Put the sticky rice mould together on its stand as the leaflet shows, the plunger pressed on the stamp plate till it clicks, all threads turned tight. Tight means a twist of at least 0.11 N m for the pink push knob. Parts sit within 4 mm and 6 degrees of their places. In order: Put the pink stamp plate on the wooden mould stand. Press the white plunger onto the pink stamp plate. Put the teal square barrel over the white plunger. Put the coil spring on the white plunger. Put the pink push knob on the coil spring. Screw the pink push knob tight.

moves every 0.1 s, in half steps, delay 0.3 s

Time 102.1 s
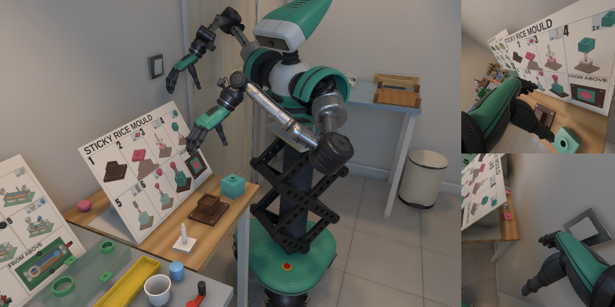C528 R454596573500600501409500459096t515488623i521606624m504606625r487607622l472604602e498542666 L480615481501600500591499541096t515512623i521394624m504394625r488393622l472396602e567607452

hold
Rm500498500
Ri498500500m500481499r500489501l500498501
Ri496500500m500456485r500458494l502476507
Ri495500500m502444462r502436467l506446496
Rm502457456r503448447l507438468
Ri498500500m502481467r502476454l504461454
Rr501496475l502487462
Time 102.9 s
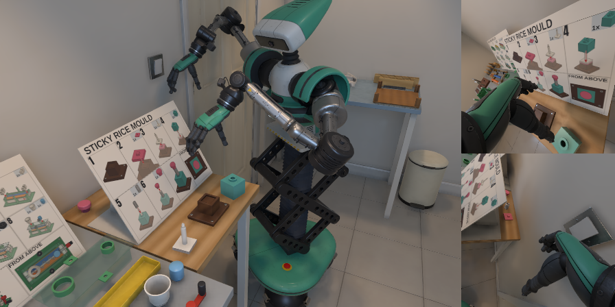C528 R454596573500600501409500459081t515488623i518606624m504563611r488565615l474579609e498542666 L480615481501600500591499541096t515512623i521394624m504394625r488393622l472396602e567607452

Rm500499493r500500493l500501484
Rm500500496l501500495
Rr500500498 B498503505
Rl500500498 B492510518
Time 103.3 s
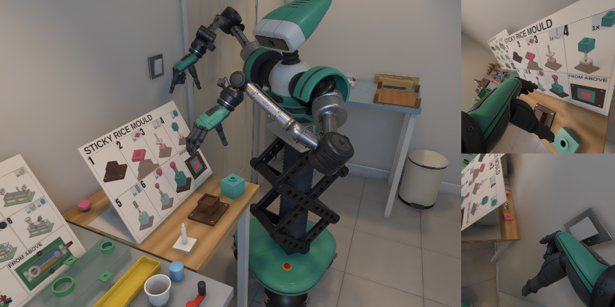C528 R454596573500600501409500459072t515488623i516605624m506544577r490540568l478539562e498542666 L480615481501600500591499541096t515512623i521394624m504394625r488393622l472396602e567607452

Rl500500499 B483519535
Rl500500499 B476526549
B473530557
B473531557
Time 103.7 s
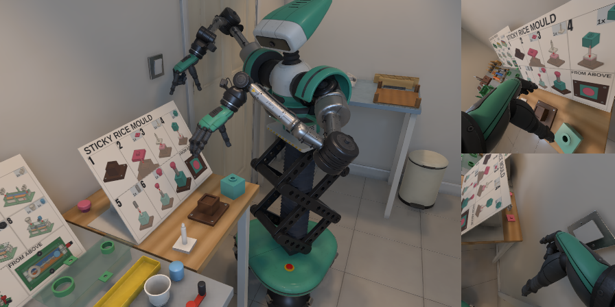C528 R457597566501600500411501455072t515488623i516605624m506544575r490540566l478539560e498542660 L488615475502600500589499545096t515512623i521394624m504394625r488393622l472396602e578607450

B476527551
B482520538
B490511521
B499507513
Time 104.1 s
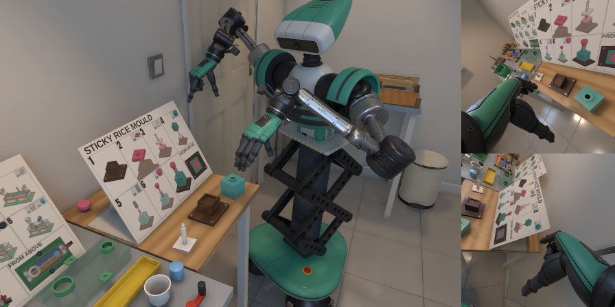C528 R478595541500600501419500441072t515488623i516605624m506544575r490540566l478539560e502541641 L523615456500600501581499559096t515512623i521394624m504394625r488393622l472396602e613607446

B506511522
L494502497 B510520540
B513528554
B515532560
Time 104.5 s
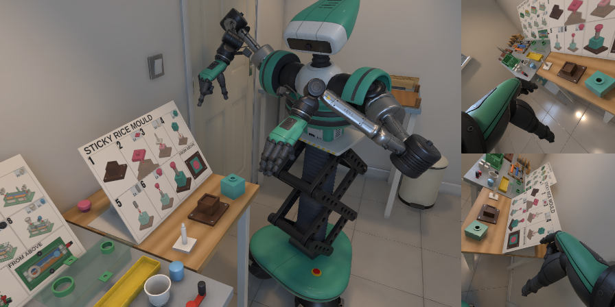C528 R483596533500600500423500437072t515488623i516605624m506544575r490540566l478539560e501542633 L533615451501600500577499563096t515512623i521394624m504394625r488393622l472396602e625607445

B515531558
B512525549
B508516534
B504507516
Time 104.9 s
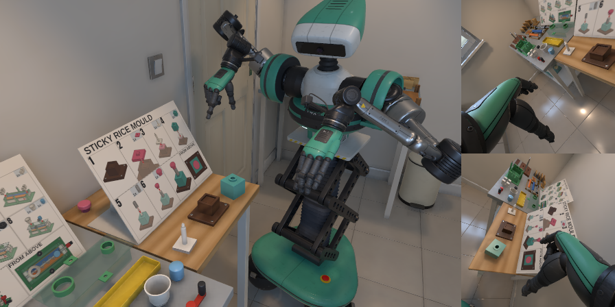C528 R494596500500600501434501425072t515488623i516605624m506544575r490540566l478539560e496542604 L557616428500600501566499575096t515512623i521394624m504394625r487393622l472396602e648607439

hold
hold
hold
hold
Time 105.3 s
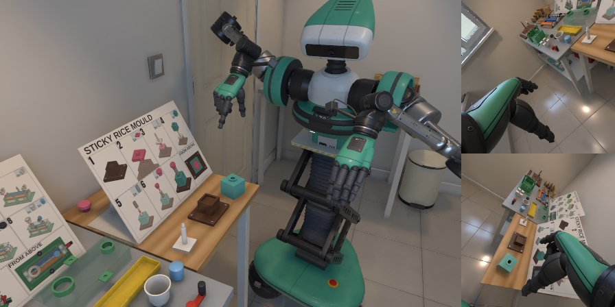C528 R499596491500600501439501421072t515488623i516605624m506544575r490540566l478539560e494541593 L566615422500600501561499579096t515512623i521394624m504394625r488393622l472396602e656607438

hold
hold
hold
E497500
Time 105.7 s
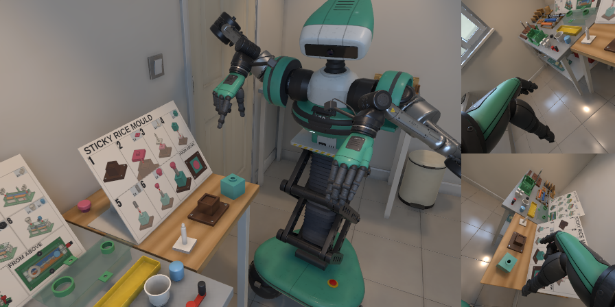C528 R499596490500600501439501421072t515488623i516605624m506544575r490540566l478539560e494542593 L566615422501600501561499579096t515512623i521394624m504394625r488393622l472396602e656607438

E479498
E448495
E414493
E392491
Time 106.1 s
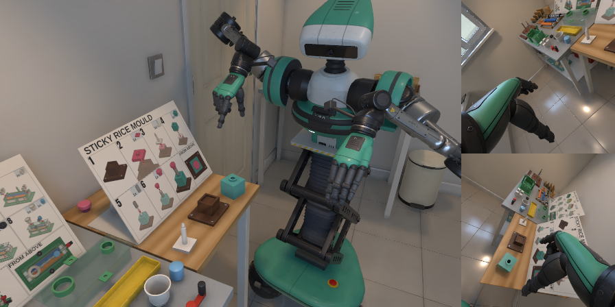C528 R499596491500600501439500421072t515488623i516605624m506544575r490540566l478539560e494542593 L566615422501600501561499579096t515512623i521394624m504394625r488393622l472396602e656607438

E389491
E408492
E442495
hold
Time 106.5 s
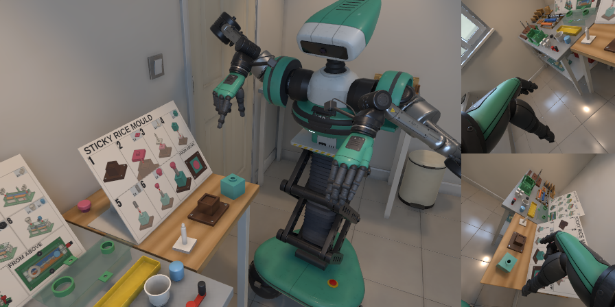C528 R499596491500600501439500421072t515488623i516605624m506544575r490540566l478539560e494542593 L566615422501600501561499579096t515512623i521394624m504394625r488393622l472396602e656607438

hold
hold
hold
hold
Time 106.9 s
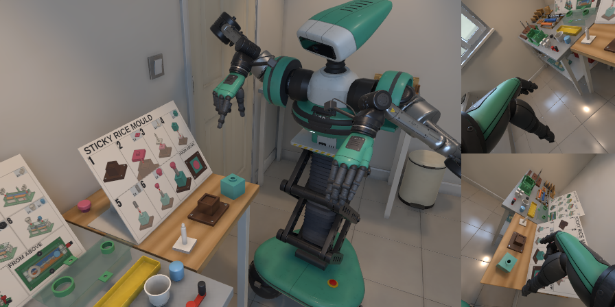C528 R499596491500600501439500421072t515488623i516605624m506544575r490540566l478539560e494542593 L566615422501600501561499579096t515512623i521394624m504394625r488393622l472396602e656607438

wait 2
Re513488502
Re523476502
R494494499497502501500t500503501i500498501e522480506
R460466496482508505500t500508501i499492501e503508526
R424438492465516507500t500511501i499489501
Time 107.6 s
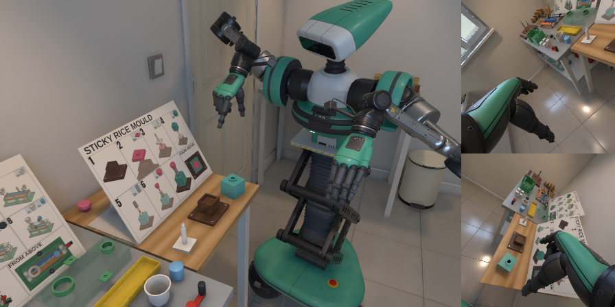C528 R499596491500600501439501421072t515488623i516605624m506544575r490540566l478539560e497539594 L566615422501600501561499579096t515512623i521394624m504394625r488393622l472396602e656607438

R402422492454520507500t500511501i500488501
R397420496454520508500t500512500i500489500
R402418505455520509500t500505501i500494501m500500499
R405416512454518511500t501518500i501482500m500500497r500501498l501500498
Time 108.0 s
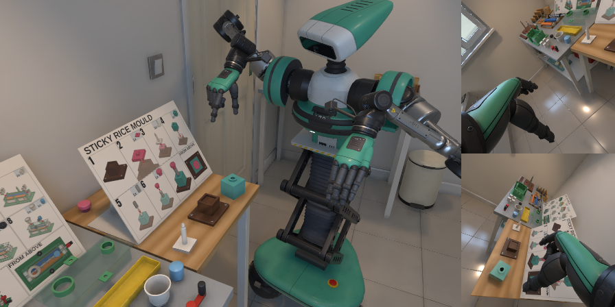C528 R489587489496599485433486427058t515497624i515596625m506544575r490540566l478539560e496544601 L566615422501600501561499579096t515512623i521394624m504394625r488393622l472396602e656607438

R405416520454516511500t500502500i500498500m500499500r500501500l501500500
R406420528454514511500t500509499i501491499m500499500r500500499l500500499
R407420535454512511500t499496499i499506499m500500501r500500501l500500501
R408422542454510513500t499497500i499505500
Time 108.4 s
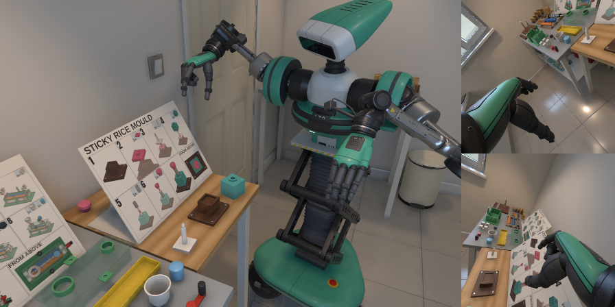C528 R468570488487588455426461445037t516510625i515581626m506544573r490540565l479539559e493555610 L566615422500600501561499579096t515512623i521394624m504394625r488393622l472396602e656607438

R409424549453508515500
R412428553453506515500t500497500i500503500
R415432556449500517500
R418442553447492521500
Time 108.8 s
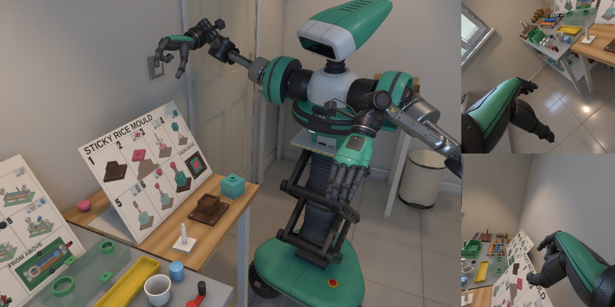C528 R448553495476568430427440467040t515509625i515585625m506544574r490540566l479539559e488573615 L566615422501600501561499579096t515512623i521394624m504394625r488393622l472396602e656607438

R433462536452482525500
R454480513462474528500
R480494495476476522500
R500500487488484514500
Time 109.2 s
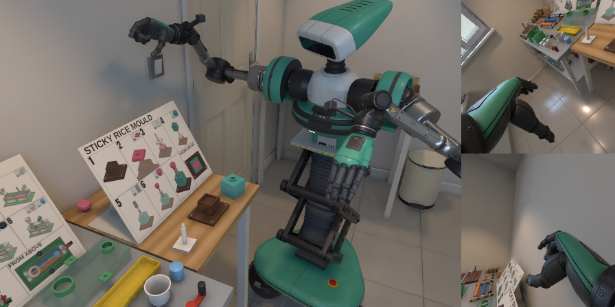C528 R431539505472536411436424489043t515507625i515586625m506544574r490540566l479539560e485595612 L566615422501600501561499579096t515512623i521394624m504394625r488393622l472396602e656607438

R511506481497486510500
R509508482500488509500
R503508484499490506500e494496490
R504506482498490508500e489512481
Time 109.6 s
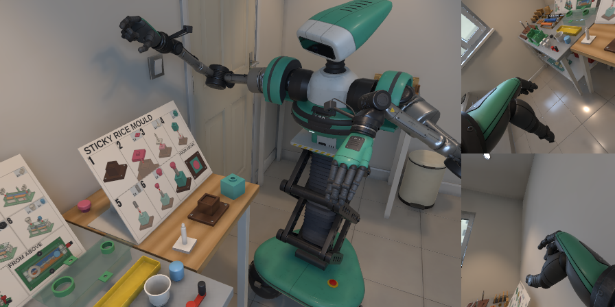C528 R428537503483520403448415492043t515507625i515586625m506544574r490540566l479539560e485592613 L566615422501600501561499579096t515512623i521394624m504394625r488393622l472396602e656607438

R508508479500488509500e486528473
R517512470504484511500
R534526443512472517500
R553542419521462526500
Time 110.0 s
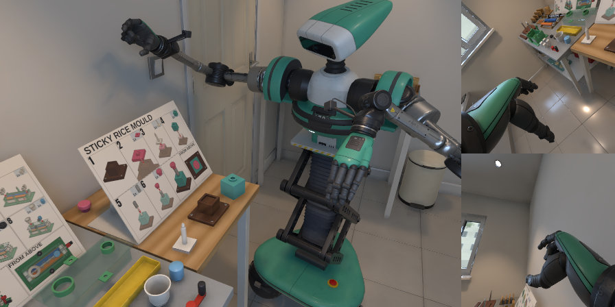C528 R430539499490519402454412488043t515507625i515586625m506544574r490540566l479539560e483594610 L566615422501600501561499579096t515512623i521394624m504394625r488393622l472396602e656607438

R565552409530458530500
R564556420539464530500e480498428
R556558436544470528500e483476447
R543560452549476528500
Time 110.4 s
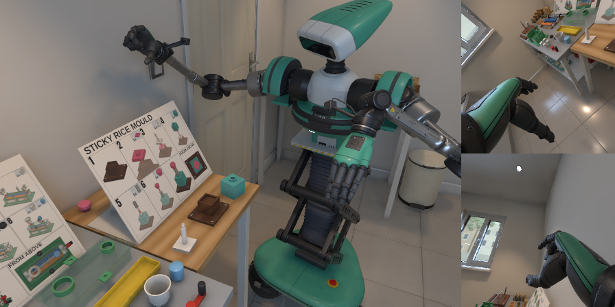C528 R438545487508528404471409471043t515507625i515586625m506544574r490540566l479539560e478605592 L566615422501600500561499579096t515512623i521394624m504394625r488393622l472396602e656607438

R529562468551482527500
R513558482553490528500
R496552500556498527500
R481544515556504527500
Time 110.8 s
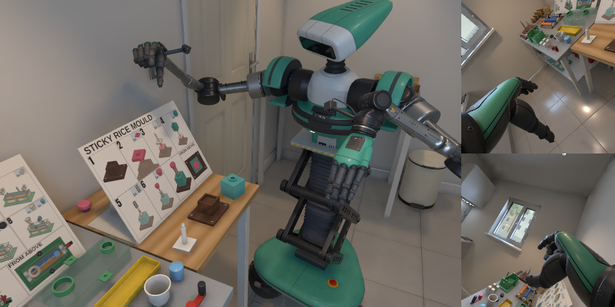C528 R449557475517555418496418443043t515507625i515586625m506544574r490540566l479539560e476602584 L566615422501600501561499579096t515512623i521394624m504394625r488393622l472396602e656607438

R466532532554510526500
R457522546552516526500
R449510558550524525500
R444498568548528524500
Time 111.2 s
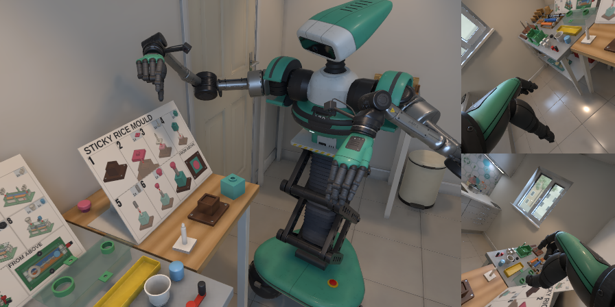C528 R447571476503587450513450414043t515507624i515586625m506544574r490540566l479539560e474591576 L566615422501600501561499579096t515512623i521394624m504394625r488393622l472396602e656607438

R439486579546532525500
R443482579542532523500e505452504
R466486552526520515500e505468509
Re502484505
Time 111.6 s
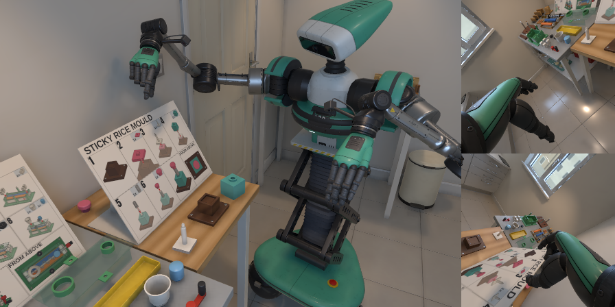C528 R436573490482597485502485401043t515507624i515586625m506544574r490540566l479539560e474582575 L566615422501600501561499579096t515512623i521394624m504394625r488393622l472396602e656607438

hold
R499500497500500500500
hold
hold
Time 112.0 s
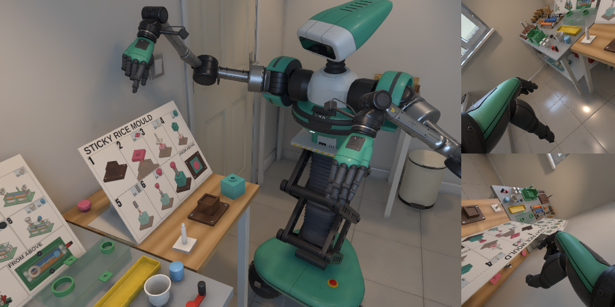C528 R429571499473596502491500400043t515507624i515586625m506544574r490540566l479539560e474578576 L566615422501600501561499579096t515512623i521394624m504394625r488393622l472396602e656607438

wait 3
R503500499
hold
hold
R500498500
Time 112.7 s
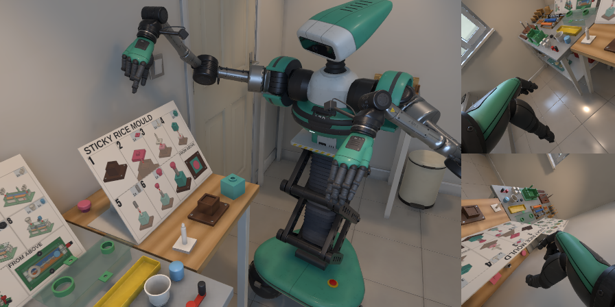C528 R429571499473596502491500400043t515507624i515586625m506544574r490540566l479539560e475578576 L566615422501600501561499579096t515512623i521394624m504394625r488393622l472396602e656607438

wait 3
R483540521500496504500
R466580541499490511500
R455602556500488513500
R458600555498488513500
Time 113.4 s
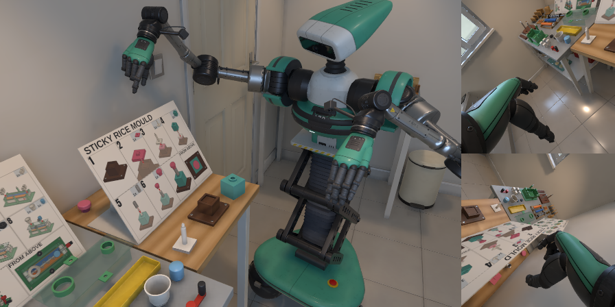C528 R429571499472596502491500400043t515507624i515586625m506544574r490540566l479539560e474579578 L566615422501600501561499579096t515512623i521394624m504394625r488393622l472396602e656607438

R461600552498488513500
R467602549498488513500
R477602542498490513500
R487604536498490513500
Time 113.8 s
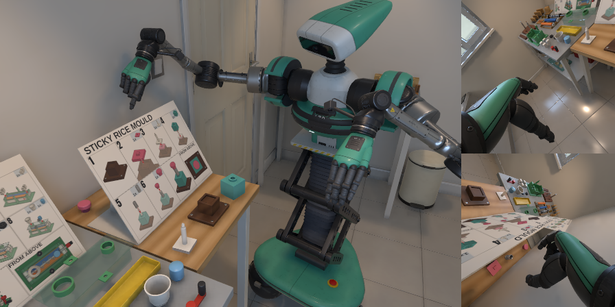C528 R420592509464593499499499400043t515507624i515586625m506544574r490540566l479539560e477588595 L566615422501600501561499579096t515512623i521394624m504394625r488393622l472396602e656607438

R494604526499492511500
R497604514498496508500
R496606498496502503500
R492608485495508496500
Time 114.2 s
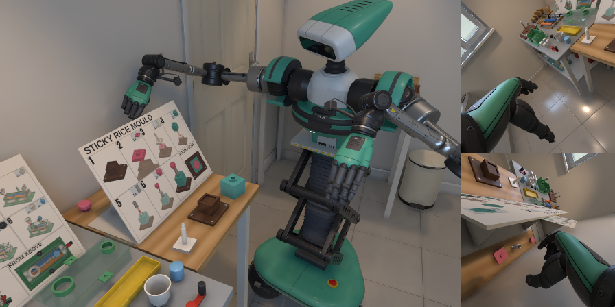C528 R415610516456590496506498400043t515507624i515586625m506544574r490540566l479539560e481590606 L566615422501600501561499579096t515512623i521394624m504394625r488393622l472396602e656607438

R485604472498514486500
R482594464502518479500e476534448
R483574463503518475500e474530438
R485552468505516476500
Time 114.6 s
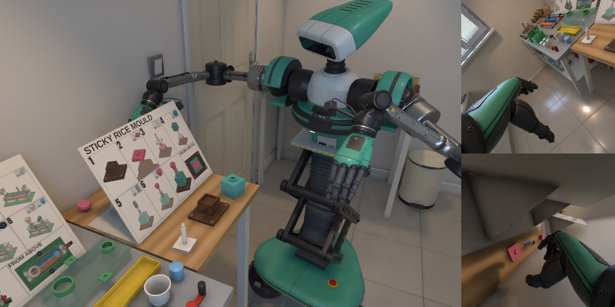C528 R414635516456589495505496400043t515507624i515586625m506544574r490540566l479539560e482593608 L566615422501600501561499579096t515512623i521394624m504394625r488393622l472396602e656607438

R492528480503512484500
hold
hold
hold
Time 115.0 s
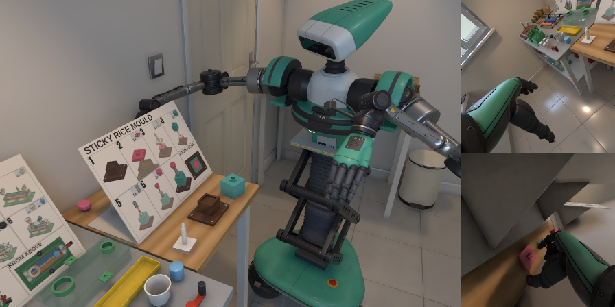C528 R411650510472596502492499400043t515507624i515586625m506544574r490540566l479539560e478598596 L566615422501600501561499579096t515512623i521394624m504394625r488393622l472396602e656607438

hold
hold
hold
hold
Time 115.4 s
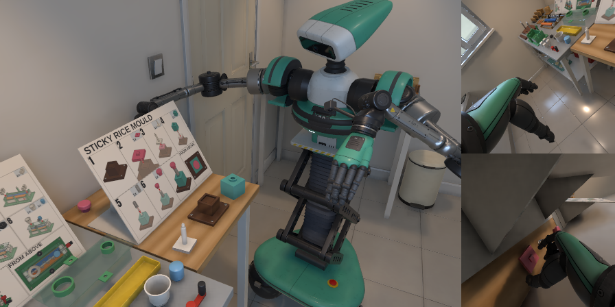C528 R411650509472596502491499400043t515507624i515586625m506544574r490540566l479539560e478598596 L566615422501600501561499579096t515512623i521394624m504394625r488393622l472396602e656607438

hold
R501502498
R498504495
R499508493
R499508493
R498510495
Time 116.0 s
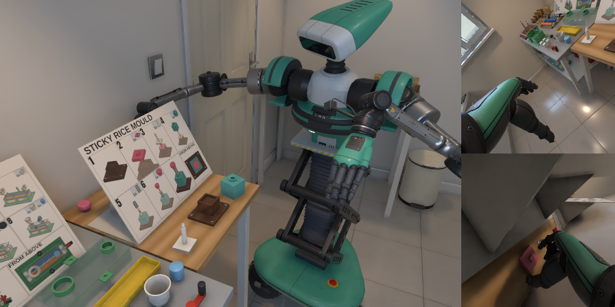C528 R411651509472596502491499400043t515507624i515586625m506544574r490540566l479539560e478598596 L566615422501600501561499579096t515512623i521394624m504394625r488393622l472396602e656607438

R499510497
R501510498500498500500
R501510498
R499512497
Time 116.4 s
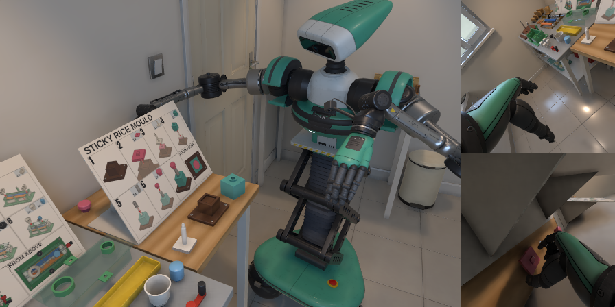C528 R411653508472596502491500400043t515507624i515586625m506544574r490540566l479539560e477599595 L566615422501600501561499579096t515512623i521394624m504394625r488393622l472396602e656607438

R500512500
R500512500
R500508500
R500504500
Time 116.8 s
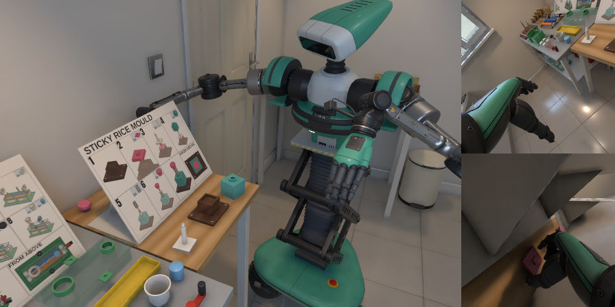C528 R411655507472596502491499400043t515507624i515586625m506544574r490540566l479539560e477600594 L566615422501600501561499579096t515512623i521394624m504394625r488393622l472396602e656607438

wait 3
Rt500503500i500497500
Rt500505500i500495500
Ri500495500
Ri500495500
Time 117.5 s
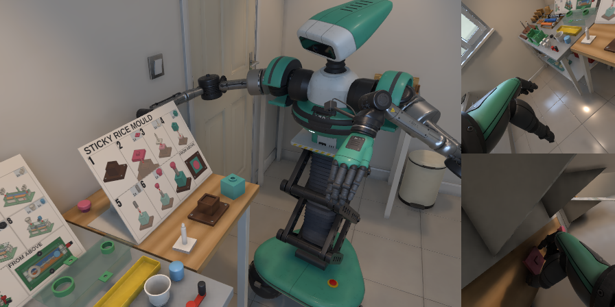C528 R411656507472596502491500400043t515507624i515586625m506544574r490540566l479539560e477600594 L566615422501600501561499579096t515512623i521394624m504394625r488393622l472396602e656607438

Rt501504500i500495500
Ri500495500
Rt501504500i500495500
Rt501504500i500495500
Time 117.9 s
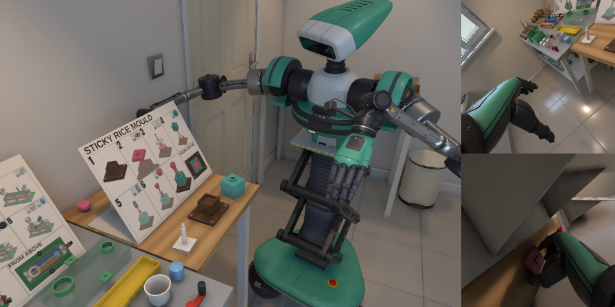C528 R411656507472596502491500400036t514511624i515580625m506544574r490540566l479539560e477600594 L566615422501600501561499579096t515512623i521394624m504394625r488393622l472396602e656607438

Rt501500500i500499500
Rt501508499i501493499m500500499r500500499l500500499
Rt502516498i502486497m500500497r500500497l500500497
Rt502522497i502480496l501500497
R500496500t502520497m500500497r500500497
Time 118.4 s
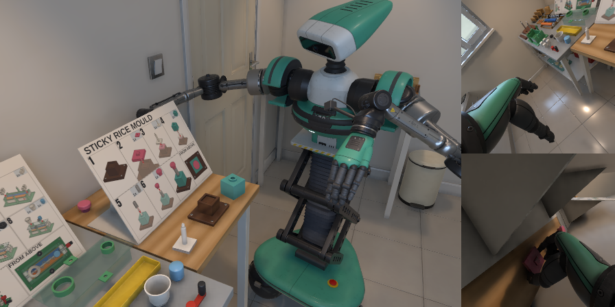C528 R411656507472596502491500400033t514512624i515576625m506544574r490540566l479539560e477600594 L566615422501600501561499579096t515512623i521394624m504394625r488393622l472396602e656607438

R501476498502494505500t502522497i502480496m500500497r500500497l501501497
R498450495503486512500m500500497
R497430492504472524500m500500497r500500497
R495422491505462531500m500500497r500500497l500500498
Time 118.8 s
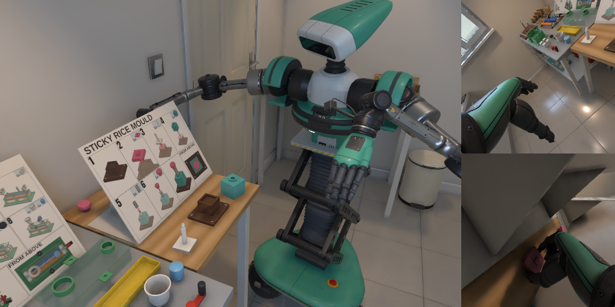C528 R411655507471596502493500400030t515514624i515574625m506544570r490540562l479539556e477600594 L566615422501600501561499579096t515512623i521394624m504394625r488393622l472396602e656607438

R494412490507458532500
R491406491508458529500m500500497r500501497l500500498
R492408489507466521500
R493412492508474515500
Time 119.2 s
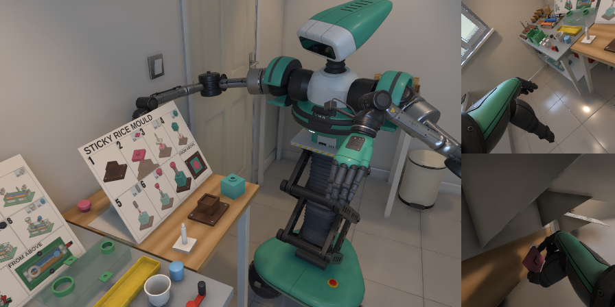C528 R409639505453588496516504401030t515514624i516575625m506544566r490540559l479540553e477597595 L566615422501600501561499579096t515512623i521394624m504394625r488393622l472396602e656607438

R495412491509482509500m500501498r499501499l500501499
R498410490509484504500
R503408490508488502500e490470457
R505406489508490502500r500502499l500501499e492464456
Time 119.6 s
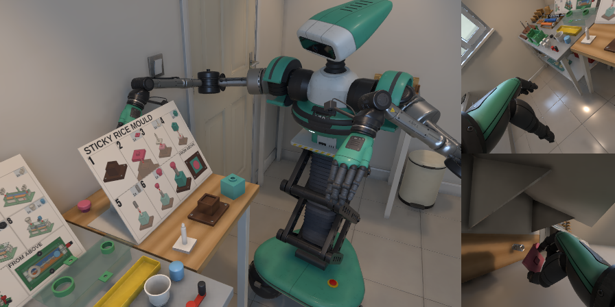C528 R407620503444582490535513407030t515514624i516575625m506544564r490541557l479540552e476594590 L566615422501600501561499579096t515512623i521394624m504394625r488393622l472396602e656607438

R514402485508488497500e493458445
R523400480505486494500
R539398470506482492500
R556402463506478487500
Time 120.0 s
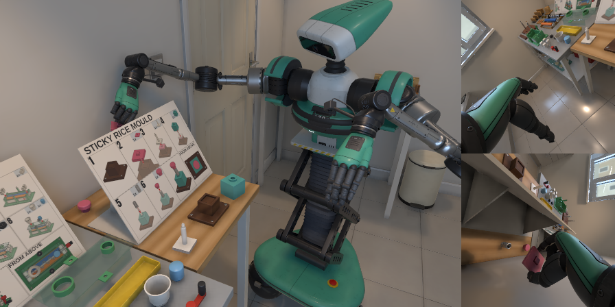C528 R408603501444582490542518411030t515514624i516575625m506545563r490543556l478541551e474589584 L566615422501600501561499579096t515512623i521394624m504394625r488393622l472396602e656607438

R579426452507476486500
R594458444506474487500
R601496440505474489500
R600526442503474488500e498518490
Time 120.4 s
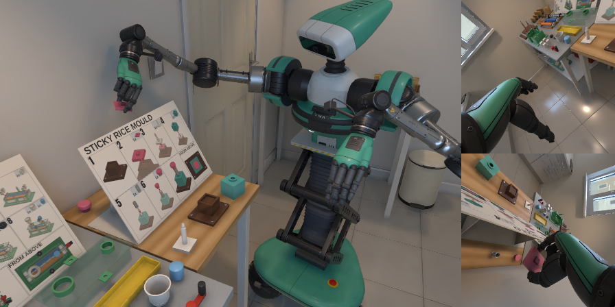C528 R420582493453587485558517420030t515514624i516575625m506545563r490543556l478542551e475578567 L566615422501600501561499579096t515512623i521394624m504394625r488393622l472396602e656607438

R593556446504474487500
R586574451503474488500
R581586453502474487500
R576592455502474487500
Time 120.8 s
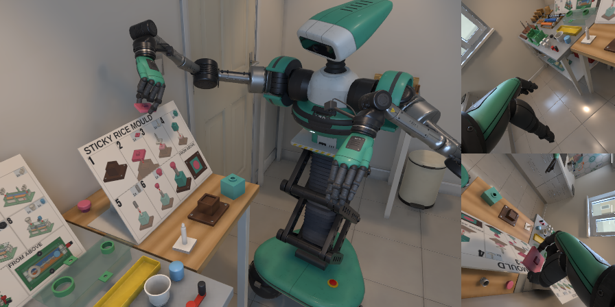C528 R440585481463591481573515433030t515514624i516575625m506545563r490543556l478542551e475580564 L566615422501600501561499579096t515512623i521394624m504394625r488393622l472396602e656607438

R573596456502476487500
R570596456501476489500
R568598457501476489500e505540485
R567598459501474489500
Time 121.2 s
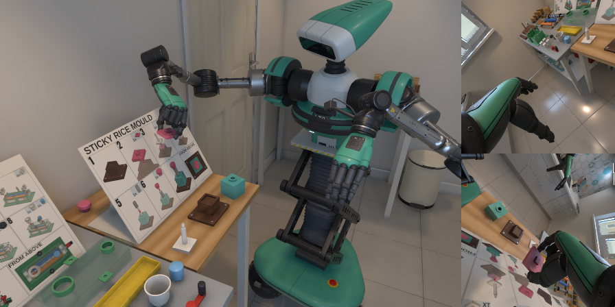C528 R457604472474594477585510448030t515514624i516575625m506545563r490543556l478542551e475590562 L566615422501600501561499579096t515512623i521394624m504394625r488393622l472396602e656607438

R567598459501474489500
R566596461500476491500
R555594465500480491500
R545584473501484494500
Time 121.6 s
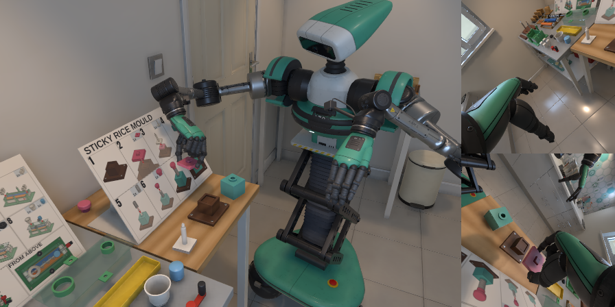C528 R471624463486596474593504464030t515514624i516575625m506545563r490543556l478542551e476599557 L566615422501600501561499579096t515512623i521394624m504394625r488393622l472396602e656607438

R526552484500490496500
R509518495
hold
hold
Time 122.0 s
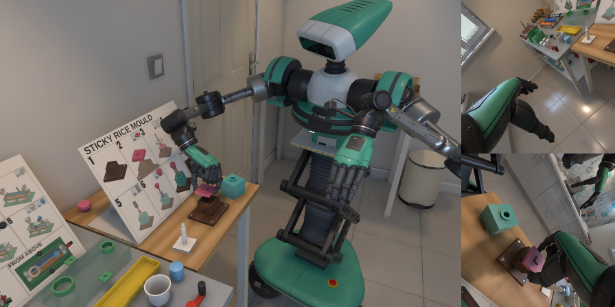C528 R481641457494596474597500475030t515514624i516575625m506545563r490543556l478542551e479607551 L566615422501600501561499579096t515512623i521394624m504394625r488393622l472396602e656607438

hold
hold
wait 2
R501500498
R503502495500502500500
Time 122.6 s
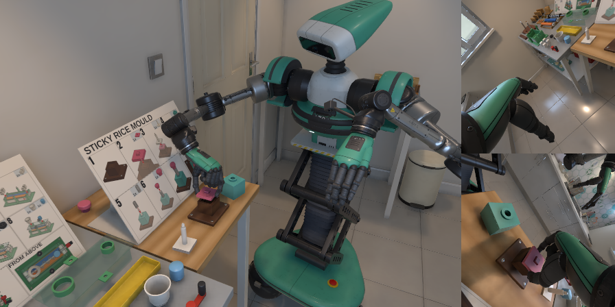C528 R481641457494596473597499476030t515514624i516575625m506545563r490543556l478542551e479607552 L566615422501600501561499579096t515512623i521394624m504394625r488393622l472396602e656607438

R504506493500504500500
R504506493500506500500
R503508495
R502508496
R500510500
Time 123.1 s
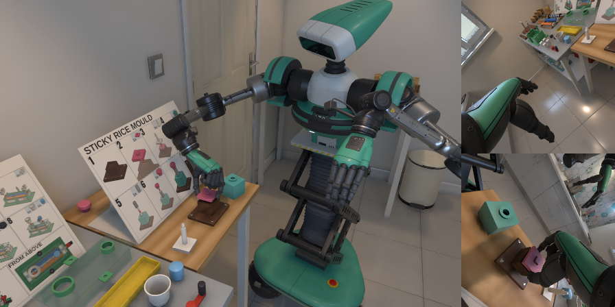C528 R482642456493596473596499473030t515514624i516575625m506545563r490543556l478542551e480607551 L566615422501600501561499579096t515512623i521394624m504394625r488393622l472396602e656607438

R500510500
R500510500
R500500500
hold
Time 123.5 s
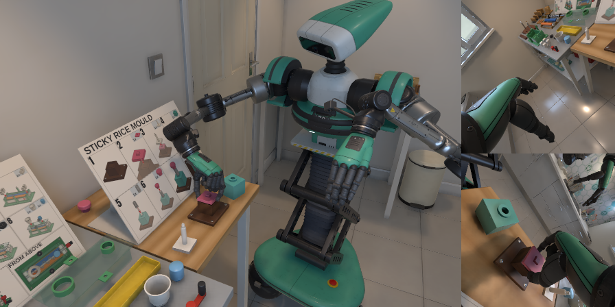C528 R482644455493596473596499473030t515515624i516575625m506545563r490543556l478542551e480608551 L566615422501600501561499579096t515512623i521394624m504394625r488393622l472396602e656607438

hold
R500498500
hold
hold
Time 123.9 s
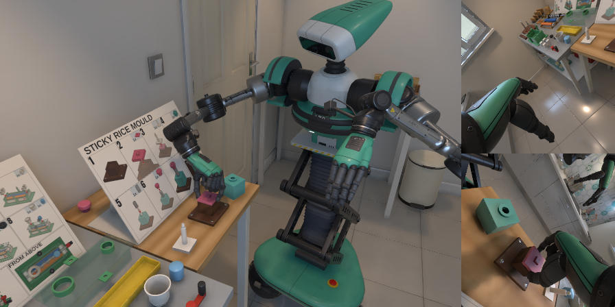C528 R482644455493596473596499473030t515514624i516575625m506545563r490543556l478542551e480608551 L566615422501600501561499579096t515512623i521394624m504394625r488393622l472396602e656607438

Rt502518497i501483496
Rt501508499i500493499
Rt500499500i500501500
hold
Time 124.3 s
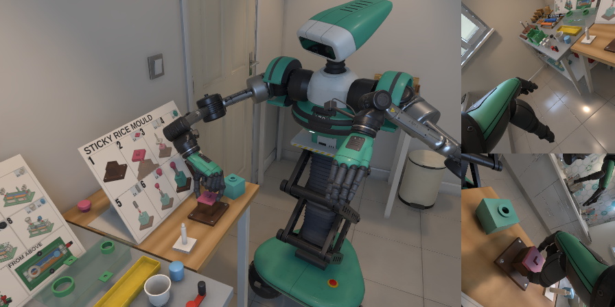C528 R482644455493596473596499473031t515514624i516575625m506545563r490543556l478542551e480608551 L566615422501600501561499579096t515512623i521394624m504394625r488393622l472396602e656607438

Rt500498500i501502500
Rt500498500i500502500
Rt500496500i500505500m500500501
R500498500t500493500i500509500m500499505r500499502l500499501
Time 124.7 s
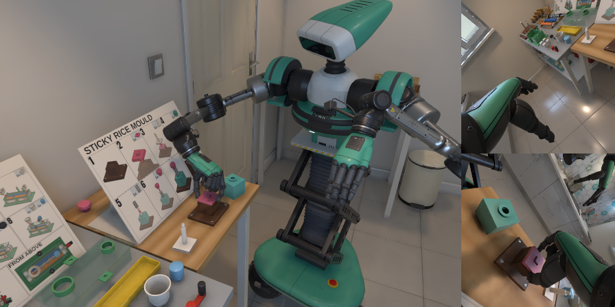C528 R482644455493596473596499473034t515512624i516577625m506545563r490543556l478542551e480608551 L566615422501600501561499579096t515512623i521394624m504394625r488393622l472396602e656607438

Rt500496500m500498507r500498506l501498505
Ri499505500m500498508r500498504l500498504
Rm500500506r500498507l501499506
R500490500m500501504
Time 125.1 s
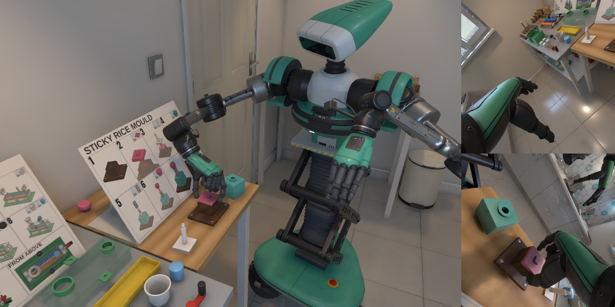C528 R482643455493596473596499473042t515507625i516584625m506544565r490543557l478541551e480608551 L566615422501600501561499579096t515512623i521394624m504394625r488393622l472396602e656607438

R501478498500502500500m500501503r500499505l501499504
R496466489501514494500r500500502l500500502
R489464477504530487500
R483474467509544482500l500500501
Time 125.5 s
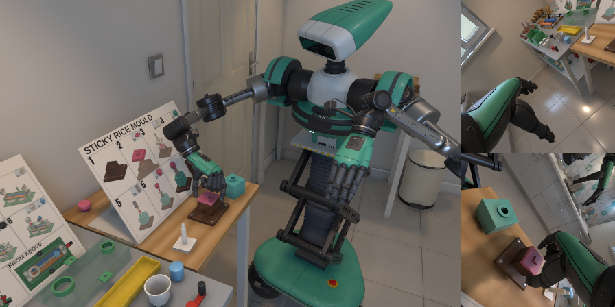C528 R482641455493596473596499472044t515507624i515587625m506544573r490540565l479539558e480607550 L566615422501600501561499579096t515512623i521394624m504394625r488393622l472396602e656607438

R483486463510552480500
R481494462509554478500
R480492459509556478500
R480492459509556478500
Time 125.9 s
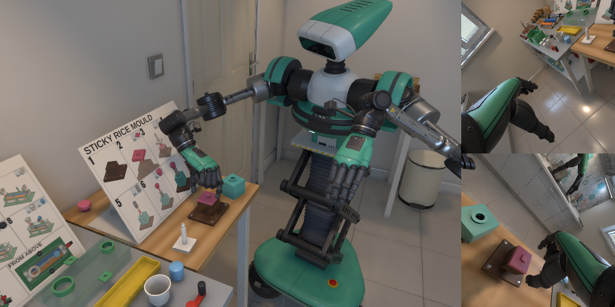C528 R479636449498598480584491446044t515507624i515587625m506544574r490540566l478539560e481606547 L566615422501600501561499579096t515512623i521394624m504394625r488393622l472396602e656607438

R479494461508556479500e502490487
R481496462508554479500e502490487
R479494461509554478500e504490487
R479494461509556478500
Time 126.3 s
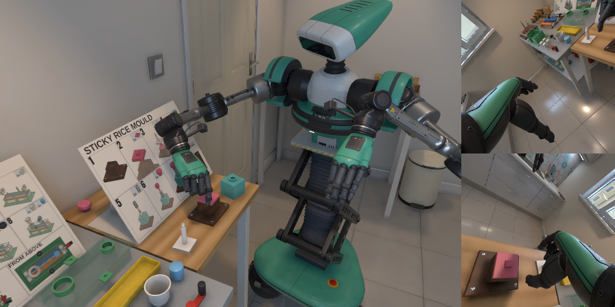C528 R475635441507599486554485418044t515507624i515587625m506544574r490540566l478539560e482605544 L566615422501600501561499579096t515512623i521394624m504394625r488393622l472396602e656607438

R479494461511556478500
R480494463510554480500
R480494463508554479500
R480496463509556478500
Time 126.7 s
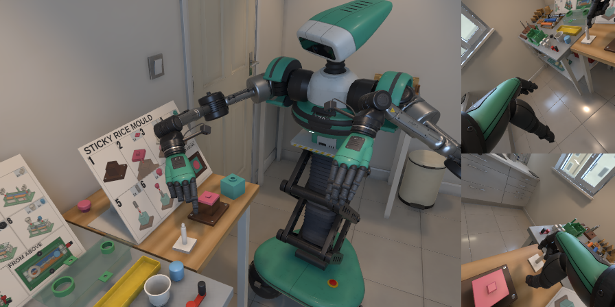C528 R471634433519598489516486402044t515507624i515587625m506544574r490540566l478539560e483603540 L566615422501600501561499579096t515512623i521394624m504394625r488393622l472396602e656607438

R481494462509556478500
R483504467509550482500
R485516471508542484500
R491516482504528491500
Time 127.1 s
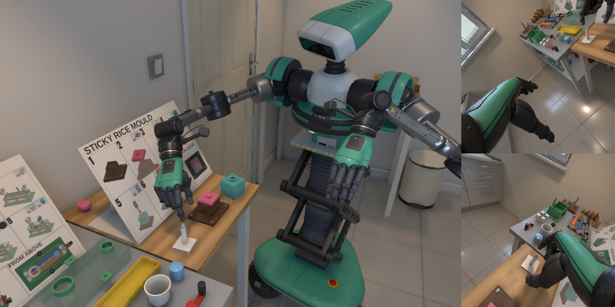C528 R468633426528595487480492402044t515507624i515587625m506544574r490540566l478539560e485601536 L566615422501600501561499579096t515512623i521394624m504394625r488393622l472396602e656607438

R496508494502512496500
hold
hold
R500498500
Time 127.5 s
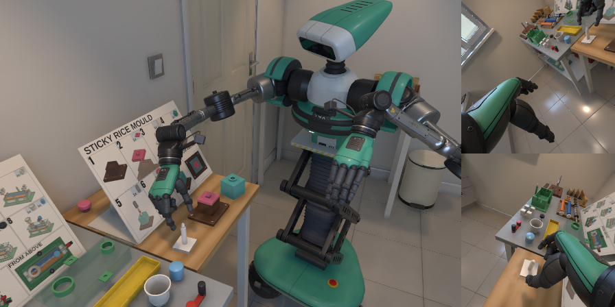C528 R466636421534593483455500411044t515507624i515587625m506544574r490540566l478539560e489599530 L566615422501600501561499579096t515512623i521394624m504394625r488393622l472396602e656607438

hold
hold
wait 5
R499500502
hold
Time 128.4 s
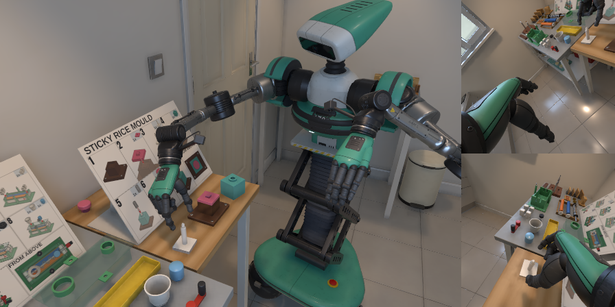C528 R466636421534593483456500410044t515507624i515587625m506544574r490540566l478539560e489599530 L566615422501600501561499579096t515512623i521394624m504394625r488393622l472396602e656607438

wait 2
R503518499t500504500i500496500
R504540495t500509500i500490500
R503554495t500511500i500488500
R501554498t500510500i500490500e506516496
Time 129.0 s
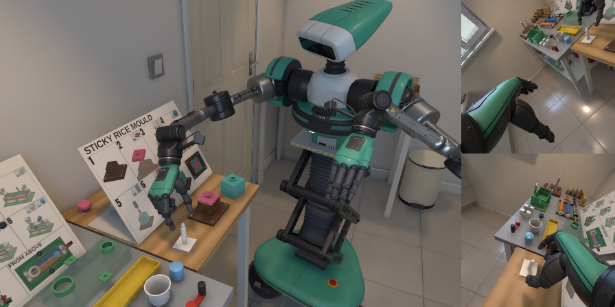C528 R466636421534593483455500410044t515507624i515587625m506544574r490540566l478539560e489599530 L566615422501600501561499579096t515512623i521394624m504394625r488393622l472396602e656607438

R500554500t500507500
R499548502t500502500i500497500
R502536501t500502500
R500522500t501503499i501494499m500500499l500500499
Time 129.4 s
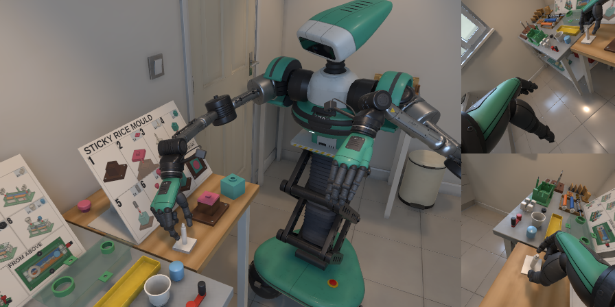C528 R466648420534593483456500410025t515519625i515574625m506544574r490540566l478539560e490603529 L566615422501600501561499579096t515512623i521394624m504394625r488393622l472396602e656607438

Rt500501500i500499500m501500500l501500500
Rm500500501
Rm500500501
hold
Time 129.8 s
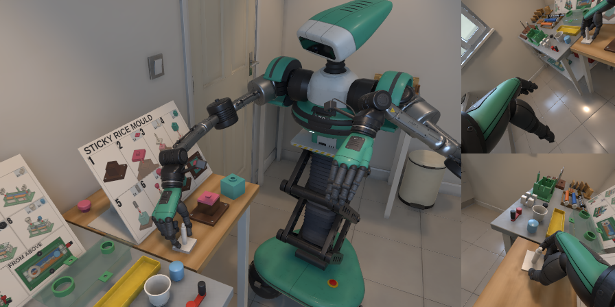C528 R466654420534593483456500410020t515522624i515570625m506543574r490540566l478539559e491606529 L566615422501600501561499579096t515512623i521394624m504394625r488393622l472396602e656607438

R500500500t500503500i500497500
Rt500506500i500495500
Ri500494500
Rt500505500i500494500
Rt500500499i500494500
Rt500499500i500494500
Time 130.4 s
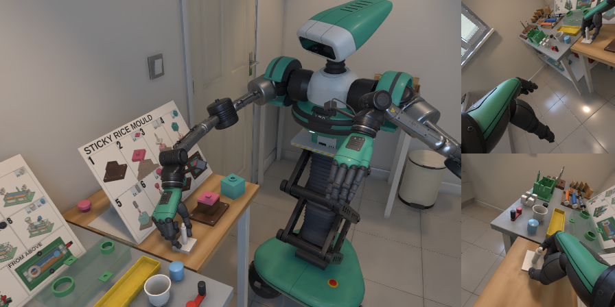C528 R466653420534593483456500410018t515524625i515570626m506543575r490540566l479539560e492606529 L566615422501600501561499579096t515512623i521394624m504394625r488393622l472396602e656607438

Ri501493500
Ri501493500
Ri501493500
hold
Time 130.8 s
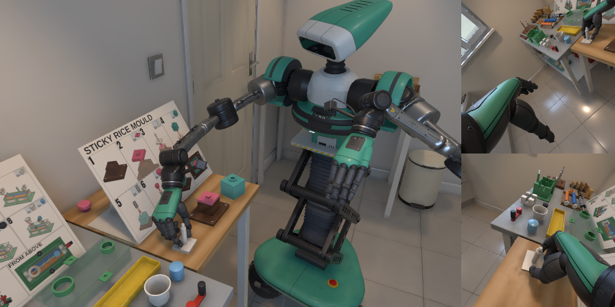C528 R466653420534593483456500410014t515525624i515563626m506543575r490540566l479539560e491606529 L566615422501600501561499579096t515512623i521394624m504394625r488393622l472396602e656607438

Rt500508499i500494498m500500499
Rt501515497i501490496m500500497r500500497l500500498
R501496503t502517496i502489495l500500497
R503478508t501514497m500500497r500500497l501500497
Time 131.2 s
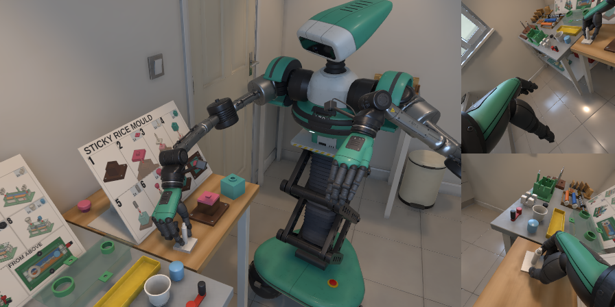C528 R466653420534593483455500410013t515523625i516558627m506543575r490540566l479539560e492606529 L566615422501600501561499579096t515512623i521394624m504394625r488393622l472396602e656607438

R507454517500502500500t501512497i501491496m500500497r500500497l501500497
R517436542500504500500t501509498i500494498m500500497r500500497
R527430567500506500500t502510498i501492498m500500497l500500498
R534434586498508499500t501508498i501494498m500500497r500500497l500500498e445482607
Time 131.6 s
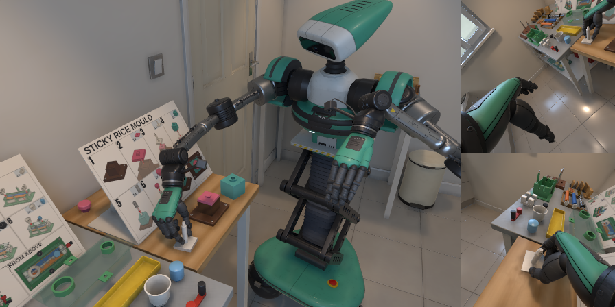C528 R467651421534593484455500411012t514524625i516557625m506544571r490540563l479539557e489605532 L566615422501600501561499579096t515512623i521394624m504394625r488393622l472396602e656607438

R537440592499508497500t501508498i502491497m500500497l500500498
R540450595501508498500t501509497i502490496m500500497r500501497l500501498
R541464594501508498500t501511497i502489496m500500497
R536490582501508498500m500500497l500501499
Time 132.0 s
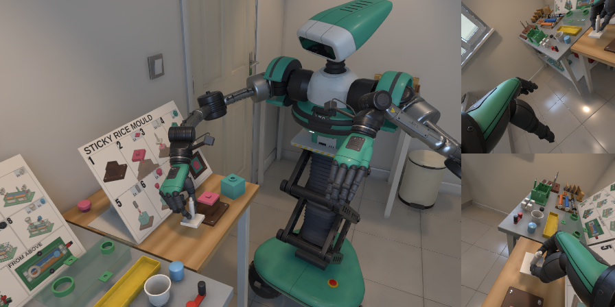C528 R472638435532593481450499413005t515530624i516554624m506544567r490540559l479539554e478602553 L566615422501600501561499579096t515512623i521394624m504394625r488393622l472396602e656607438

R526512564502506496500t501512497i502488495m500501498r499501499l500501499
R514516536t501513497
Ri501488495m500501499r500501499l500501499
R502500501t501511497i500490496r500502499l500501499
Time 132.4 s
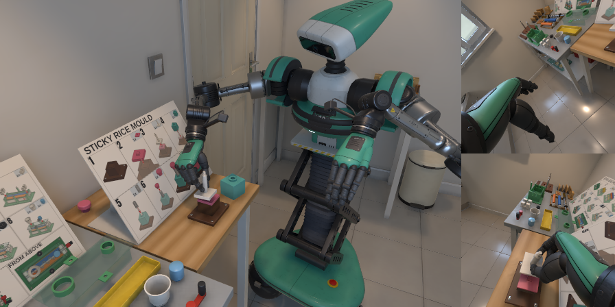C528 R480633453531593478445499417004t515530624i517553624m506544564r490541557l479540552e475601570 L566615422501600501561499579096t515512623i521394624m504394625r488393622l472396602e656607438

Rt501506499i500494498
Rt501505499i501495499m500500501r500501500
Rr500500501l501500501
Rt501505499m500499502
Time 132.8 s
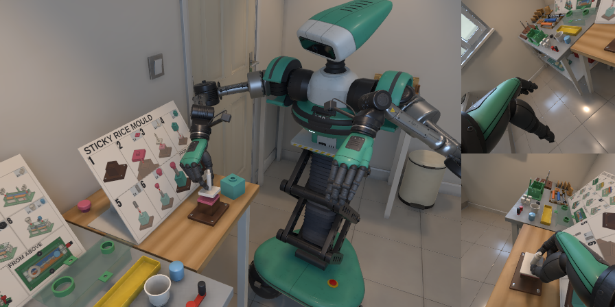C528 R481634456532592479445500417005t514530624i516553624m507545563r490542556l478542551e475601572 L566615422501600501561499579096t515512623i521394624m504394625r488393622l472396602e656607438

Rr500500501
R500500500
hold
hold
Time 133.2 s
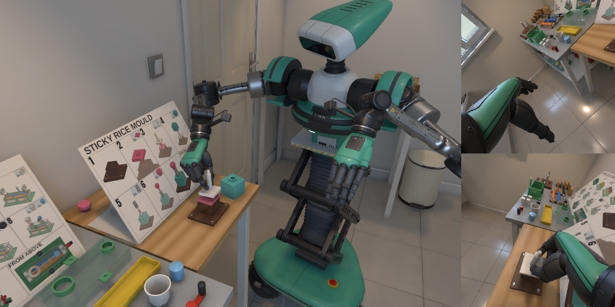C528 R481634456532592479445500417005t515529624i517554625m507544564r490543557l479542552e475601572 L566615422501600501561499579096t515512623i521394624m504394625r488393622l472396602e656607438

R498500499502500501500
R495504496
R496506494501502503500
R498508495501502503500
R499508497
R498508499502500501500
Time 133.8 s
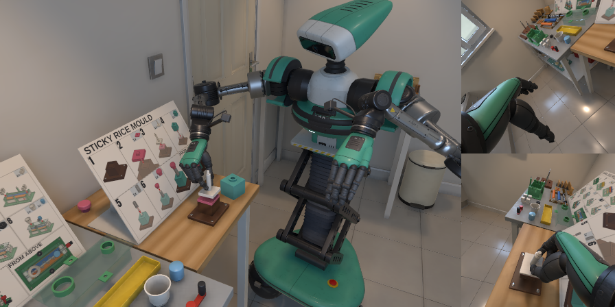C528 R480635456531593480445501417005t515529624i517554625m507544565r490543557l479542552e475601571 L566615422501600501561499579096t515512623i521394624m504394625r488393622l472396602e656607438

R500510500
R500508500
R500508500
R499508502i501494498l500499501
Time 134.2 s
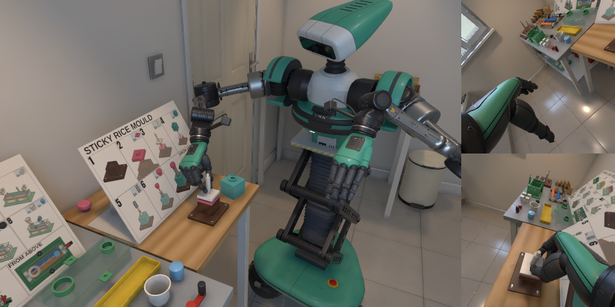C528 R480636455530593480444501417005t515529624i517554625m507544565r490543557l479542552e475602570 L566615422501600501561499579096t515512623i521394624m504394625r488393622l472396602e656607438

R502510501t500508498i501492497e498496504
R502512501t500509498i501491496m500501499l500500499
R500514500t500510498i501489496r499500499
R500516500t501512497i502489495m500501498
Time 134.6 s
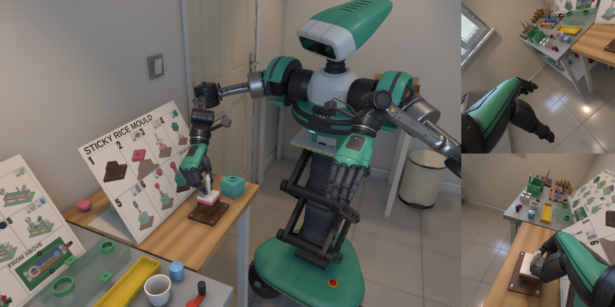C528 R480637455530593480444500417005t515529624i517553625m507544565r490543557l479541552e475602570 L566615422501600501561499579096t515512623i521394624m504394625r488393622l472396602e656607438

R502516501t501513497i502488495
R501518503t501514496
R502522501r500501499
R502524501
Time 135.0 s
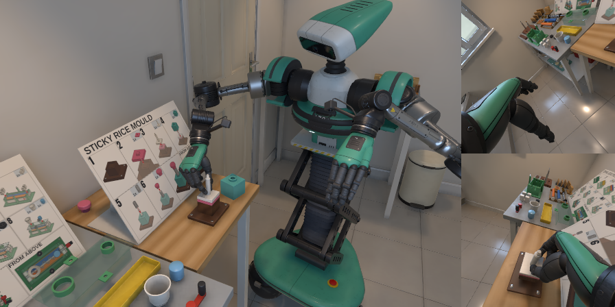C528 R480638455530593480444500417005t515529624i517552624m507545563r490543557l478541551e475601570 L566615422500600501561499579096t515512623i521394624m504394625r488393622l472396602e656607438

R502524501
R502528501
hold
R499500497500500500500
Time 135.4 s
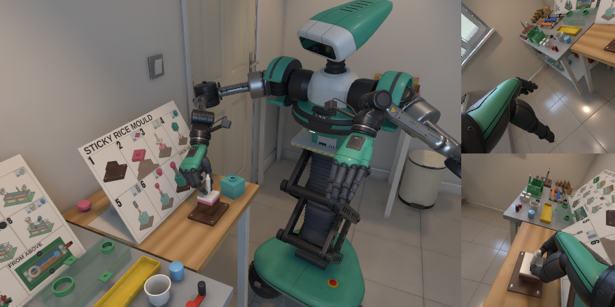C528 R480638455530593479444500417004t515530624i517552624m507545563r490543556l478542551e475602570 L566615422500600500561499579096t515512623i521394624m504394625r488393622l472396602e656607438

R501500498
R501502498500500500500
hold
hold
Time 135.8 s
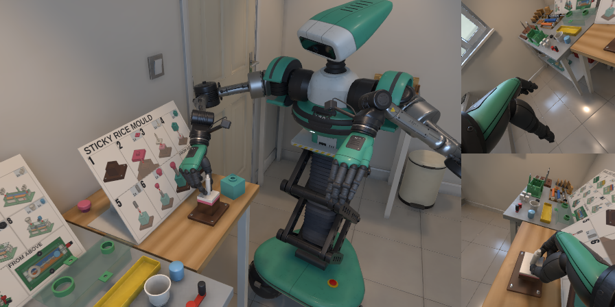C528 R479638455530593480444500417005t515529624i517552624m507545563r490543556l478542551e475602570 L566615422501600501561499579096t515512623i521394624m504394625r488393622l472396602e656607438

hold
R503504499502500501500t501511497i501492497
Rt500504499i500497499
R502502501t500499500i500501500
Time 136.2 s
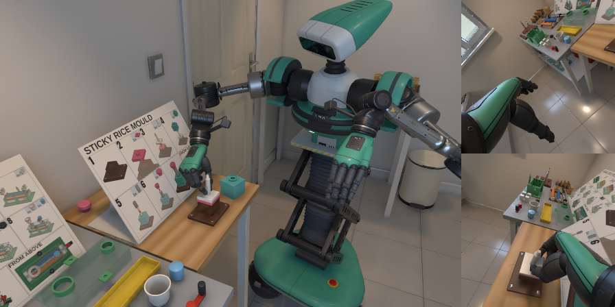C528 R479638455530593480444500417005t515529624i517552624m507545563r490543556l478542551e475602571 L566615422501600501561499579096t515512623i521394624m504394625r488393622l472396602e656607438

Rt500498500i500501500
Rt500498500i500502500
Rt500497500i500502500 L500500500
Rt500494500i499508500m500500502r500499501l500499501
Rt500487500i498517500m500501504r500500503l501498503
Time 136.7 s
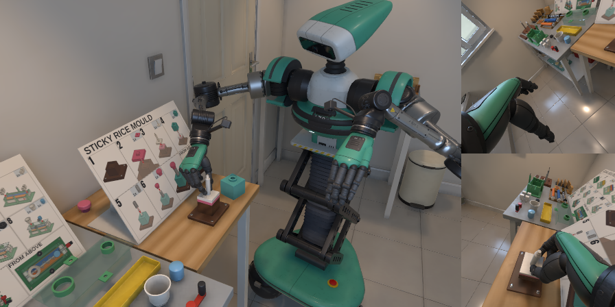C528 R480638455530593480444500417007t515528624i516554625m507545563r490543556l478542551e475602570 L566615422501600501561499579096t515512623i521394624m504394625r488393622l472396602e656607438

Rt501480500i499521501m500499505r500499504l501498505
Rt500475499i499522501m500498507r501497505
Rt500479499i500520500m500499505r500498506
Rt500491500i500514500m500500505r500500503l500500502
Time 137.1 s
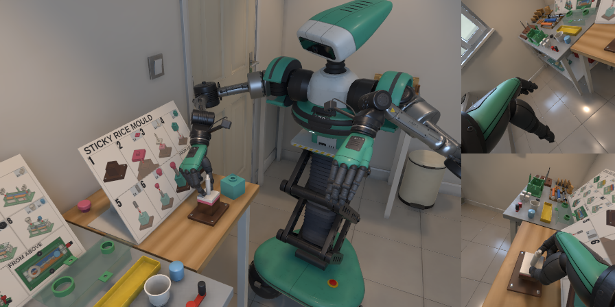C528 R480638455530593480444500417021t515520624i515565625m507546565r490543558l478540553e475602570 L566615422501600501561499579096t515512623i521394624m504394625r488393622l472396602e656607438

Rt500501501m500500504r500501503
Rt500506501r500500502l500500502
R500498500
R500492500l500500502
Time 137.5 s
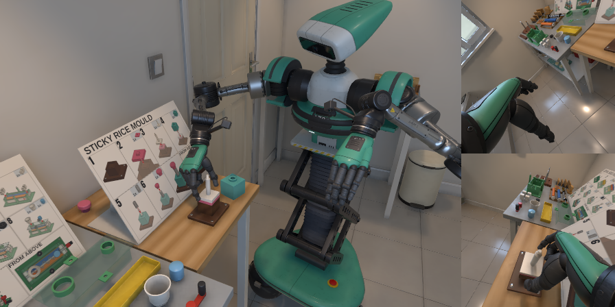C528 R480638455530593480444500417054t515498624i515589626m507544572r490541563l479539557e475602570 L566615422501600501561499579096t515512623i521394624m504394625r488393622l472396602e656607438

R500478500r500500501
R502450501
R502424501l501500501
R505406507
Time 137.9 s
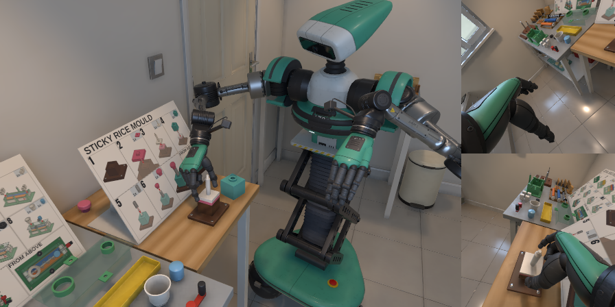C528 R480637455530593480444500417049t515503624i515590626m507544574r490541565l478539559e475601570 L566615422501600501561499579096t515512623i521394624m504394625r488393622l472396602e656607438

R515408519501502498500
R534432548499506497500e497472538
R552466576497510496500e500480569
R561508590497512496500e504492591
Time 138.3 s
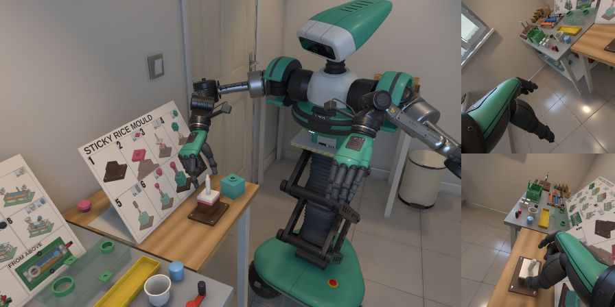C528 R480622456530593480444500417049t515503624i515590626m507544574r490541566l479539560e474596570 L566615422501600501561499579096t515512623i521394624m504394625r488393622l472396602e656607438

R560546587497512496500
R553574575498510495500
R544590564498508495500
R533594547499506497500
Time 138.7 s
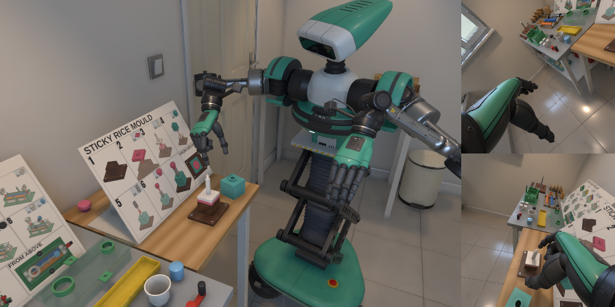C528 R491617471529592476438499422049t515503624i515590626m507544574r490541566l479539560e475594586 L566615422501600501561499579096t515512623i521394624m504394625r488393622l472396602e656607438

R522586533501504498500
R512554517501502498500
R506520505
R502502501
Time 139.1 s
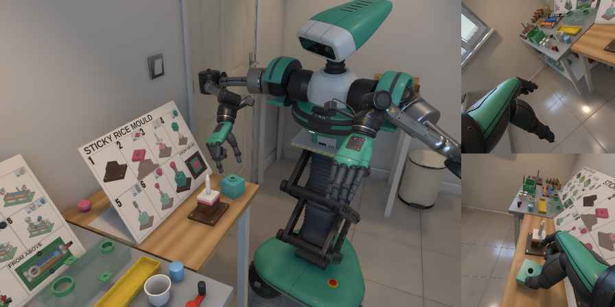C528 R498633482530591473433499426049t515503624i515590626m507544574r490541566l479539560e478596597 L566615422501600501561499579096t515512623i521394624m504394625r488393622l472396602e656607438

R500500500
hold
hold
hold
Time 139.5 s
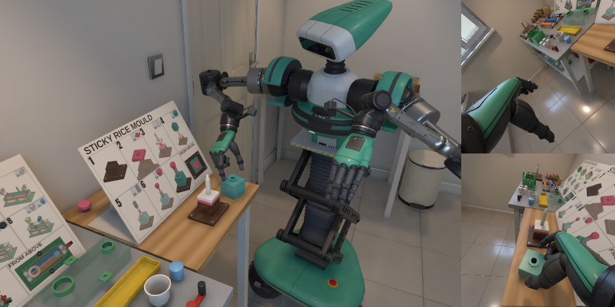C528 R500640484530591472433500426049t515503624i515590626m507544574r490541566l479539560e478597599 L566615422501600501561499579096t515512623i521394624m504394625r488393622l472396602e656607438

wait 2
R500502500
R499506497
R500510496
R501510494
R502510496
R501510498
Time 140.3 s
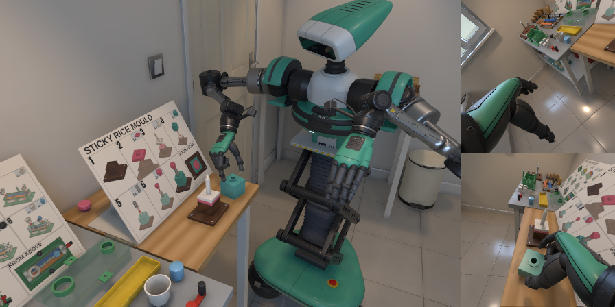C528 R500641484530591473433500426049t515503624i515590626m507544574r490541566l479539560e478597598 L566615422501600501561499579096t515512623i521394624m504394625r488393622l472396602e656607438

R500512500
R500512500
R500512500
R500512500
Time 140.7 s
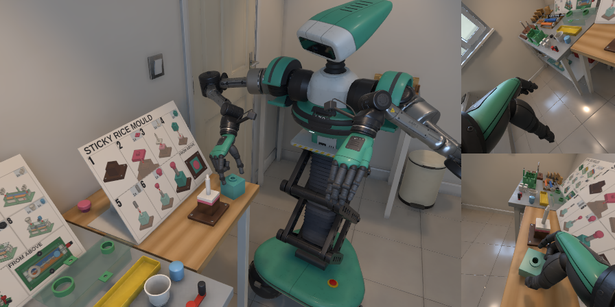C528 R500643483530591473433500426049t515503624i515590626m507544574r490541566l479539560e478598597 L566615422501600501561499579096t515512623i521394624m504394625r488393622l472396602e656607438

R500512500
R500510500
hold
hold
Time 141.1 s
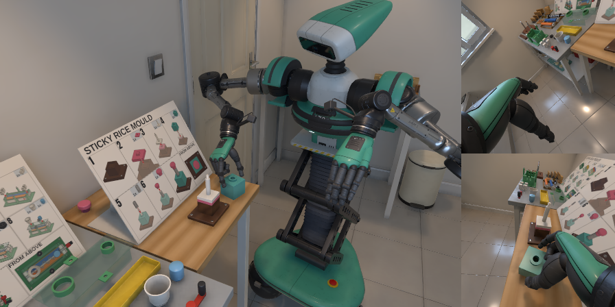C528 R500646483530591473433500426049t515503624i515590626m507544574r490541566l479539560e478599597 L566615422501600501561499579096t515512623i521394624m504394625r488393622l472396602e656607438

Ri500501500
Rt500505500i500496500
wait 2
Rt500504500i500496500
Rt500504500i500496500
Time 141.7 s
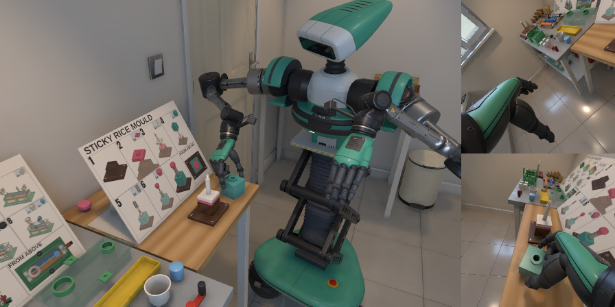C528 R500647483530591473433500426046t515505624i515588626m507544574r490541566l479539560e478599597 L566615422501600501561499579096t515512623i521394624m504394625r488393622l472396602e656607438

Rt500504500i500496500
Rt500504500i500496500
Ri500496500
Rt500503500
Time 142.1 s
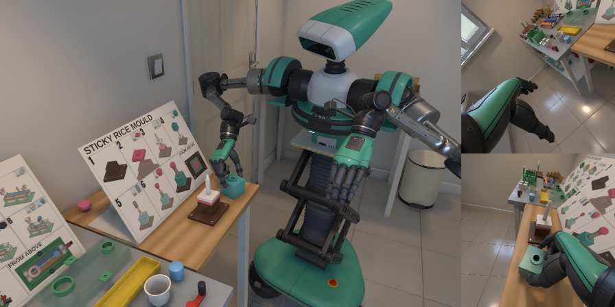C528 R500647483530591473433500426037t515511624i515582626m507544574r490541566l479539560e478599597 L566615422501600501561499579096t515512623i521394624m504394625r488393622l472396602e656607438

Rt501511499i501489499m500500497r500500497l500500498
Rt501519497i502481497
Rt501520497i502480497m500500497r500500497l501500497
R499480497500498500500t501521497i502478497m500500497r500500497l501500497
R495450493t501521497m500500497r500500497
R486416480500494500500m500500497r500500497l500500498
R476396466500490500500m500500497r500500497l500500498e487478471
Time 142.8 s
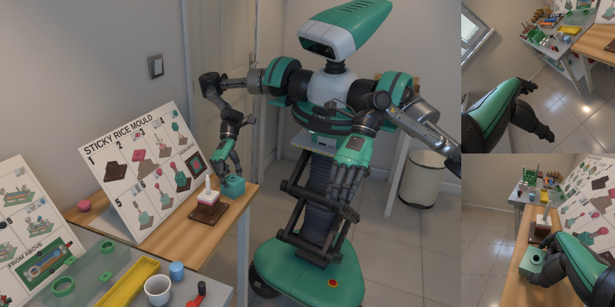C528 R500646483530591473433500426034t515513624i515581625m507544571r490541563l479539557e478599597 L566615422501600501561499579096t515512623i521394624m504394625r488393622l472396602e656607438

R468386456500486500500e484476455
R463386448500486500500m500500497r500501497l500501498
R458394440500482500500
R452404430500480500500m500500497l500501498
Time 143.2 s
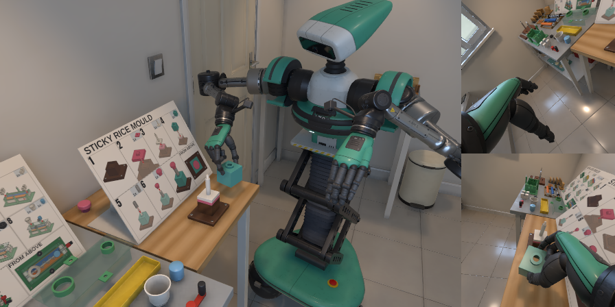C528 R495626477532591475438500422035t515513624i515580626m507544567r490540559l479539554e476595591 L566615422501600501561499579096t515512623i521394624m504394625r488393622l472396602e656607438

R448438425500478500500t502522496m500501498r499501498
R447484427497478501500
R461528448497484501500
R481556475t502521497m500501499r500501499l500501499
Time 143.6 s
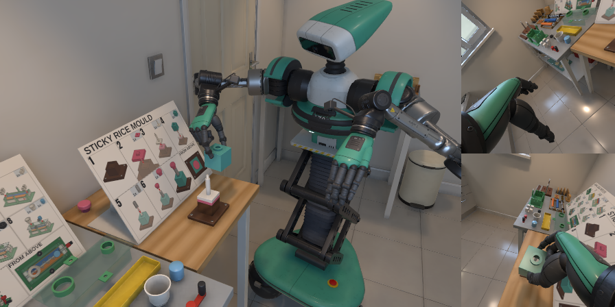C528 R486607463535591480449501414035t515513624i515580626m507544564r490541557l479540552e474592574 L566615422501600501561499579096t515512623i521394624m504394625r488393622l472396602e656607438

R495568496e501518512
R501570503
R498550504
R499526502
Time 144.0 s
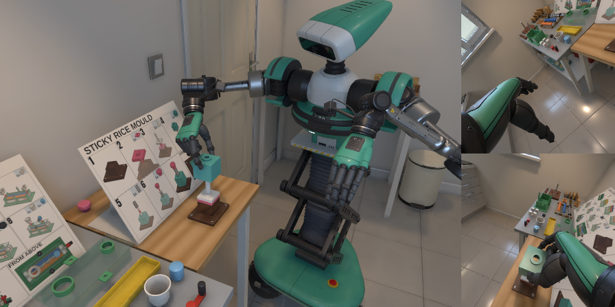C528 R481616456537591482456500410035t515513624i515581626m507545563r490542556l478541551e474596569 L566615422501600501561499579096t515512623i521394624m504394625r488393622l472396602e656607438

hold
hold
R502500501
hold
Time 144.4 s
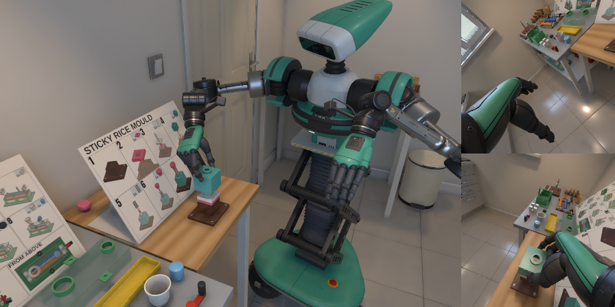C528 R481623456537591482456500410035t515513624i515581626m507546563r490543556l478542551e474598570 L566615422501600501561499579096t515512623i521394624m504394625r488393622l472396602e656607438

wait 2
R500500500
R499506502500498500500
R501510503497498501500
R501510503
R499510502
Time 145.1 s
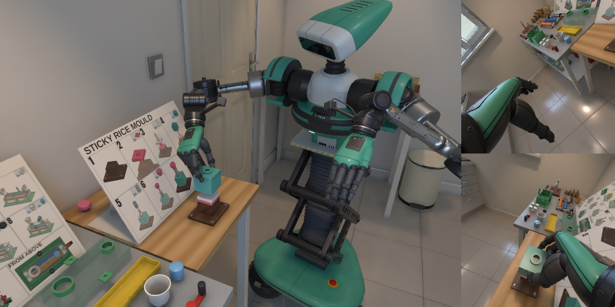C528 R481624456537591482456500410035t515513624i515581626m507546563r490543556l478542551e474598571 L566615422501600501561499579096t515512623i521394624m504394625r488393622l472396602e656607438

R499510502
R499510502
R500510500
R500512500
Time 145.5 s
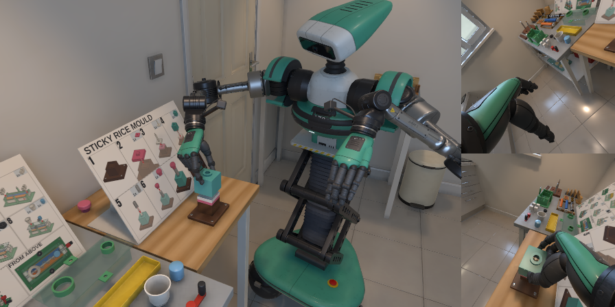C528 R481626456536591481457498410035t515513624i515581626m507546563r490543556l478542551e474599572 L566615422501600501561499579096t515512623i521394624m504394625r488393622l472396602e656607438

R500512500
R500510500
R500510500
R502510501
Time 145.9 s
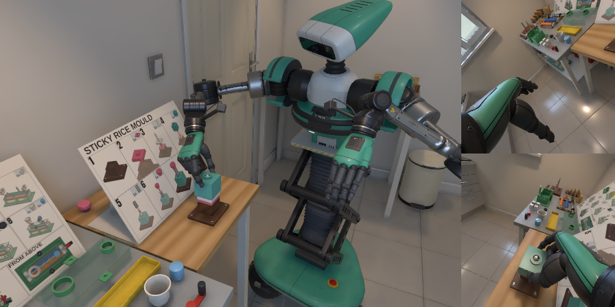C528 R481628456536591481457499410035t515513624i515581626m507546563r490543556l478542551e474600572 L566615422501600501561499579096t515512623i521394624m504394625r488393622l472396602e656607438

R502512501
R499512502
R499512502
R500510500
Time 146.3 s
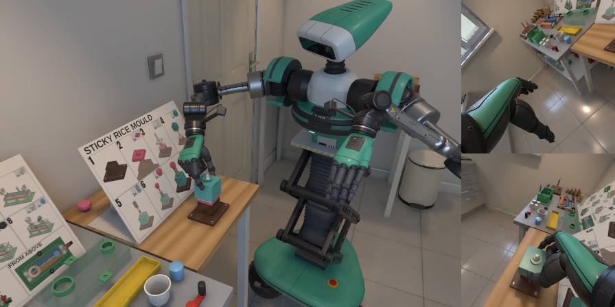C528 R481631456536591481456498410035t515513624i515581626m507546563r490543556l478542551e475601572 L566615422501600501561499579096t515512623i521394624m504394625r488393622l472396602e656607438

R502510501
R500510500
R500510500
R500510500
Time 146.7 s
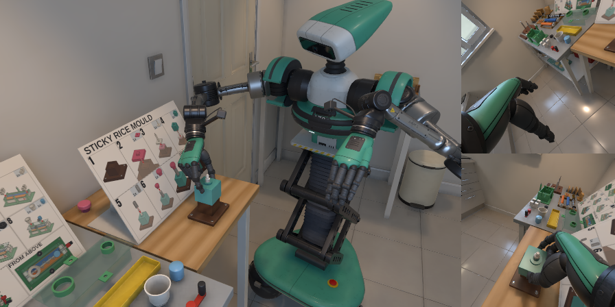C528 R481633456537591481456499410035t515513624i515580626m507546563r490543556l478542551e475601572 L566615422501600501561499579096t515512623i521394624m504394625r488393622l472396602e656607438

R502510501
R500510500
R500510500
R500510500
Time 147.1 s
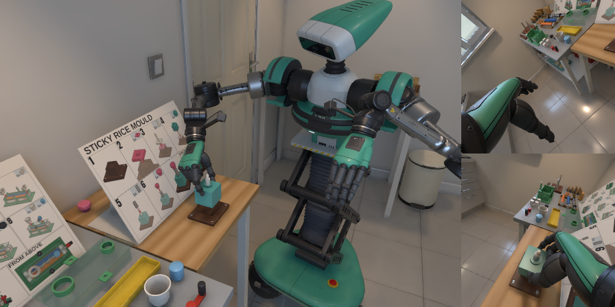C528 R481635456536591481456499410035t515513624i515580626m507546563r490543556l478542551e475602572 L566615422501600501561499579096t515512623i521394624m504394625r488393622l472396602e656607438

R502510501
R499510502
R499510502
R500512500
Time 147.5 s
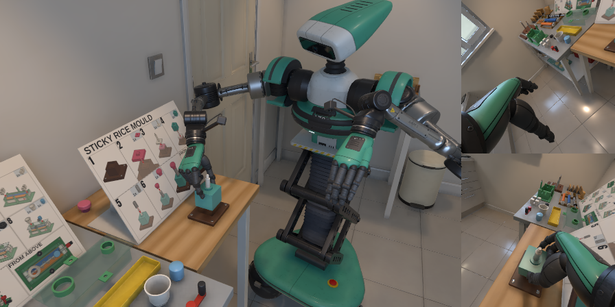C528 R481638456536591481456499410035t515513624i515580626m507546563r490543556l478542551e475603573 L566615422501600501561499579096t515512623i521394624m504394625r488393622l472396602e656607438

R502512501
R500510500
R500510500
R500508500
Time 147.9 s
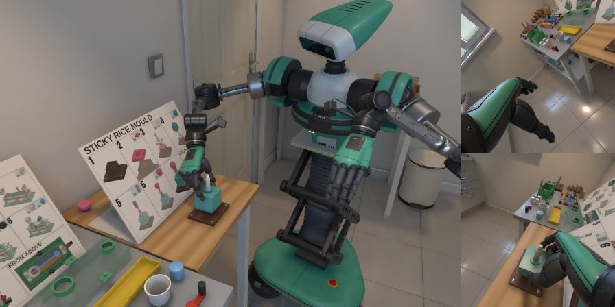C528 R481641456537591481456499410035t515513624i515580626m507546563r490543556l478542551e475604573 L566615422501600501561499579096t515512623i521394624m504394625r488393622l472396602e656607438

hold
R500498500
hold
hold
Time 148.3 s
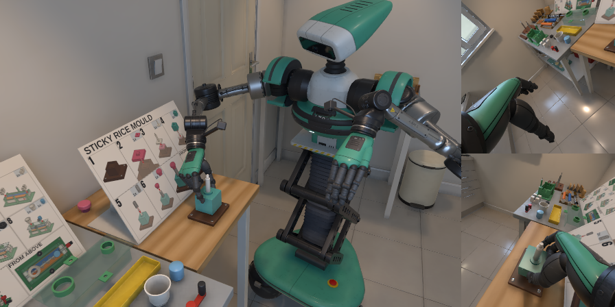C528 R481642456537591481456498410035t516513624i515581626m507546563r490543556l478542551e475605573 L566615422501600501561499579096t515512623i521394624m504394625r488393622l472396602e656607438

R502500501
hold
hold
Rt501512499i500488499
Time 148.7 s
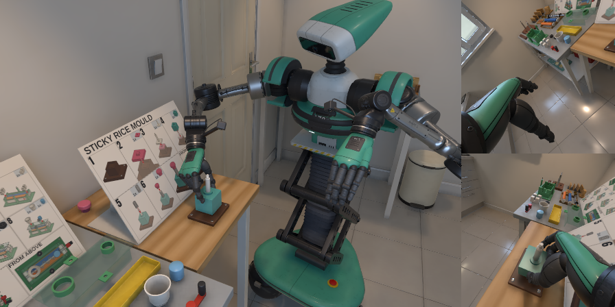C528 R481641456537591481456499410035t516513624i515580626m507546563r490543556l478542551e475605573 L566615422501600501561499579096t515512623i521394624m504394625r488393622l472396602e656607438

Rt500501500i500499500
Rt500499500i500501500
Rt500498500i500501500
Rt500498500i500502500
Rt500498500i500502500
Rt500492500i500508500m500499504r500498502l500499501
Ri500507500m500498507r500498506l501498505
Rm500498507r500499505l500499504
Rm500499507r500499504l501498504
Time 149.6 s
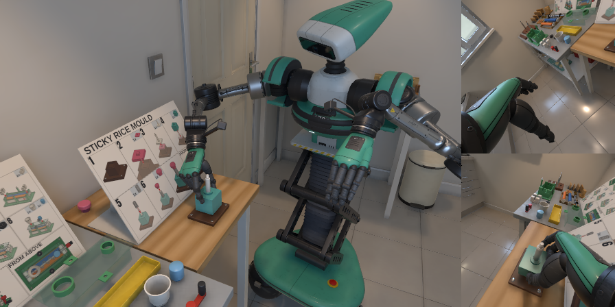C528 R481642456537591481456499410040t516510624i515584626m507546563r490543556l478542551e475605573 L566615422501600501561499579096t515512623i521394624m504394625r488393622l472396602e656607438

R500492500t499500500m500500505r500500502l500499504
R500480500r500500502l501499504
R500458500r500500502l500501503
R500428500r500500502l501500502
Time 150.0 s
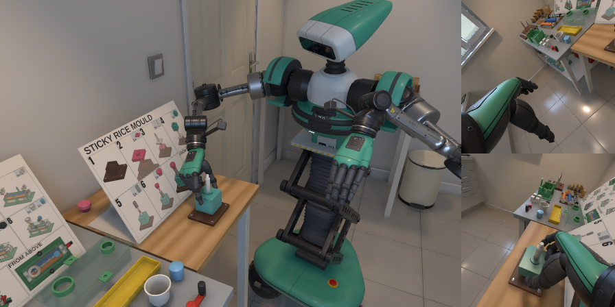C528 R481642456536591481456499410049t516503624i515591626m507543570r490541561l478540555e475605573 L566615422501600501561499579096t515512623i521394624m504394625r488393622l472396602e656607438

R496406503500498500500m500500501r500500502
R488398507500496504500r500500502
R465404516503492512500r500500502
R435412528505486522500
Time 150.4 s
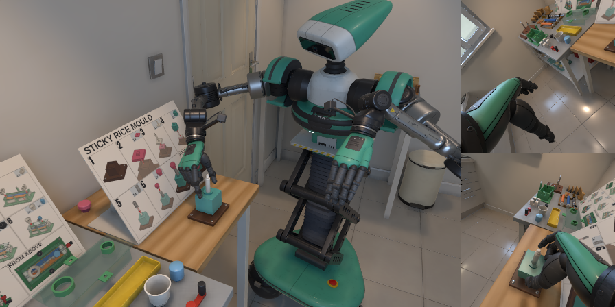C528 R481631456536591481456498410049t515503624i515591626m507544574r490540564l479539559e475601572 L566615422501600501561499579096t515512623i521394624m504394625r488393622l472396602e656607438

R414420538506482529500e496460498
R408424542507480532500e497458496
R407426544508480533500e499462493
R409428545507480535500e499464488
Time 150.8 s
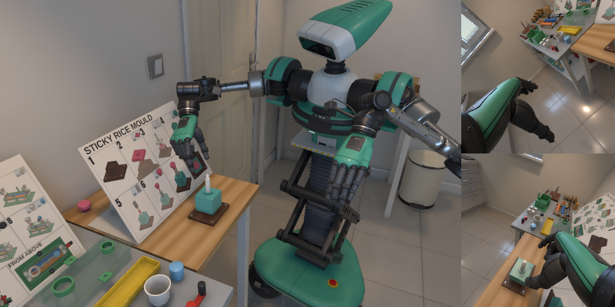C528 R471612461527595485464495407049t515503624i515591626m507543574r490540566l479539560e474594571 L566615422501600501561499579096t515512623i521394624m504394625r488393622l472396602e656607438

R407430544506480534500e501468489
R406432543506480534500e502464487
R405440545506480534500
R406454545506480534500
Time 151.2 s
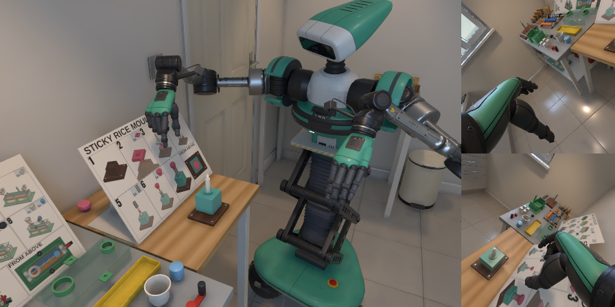C528 R451597470506600492479493402049t515503624i515591626m507543574r490540566l479539560e474586570 L566615422501600501561499579096t515512623i521394624m504394625r488393622l472396602e656607438

R407472544505480531500
R407496544505478531500
R409522545504478533500
R414548543503476535500
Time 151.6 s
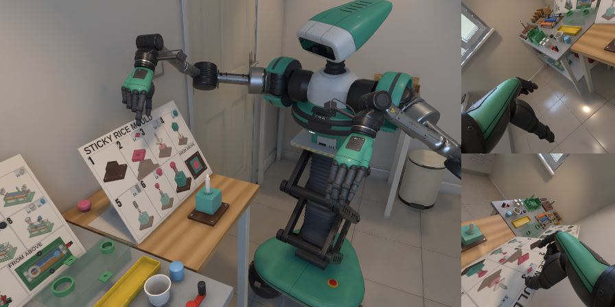C528 R430586479484599494495494400049t515503624i515591626m507543574r490540566l479539560e474581567 L566615422501600501561499579096t515512623i521394624m504394625r488393622l472396602e656607438

R426570537506476534500
R441586529506474534500e498534537
R460594523505474531500
R477592515501476525500
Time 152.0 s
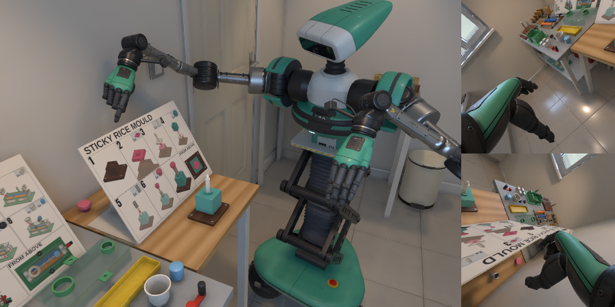C528 R413590486466594493511496401049t515503624i515591626m507543574r490540566l479539560e474582568 L566615422501600501561499579096t515512623i521394624m504394625r488393622l472396602e656607438

R490590511499480520500
R499588506497484516500
R505594504495488515500
R509604504491494513500
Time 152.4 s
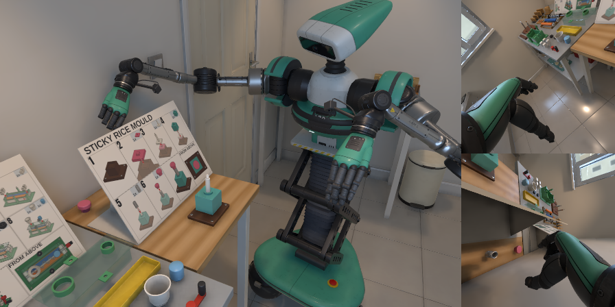C528 R403610491447584486530503405049t515503624i515591626m507543574r490540566l479539560e474592578 L566615422501600501561499579096t515512623i521394624m504394625r488393622l472396602e656607438

R509610504490496511500
R506606505491498509500e509526531
R502582505493500505500
R500542504
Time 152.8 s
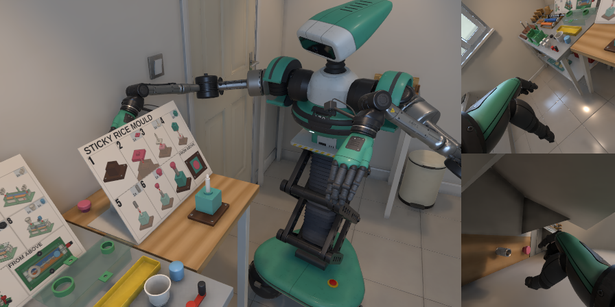C528 R403628492440578480536503407049t515503624i515591626m507543574r490540566l479539560e475598585 L566615422501600501561499579096t515512623i521394624m504394625r488393622l472396602e656607438

hold
R502498501
hold
R500500500
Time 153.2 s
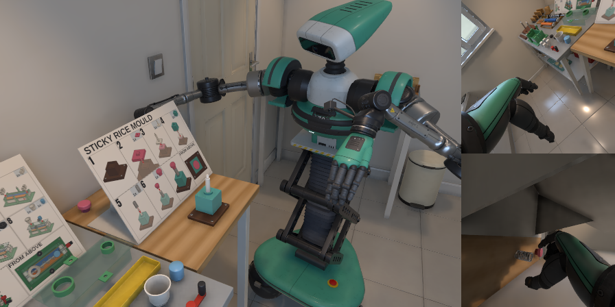C528 R404644492438574475536500407049t515503624i515591626m507543574r490540566l479539560e477603589 L566615422501600501561499579096t515512623i521394624m504394625r488393622l472396602e656607438

hold
hold
hold
R501500498t500505500i500497500
R500504496t500510500i500492500
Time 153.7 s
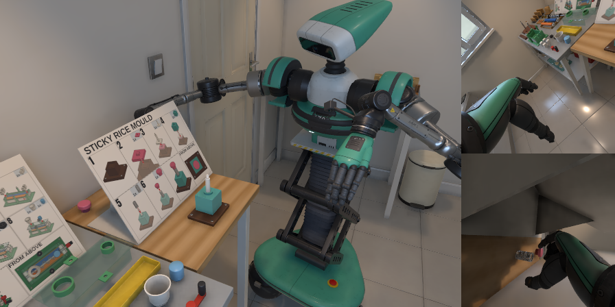C528 R404644492438574476537500407049t515503624i515591626m507543574r490540566l479539560e477603589 L566615422501600501561499579096t515512623i521394624m504394625r488393622l472396602e656607438

R498508495t500512500i500490500
R497508492t500511500i500490500
R499508493t500509500i500490500
R500510496t500502500i500497500
R500512500t501509499i501490499m500500498r500500498l500501498
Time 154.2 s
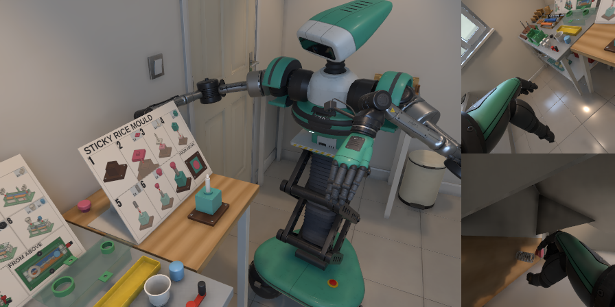C528 R404645492438574476537500407035t515513624i515582626m507543574r490540566l479539560e477603589 L566615422501600501561499579096t515512623i521394624m504394625r488393622l472396602e656607438

R498512499t500501500i500497500m499500500r500500501l500501500
R498510499t500504500i500492499r499500500
R500510500t500498500i499502500m500500501r500500501l500500501
R502510501
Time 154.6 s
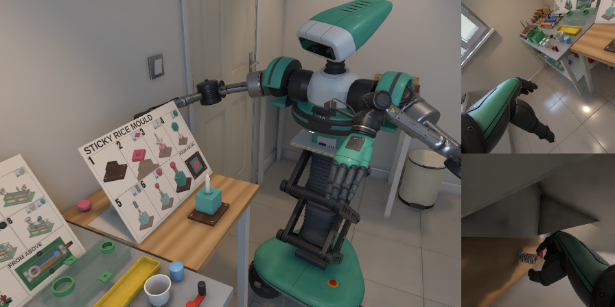C528 R403648491438574476537500407020t515522624i516572625m506543573r490540565l479539559e477604587 L566615422501600501561499579096t515512623i521394624m504394625r488393622l472396602e656607438

R501510498
R501506498i500501500
R500502500
hold
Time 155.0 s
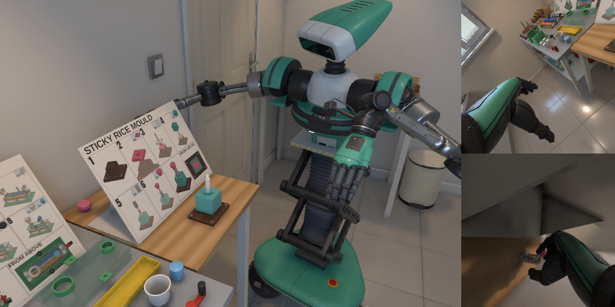C528 R403650490438574476537500407023t515521624i515573625m506543574r490540566l479539560e477605587 L566615422501600501561499579096t515512623i521394624m504394625r488393622l472396602e656607438

hold
Rt500503500i500497500
Rt500504500i500495500
Rt500504500i500495500
Rt500504500i500495500
Rt500503500i500495500
Rt500503500i500495500
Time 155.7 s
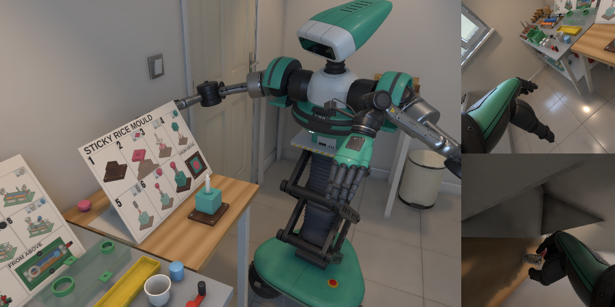C528 R403651490438574476537500407019t515523624i515570625m506543574r490540566l479539560e477605587 L566615422501600501561499579096t515512623i521394624m504394625r488393622l472396602e656607438

Rt500503500i500495500
Rt500503500i500495500
Rt500501500i500499500
Rt500503499i501495498
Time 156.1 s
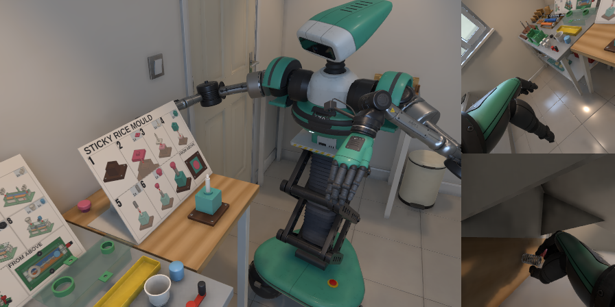C528 R403651490438574476537500407013t515527624i515565626m506543574r490540566l479539560e477605587 L566615422501600501561499579096t515512623i521394624m504394625r488393622l472396602e656607438

Rt500508498i501491497m500500497r500500497l500500498
Rt501511497i502488496l501500497
R500492500i501490497m500500497r500500497
R500466500501498503500t501512497m500500497r500500497l501501497
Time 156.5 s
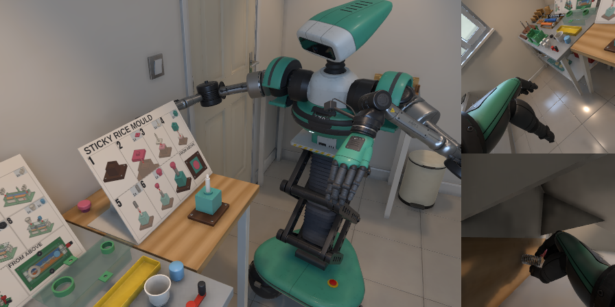C528 R403651490438574476537500407011t515527624i516562625m506544574r490540565l479539559e477605587 L566615422501600501561499579096t515512623i521394624m504394625r488393622l472396602e656607438

R497432501m500500497r500500497
R494400504504500506500m500500497l500500498
R492384507505500509500m500500497r500500497l500500498
R490380506505498509500
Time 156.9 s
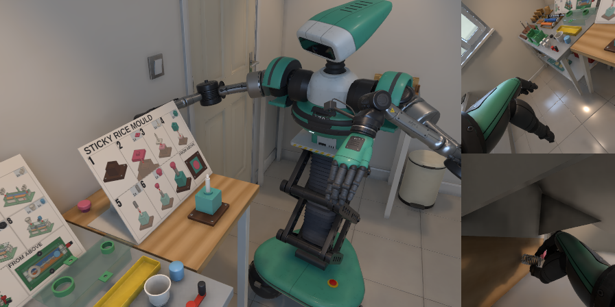C528 R403644490437574475537501407010t515528624i515561625m507544570r490540561l479540556e476604587 L566615422501600501561499579096t515512623i521394624m504394625r488393622l472396602e656607438

R491382505504496506500m500500497r500501497l500501498e492464485
R495388502e492462480
R502394501502498501500m500500497l500501498
R513394495r499501499
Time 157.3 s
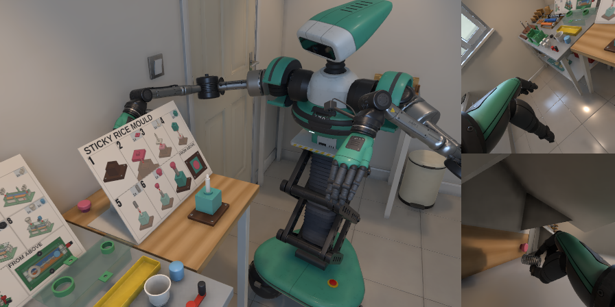C528 R401620492433570476538506408010t515528624i515561625m507544567r490540558l479540553e475597586 L566615422501600501561499579096t515512623i521394624m504394625r488393622l472396602e656607438

R528392489499500497500
R544390479m500501498r499501499
R561392472
R578400464500502500500
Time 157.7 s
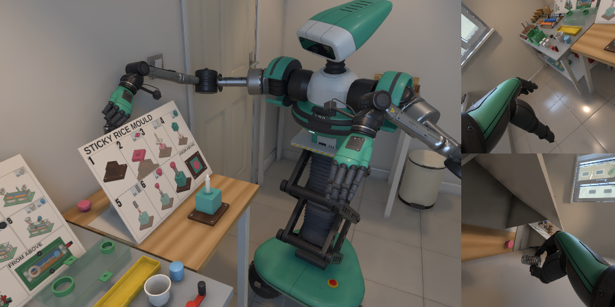C528 R402601491433570476539506408010t515528624i515561625m507544564r490541557l478541552e474592583 L566615422501600501561499579096t515512623i521394624m504394625r488393622l472396602e656607438

R588416461498504499500e501472485
R602450454499504497500e502482492
R611486452499504497500e500494496
R611524450499504497500e499508502
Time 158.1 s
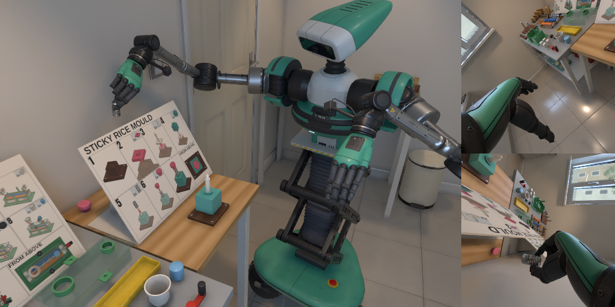C528 R418578484433571477538505408010t515528624i515561625m507545562r490542556l478541551e474584578 L566615422501600501561499579096t515512623i521394624m504394625r488393622l472396602e656607438

R607548450497502496500e499516506
R603562453497502496500
R602568456497502496500
R602572456498502495500
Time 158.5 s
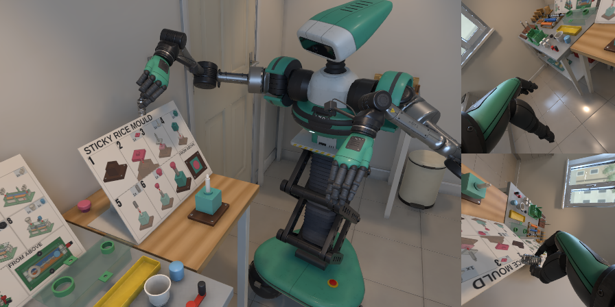C528 R441580474434572478535504406010t515528624i515562625m507545562r490542556l478541551e474585578 L566615422501600501561499579096t515512623i521394624m504394625r488393622l472396602e656607438

R600572455
R598574454500502496500
R597574456
R591574460499502497500e502520459
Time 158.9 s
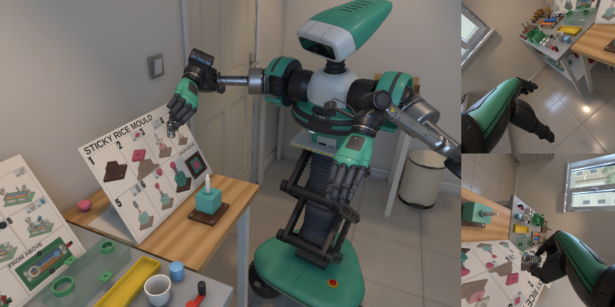C528 R462595465435573478534502406010t515528624i515562625m507545562r490542556l478541551e474589575 L566615422501600501561499579096t515512623i521394624m504394625r488393622l472396602e656607438

R576566468
R545538482498500499500
R516514495
hold
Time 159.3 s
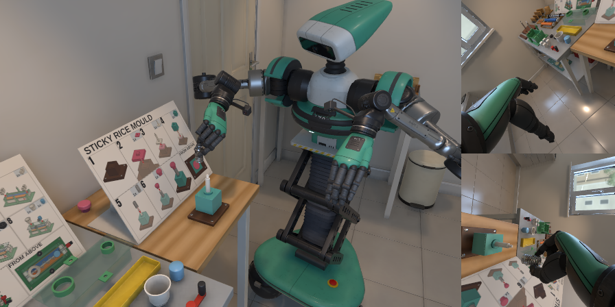C528 R480610457436574479532501405010t515528624i515561625m507545562r490542556l478541551e474594566 L566615422501600501561499579096t515512623i521394624m504394625r488393622l472396602e656607438

hold
R500498500
hold
hold
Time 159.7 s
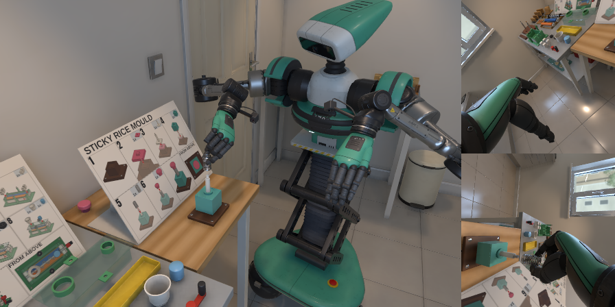C528 R482612456436574478532500405010t515528624i515562625m507545562r490542556l478541551e474594565 L566615422501600501561499579096t515512623i521394624m504394625r488393622l472396602e656607438

hold
R500506500
R499516497
R500520496
R500520496502500501500
R501520498
R500524500
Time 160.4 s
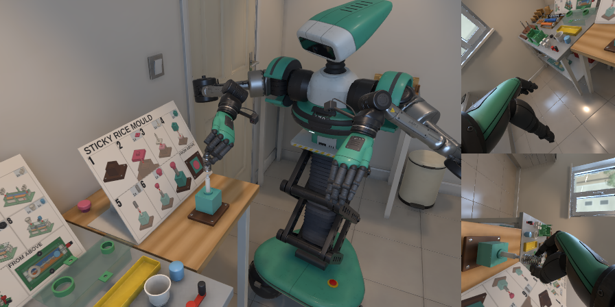C528 R482614456436574478532500405010t515528624i515562625m507545562r490542556l478541551e474596565 L566615422501600501561499579096t515512623i521394624m504394625r488393622l472396602e656607438

R499526502
R499528502
R500532500
R500538500
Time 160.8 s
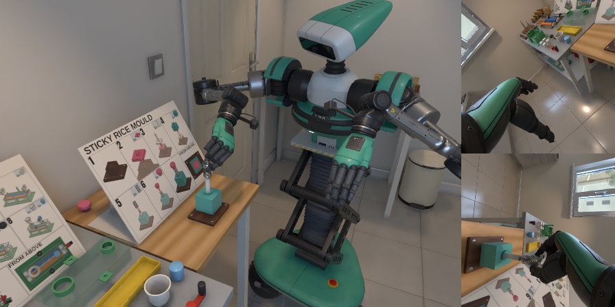C528 R482619455436574479532501405010t515528624i515562625m507545562r490542556l478541551e475597565 L566615422501600501561499579096t515512623i521394624m504394625r488393622l472396602e656607438

R500538500t502511497r500501499
R501536503
R501526503
R502518501
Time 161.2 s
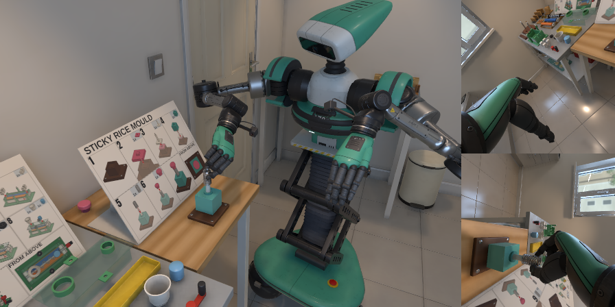C528 R482626455436574479532501405010t515528624i515562625m507545562r490542556l478541551e475600566 L566615422501600501561499579096t515512623i521394624m504394625r488393622l472396602e656607438

hold
R500502500
hold
hold
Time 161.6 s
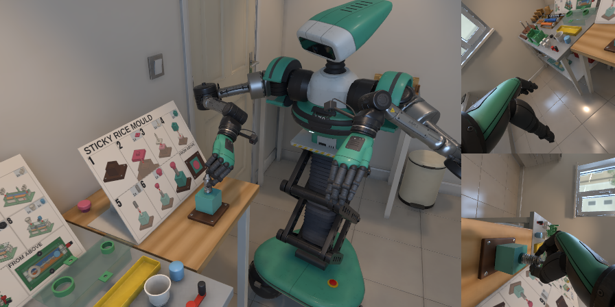C528 R482631456436574479532501405010t516528624i515562625m507545562r490543556l478541551e475602567 L566615422501600501561499579096t515512623i521394624m504394625r488393622l472396602e656607438

Rt501506499i501495499
Rt501500500i500499500
Rt500499500i500501500
Rt500498500i500502500
Rt500498500i500502500
Rt500497500i500503500
Rt500493500i500508500m500499504r500500503l500499502
Rt500495500i500508500m500498507r500499504l501498505
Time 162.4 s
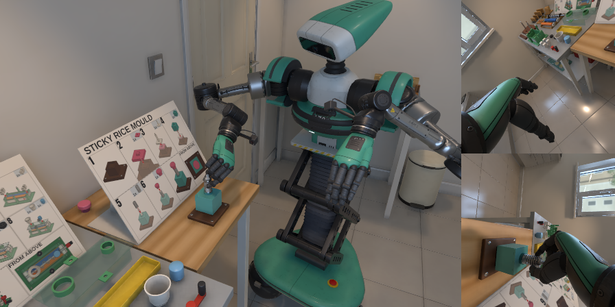C528 R482631456436574479532501405014t515526624i515564625m507545562r490543556l478541551e475602567 L566615422501600501561499579096t515512623i521394624m504394625r488393622l472396602e656607438

Rm500498508r500498507l500499504
Rm499499507
R500488500i500501500m499501505r500501503l500500502 L514500518
R500468500r500500502 L535500546
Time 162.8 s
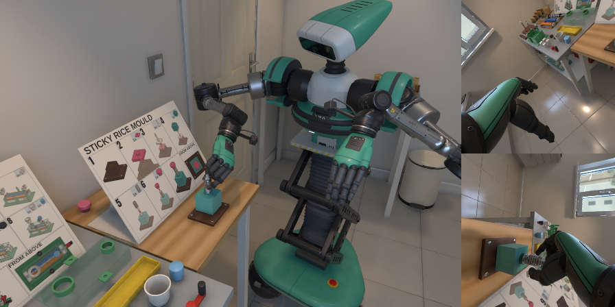C528 R482631456436574479532501405021t515521624i515570625m507544566r490542558l478540553e475602567 L566615422501600501561499579096t515512623i521394624m504394625r488393622l472396602e656607438

R493440501498500499500r500500502e496472500 L555498569
R482414505m500500501r500499503l500500502 L562498577
R463396507497500496500r500500502 L548500561
R445390507495498496500r500499501 L523500531
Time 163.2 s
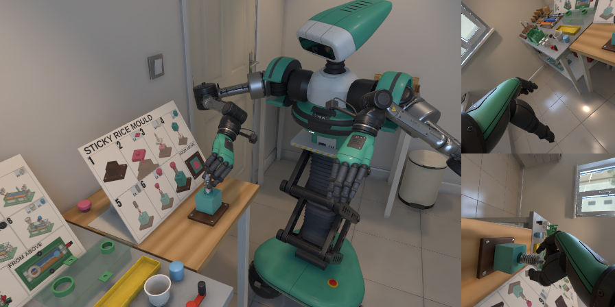C528 R482627455436574479532501405024t515520624i515573625m506544573r490541564l478540557e475600567 L570615428500600500561499579096t515512623i521394624m504394625r488393622l472396602e663606440

R434390508494498495500l501500501 L505500507
R432392507493498496500
R432390507493498496500
R433390510493498496500l500499501e501462494
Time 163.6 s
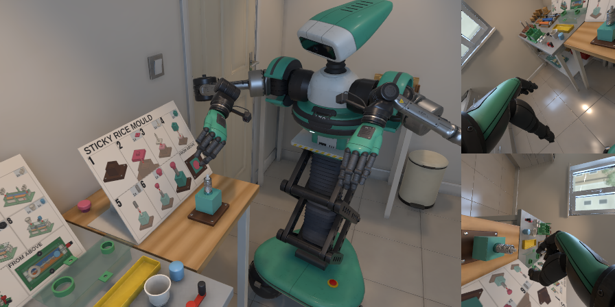C528 R473606457438575476533498406024t515520624i515573625m506543574r490540566l478540559e474592568 L578615438500600500561500579096t515512623i521394624m504394625r488393622l472396602e669603443

R435390510493498496500e503460490
R436390509493500496500
R434390508493500496500
R434392508493498496500
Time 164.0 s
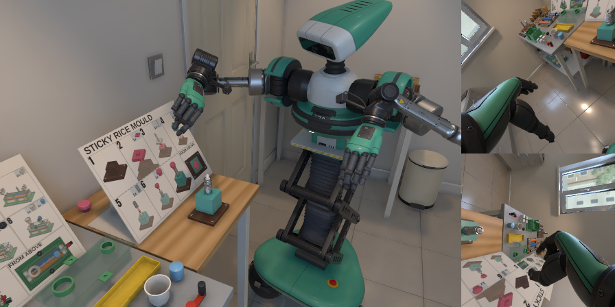C528 R459583458441576472535492406024t515520624i515573625m506543574r490540566l479539560e474585567 L578615438500600501561499579096t515512623i521394624m504394625r488393622l472396602e669603443

R447416508495498497500
R473456505
hold
hold
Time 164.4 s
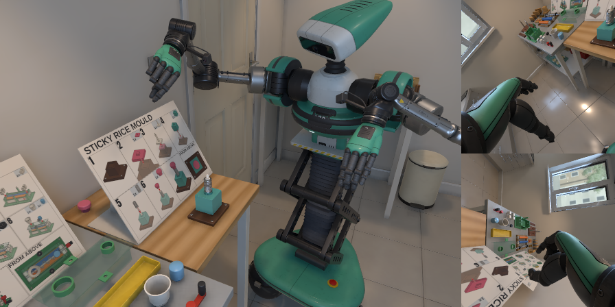C528 R448564459443576468535487407024t515520624i515573625m506543574r490540566l478539560e475578562 L578615438501600501561499579096t515512623i521394624m504394625r488393622l472396602e670603443

hold
B502499497
B509498487
B518495474
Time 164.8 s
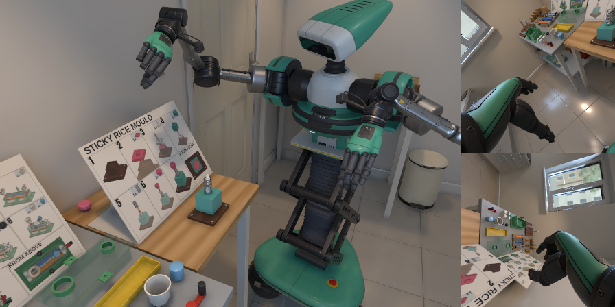C528 R444558460444576467536486408024t515520624i515573625m506543574r490540566l478539560e476576560 L578615438501600501561499579096t515512623i521394624m504394625r488393622l472396602e670603443

B525493463
B530490456
B532490453
B530491455
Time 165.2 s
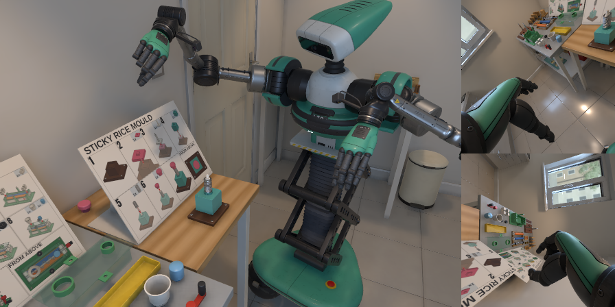C528 R437557465442575470531486406024t515520624i515573625m506543574r490540566l478539560e472576564 L569615436500600500565500576096t515512623i521394624m504394625r488393622l472396602e657603435

B524493463
B517495474
hold
hold
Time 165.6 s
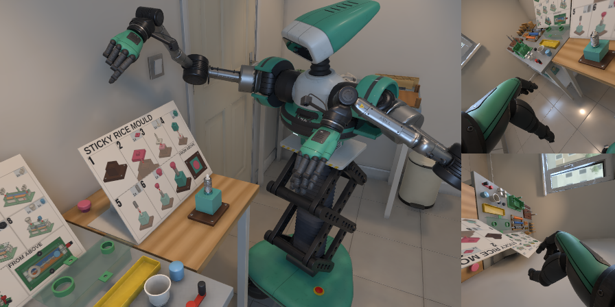C528 R414559479439576478518486403024t515520624i515573625m506543574r490540566l478539560e464576573 L543615433501600501574499567096t515512623i521394624m504394625r488393622l472396602e632603421

hold
R506496501
hold
hold
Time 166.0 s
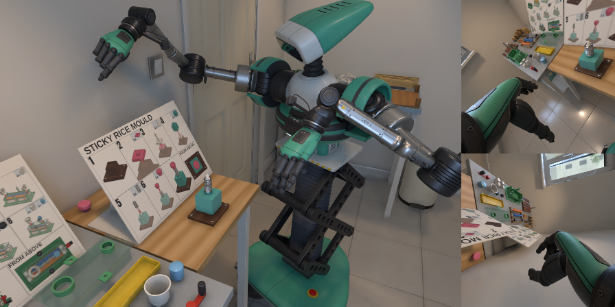C528 R411558483438576480515486402024t515520624i515573625m506543574r490540566l478539560e463576574 L537615434501600501577499564096t515512623i521394624m504394625r488393622l472396602e627603419

hold
hold
hold
R500506500e498512493 L500506500e498508500
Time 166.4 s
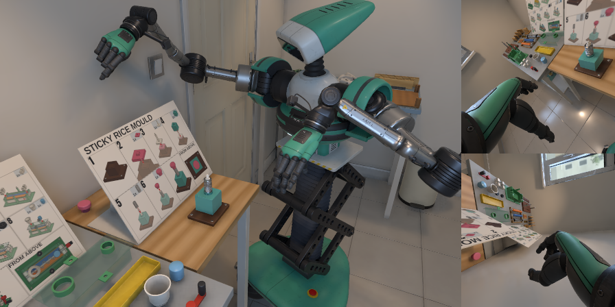C528 R410559483438576480515486402024t515520624i515573625m506543574r490540566l478539560e463576574 L537615434501600501576499564096t515512623i521394624m504394625r488393622l472396602e627603419

R497524497e493542480 L498520500e492530498
R495544495502500499500e487568470 L498540500500500498500e489552495
R495558495e485582469 L497552497e489560493
R497556497e484582473 L499554498e491560494
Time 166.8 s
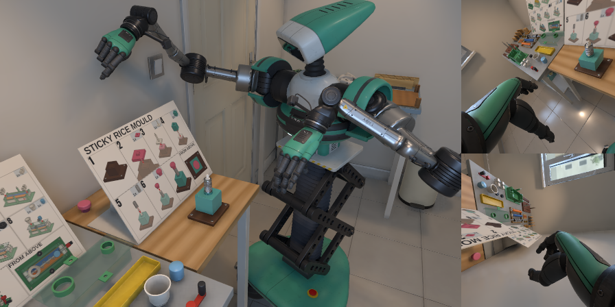C528 R411559483438576479515486402024t515520624i515573625m506543574r490540566l478539560e462579573 L537616434501600501576499564096t515512623i521394624m504394625r488393622l472396602e627605419

R500546500500500500500e485572478 L499546498e487562493
R503538503e485566476 L499550498502500499500e484564492
R505530503e486562474 L495554497505500497500e480564489
R503518503500500502500e487550470 L495546497503500495500e478554488
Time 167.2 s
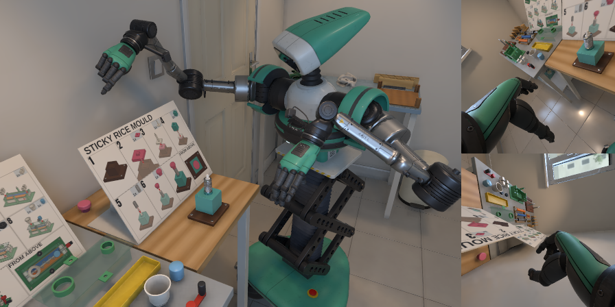C528 R410570482439576480515487402024t515520624i515573625m506543574r490540566l478539560e460592568 L537626433501600501576498564096t515512623i521394624m504394625r488393622l472396602e626614419

R503498503e494526476 L497520497e485528492
Le497504497
hold
R503502503
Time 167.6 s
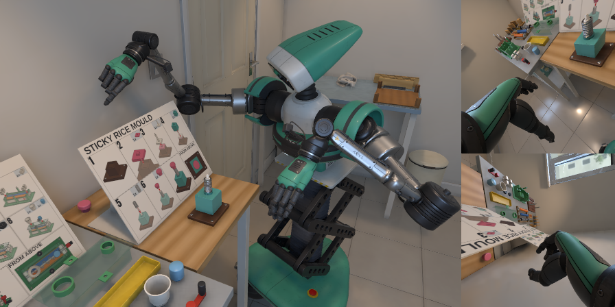C528 R410577482438576480516486402024t515520624i515573625m506543574r490540566l478539560e457606562 L536637432504600503576495564096t515512623i521394624m504394625r488393622l472396602e621628416

hold
hold
hold
hold
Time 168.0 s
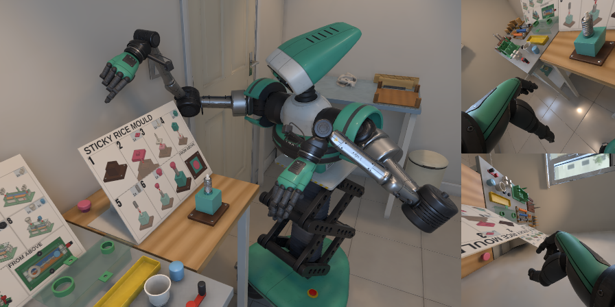C528 R411575483438576480516486402024t515520624i515573625m506543574r490540566l478539560e457606562 L536636433504600503576495564096t515512623i521394624m504394625r488393622l472396602e621627416

hold
hold
hold
hold
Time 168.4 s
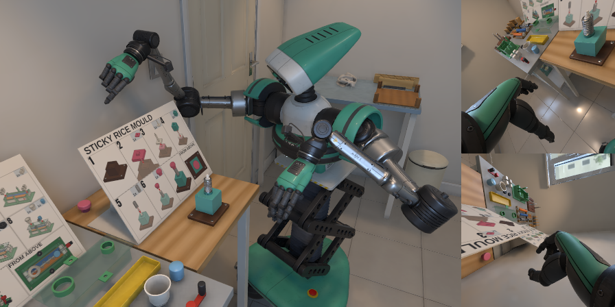C528 R411575483438576480516487402024t515520624i515573625m506543574r490540566l478539560e457606562 L536636433504600503576495564096t515512623i521394624m504394625r488393622l472396602e621628416

hold
Re499492512
Re499480531
Re500470541
Re503466544
R500498500498500500500e506466543
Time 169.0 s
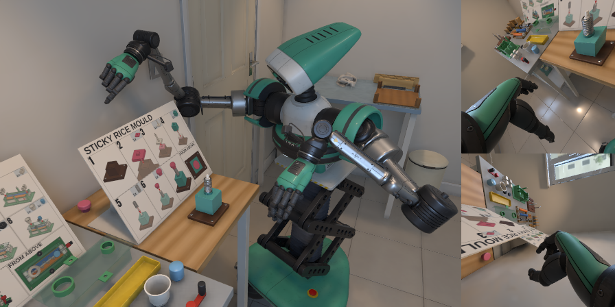C528 R411576483438576480515487402024t515520624i515573625m506543574r490540566l478539560e457604564 L536636433504600503576495564096t515512623i521394624m504394625r488393622l472396602e621628416

Re507464539
Re507468531
Re508468527
R500500502e508470527
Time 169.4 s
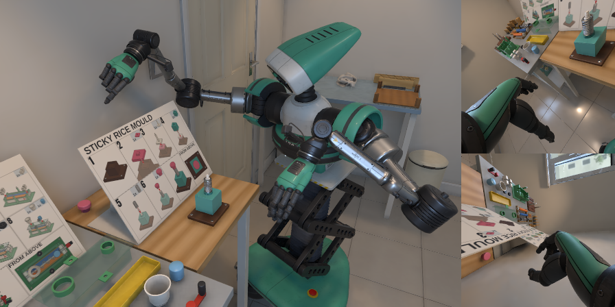C528 R411575483438576480515486402024t515520624i515573625m506543574r490540566l478539560e458597573 L536636433504600503576495564096t515512623i521394624m504394625r488393622l472396602e621628416

Re506480518
hold
hold
hold
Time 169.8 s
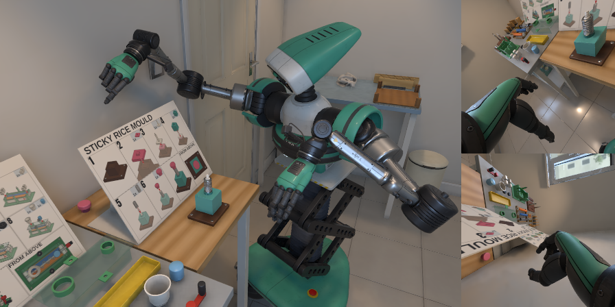C528 R411576483438576480515486402024t515520624i515573625m506543574r490540566l478539560e459592577 L536636433504600503576495564096t515512623i521394624m504394625r488393622l472396602e621627416

hold
R473540491505490505500t500495500i500505500
R445582482509480513500t500492500i500508500
R427608478513474516500
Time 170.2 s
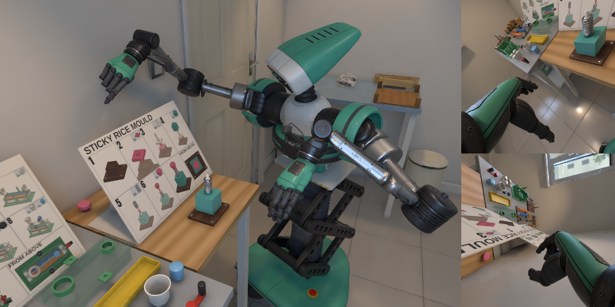C528 R411576483438576480515486402024t515520624i515573625m506543574r490540566l478539560e459591578 L536636433504600503576495564096t515512623i521394624m504394625r488393622l472396602e621628416

R429604478511476515500
R444600478507480514500
R460598478501486513500
R475600475494496507500e498542508
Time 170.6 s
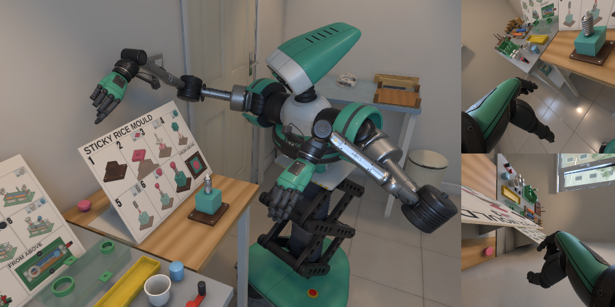C528 R398594478435572475532495405035t515513624i515581625m506543574r490540566l478539560e457599575 L536637433504600503576495564096t515512623i521394624m504394625r488393622l472396602e621628416

R484602471490506500500
R484606465490514491500
R479608460492520484500
R474606456495522480500
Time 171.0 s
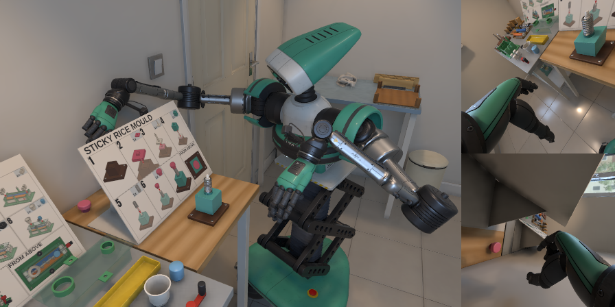C528 R392612473433568470537496407035t515512624i515581625m506543574r490540566l478539560e457606574 L536636433504600503576495564096t515512623i521394624m504394625r488393622l472396602e621628416

R471602458497520479500
R475594467500514484500
R483582477499508487500e505520456
R490548489500504494500
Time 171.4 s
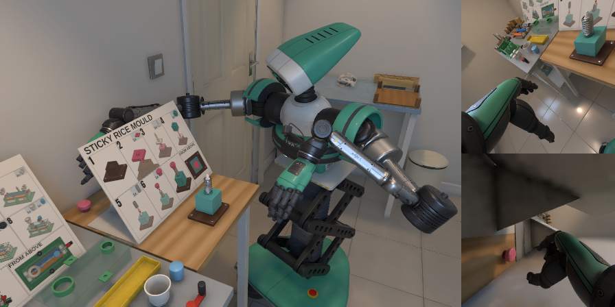C528 R387637464439576477521487403035t515512624i515581625m506543574r490540566l478539560e457615566 L536636433504600503576495564096t515512623i521394624m504394625r488393622l472396602e621628416

R497516497
R500500500500500500500
hold
hold
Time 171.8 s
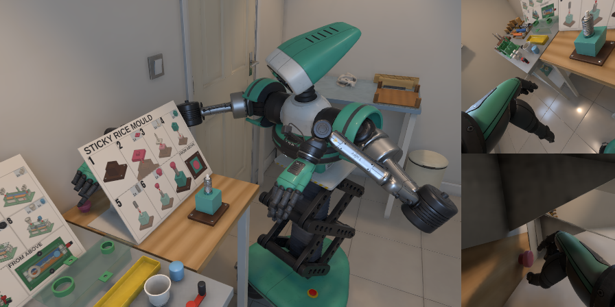C528 R384649461443579479516486402035t515512624i515581625m506543574r490540566l478539560e458618560 L536636433504600503576495564096t515512623i521394624m504394625r488393622l472396602e621627416

hold
hold
R500496502
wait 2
R500498500
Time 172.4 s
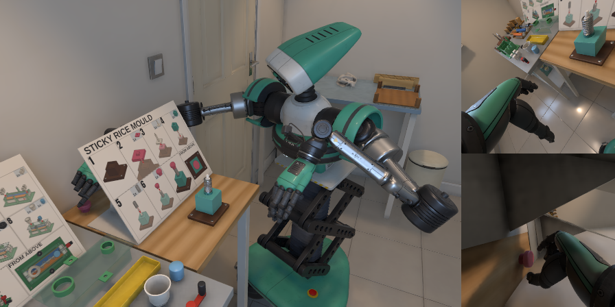C528 R384649461443579479517486402035t515512624i515581625m506543574r490540566l478539560e458618560 L536636433504600503576495564096t515512623i521394624m504394625r488393622l472396602e622627416

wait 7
R502500500
hold
R500502500
hold
hold
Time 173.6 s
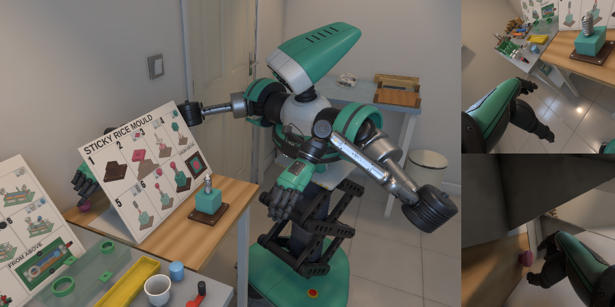C528 R384648461443579479517486402035t515512624i515581625m506543574r490540566l478539560e458618560 L536636433504600503576495564096t515512623i521394624m504394625r488393622l472396602e622627416

hold
R502502500
R504506499
R505510497
R502512499
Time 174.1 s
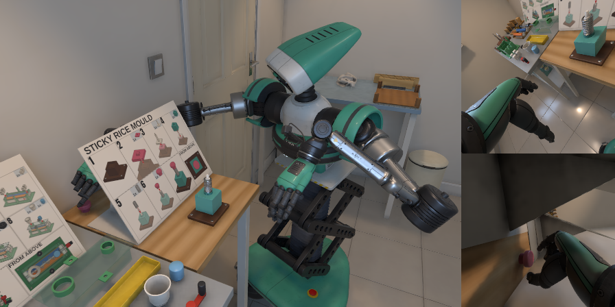C528 R384649461443579479517486402035t515512624i515581625m506543574r490540566l478539560e458618560 L536636433504600503576495564096t515512623i521394624m504394625r488393622l472396602e622627416

R500512500
R500512500
R500512500
R502512500
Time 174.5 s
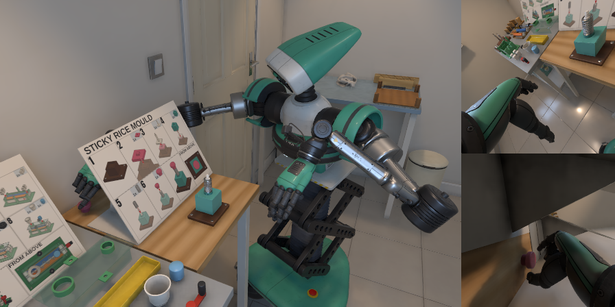C528 R385651461443579479517486402035t515512624i515581625m506543574r490540566l478539560e458619560 L536636433504600503576495564096t515512623i521394624m504394625r488393622l472396602e622627416

R500508500
R500502500
hold
hold
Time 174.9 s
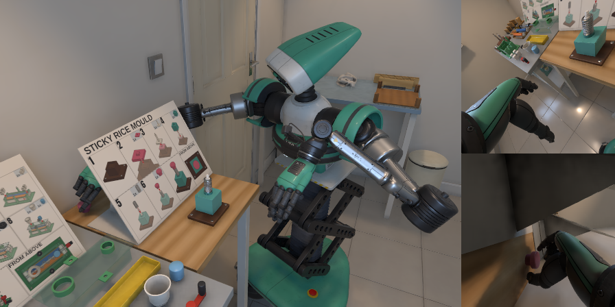C528 R385654461443579479517486402035t515512624i515581625m506543574r490540566l478539560e458620559 L536636433504600503576495564096t515512623i521394624m504394625r488393622l472396602e622627416

Rt500502500
Rt500506500i500495500
hold
Ri500495500
Rt500504500i500495500
Ri500495500
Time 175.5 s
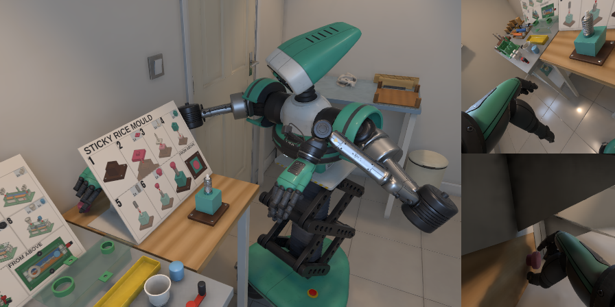C528 R385654461443579479517486402031t515515624i515579625m506543574r490540566l478539560e458620559 L536636433504600503576495564096t515512623i521394624m504394625r488393622l472396602e622627416

Rt500503500i500495500
Rt500503500i500495500
Rt500500501i499500500
Rt500504500i500495499l501500499
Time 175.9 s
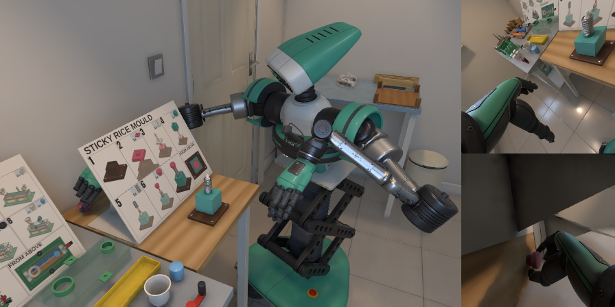C528 R385654461443579479517486402024t515519624i515574625m506543574r490540566l478539560e458620559 L536636433504600503576495564096t515512623i521394624m504394625r488393622l472396602e622627416

Rt501510498i501490497m500500497r500500497l501500497
Rt501514497i502485497
Ri502487497m500500497r500500497
R501482504500500502500t501515497i502486497m500500497r500500497l501501497
R504456507501498504500i501486497m500500497
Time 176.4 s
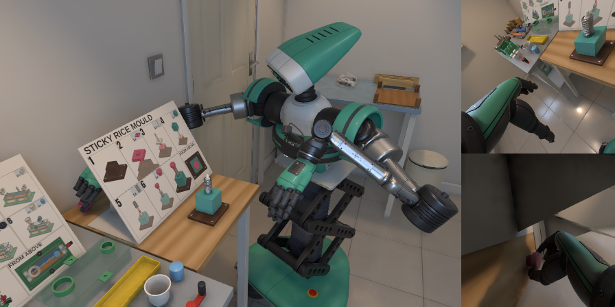C528 R385654461443579479517486402022t515521624i515571625m506543572r490540564l479539558e458620559 L536636433504600503576495564096t515512623i521394624m504394625r488393622l472396602e622627416

R508426516500494508500m500500497r500500497
R514406526501492513500m500500497r500500497l500500498
R516396533502488515500e493462544
R516394533503486513500m500500497r500501497l500500498e497460538
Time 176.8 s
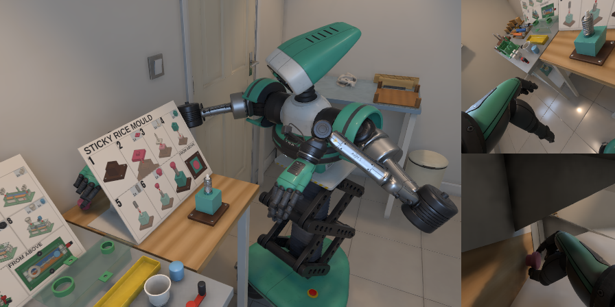C528 R385650461442578479517487402021t515521624i516570625m506543569r490540561l479540555e458619561 L536637433504600503576495564096t515512623i521394624m504394625r488393622l472396602e622627416

R515398531504486509500
R516402527504488507500
R517408523505490503500m500501498r500501499l500501499
R518410519504492501500
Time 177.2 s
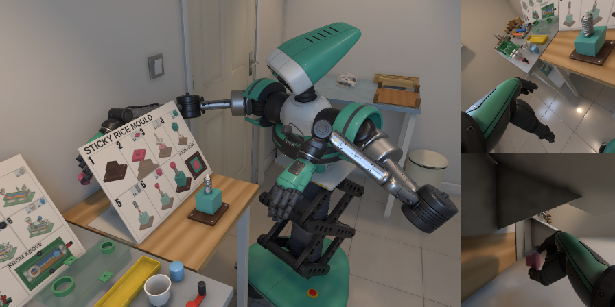C528 R388627468436572474527490404021t515521624i515570625m506543565r490540558l479540553e456610570 L536636433504600503576495564096t515512623i521394624m504394625r488393622l472396602e621628416

R526406513502496499500
R537400507503500497500m500501499r499501499l500501499e504452493
R553394501501506494500e506446493
R569396497500510494500e507448496
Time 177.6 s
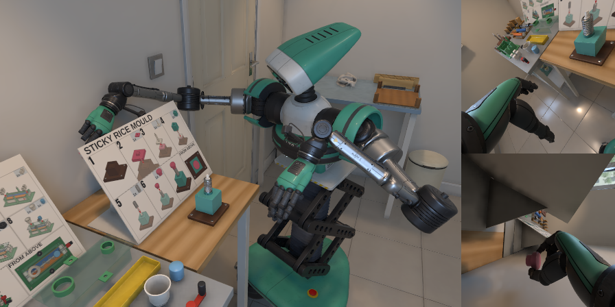C528 R391608473435571472534494406021t515521624i515570625m506544563r490541557l478541552e457603571 L536636433504600503576495564096t515512623i521394624m504394625r488393622l472396602e621628416

R583408490499514496500t500515497r500502500
R597422485499516496500
R608454480498516493500
R615486475498516493500
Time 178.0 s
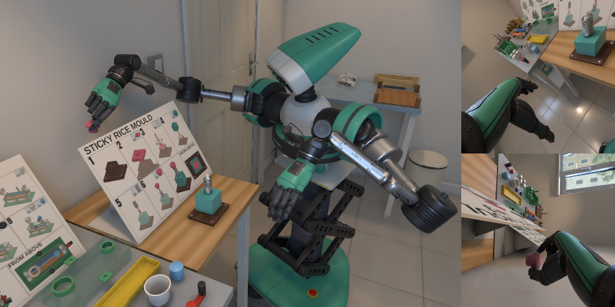C528 R403587473437573475529493405022t515521624i515570625m506545562r490542556l478542551e458593570 L536636433504600503576495564096t515512623i521394624m504394625r488393622l472396602e622627416

R616516473497516495500
R616536473497516495500e500492502
R612552474498516493500
R610558474500516494500
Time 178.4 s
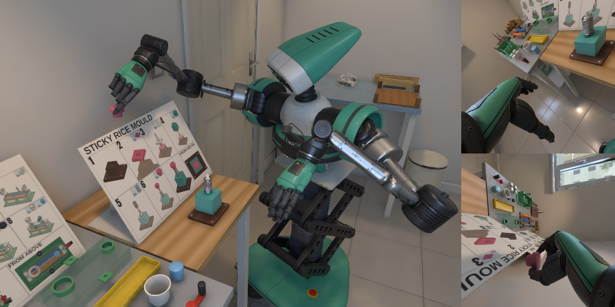C528 R426580469437575482517491402022t514521624i515570625m506545562r490543556l478542551e459590570 L536637433504600503576495564096t515512623i521394624m504394625r488393622l472396602e622627416

R608562473499514496500
R607564475497514495500
R605564477497514495500
R605564477497514495500e508490444
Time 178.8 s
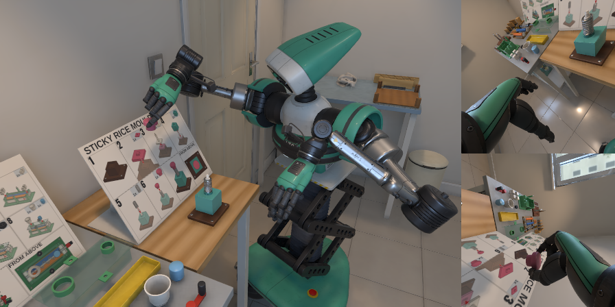C528 R449590464437577488505489401022t514521624i515570625m506545562r490543556l478542551e459590568 L536636433504600503576495564096t515512623i521394624m504394625r488393622l472396602e621628416

R601566476499514496500
R592566478499514496500
R566548484499510496500
R531522493
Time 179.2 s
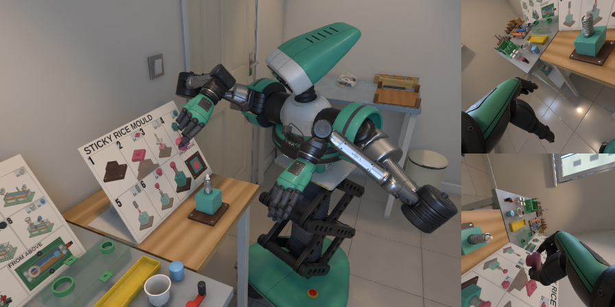C528 R470604460438578493495487401022t514521624i515570625m506545562r490543556l478542551e460589557 L536637433504600503576495564096t515512623i521394624m504394625r488393622l472396602e621628416

R508504500
R500500502
hold
hold
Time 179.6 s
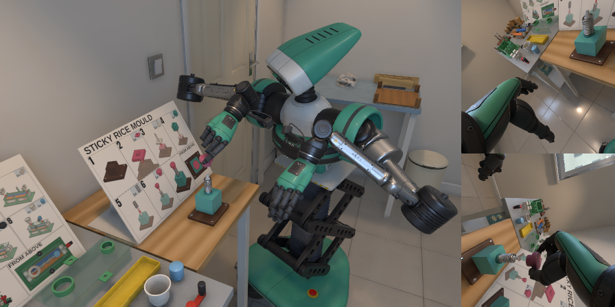C528 R482612457439579496489486402022t514521624i515570625m506545562r490543556l478542551e461589550 L536636432504600503576495564096t515512623i521394624m504394625r488393622l472396602e621628416

hold
hold
R500508498
R501516496502500500500
R501522494
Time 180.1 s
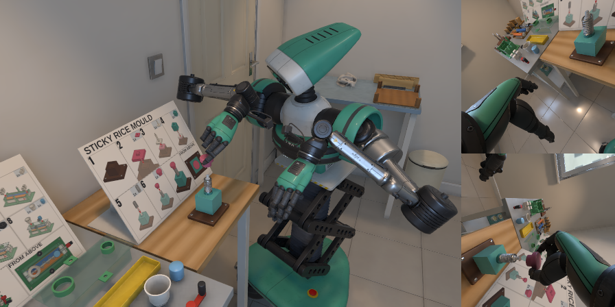C528 R482612457440580496489487402022t514521624i515570625m506545562r490543556l478542551e461589550 L536636433504600503576495564096t515512623i521394624m504394625r488393622l472396602e621628416

R500520494502500499500
R501520494502500499500
R501518496
R500514498502500500500
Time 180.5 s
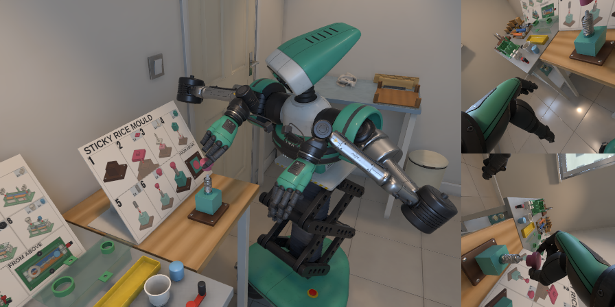C528 R482616456440580497489488401022t514521624i515570625m506545562r490543556l478542551e461591549 L536636433504600503576495564096t515512623i521394624m504394625r488393622l472396602e621628416

R500510500
R500508500
R500508500
R500508500
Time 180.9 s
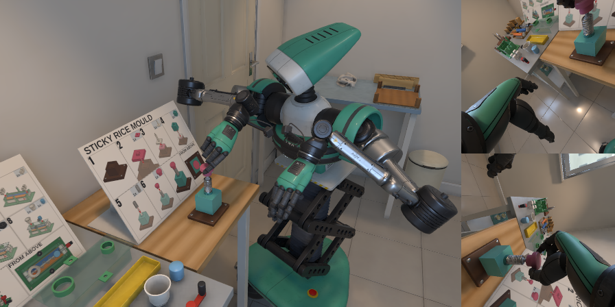C528 R482619456440580498489489401022t514521624i515570625m506545562r490543556l478542551e461592548 L536636433504600503576495564096t515512623i521394624m504394625r488393622l472396602e621628416

R500506502
R501504502
hold
hold
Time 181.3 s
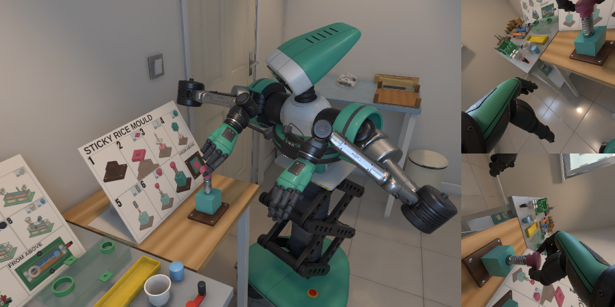C528 R482621456440580498489489401022t514521624i515570625m506545562r490543556l478542551e461593548 L536636433504600503576495564096t515512623i521394624m504394625r488393622l472396602e621628416

hold
Rt501507499i501493499
Rt501500500i500499500
Rt500499500i500501500
Rt500498500i500501500
R498502500t500498500i500502500
Rt500497500i500502500
Rt501492500i501509500m500499504r500498503l500499503
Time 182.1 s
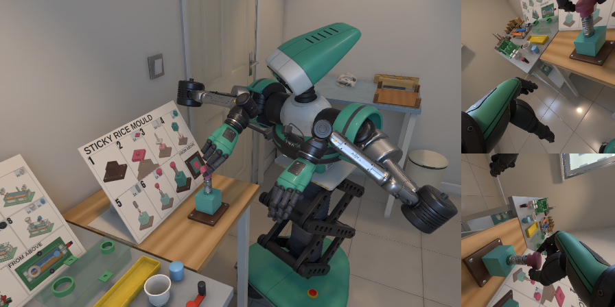C528 R482621456440580498489489401024t514520624i514572625m506545562r490543556l478542551e461593548 L536636433504600503576495564096t515512623i521394624m504394625r488393622l472396602e621628416

Rt501494500i501508500m500498507r500499503
Rm500499508r500498506l501498506
Rm500499507
Rm500500505l500500503
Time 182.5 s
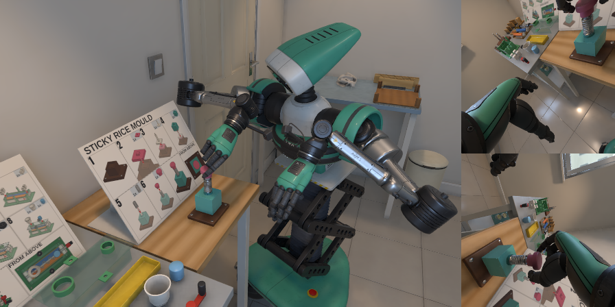C528 R482621456440580498489489401034t515514624i515580625m506544566r490542558l478541553e461593548 L536636433504600503576495564096t515512623i521394624m504394625r488393622l472396602e621628416

Rr500500502l500500502
Rm500500502r500500502l500500502
Rr500500502l501499502
Rr500500502
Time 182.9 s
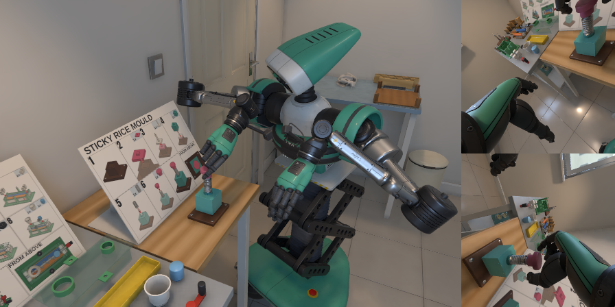C528 R482621456440580498489489401035t515512624i515581625m506543573r490541563l478540558e461593548 L536636433504600503576495564096t515512623i521394624m504394625r488393622l472396602e621628416

hold
Rr500499501
Re501492502 L500496500
R500502500 L502490500
Re503488505 L502482500500500502500e505486505
Re505484505 L501476502e506480508
R502498500e508474508 L500468502e506470510
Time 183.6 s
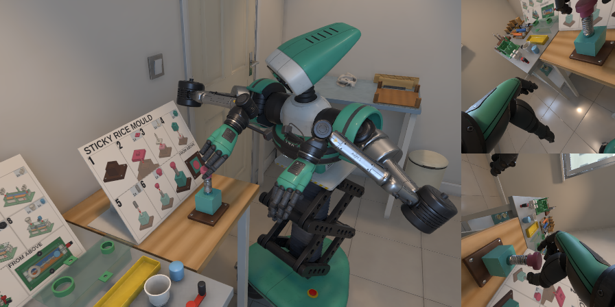C528 R482621456440580498489489401035t515512624i515581625m506543574r490540566l479539559e461592548 L536636432504600503576495564096t515512623i521394624m504394625r488393622l472396602e621627416

Re508476508 L501466502e506466510
Re508474510 L500462500e506462510
Re510472511 L500460500e506460510
Re510470509 L500458500e506460510
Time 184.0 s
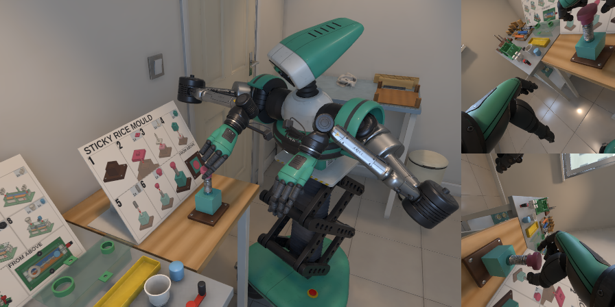C528 R482621456440580498489489401035t515512624i515581625m506543574r490540566l479539559e463588550 L536630433503600503576496564096t515512623i521394624m504394625r488393622l472396602e622622418

Re510470509 L500458500e506458510
Re511472507 L500462500e504462509
R500500502e509474506 L500464500e504466509
Re507476506 L500468500e502470509
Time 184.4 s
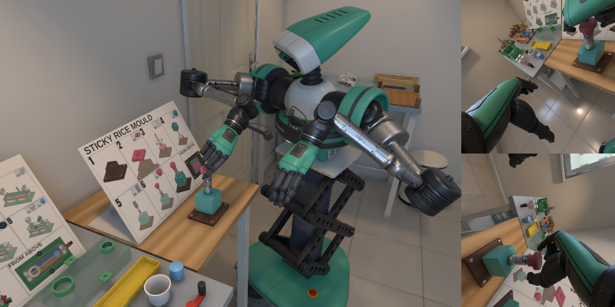C528 R482621456440580498489489401035t515512624i515581625m506543574r490540566l479539559e464583551 L536623433503600503576496564096t515512623i521394624m504394625r488393622l472396602e622615419

Re507480504 L500474500e500476506
R500498500e505484503 L498480500e499484506
R500498500e503490503 L498488500e497492503
hold
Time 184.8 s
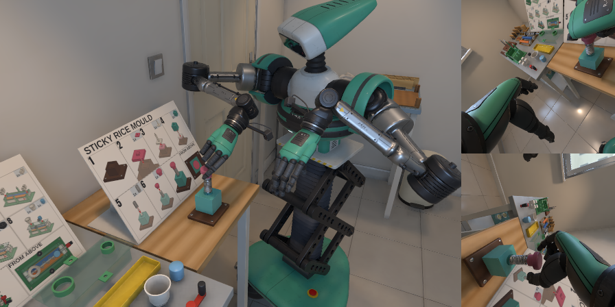C528 R482621456440580498489489401035t515512624i515581625m506543574r490540566l479539559e467576552 L536615433503600503576496564096t515512623i521394624m504394625r488393622l472396602e623607421

hold
hold
hold
hold
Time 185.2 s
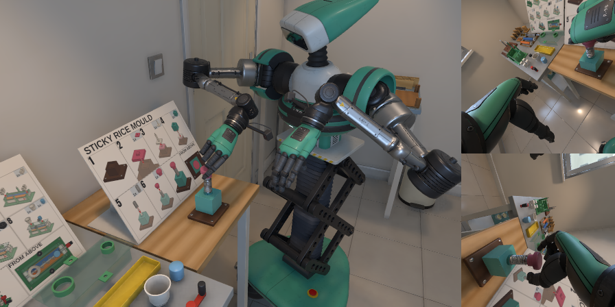C528 R482622456440580498489489401035t515512624i515581625m506543574r490540566l479539559e467575553 L536613433503600503576496564096t515512623i521394624m504394625r488393622l472396602e623606422

hold
R500498500501500496500
R496496501502498474500
R490492500502498449500
R487490501501496436500 L500498500
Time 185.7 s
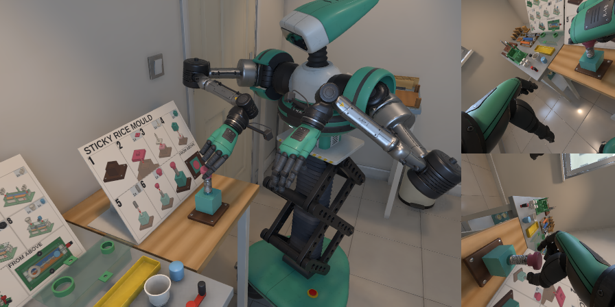C528 R482621456441580498489490401035t515512624i515581625m506543574r490540566l479539559e467575553 L536613433503600503576496564096t515512623i521394624m504394625r488393622l472396602e623606422

R487492501502494435500
R489494501504484441500
R492494500504472451500
R494494499503456470500
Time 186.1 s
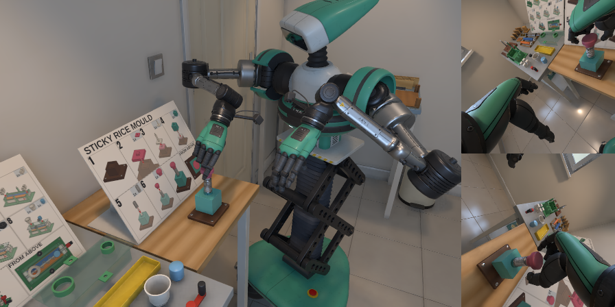C528 R481621456476597499489497401035t515512624i515581625m506543574r490540566l479539559e465579560 L536613433503600503576496564096t515512623i521394624m504394625r488393622l472396602e623606422

R498496500501442488500
R502498500500434498500
R502500500500434500500e506514477
R502500500500434500500
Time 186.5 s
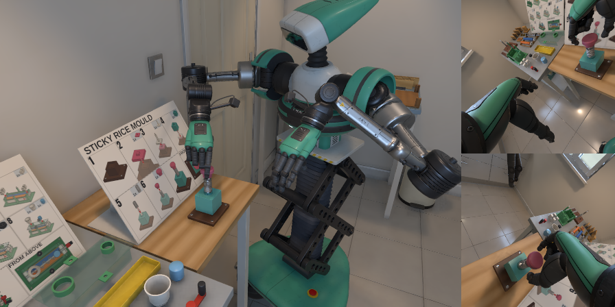C528 R481620456500600500518500402035t515512624i515581625m506543574r490540566l479539559e464583562 L536613432503600503576496564096t515512623i521394624m504394625r488393622l472396602e623606422

R500500500500434500500
R502502500500432500500
R502500500500432500500
R502500500500434502500
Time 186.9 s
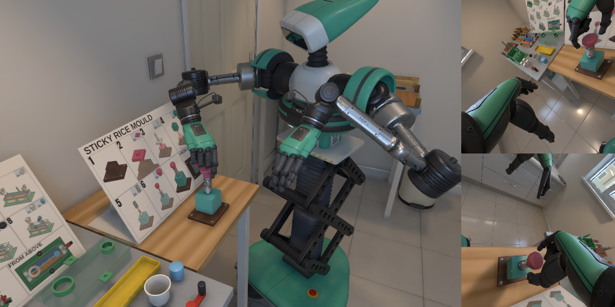C528 R481620456500600500561500421035t515512624i515581625m506543574r490540566l479539559e466586556 L536613433503600503576496564096t515512623i521394624m504394625r488393622l472396602e623606422

R500500502501434502500e524486436
R500500502502434500500
R500498500500434500500
R502500500500434500500
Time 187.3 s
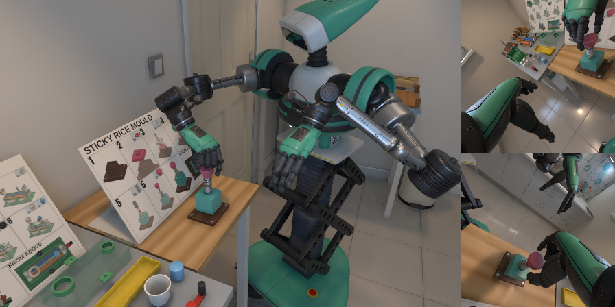C528 R481620456500600499588499452035t515512624i515581625m506543574r490540566l479539559e469587547 L536613432503600503576496564096t515512623i521394624m504394625r488393622l472396602e623606422

R501498502500438502500
R501498502501460502500
R500498500501484502500
hold
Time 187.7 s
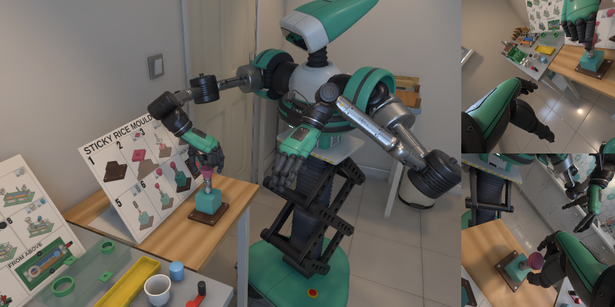C528 R481620456501600500600499503035t515512624i515581625m506543574r490540566l479539559e478584530 L536613432503600503576496564096t515512623i521394624m504394625r488393622l472396602e623606422

R500500502
hold
hold
hold
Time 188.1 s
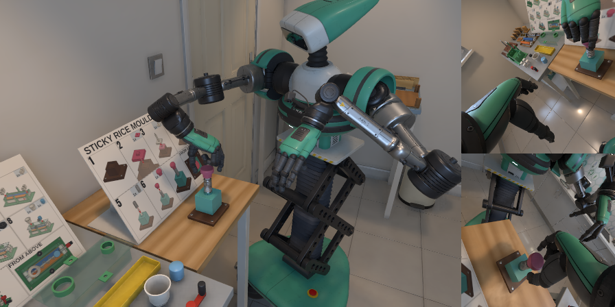C528 R481620456500600500599500510035t515512624i515581625m506543574r490540566l479539559e480583528 L536613432503600503576496564096t515512623i521394624m504394625r488393622l472396602e623606422

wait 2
Rt500505500i500495500
hold
Rt500505500i500495500
Rt500504500i500495500
Rt500504500i500495500
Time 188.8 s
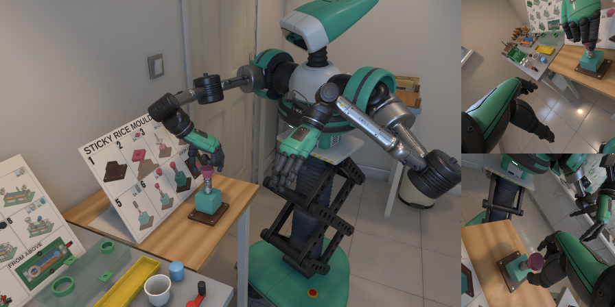C528 R482620457500600500600500510032t515514624i515579625m506543574r490540566l479539559e480583528 L536613432503600503576496564096t515512623i521394624m504394625r488393622l472396602e623606422

Ri500495500
Rt500504500i500495500
Rt500501500i500495500
Ri500499500
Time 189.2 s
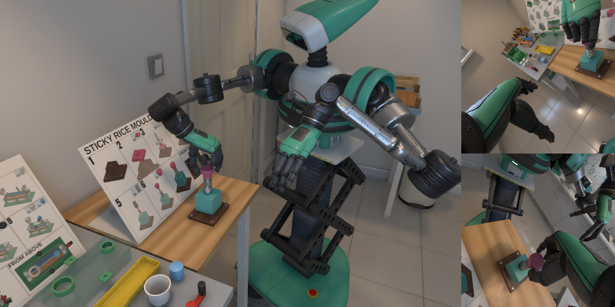C528 R482620457500600500600500510024t515519624i515573625m506543574r490540566l479539559e480583528 L536613432503600503576496564096t515512623i521394624m504394625r488393622l472396602e623606422

Rt500506499i500494499m500500499r500500499
Rt501512498i501489498m500500497r500500497l500500498
Rt501515497i502486496l501500497
R500500498500524500500m500500497r500500497
R501500496500566500500t501516497i502485496m500500497r500500497l501501497e455514565
R500500498500598500500m500500497r500500497
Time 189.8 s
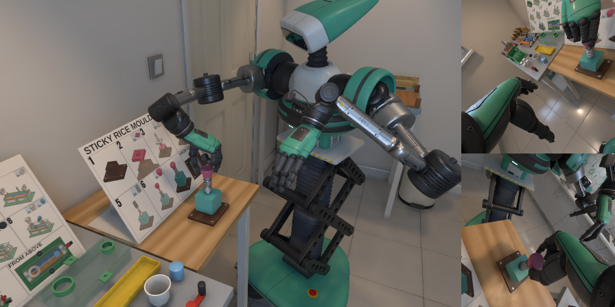C528 R482620457500600500600500510021t515521624i515570625m506543572r490540564l479539558e480583528 L536613432503600503576496564096t515512623i521394624m504394625r488393622l472396602e623606422

R500500500498610500500m500500497r500500497l500500498
R500500500498612500500m500500497r500500497l500500498e455508606
R499500498499612498500
R499500498497610497500t502515497m500500497r500501498l500501498
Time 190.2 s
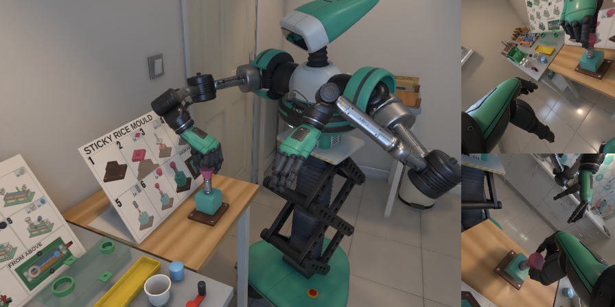C528 R482620456499600501588502453020t515521624i516570625m506543568r490540560l479540555e470586544 L536613433503600503576496564096t515512623i521394624m504394625r488393622l472396602e623606422

R498500500496606499500e484472562
R500500502498604500500
R500502500500606500500m500501498r499501499l500501499
R500500498500606500500
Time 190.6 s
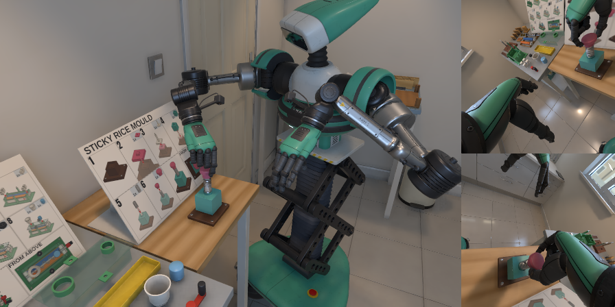C528 R481620456500600501530501404020t515521624i516570625m506543565r490540558l479540552e465583561 L536613433503600503576496564096t515512623i521394624m504394625r488393622l472396602e623606422

R500500500500608500500
R500500500500610500500m500501499r500501499l500501499e517472442
R498502501500612500500
R498502501500612500500
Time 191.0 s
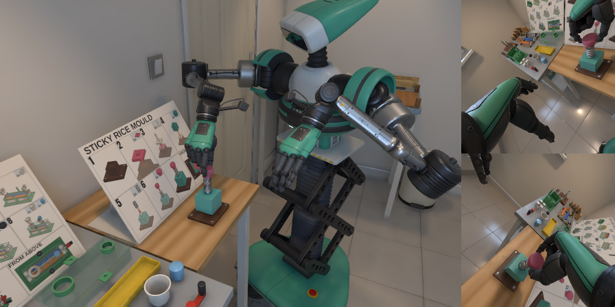C528 R481620456500600500456501410021t515521624i516570625m506544563r490541557l478541552e465577559 L536613432503600503576496564096t515512623i521394624m504394625r488393622l472396602e623606422

R500502502502612500500e537492408
R501502502504612501500e549480403
R501502502504612499500e558460409
R501502504502612499500e566444418
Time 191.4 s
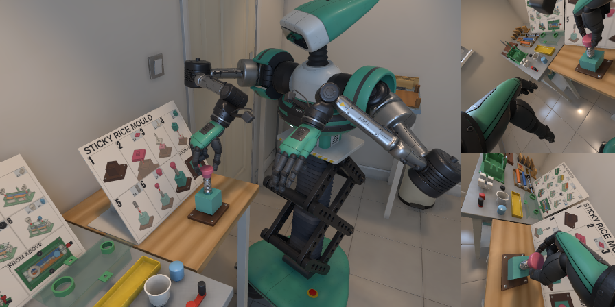C528 R481620456501600499405500468021t515521624i516570625m506545562r490542556l478542551e471574544 L536613433503600503576496564096t515512623i521394624m504394625r488393622l472396602e623605422

R501502504502612500500e574442426
R501500504502596500500e569456437
R501498502502556500500 Le500500502
hold
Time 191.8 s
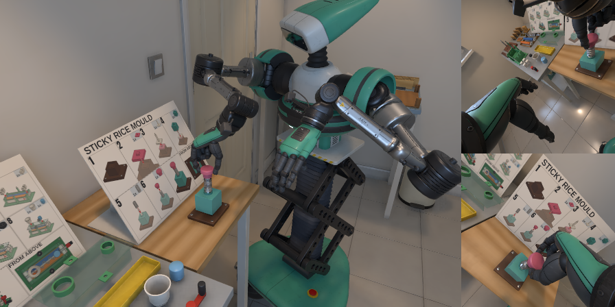C528 R481621456500600499407501536021t515521624i516570625m506545562r490542556l478542551e479567531 L536613432503600503576496564096t515512623i521394624m504394625r488393622l472396602e623606422

hold
hold
R500500500500498500500t501509498i501491498r500501500
Rt500502500i500499500r500501500
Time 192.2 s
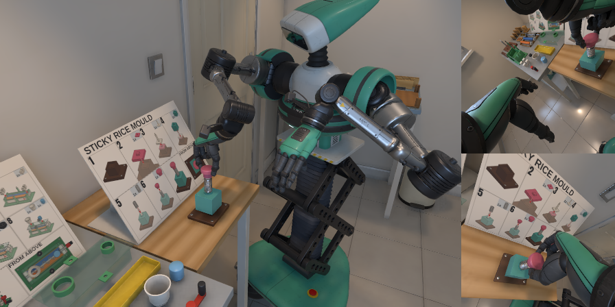C528 R481620456500600500424500565021t515521624i516570625m506545562r490542556l478542551e488562523 L536613432503600503576496564096t515512623i521394624m504394625r488393622l472396602e623606422

R500500500500496500500t500499500i500501500r500499500
R500500500500486500500t500499500i500502500r500499500
R499500498500448500500t500498500i500502500e480478532
R499500498500406500500t500498500i500502500
R500498500500384500500t500495500i500505500m500499503r500499502l500499502e450468578
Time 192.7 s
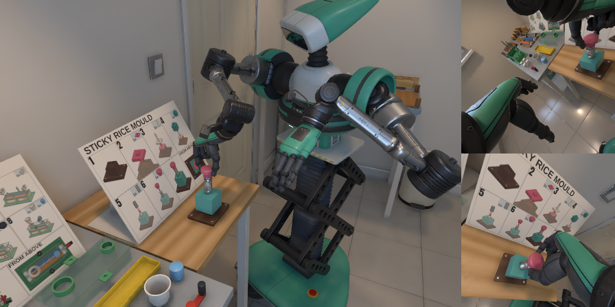C528 R481620456500600500423500564024t515520625i515571625m506545562r490542556l478542551e488562523 L536613432503600503576496564096t515512623i521394624m504394625r488393622l472396602e623606422

R502496500500378500500m500498507r500499503l500499503
R502498500498378500500t500498500m500498508r500499507l501498506e447488596
R502498499498376500500m500499507l500499504
R502498499498376500500i500501500m500501505e455514596
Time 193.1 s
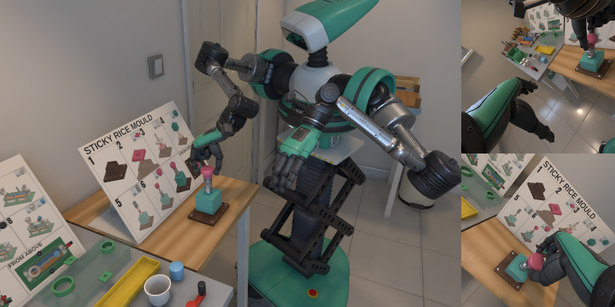C528 R481621456500600501400500504029t515516625i515575625m506544564r490541557l478541552e479556537 L536613432503600503576496564096t515512623i521394624m504394625r488393622l472396602e623606422

R500498500498380500500t500501500r500500502l500500502
R500498500498390500500m500501502r500500502
R500498500498400500500r500500502
R499498498496404499500r500500502l501500501e483538533
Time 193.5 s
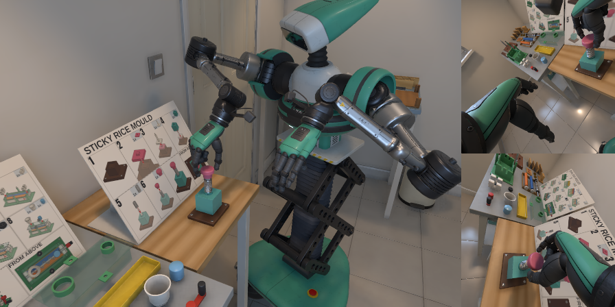C528 R481621456500600501433501425030t515515625i515577625m506543572r490540563l478540556e470559556 L536613432503600503576496564096t515512623i521394624m504394625r488393622l472396602e623606422

R499498498496406499500
R498498500498406500500l500500501
R500500500500404498500l500499501
R500500500500398498500
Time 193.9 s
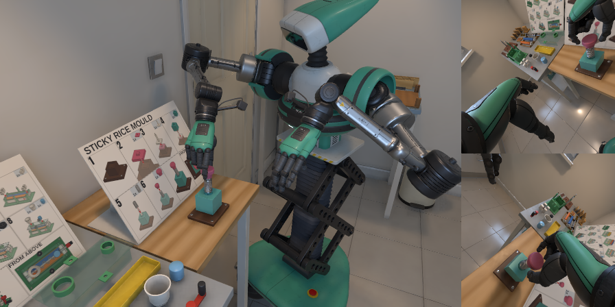C528 R482621456499600501491501400030t515516625i515578625m506544574r490540565l478540558e466565562 L536613433503600503576496564096t515512623i521394624m504394625r488393622l472396602e623606422

R502502500500392498500
R502502500500384500500
R504500501500378500500
R504500501502376500500e568496375
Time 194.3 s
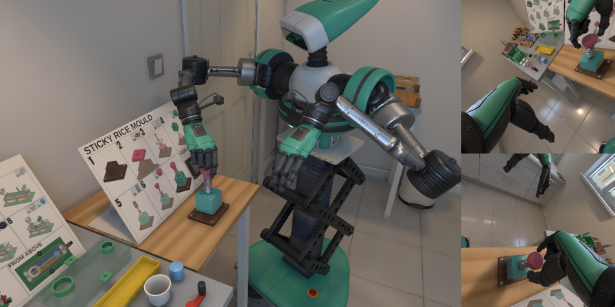C528 R481620456499600501557501418030t515516625i515578625m506544574r490540566l478539559e466576557 L536613433503600503576496564096t515512623i521394624m504394625r488393622l472396602e623606422

R504498501502404499500
R504498501502450499500
hold
hold
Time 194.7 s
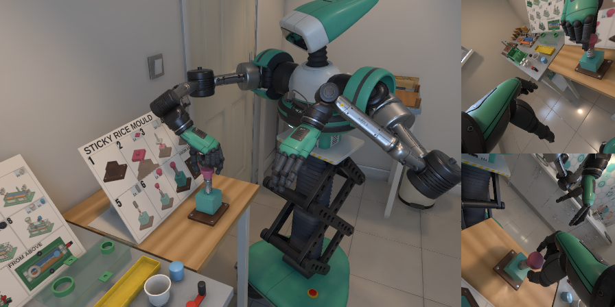C528 R482621456500600499600500498030t515516625i515578625m506544574r490540566l479539559e478579531 L536613432503600503576496564096t515512623i521394624m504394625r488393622l472396602e623606422

hold
R500498500
hold
R500498498500500502500
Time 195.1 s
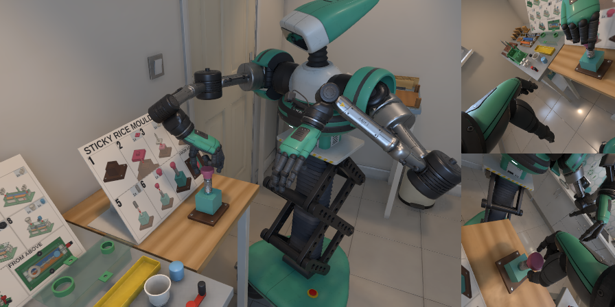C528 R482621456501600500600499510030t515516625i515578625m506544574r490540566l479539559e480579529 L536613433503600503576496564096t515512623i521394624m504394625r488393622l472396602e623606422

R498500500
hold
hold
hold
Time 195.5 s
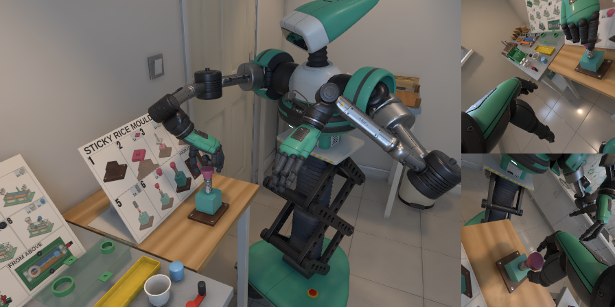C528 R482620456500600500600500510030t515516625i515578625m506544574r490540566l479539559e480579528 L536613432503600503576496564096t515512623i521394624m504394625r488393622l472396602e623606422

Rt500505500i500496500
hold
Rt500505500i500496500
Rt500505500i500496500
Ri500496500
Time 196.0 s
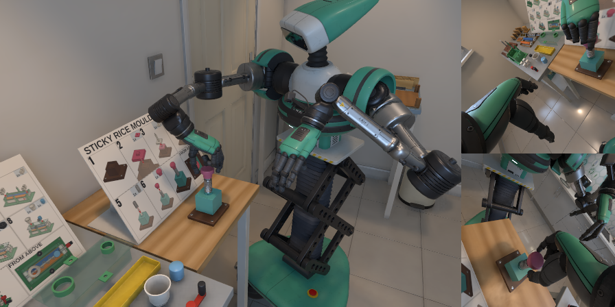C528 R482621456500600500600500510026t515519625i515575625m506544574r490540566l479539559e480579528 L536613432503600503576496564096t515512623i521394624m504394625r488393622l472396602e623606422

Rt500499500i500496500
Rt500505499i500496499
Rt500511498i500491498m500500497r500500497l500501498
Rt501516496i501487497l501500497
Rm500500497r500500497l501501497
R500498500500524500500t501515497i502486497m500500497r500500497l501501498
R500498498500566500500m500500497r500500497l501501498
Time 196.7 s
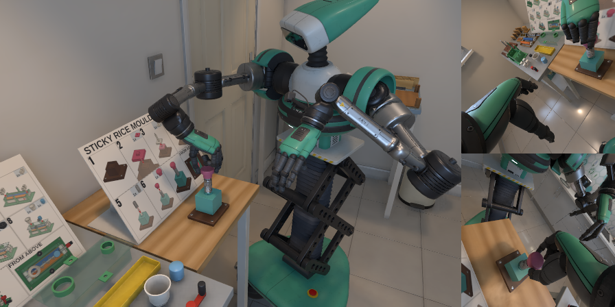C528 R482621456500600500600500510021t515522625i515572625m506544572r490540565l478539558e480579528 L536613432503600503576496564096t515512623i521394624m504394625r488393622l472396602e623606422

R498498500500598500500m500500497r500500497l500500498e437504602
R498500501499610498500m500500497r500500497l500500498
R500500500499612498500e456486609
R500498498498612500500m500500497r500501497l500501498
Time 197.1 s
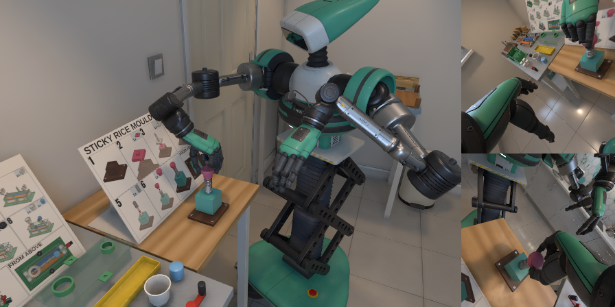C528 R482621455499600500598501481021t515523624i515572625m506544568r490540561l479540555e472580540 L536613432503600503576496564096t515512623i521394624m504394625r488393622l472396602e623606422

R500498498498608500500
R500498500496600499500m500500497l500501498e493454554
R500498500496594499500
R500498500498592500500m500501498r499501499
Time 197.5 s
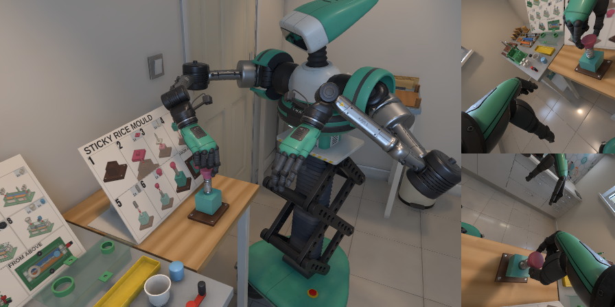C528 R481621456499600501563502422020t515523624i515572625m506544566r490540559l479540553e466577555 L536612433503600503576496564096t515512623i521394624m504394625r488393622l472396602e623606422

R500500500499592498500
R500500498500596498500e509470473
R500500498500604500500t502515497r500502499
R498500500500610500500
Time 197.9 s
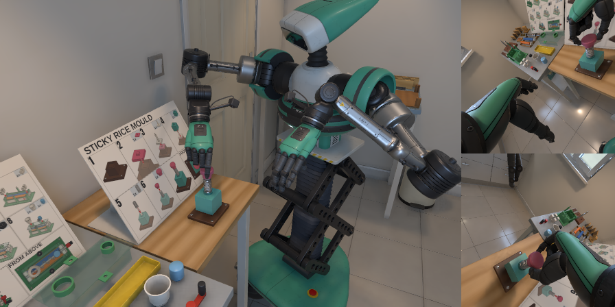C528 R481621456500600500491500400021t515523624i515572625m506545563r490541557l478541551e466565563 L536613433503600503576496564096t515512623i521394624m504394625r488393622l472396602e623606422

R498498500500612500500
R498500500502614500500e541478409
R500500500504614501500e551480403
R500500502504612501500e557488405
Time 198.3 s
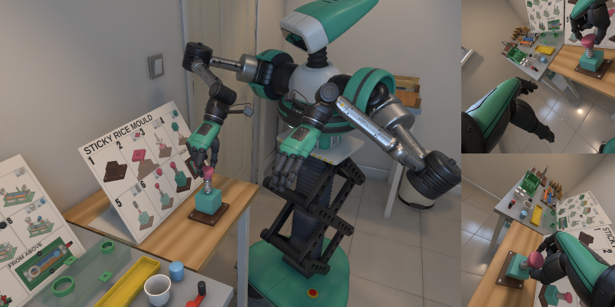C528 R481621456501600500434500425021t515523624i515572625m506545562r490543556l478541551e469562555 L536613433503600503576496564096t515512623i521394624m504394625r488393622l472396602e622606422

R501502502502612500500
R501500502502612500500
R501500504502612499500e554524425
R501500504502580499500
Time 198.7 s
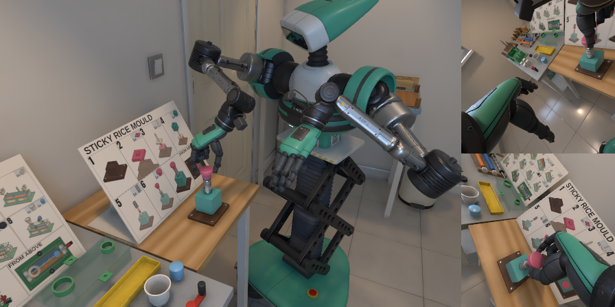C528 R481621456500600499400500505021t515523624i515572625m506545562r490543556l478541551e480559533 L536613433503600503576496564096t515512623i521394624m504394625r488393622l472396602e623606422

R503500503502538500500
hold
hold
hold
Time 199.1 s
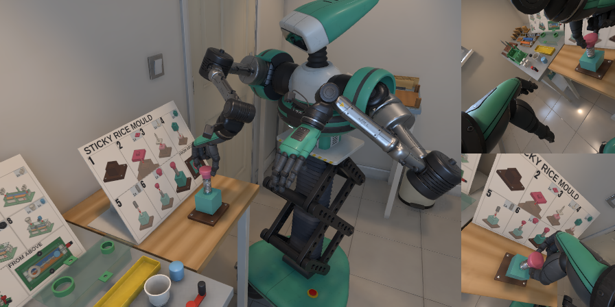C528 R481621456500600499423500564021t514523624i515572625m506545562r490543556l478541551e488563523 L536613432503600503576496564096t515512623i521394624m504394625r488393622l472396602e622606422

Rt503515497
hold
R500500502
hold
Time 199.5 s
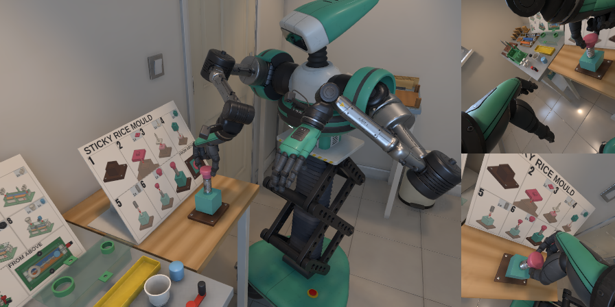C528 R481621456500600500424500565021t515523624i515572625m506545562r490543556l478541551e488563523 L536613432503600503576496564096t515512623i521394624m504394625r488393622l472396602e622606422

hold
R500500500500498500500t502514497i501488497e504488501
R500500500500496500500t501506499i500494499e504486501
R500498500500496500500t500499500i500501500e503488503
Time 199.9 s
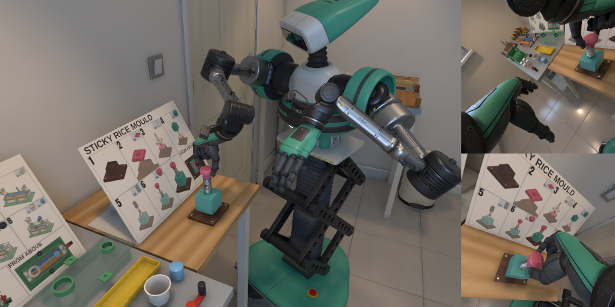C528 R481621456500600500424500565021t516522624i515571625m506545562r490543556l478541551e488563523 L536613432503600503576496564096t515512623i521394624m504394625r488393622l472396602e623606422

R500500502500488500500e501484504
R500498500500448500500t500499500i501502500
R500498500500406500500t500498500i500502500
R500498500500384500500t500496500i500504500
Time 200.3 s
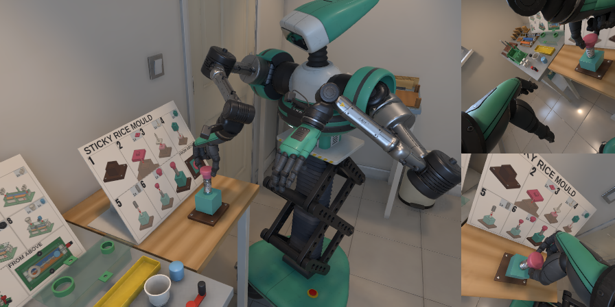C528 R481621456500600500421500562024t516521625i515573625m506545562r490543556l478541551e489560523 L536613432503600503576496564096t515512623i521394624m504394625r488393622l472396602e623606422

R500498500500378500500t500494500m500499505r500498503l500499502
R500498498500378500500t500497500m500498507r500499503l500498505
R502498499498378500500m500499508r500498507l500499504e449506598
R502498499498378500500i500501500m500500506r500499504
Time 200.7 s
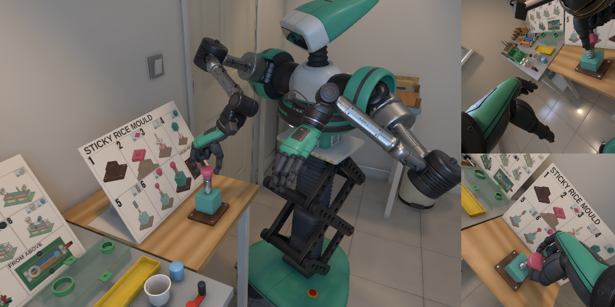C528 R481621456500600501400500492029t516517625i515576625m506545563r490543556l478541552e479555538 L536613433503600503576496564096t515512623i521394624m504394625r488393622l472396602e623606422

R502498500498380500500m500500505l501500502e461526589
R500498500498390500500r500500502
R500498500496400499500m500500502l500500502
R498500500498406500500r500500502l500500502
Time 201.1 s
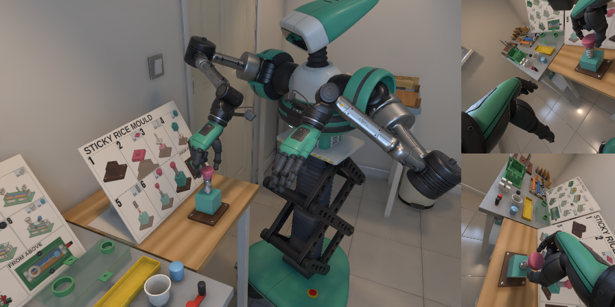C528 R481621456500600501442501419030t516516625i515577625m506544572r490541562l478540556e470558556 L536613432503600503576496564096t515512623i521394624m504394625r488393622l472396602e623606422

R498500500498408500500r500500502e487546511
R499500498499410498500e493540494
R499498498499406498500l501500501
R500498500500400498500r500499501
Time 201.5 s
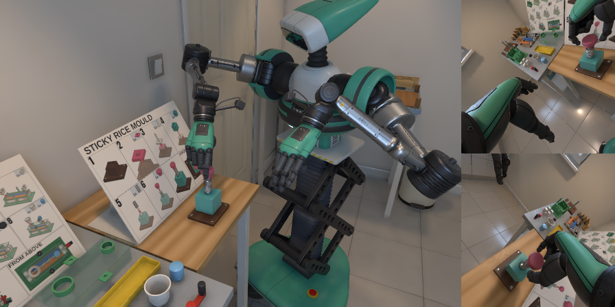C528 R482621456499600501507501400030t516516625i515578625m506544574r490541564l478540558e466567563 L536613433503600503576496564096t515512623i521394624m504394625r488393622l472396602e623606422

R502502500500392498500l500499501
R502502500500384500500e527530408
R502502500500380500500
R502500500502378500500
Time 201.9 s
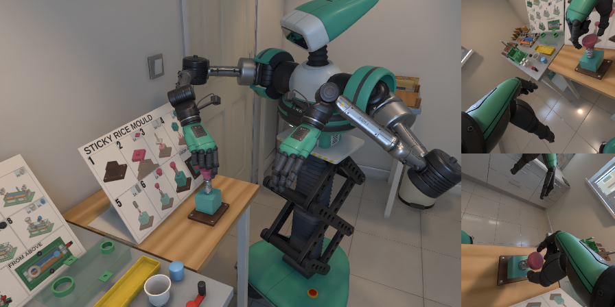C528 R481621456499600500570501429030t516516625i515578625m506544574r490540566l479539559e467576554 L536613433503600503576496564096t515512623i521394624m504394625r488393622l472396602e623606422

R504496501502400500500
R506498501502444500500
R501498502502482500500
hold
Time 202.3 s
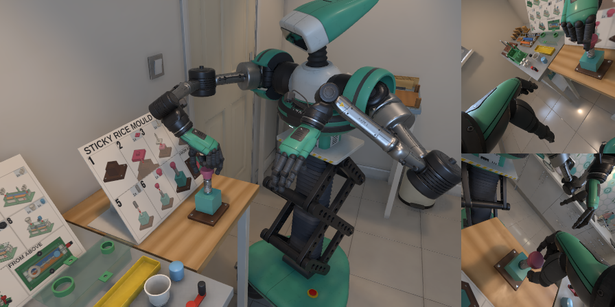C528 R482621456500600499600500502030t516516625i515578625m506544574r490540566l478539560e477579531 L536613432503600503576496564096t515512623i521394624m504394625r488393622l472396602e623606422

hold
Rt500505500i500496500
hold
Rt500505500i500496500
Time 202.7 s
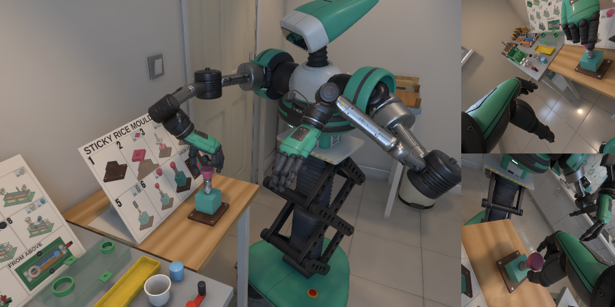C528 R482621456500600500600500510030t516516625i515578625m506544574r490540566l478539560e480579529 L536613433503600503576496564096t515512623i521394624m504394625r488393622l472396602e623606422

Rt499505500i499496500
Rt499499500i499496500
Ri500496500
Rt501504499i501498500
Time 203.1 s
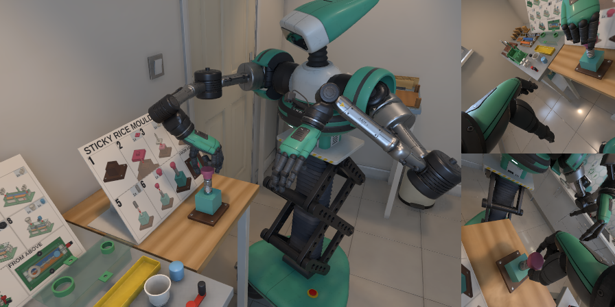C528 R482621456500600500600500510024t516520625i515574625m506544574r490540566l478539560e480579529 L536613432503600503576496564096t515512623i521394624m504394625r488393622l472396602e623606422

Rt501510498i501493499m500500498r500501498l501501498
Rt501516497i501488497m500500497r500500497
Rt501515497i502486497m500500497l501501497
R500500500500520500500t501515497m500500497r500500497e484494523
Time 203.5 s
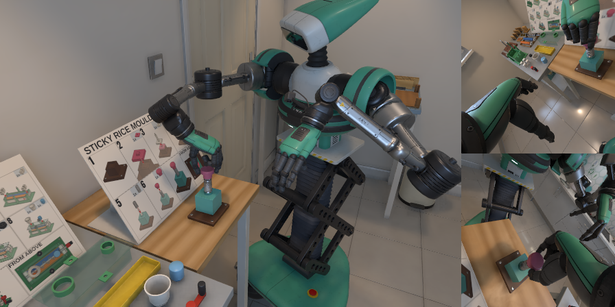C528 R482621456500600500600500510022t515521624i515571625m506543574r490540566l478539559e480579529 L536613432503600503576496564096t515512623i521394624m504394625r488393622l472396602e623606422

R500500500500560500500i502486497m500500497r500500497l500500498
R500500502500594500500m500500497r500500497l500500498
R498500501498610500500m500500497r500500497l500500498e441496611
R498500500498612500500
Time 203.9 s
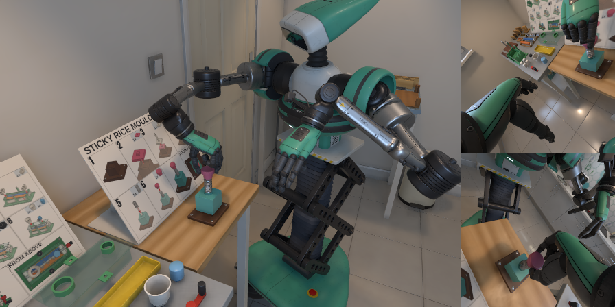C528 R482621456500600501600500492020t515522624i516571625m506544570r490540562l479540556e476578534 L536613432503600503576496564096t515512623i521394624m504394625r488393622l472396602e623606422

R498500500498612500500m500500497r500501497l500501498e470472596
R500500500498608500500
R500500500496602499500i501487497m500500497l500501498e497436555
R498500500496596499500i501486497m500501498r499501498l500501498
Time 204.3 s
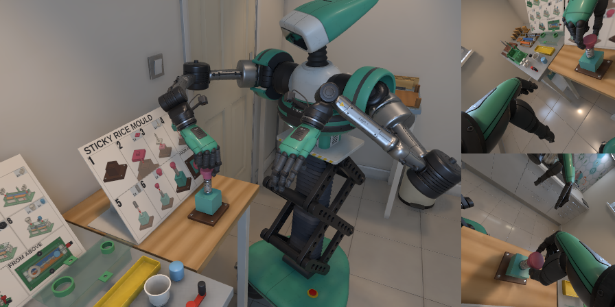C528 R482621456499600501565501424020t514522624i516570625m506544566r490540559l479540554e466575555 L536613433503600503576496564096t515512623i521394624m504394625r488393622l472396602e623606422

R498498500498590500500e516426512
R500500500500588500500
R500500500500594500500t503515497m500501499r500502499
R500500500500602498500
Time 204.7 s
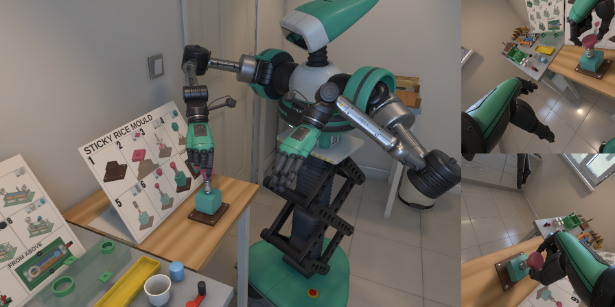C528 R481621456500600500509500400021t514522624i515570625m506544564r490541557l478541552e466566562 L536613433503600503576496564096t515512623i521394624m504394625r488393622l472396602e623606422

R498500500500610500500
R498500500500612500500e538472423
R500500500502612500500
R500500502502612500500e550490407
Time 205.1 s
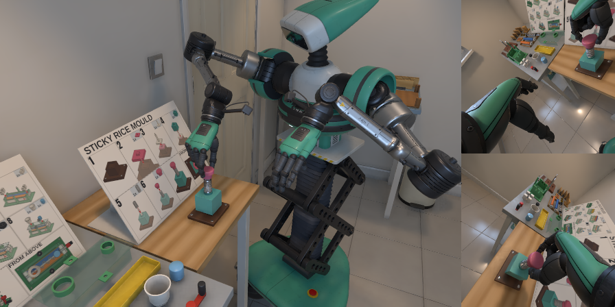C528 R481621456501600500436501423021t516522624i515571625m506545562r490543556l478542551e472553555 L536613433503600503576496564096t515512623i521394624m504394625r488393622l472396602e623606422

R500500502502612500500t501514497
R501500502502612500500e553512412
R503502503502612499500
R503502503502612499500
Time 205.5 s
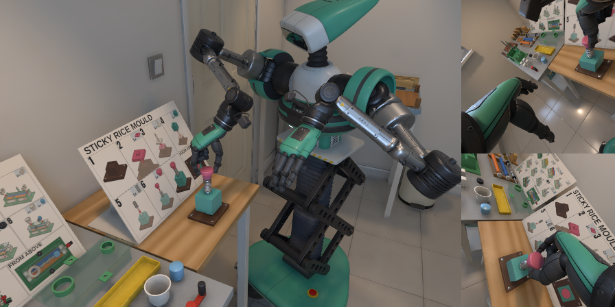C528 R481621456500600499402500481021t516522624i515570625m506545562r490543556l478542551e479550542 L536613432503600503576496564096t515512623i521394624m504394625r488393622l472396602e623606422

R503502503502588499500e526552447
R504502501502546499500
hold
R501500502
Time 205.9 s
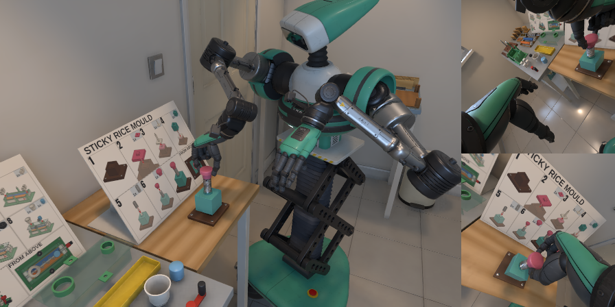C528 R481621456500600500420500561021t515522624i515570625m506545562r490543556l478542551e489558524 L536613432503600503576496564096t515512623i521394624m504394625r488393622l472396602e623606422

hold
Rt500507499i501493499
R500500500500498500500t500499500i500499500
R500500500500496500500i500501500
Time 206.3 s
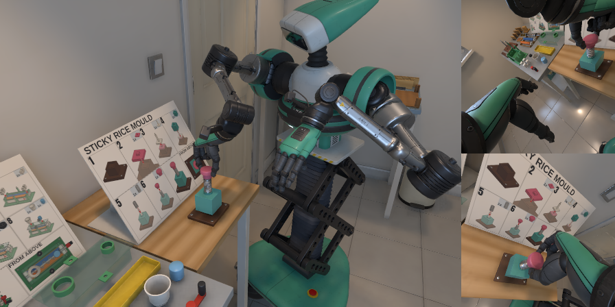C528 R481621457500600500424500565021t515522624i515570625m506545562r490543556l478542551e490560523 L536613433503600503576496564096t515512623i521394624m504394625r488393622l472396602e623606422

R500500500500494500500t500499500i500502500
R500500500500470500500t500499500i500503500
R500500500500426500500t500498500i500503500
R500498500500392500500t500495500i500505500m500499504r500498504l501498502e453466571
R500496500498380500500m500498507r500499504l501498503
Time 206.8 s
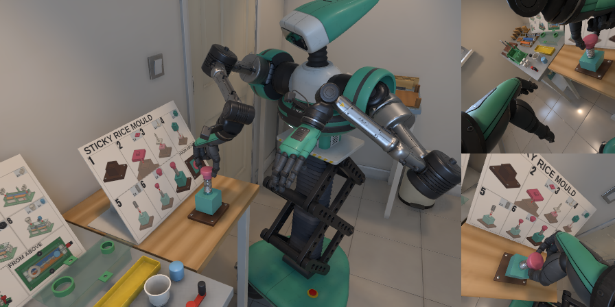C528 R481621456500600500421500562025t516519624i515572625m506545562r490543556l478542551e489559524 L536613432503600503576496564096t515512623i521394624m504394625r488393622l472396602e623606422

R500498500498378500500t499498500m500499508r500498507l501498506e448478594
R500498500500378500500m500499507
R502498500500378502500t500501500m500500505r500500504l500499503
R502500499498378500500r500500502l500500502e453526596
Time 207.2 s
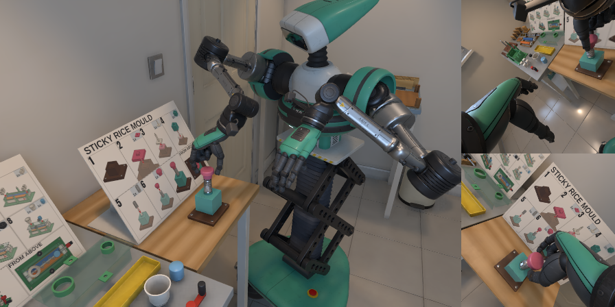C528 R481621456501600500400501492030t515515624i515577625m506544567r490542559l479540553e479553540 L536613433503600503576496564096t515512623i521394624m504394625r488393622l472396602e623606422

R500500500498384500500r500500502l500500502
R498498500498396500500m500500501
R498498500498404500500r500500502e480540540
R499498498499408498500r500499501
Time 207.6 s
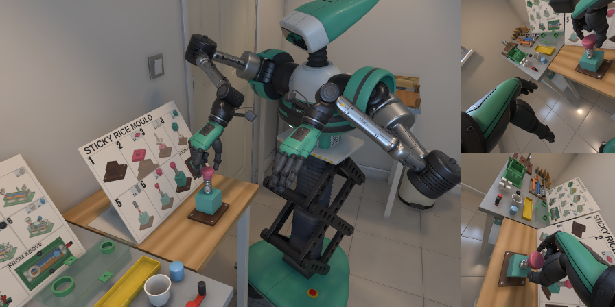C528 R482621456500600501442501419030t515516624i515578625m506543573r490541564l479539558e470557558 L536613432503600503576496564096t515512623i521394624m504394625r488393622l472396602e623606422

R499498498499410498500
R498500500499408498500
R498502501500404498500
R500502502500396498500
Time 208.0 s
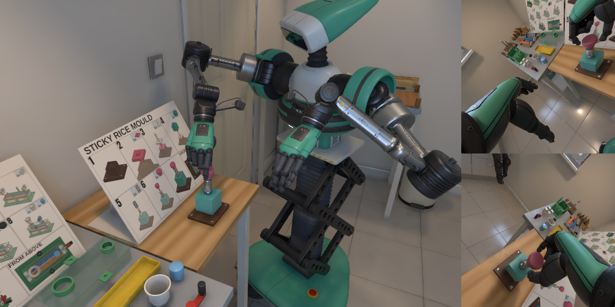C528 R482621456499600501507501400030t515516624i515578625m506543574r490540566l479539559e466567562 L536613433503600503576496564096t515512623i521394624m504394625r488393622l472396602e623606422

R504502501500388498500
R504500501500382500500e535524393
R504500501500378500500
R502500500502382500500
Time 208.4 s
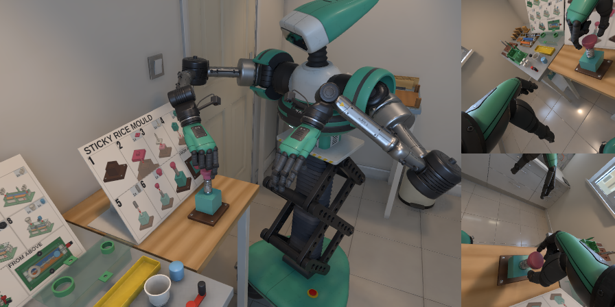C528 R481621456499600501563501422030t515516624i515578625m506543574r490540566l479539559e466576556 L536613433503600503576496564096t515512623i521394624m504394625r488393622l472396602e623606422

R504500501502422499500
R504498501502468500500
hold
hold
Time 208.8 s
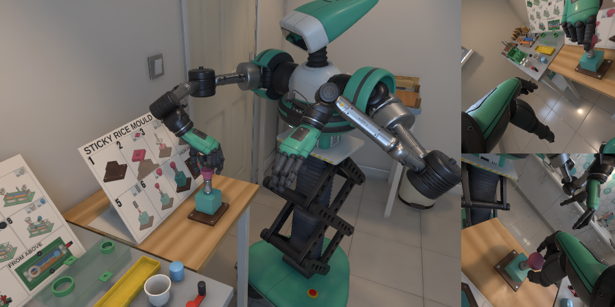C528 R482621456500600499600500495030t515516624i515578625m506543574r490540566l479539559e476580534 L536613432503600503576496564096t515512623i521394624m504394625r488393622l472396602e623606422

R500500502502500500500
hold
Rt500505500i500495500
hold
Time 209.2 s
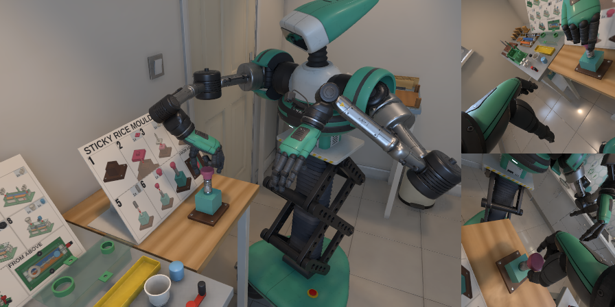C528 R482621456500600500600500509030t515516624i515578625m506543574r490540566l479539559e479579529 L536613433503600503576496564096t515512623i521394624m504394625r488393622l472396602e623606422

Rt500505500i500495500
Rt500499500i500494500
hold
Ri500494500
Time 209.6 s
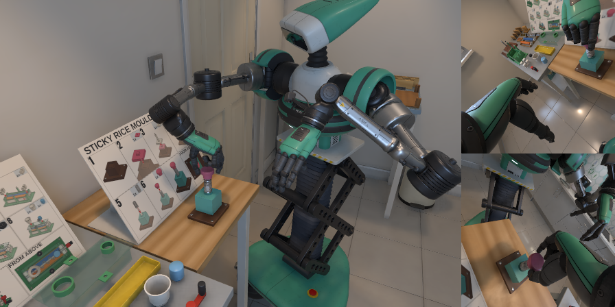C528 R482621456500600500600500510025t515519625i515574625m506543574r490540566l479539559e479579529 L536613432503600503576496564096t515512623i521394624m504394625r488393622l472396602e623606422

Rt500504499i500497499
Rt500510499i501493498m500500498r500501498l500500499
Ri501493498m500500497r500500497l501500497
Rt501510499i501492499
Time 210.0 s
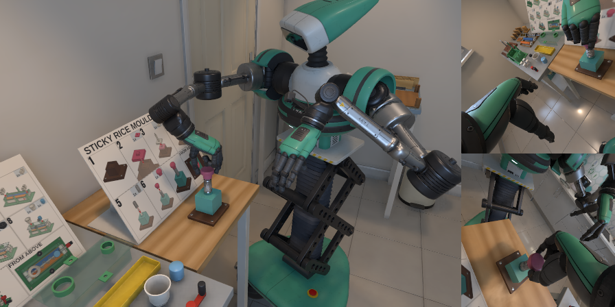C528 R482621456500600500600500510024t515517625i515569626m507543574r490540566l479539559e479579529 L536613432503600503576496564096t515512623i521394624m504394625r488393622l472396602e623606422

R500498500500520500500i501492498m500500497r500500497e484494521
R499500498500560502500i501491498m500500497r500500497l501500498
R498500500500596502500t501510498m500500497l500500498
R498500501498610500500t501512498i501489498m500500497r500500497l500500498e443496613
R498500501498612500500t501513497i501488497m500500497l500500498
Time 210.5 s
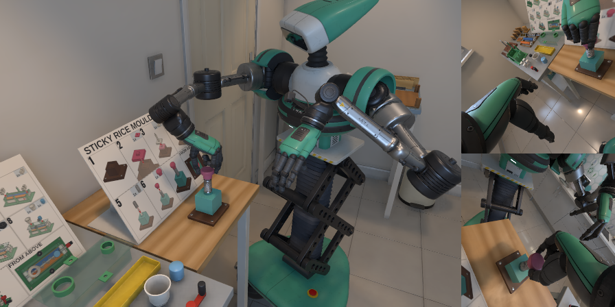C528 R482621456500600501600500500022t515519625i515569625m507544571r490540562l479539556e475579534 L536613432503600503576496564096t515512623i521394624m504394625r488393622l472396602e623606422

R498500500498612500500t501514497i502486496m500500497r500501497l500501498e470472594
R499500498496608499500i502485496m500500497l500501498
R498498500496600499500m500500497e494448558
R500498502498594500500i501486497m500501498r499501498l500501499
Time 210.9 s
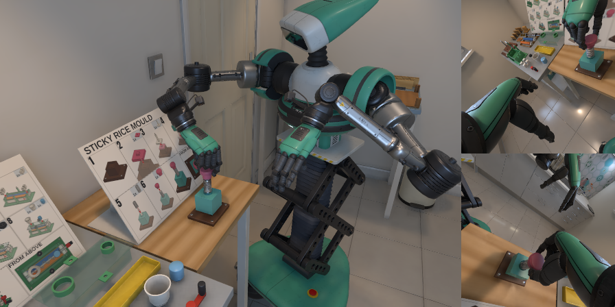C528 R482621456499600501572502431021t515520624i515569625m507544567r490540559l479539554e466576555 L536613433503600503576496564096t515512623i521394624m504394625r488393622l472396602e623606422

R500498502498592500500
R500500500498592500500
R500500500500596500500i503485496m500501499r500502499l500501499e513470474
R500500500502604500500
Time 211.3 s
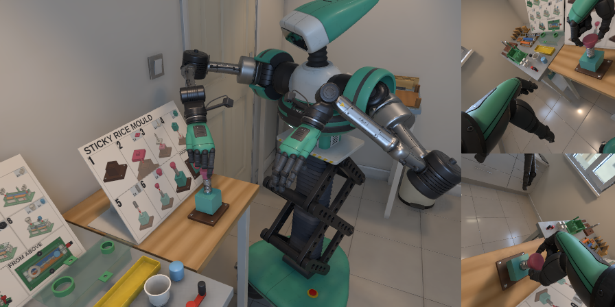C528 R481621456500600501517501402021t515520624i515569625m507544564r490541557l479540552e466568562 L536613432503600503576496564096t515512623i521394624m504394625r488393622l472396602e623606422

R500500500502610500500
R498500501501612502500i501486497e535472418
R500500502501612502500
R501500502501612502500
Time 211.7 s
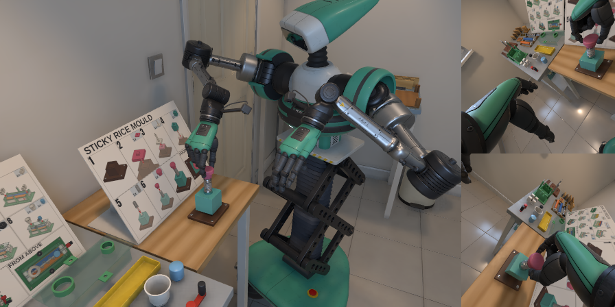C528 R481622456501600500451501413022t515520624i515569625m507545563r490543556l478542551e468561559 L536613433503600503576496564096t515512623i521394624m504394625r488393622l472396602e623606422

R501502502502612500500e550502407
R501500502502612500500e557500413
R501500502502612500500
R501500502502610500500e552528424
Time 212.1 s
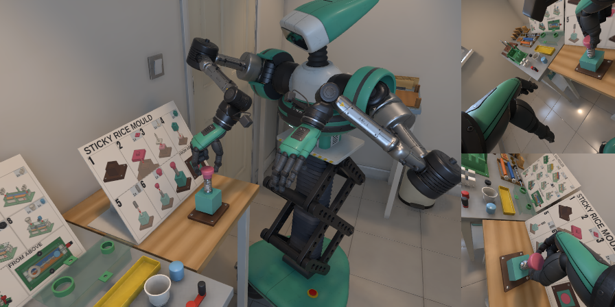C528 R481621456500600499401500484022t515520624i515569625m507545562r490543556l478542551e478557538 L536613433503600503576496564096t515512623i521394624m504394625r488393622l472396602e623606422

R501500502502582500500
R503500503502540500500
hold
hold
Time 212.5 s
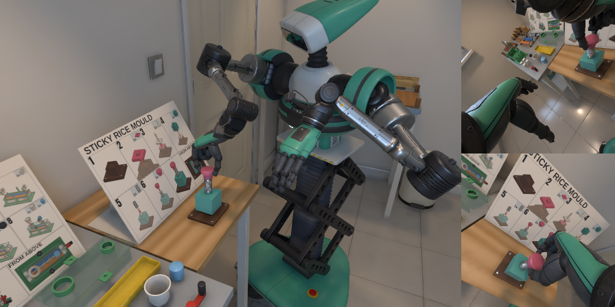C528 R481622456500600500414500551022t515520624i514569625m507545562r490543556l478542551e486560526 L536613432503600503576496564096t515512623i521394624m504394625r488393622l472396602e623606422

R500500500
R500500498500498500500t501507499i501493499
R500500498499496498500t500499500i500501500
hold
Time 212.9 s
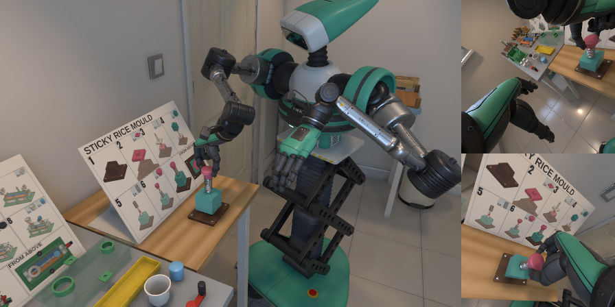C528 R481621457499600500424499565022t515520624i514569625m507545562r490543556l478542551e489562523 L536613433503600503576496564096t515512623i521394624m504394625r488393622l472396602e623606422

R500500500500488500500t500498500i500501500
R498500500500448500500t500498500i500502500
R498498500500406500500t500496500i500503500e461466558
R500498500500384500500t500495500i501508500m500499505r500499502l500499501
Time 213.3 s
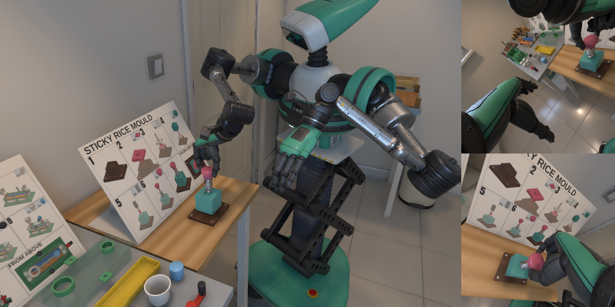C528 R481622456500600500423500563025t515519624i514571626m507545562r490543556l478542551e488562523 L536613432503600503576496564096t515512623i521394624m504394625r488393622l472396602e623606422

R502498500498378501500t500498500i501506500m500499506r500498506l501498505
R500498500498378500500m500500506r500498504l500498504e447488596
R500498500498378500500t500501500m500500506r500497504l501498506
R500498498498378500500t500501500m500500505r500498504
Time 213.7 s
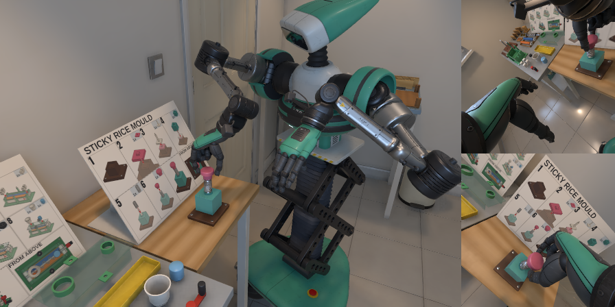C528 R481622456500600501400500503031t515515624i515576626m507545565r490542557l478541551e479556538 L536613432503600503576496564096t515512623i521394624m504394625r488393622l472396602e623606422

R502500499498380500500i500499500m500499505l501500504e462528587
R500498500498390500500l500500502
R498498500498400500500r500500502
R498498500498408500500r500501501
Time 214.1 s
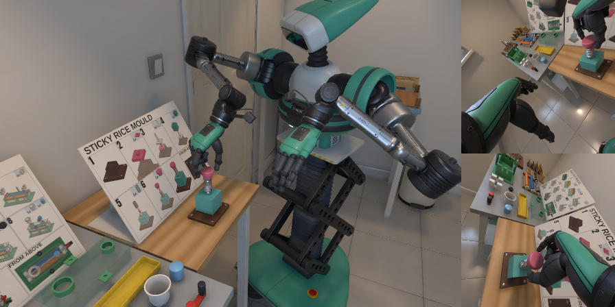C528 R481622456500600501426501433031t515515624i515578626m507544571r490539562l479539557e471557552 L536613432503600503576496564096t515512623i521394624m504394625r488393622l472396602e623606422

R498500500498410500500r500501501
R498500500499410498500r500501501
R498502500499406498500
R500502500500400498500
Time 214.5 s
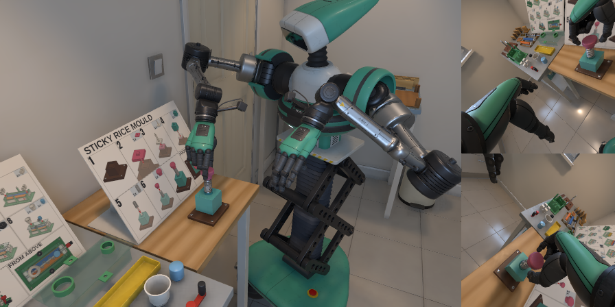C528 R482621456499600501499501400030t515515624i515578626m507544574r490540565l478539559e466567563 L536613433503600503576496564096t515512623i521394624m504394625r488393622l472396602e623606422

R500502500500392500500
R502500500500384500500e529528402
R504502501502380500500
R504500501502378500500
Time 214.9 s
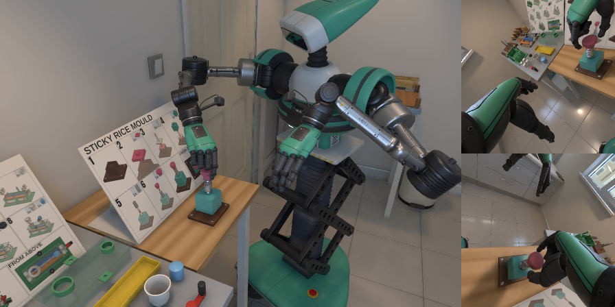C528 R482621456499600500563500422030t515515624i515578626m507544574r490540566l478539559e466578554 L536613433503600503576496564096t515512623i521394624m504394625r488393622l472396602e623606422

R503500503502400499500
R503498503502444499500
hold
hold
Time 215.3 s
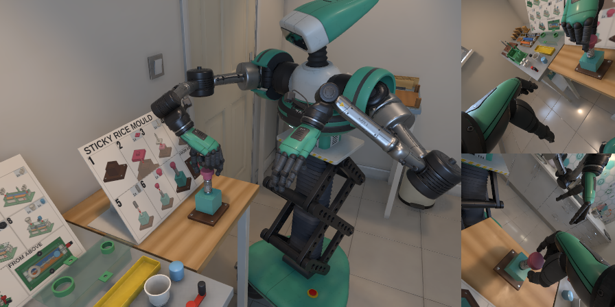C528 R482621456500600499600500495030t515515624i515578626m507544574r490540566l478539559e477580532 L536613432503600503576496564096t515512623i521394624m504394625r488393622l472396602e623606422

hold
hold
Rt500502500i500497500
Rt500505500i500495500
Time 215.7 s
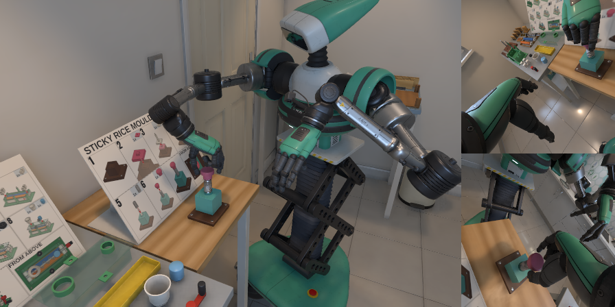C528 R482621457501600500599499510030t515515624i515578626m507544574r490540566l478539559e479580529 L536613433503600503576496564096t515512623i521394624m504394625r488393622l472396602e623606422

Ri500495500
Rt500504500i500494500
Rt500499500i500494500
Ri500494500
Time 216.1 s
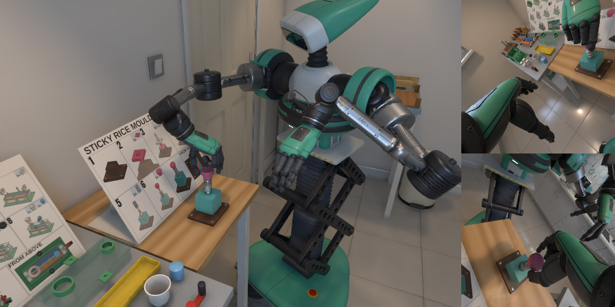C528 R482621456500600500599500510026t515518624i515574626m507544574r490540566l478539559e479580529 L536613432503600503576496564096t515512623i521394624m504394625r488393622l472396602e623606422

Rt500504500i500496499
R500500500t501514498i501490497m500500498r500500498l501501499
Rt501523495i502483494m500500497r500500497l501501497
Rt502523494i503480494
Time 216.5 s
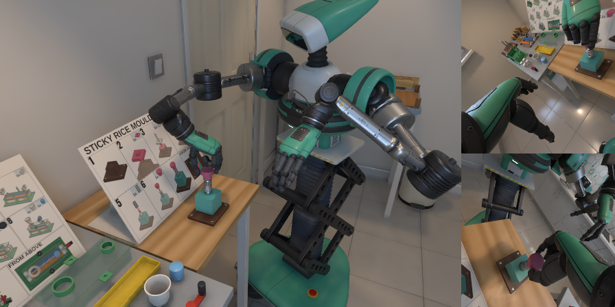C528 R482621456500600500599500510024t515517624i515569626m507544574r490540566l478539559e479580529 L536613432503600503576496564096t515512623i521394624m504394625r488393622l472396602e623606422

R500500500500504500500t502523494i503479494m500500497r500500497e497492505
R500500498500540500500m500500497r500500497l500500498
R498500500500582500500m500500497l500500498
R498500501500608500500m500500497r500500497l500500498e437502612
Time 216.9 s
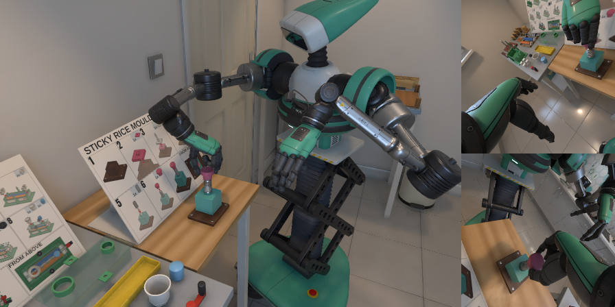C528 R482621456500600500600500510021t515521624i515569625m507544571r490540563l479540557e479579529 L536613432503600503576496564096t515512623i521394624m504394625r488393622l472396602e623606422

R498500501498614500500m500500497l500501498
R498500500498614500500m500500497r500501497l500501498
R498500500498614500500e477464591
R498500500498606500500t502521495m500500497r500501498l500501498
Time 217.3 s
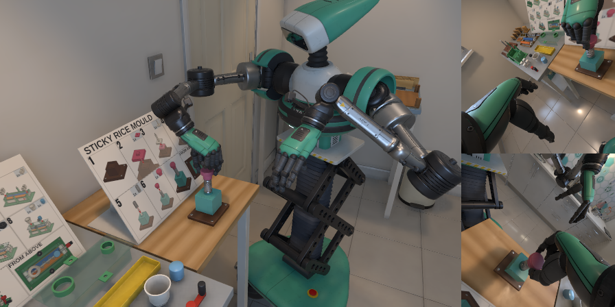C528 R482622456499600501593501463020t515521624i516569625m507544568r490540560l479540555e471580543 L536613432503600503576496564096t515512623i521394624m504394625r488393622l472396602e623606422

R498500501498598500500
R498500500498592500500
R498500500498590500500m500501499r499501499e509444504
R500500502500590500500e509466488 Le498504500
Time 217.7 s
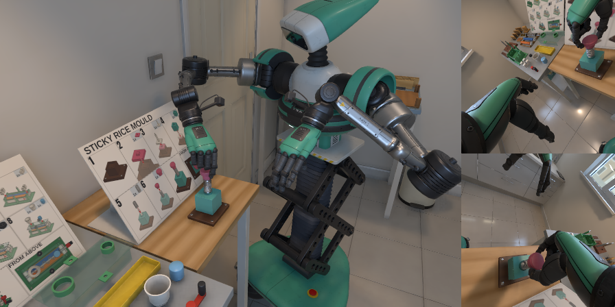C528 R482622456500600501532501405020t515521624i516569625m507544564r490541557l478541552e465571562 L536613432503600503576496564096t515512623i521394624m504394625r488393622l472396602e623606422

R500500502500598500500
R500500500500606500500
R500500500500588500500
R500500500502564500500
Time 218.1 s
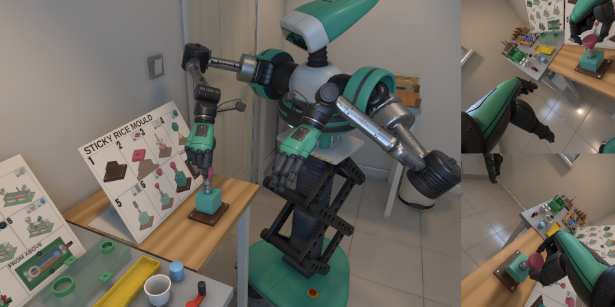C528 R481622456500600500476500403021t515521624i516569625m507544563r490542556l478542551e467564562 L536613433503600503576496564096t515512623i521394624m504394625r488393622l472396602e623606422

R500500502502548500500
R500500502502544500500
R500500502502542500500e517490465
R500500500502542500500
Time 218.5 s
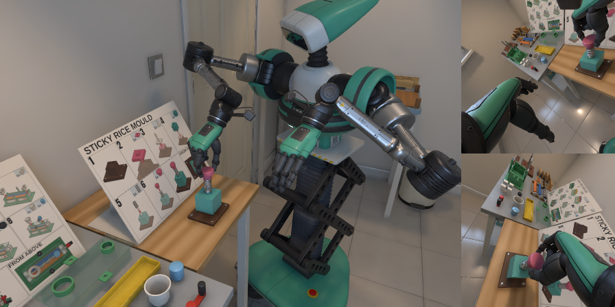C528 R481622456500600500422500438021t515521624i516569625m507545563r490542556l478542551e471561551 L536613432503600503576496564096t515512623i521394624m504394625r488393622l472396602e622606422

R501500502500542500500
R501500502500542500500
R500500502500542498500e521494464
R500500500502542499500e526488463
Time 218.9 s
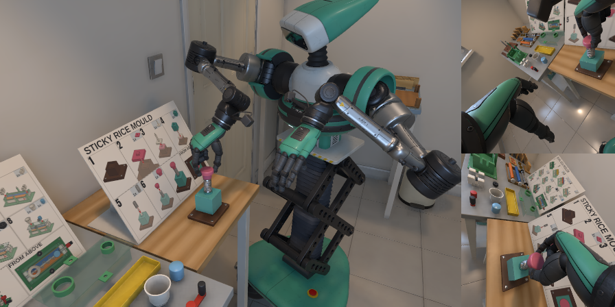C528 R481622456500600500407500464021t514521624i516569625m507545563r490542556l478542551e474560544 L536613432503600503576496564096t515512623i521394624m504394625r488393622l472396602e623606422

R500500502502544500500t506522495r500501499
R501500502500544500500
R501500502500544500500
R501502502500542498500e520506468
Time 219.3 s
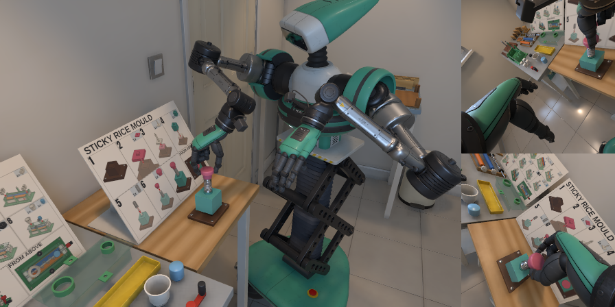C528 R481622456500600500400500493021t512521624i516569625m507545563r490542556l478542551e478558537 L536613432503600503576496564096t515512623i521394624m504394625r488393622l472396602e622607422

R500502500500532500500t508522495
R500500500500500500500
Rt511523495
hold
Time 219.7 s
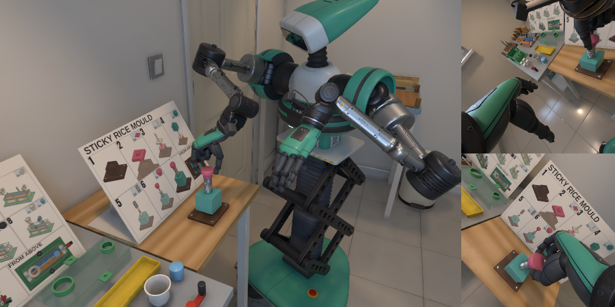C528 R481622456500600499403500523021t510521624i517568625m507545563r490543556l478542551e482559531 L536613432503600503576496564096t515512623i521394624m504394625r488393622l472396602e622606422

R500500502
hold
Rt510522494i501481494
Rt505511498i500491498
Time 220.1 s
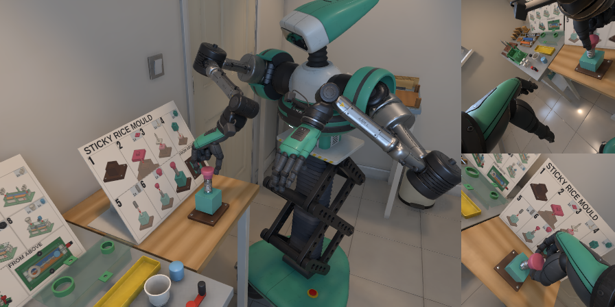C528 R481622456500600500402500520021t512521624i517568625m507545563r490543556l478542551e481559532 L536613433503600503576496564096t515512623i521394624m504394625r488393622l472396602e622606422

Rt500499500i501500500
Ri501501500
Rt500499500i500502500
Rt500499500i499502500
Rt500497500i499503500
Rt501492500i499510500m500499505r500498503l500500502
Rt502493500i499510500m500499506r500498506l500499503
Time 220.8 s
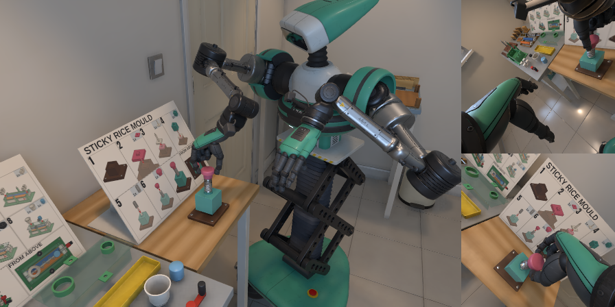C528 R481622456500600500402500520024t512518624i517570626m507545563r490543556l478542551e481559532 L536613432503600503576496564096t515512623i521394624m504394625r488393622l472396602e622606422

Rt502496500m500500506r500499505
Rt502500500m499500506r500500503l501498505
Rm499500505r500500502l501499503
Rm500500504r500500502l500500503
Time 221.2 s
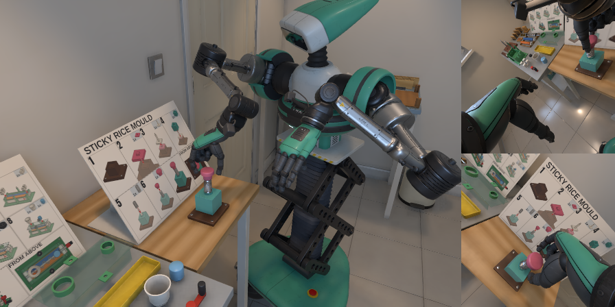C528 R481622456500600500402500520035t513512624i516580626m507544568r490541560l478541553e481559532 L536613432503600503576496564096t515512623i521394624m504394625r488393622l472396602e622606422

R500486500m500500502r500500502l500500502
R500468500r500500502
R508450516r500500502
R520442542r500500502l501500501
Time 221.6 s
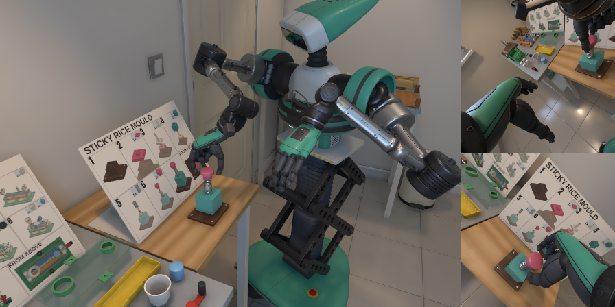C528 R481621456500600500402500520036t515512624i516581626m506544574r490541563l478540558e481559532 L536613432503600503576496564096t515512623i521394624m504394625r488393622l472396602e622607422

R533442566e492450549
R538448580e503426561
R531466565l500499501e510434550
R516484533e508466525
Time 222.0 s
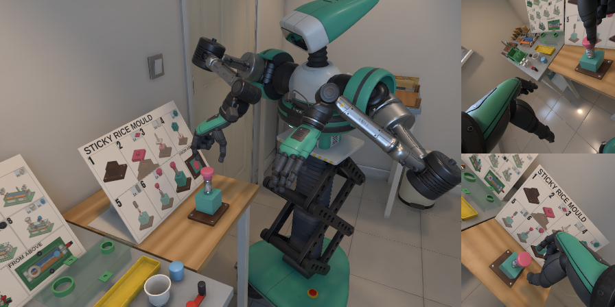C528 R484610464500600499402500520035t515512624i516581626m506544574r490541565l479540559e480552539 L536613432503600503576496564096t515512623i521394624m504394625r488393622l472396602e622607422

R504498507
hold
hold
hold
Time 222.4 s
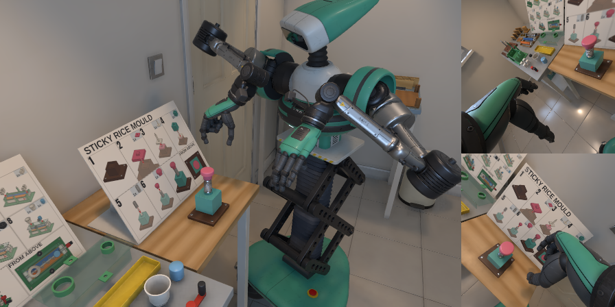C528 R489606472500600499402500520035t515512624i516581626m506544574r490541566l478539560e481544545 L536613433503600503576496564096t515512623i521394624m504394625r488393622l472396602e622607422

R501498502
R501498502
hold
hold
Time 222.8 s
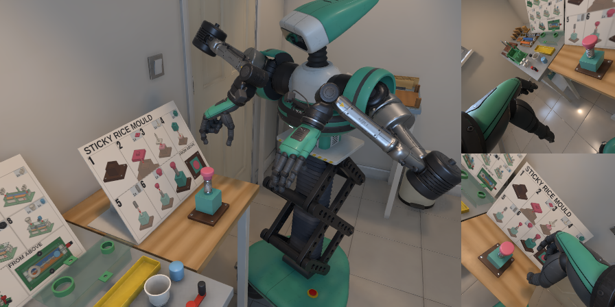C528 R488606472500600500402500520035t515512624i516581626m506544574r490541566l478539560e481544545 L536613433503600503576496564096t515512623i521394624m504394625r488393622l472396602e622607422

hold
hold
hold
hold
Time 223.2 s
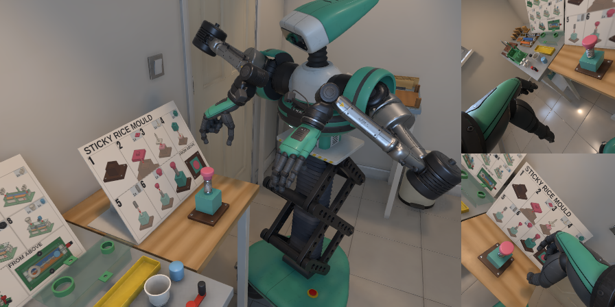C528 R488606472500600500402500520035t515512624i516581626m506544574r490541566l478539560e481544545 L536613432503600503576496564096t515512623i521394624m504394625r488393622l472396602e622607422

hold
hold
hold
hold
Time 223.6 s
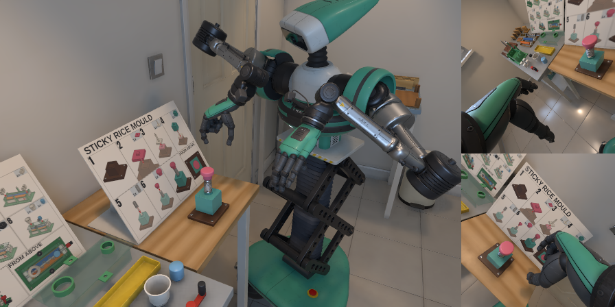C528 R488606472500600500402500520035t515512624i516581626m506544574r490541566l478539560e481544545 L536613432503600503576496564096t515512623i521394624m504394625r488393622l472396602e622607422

done
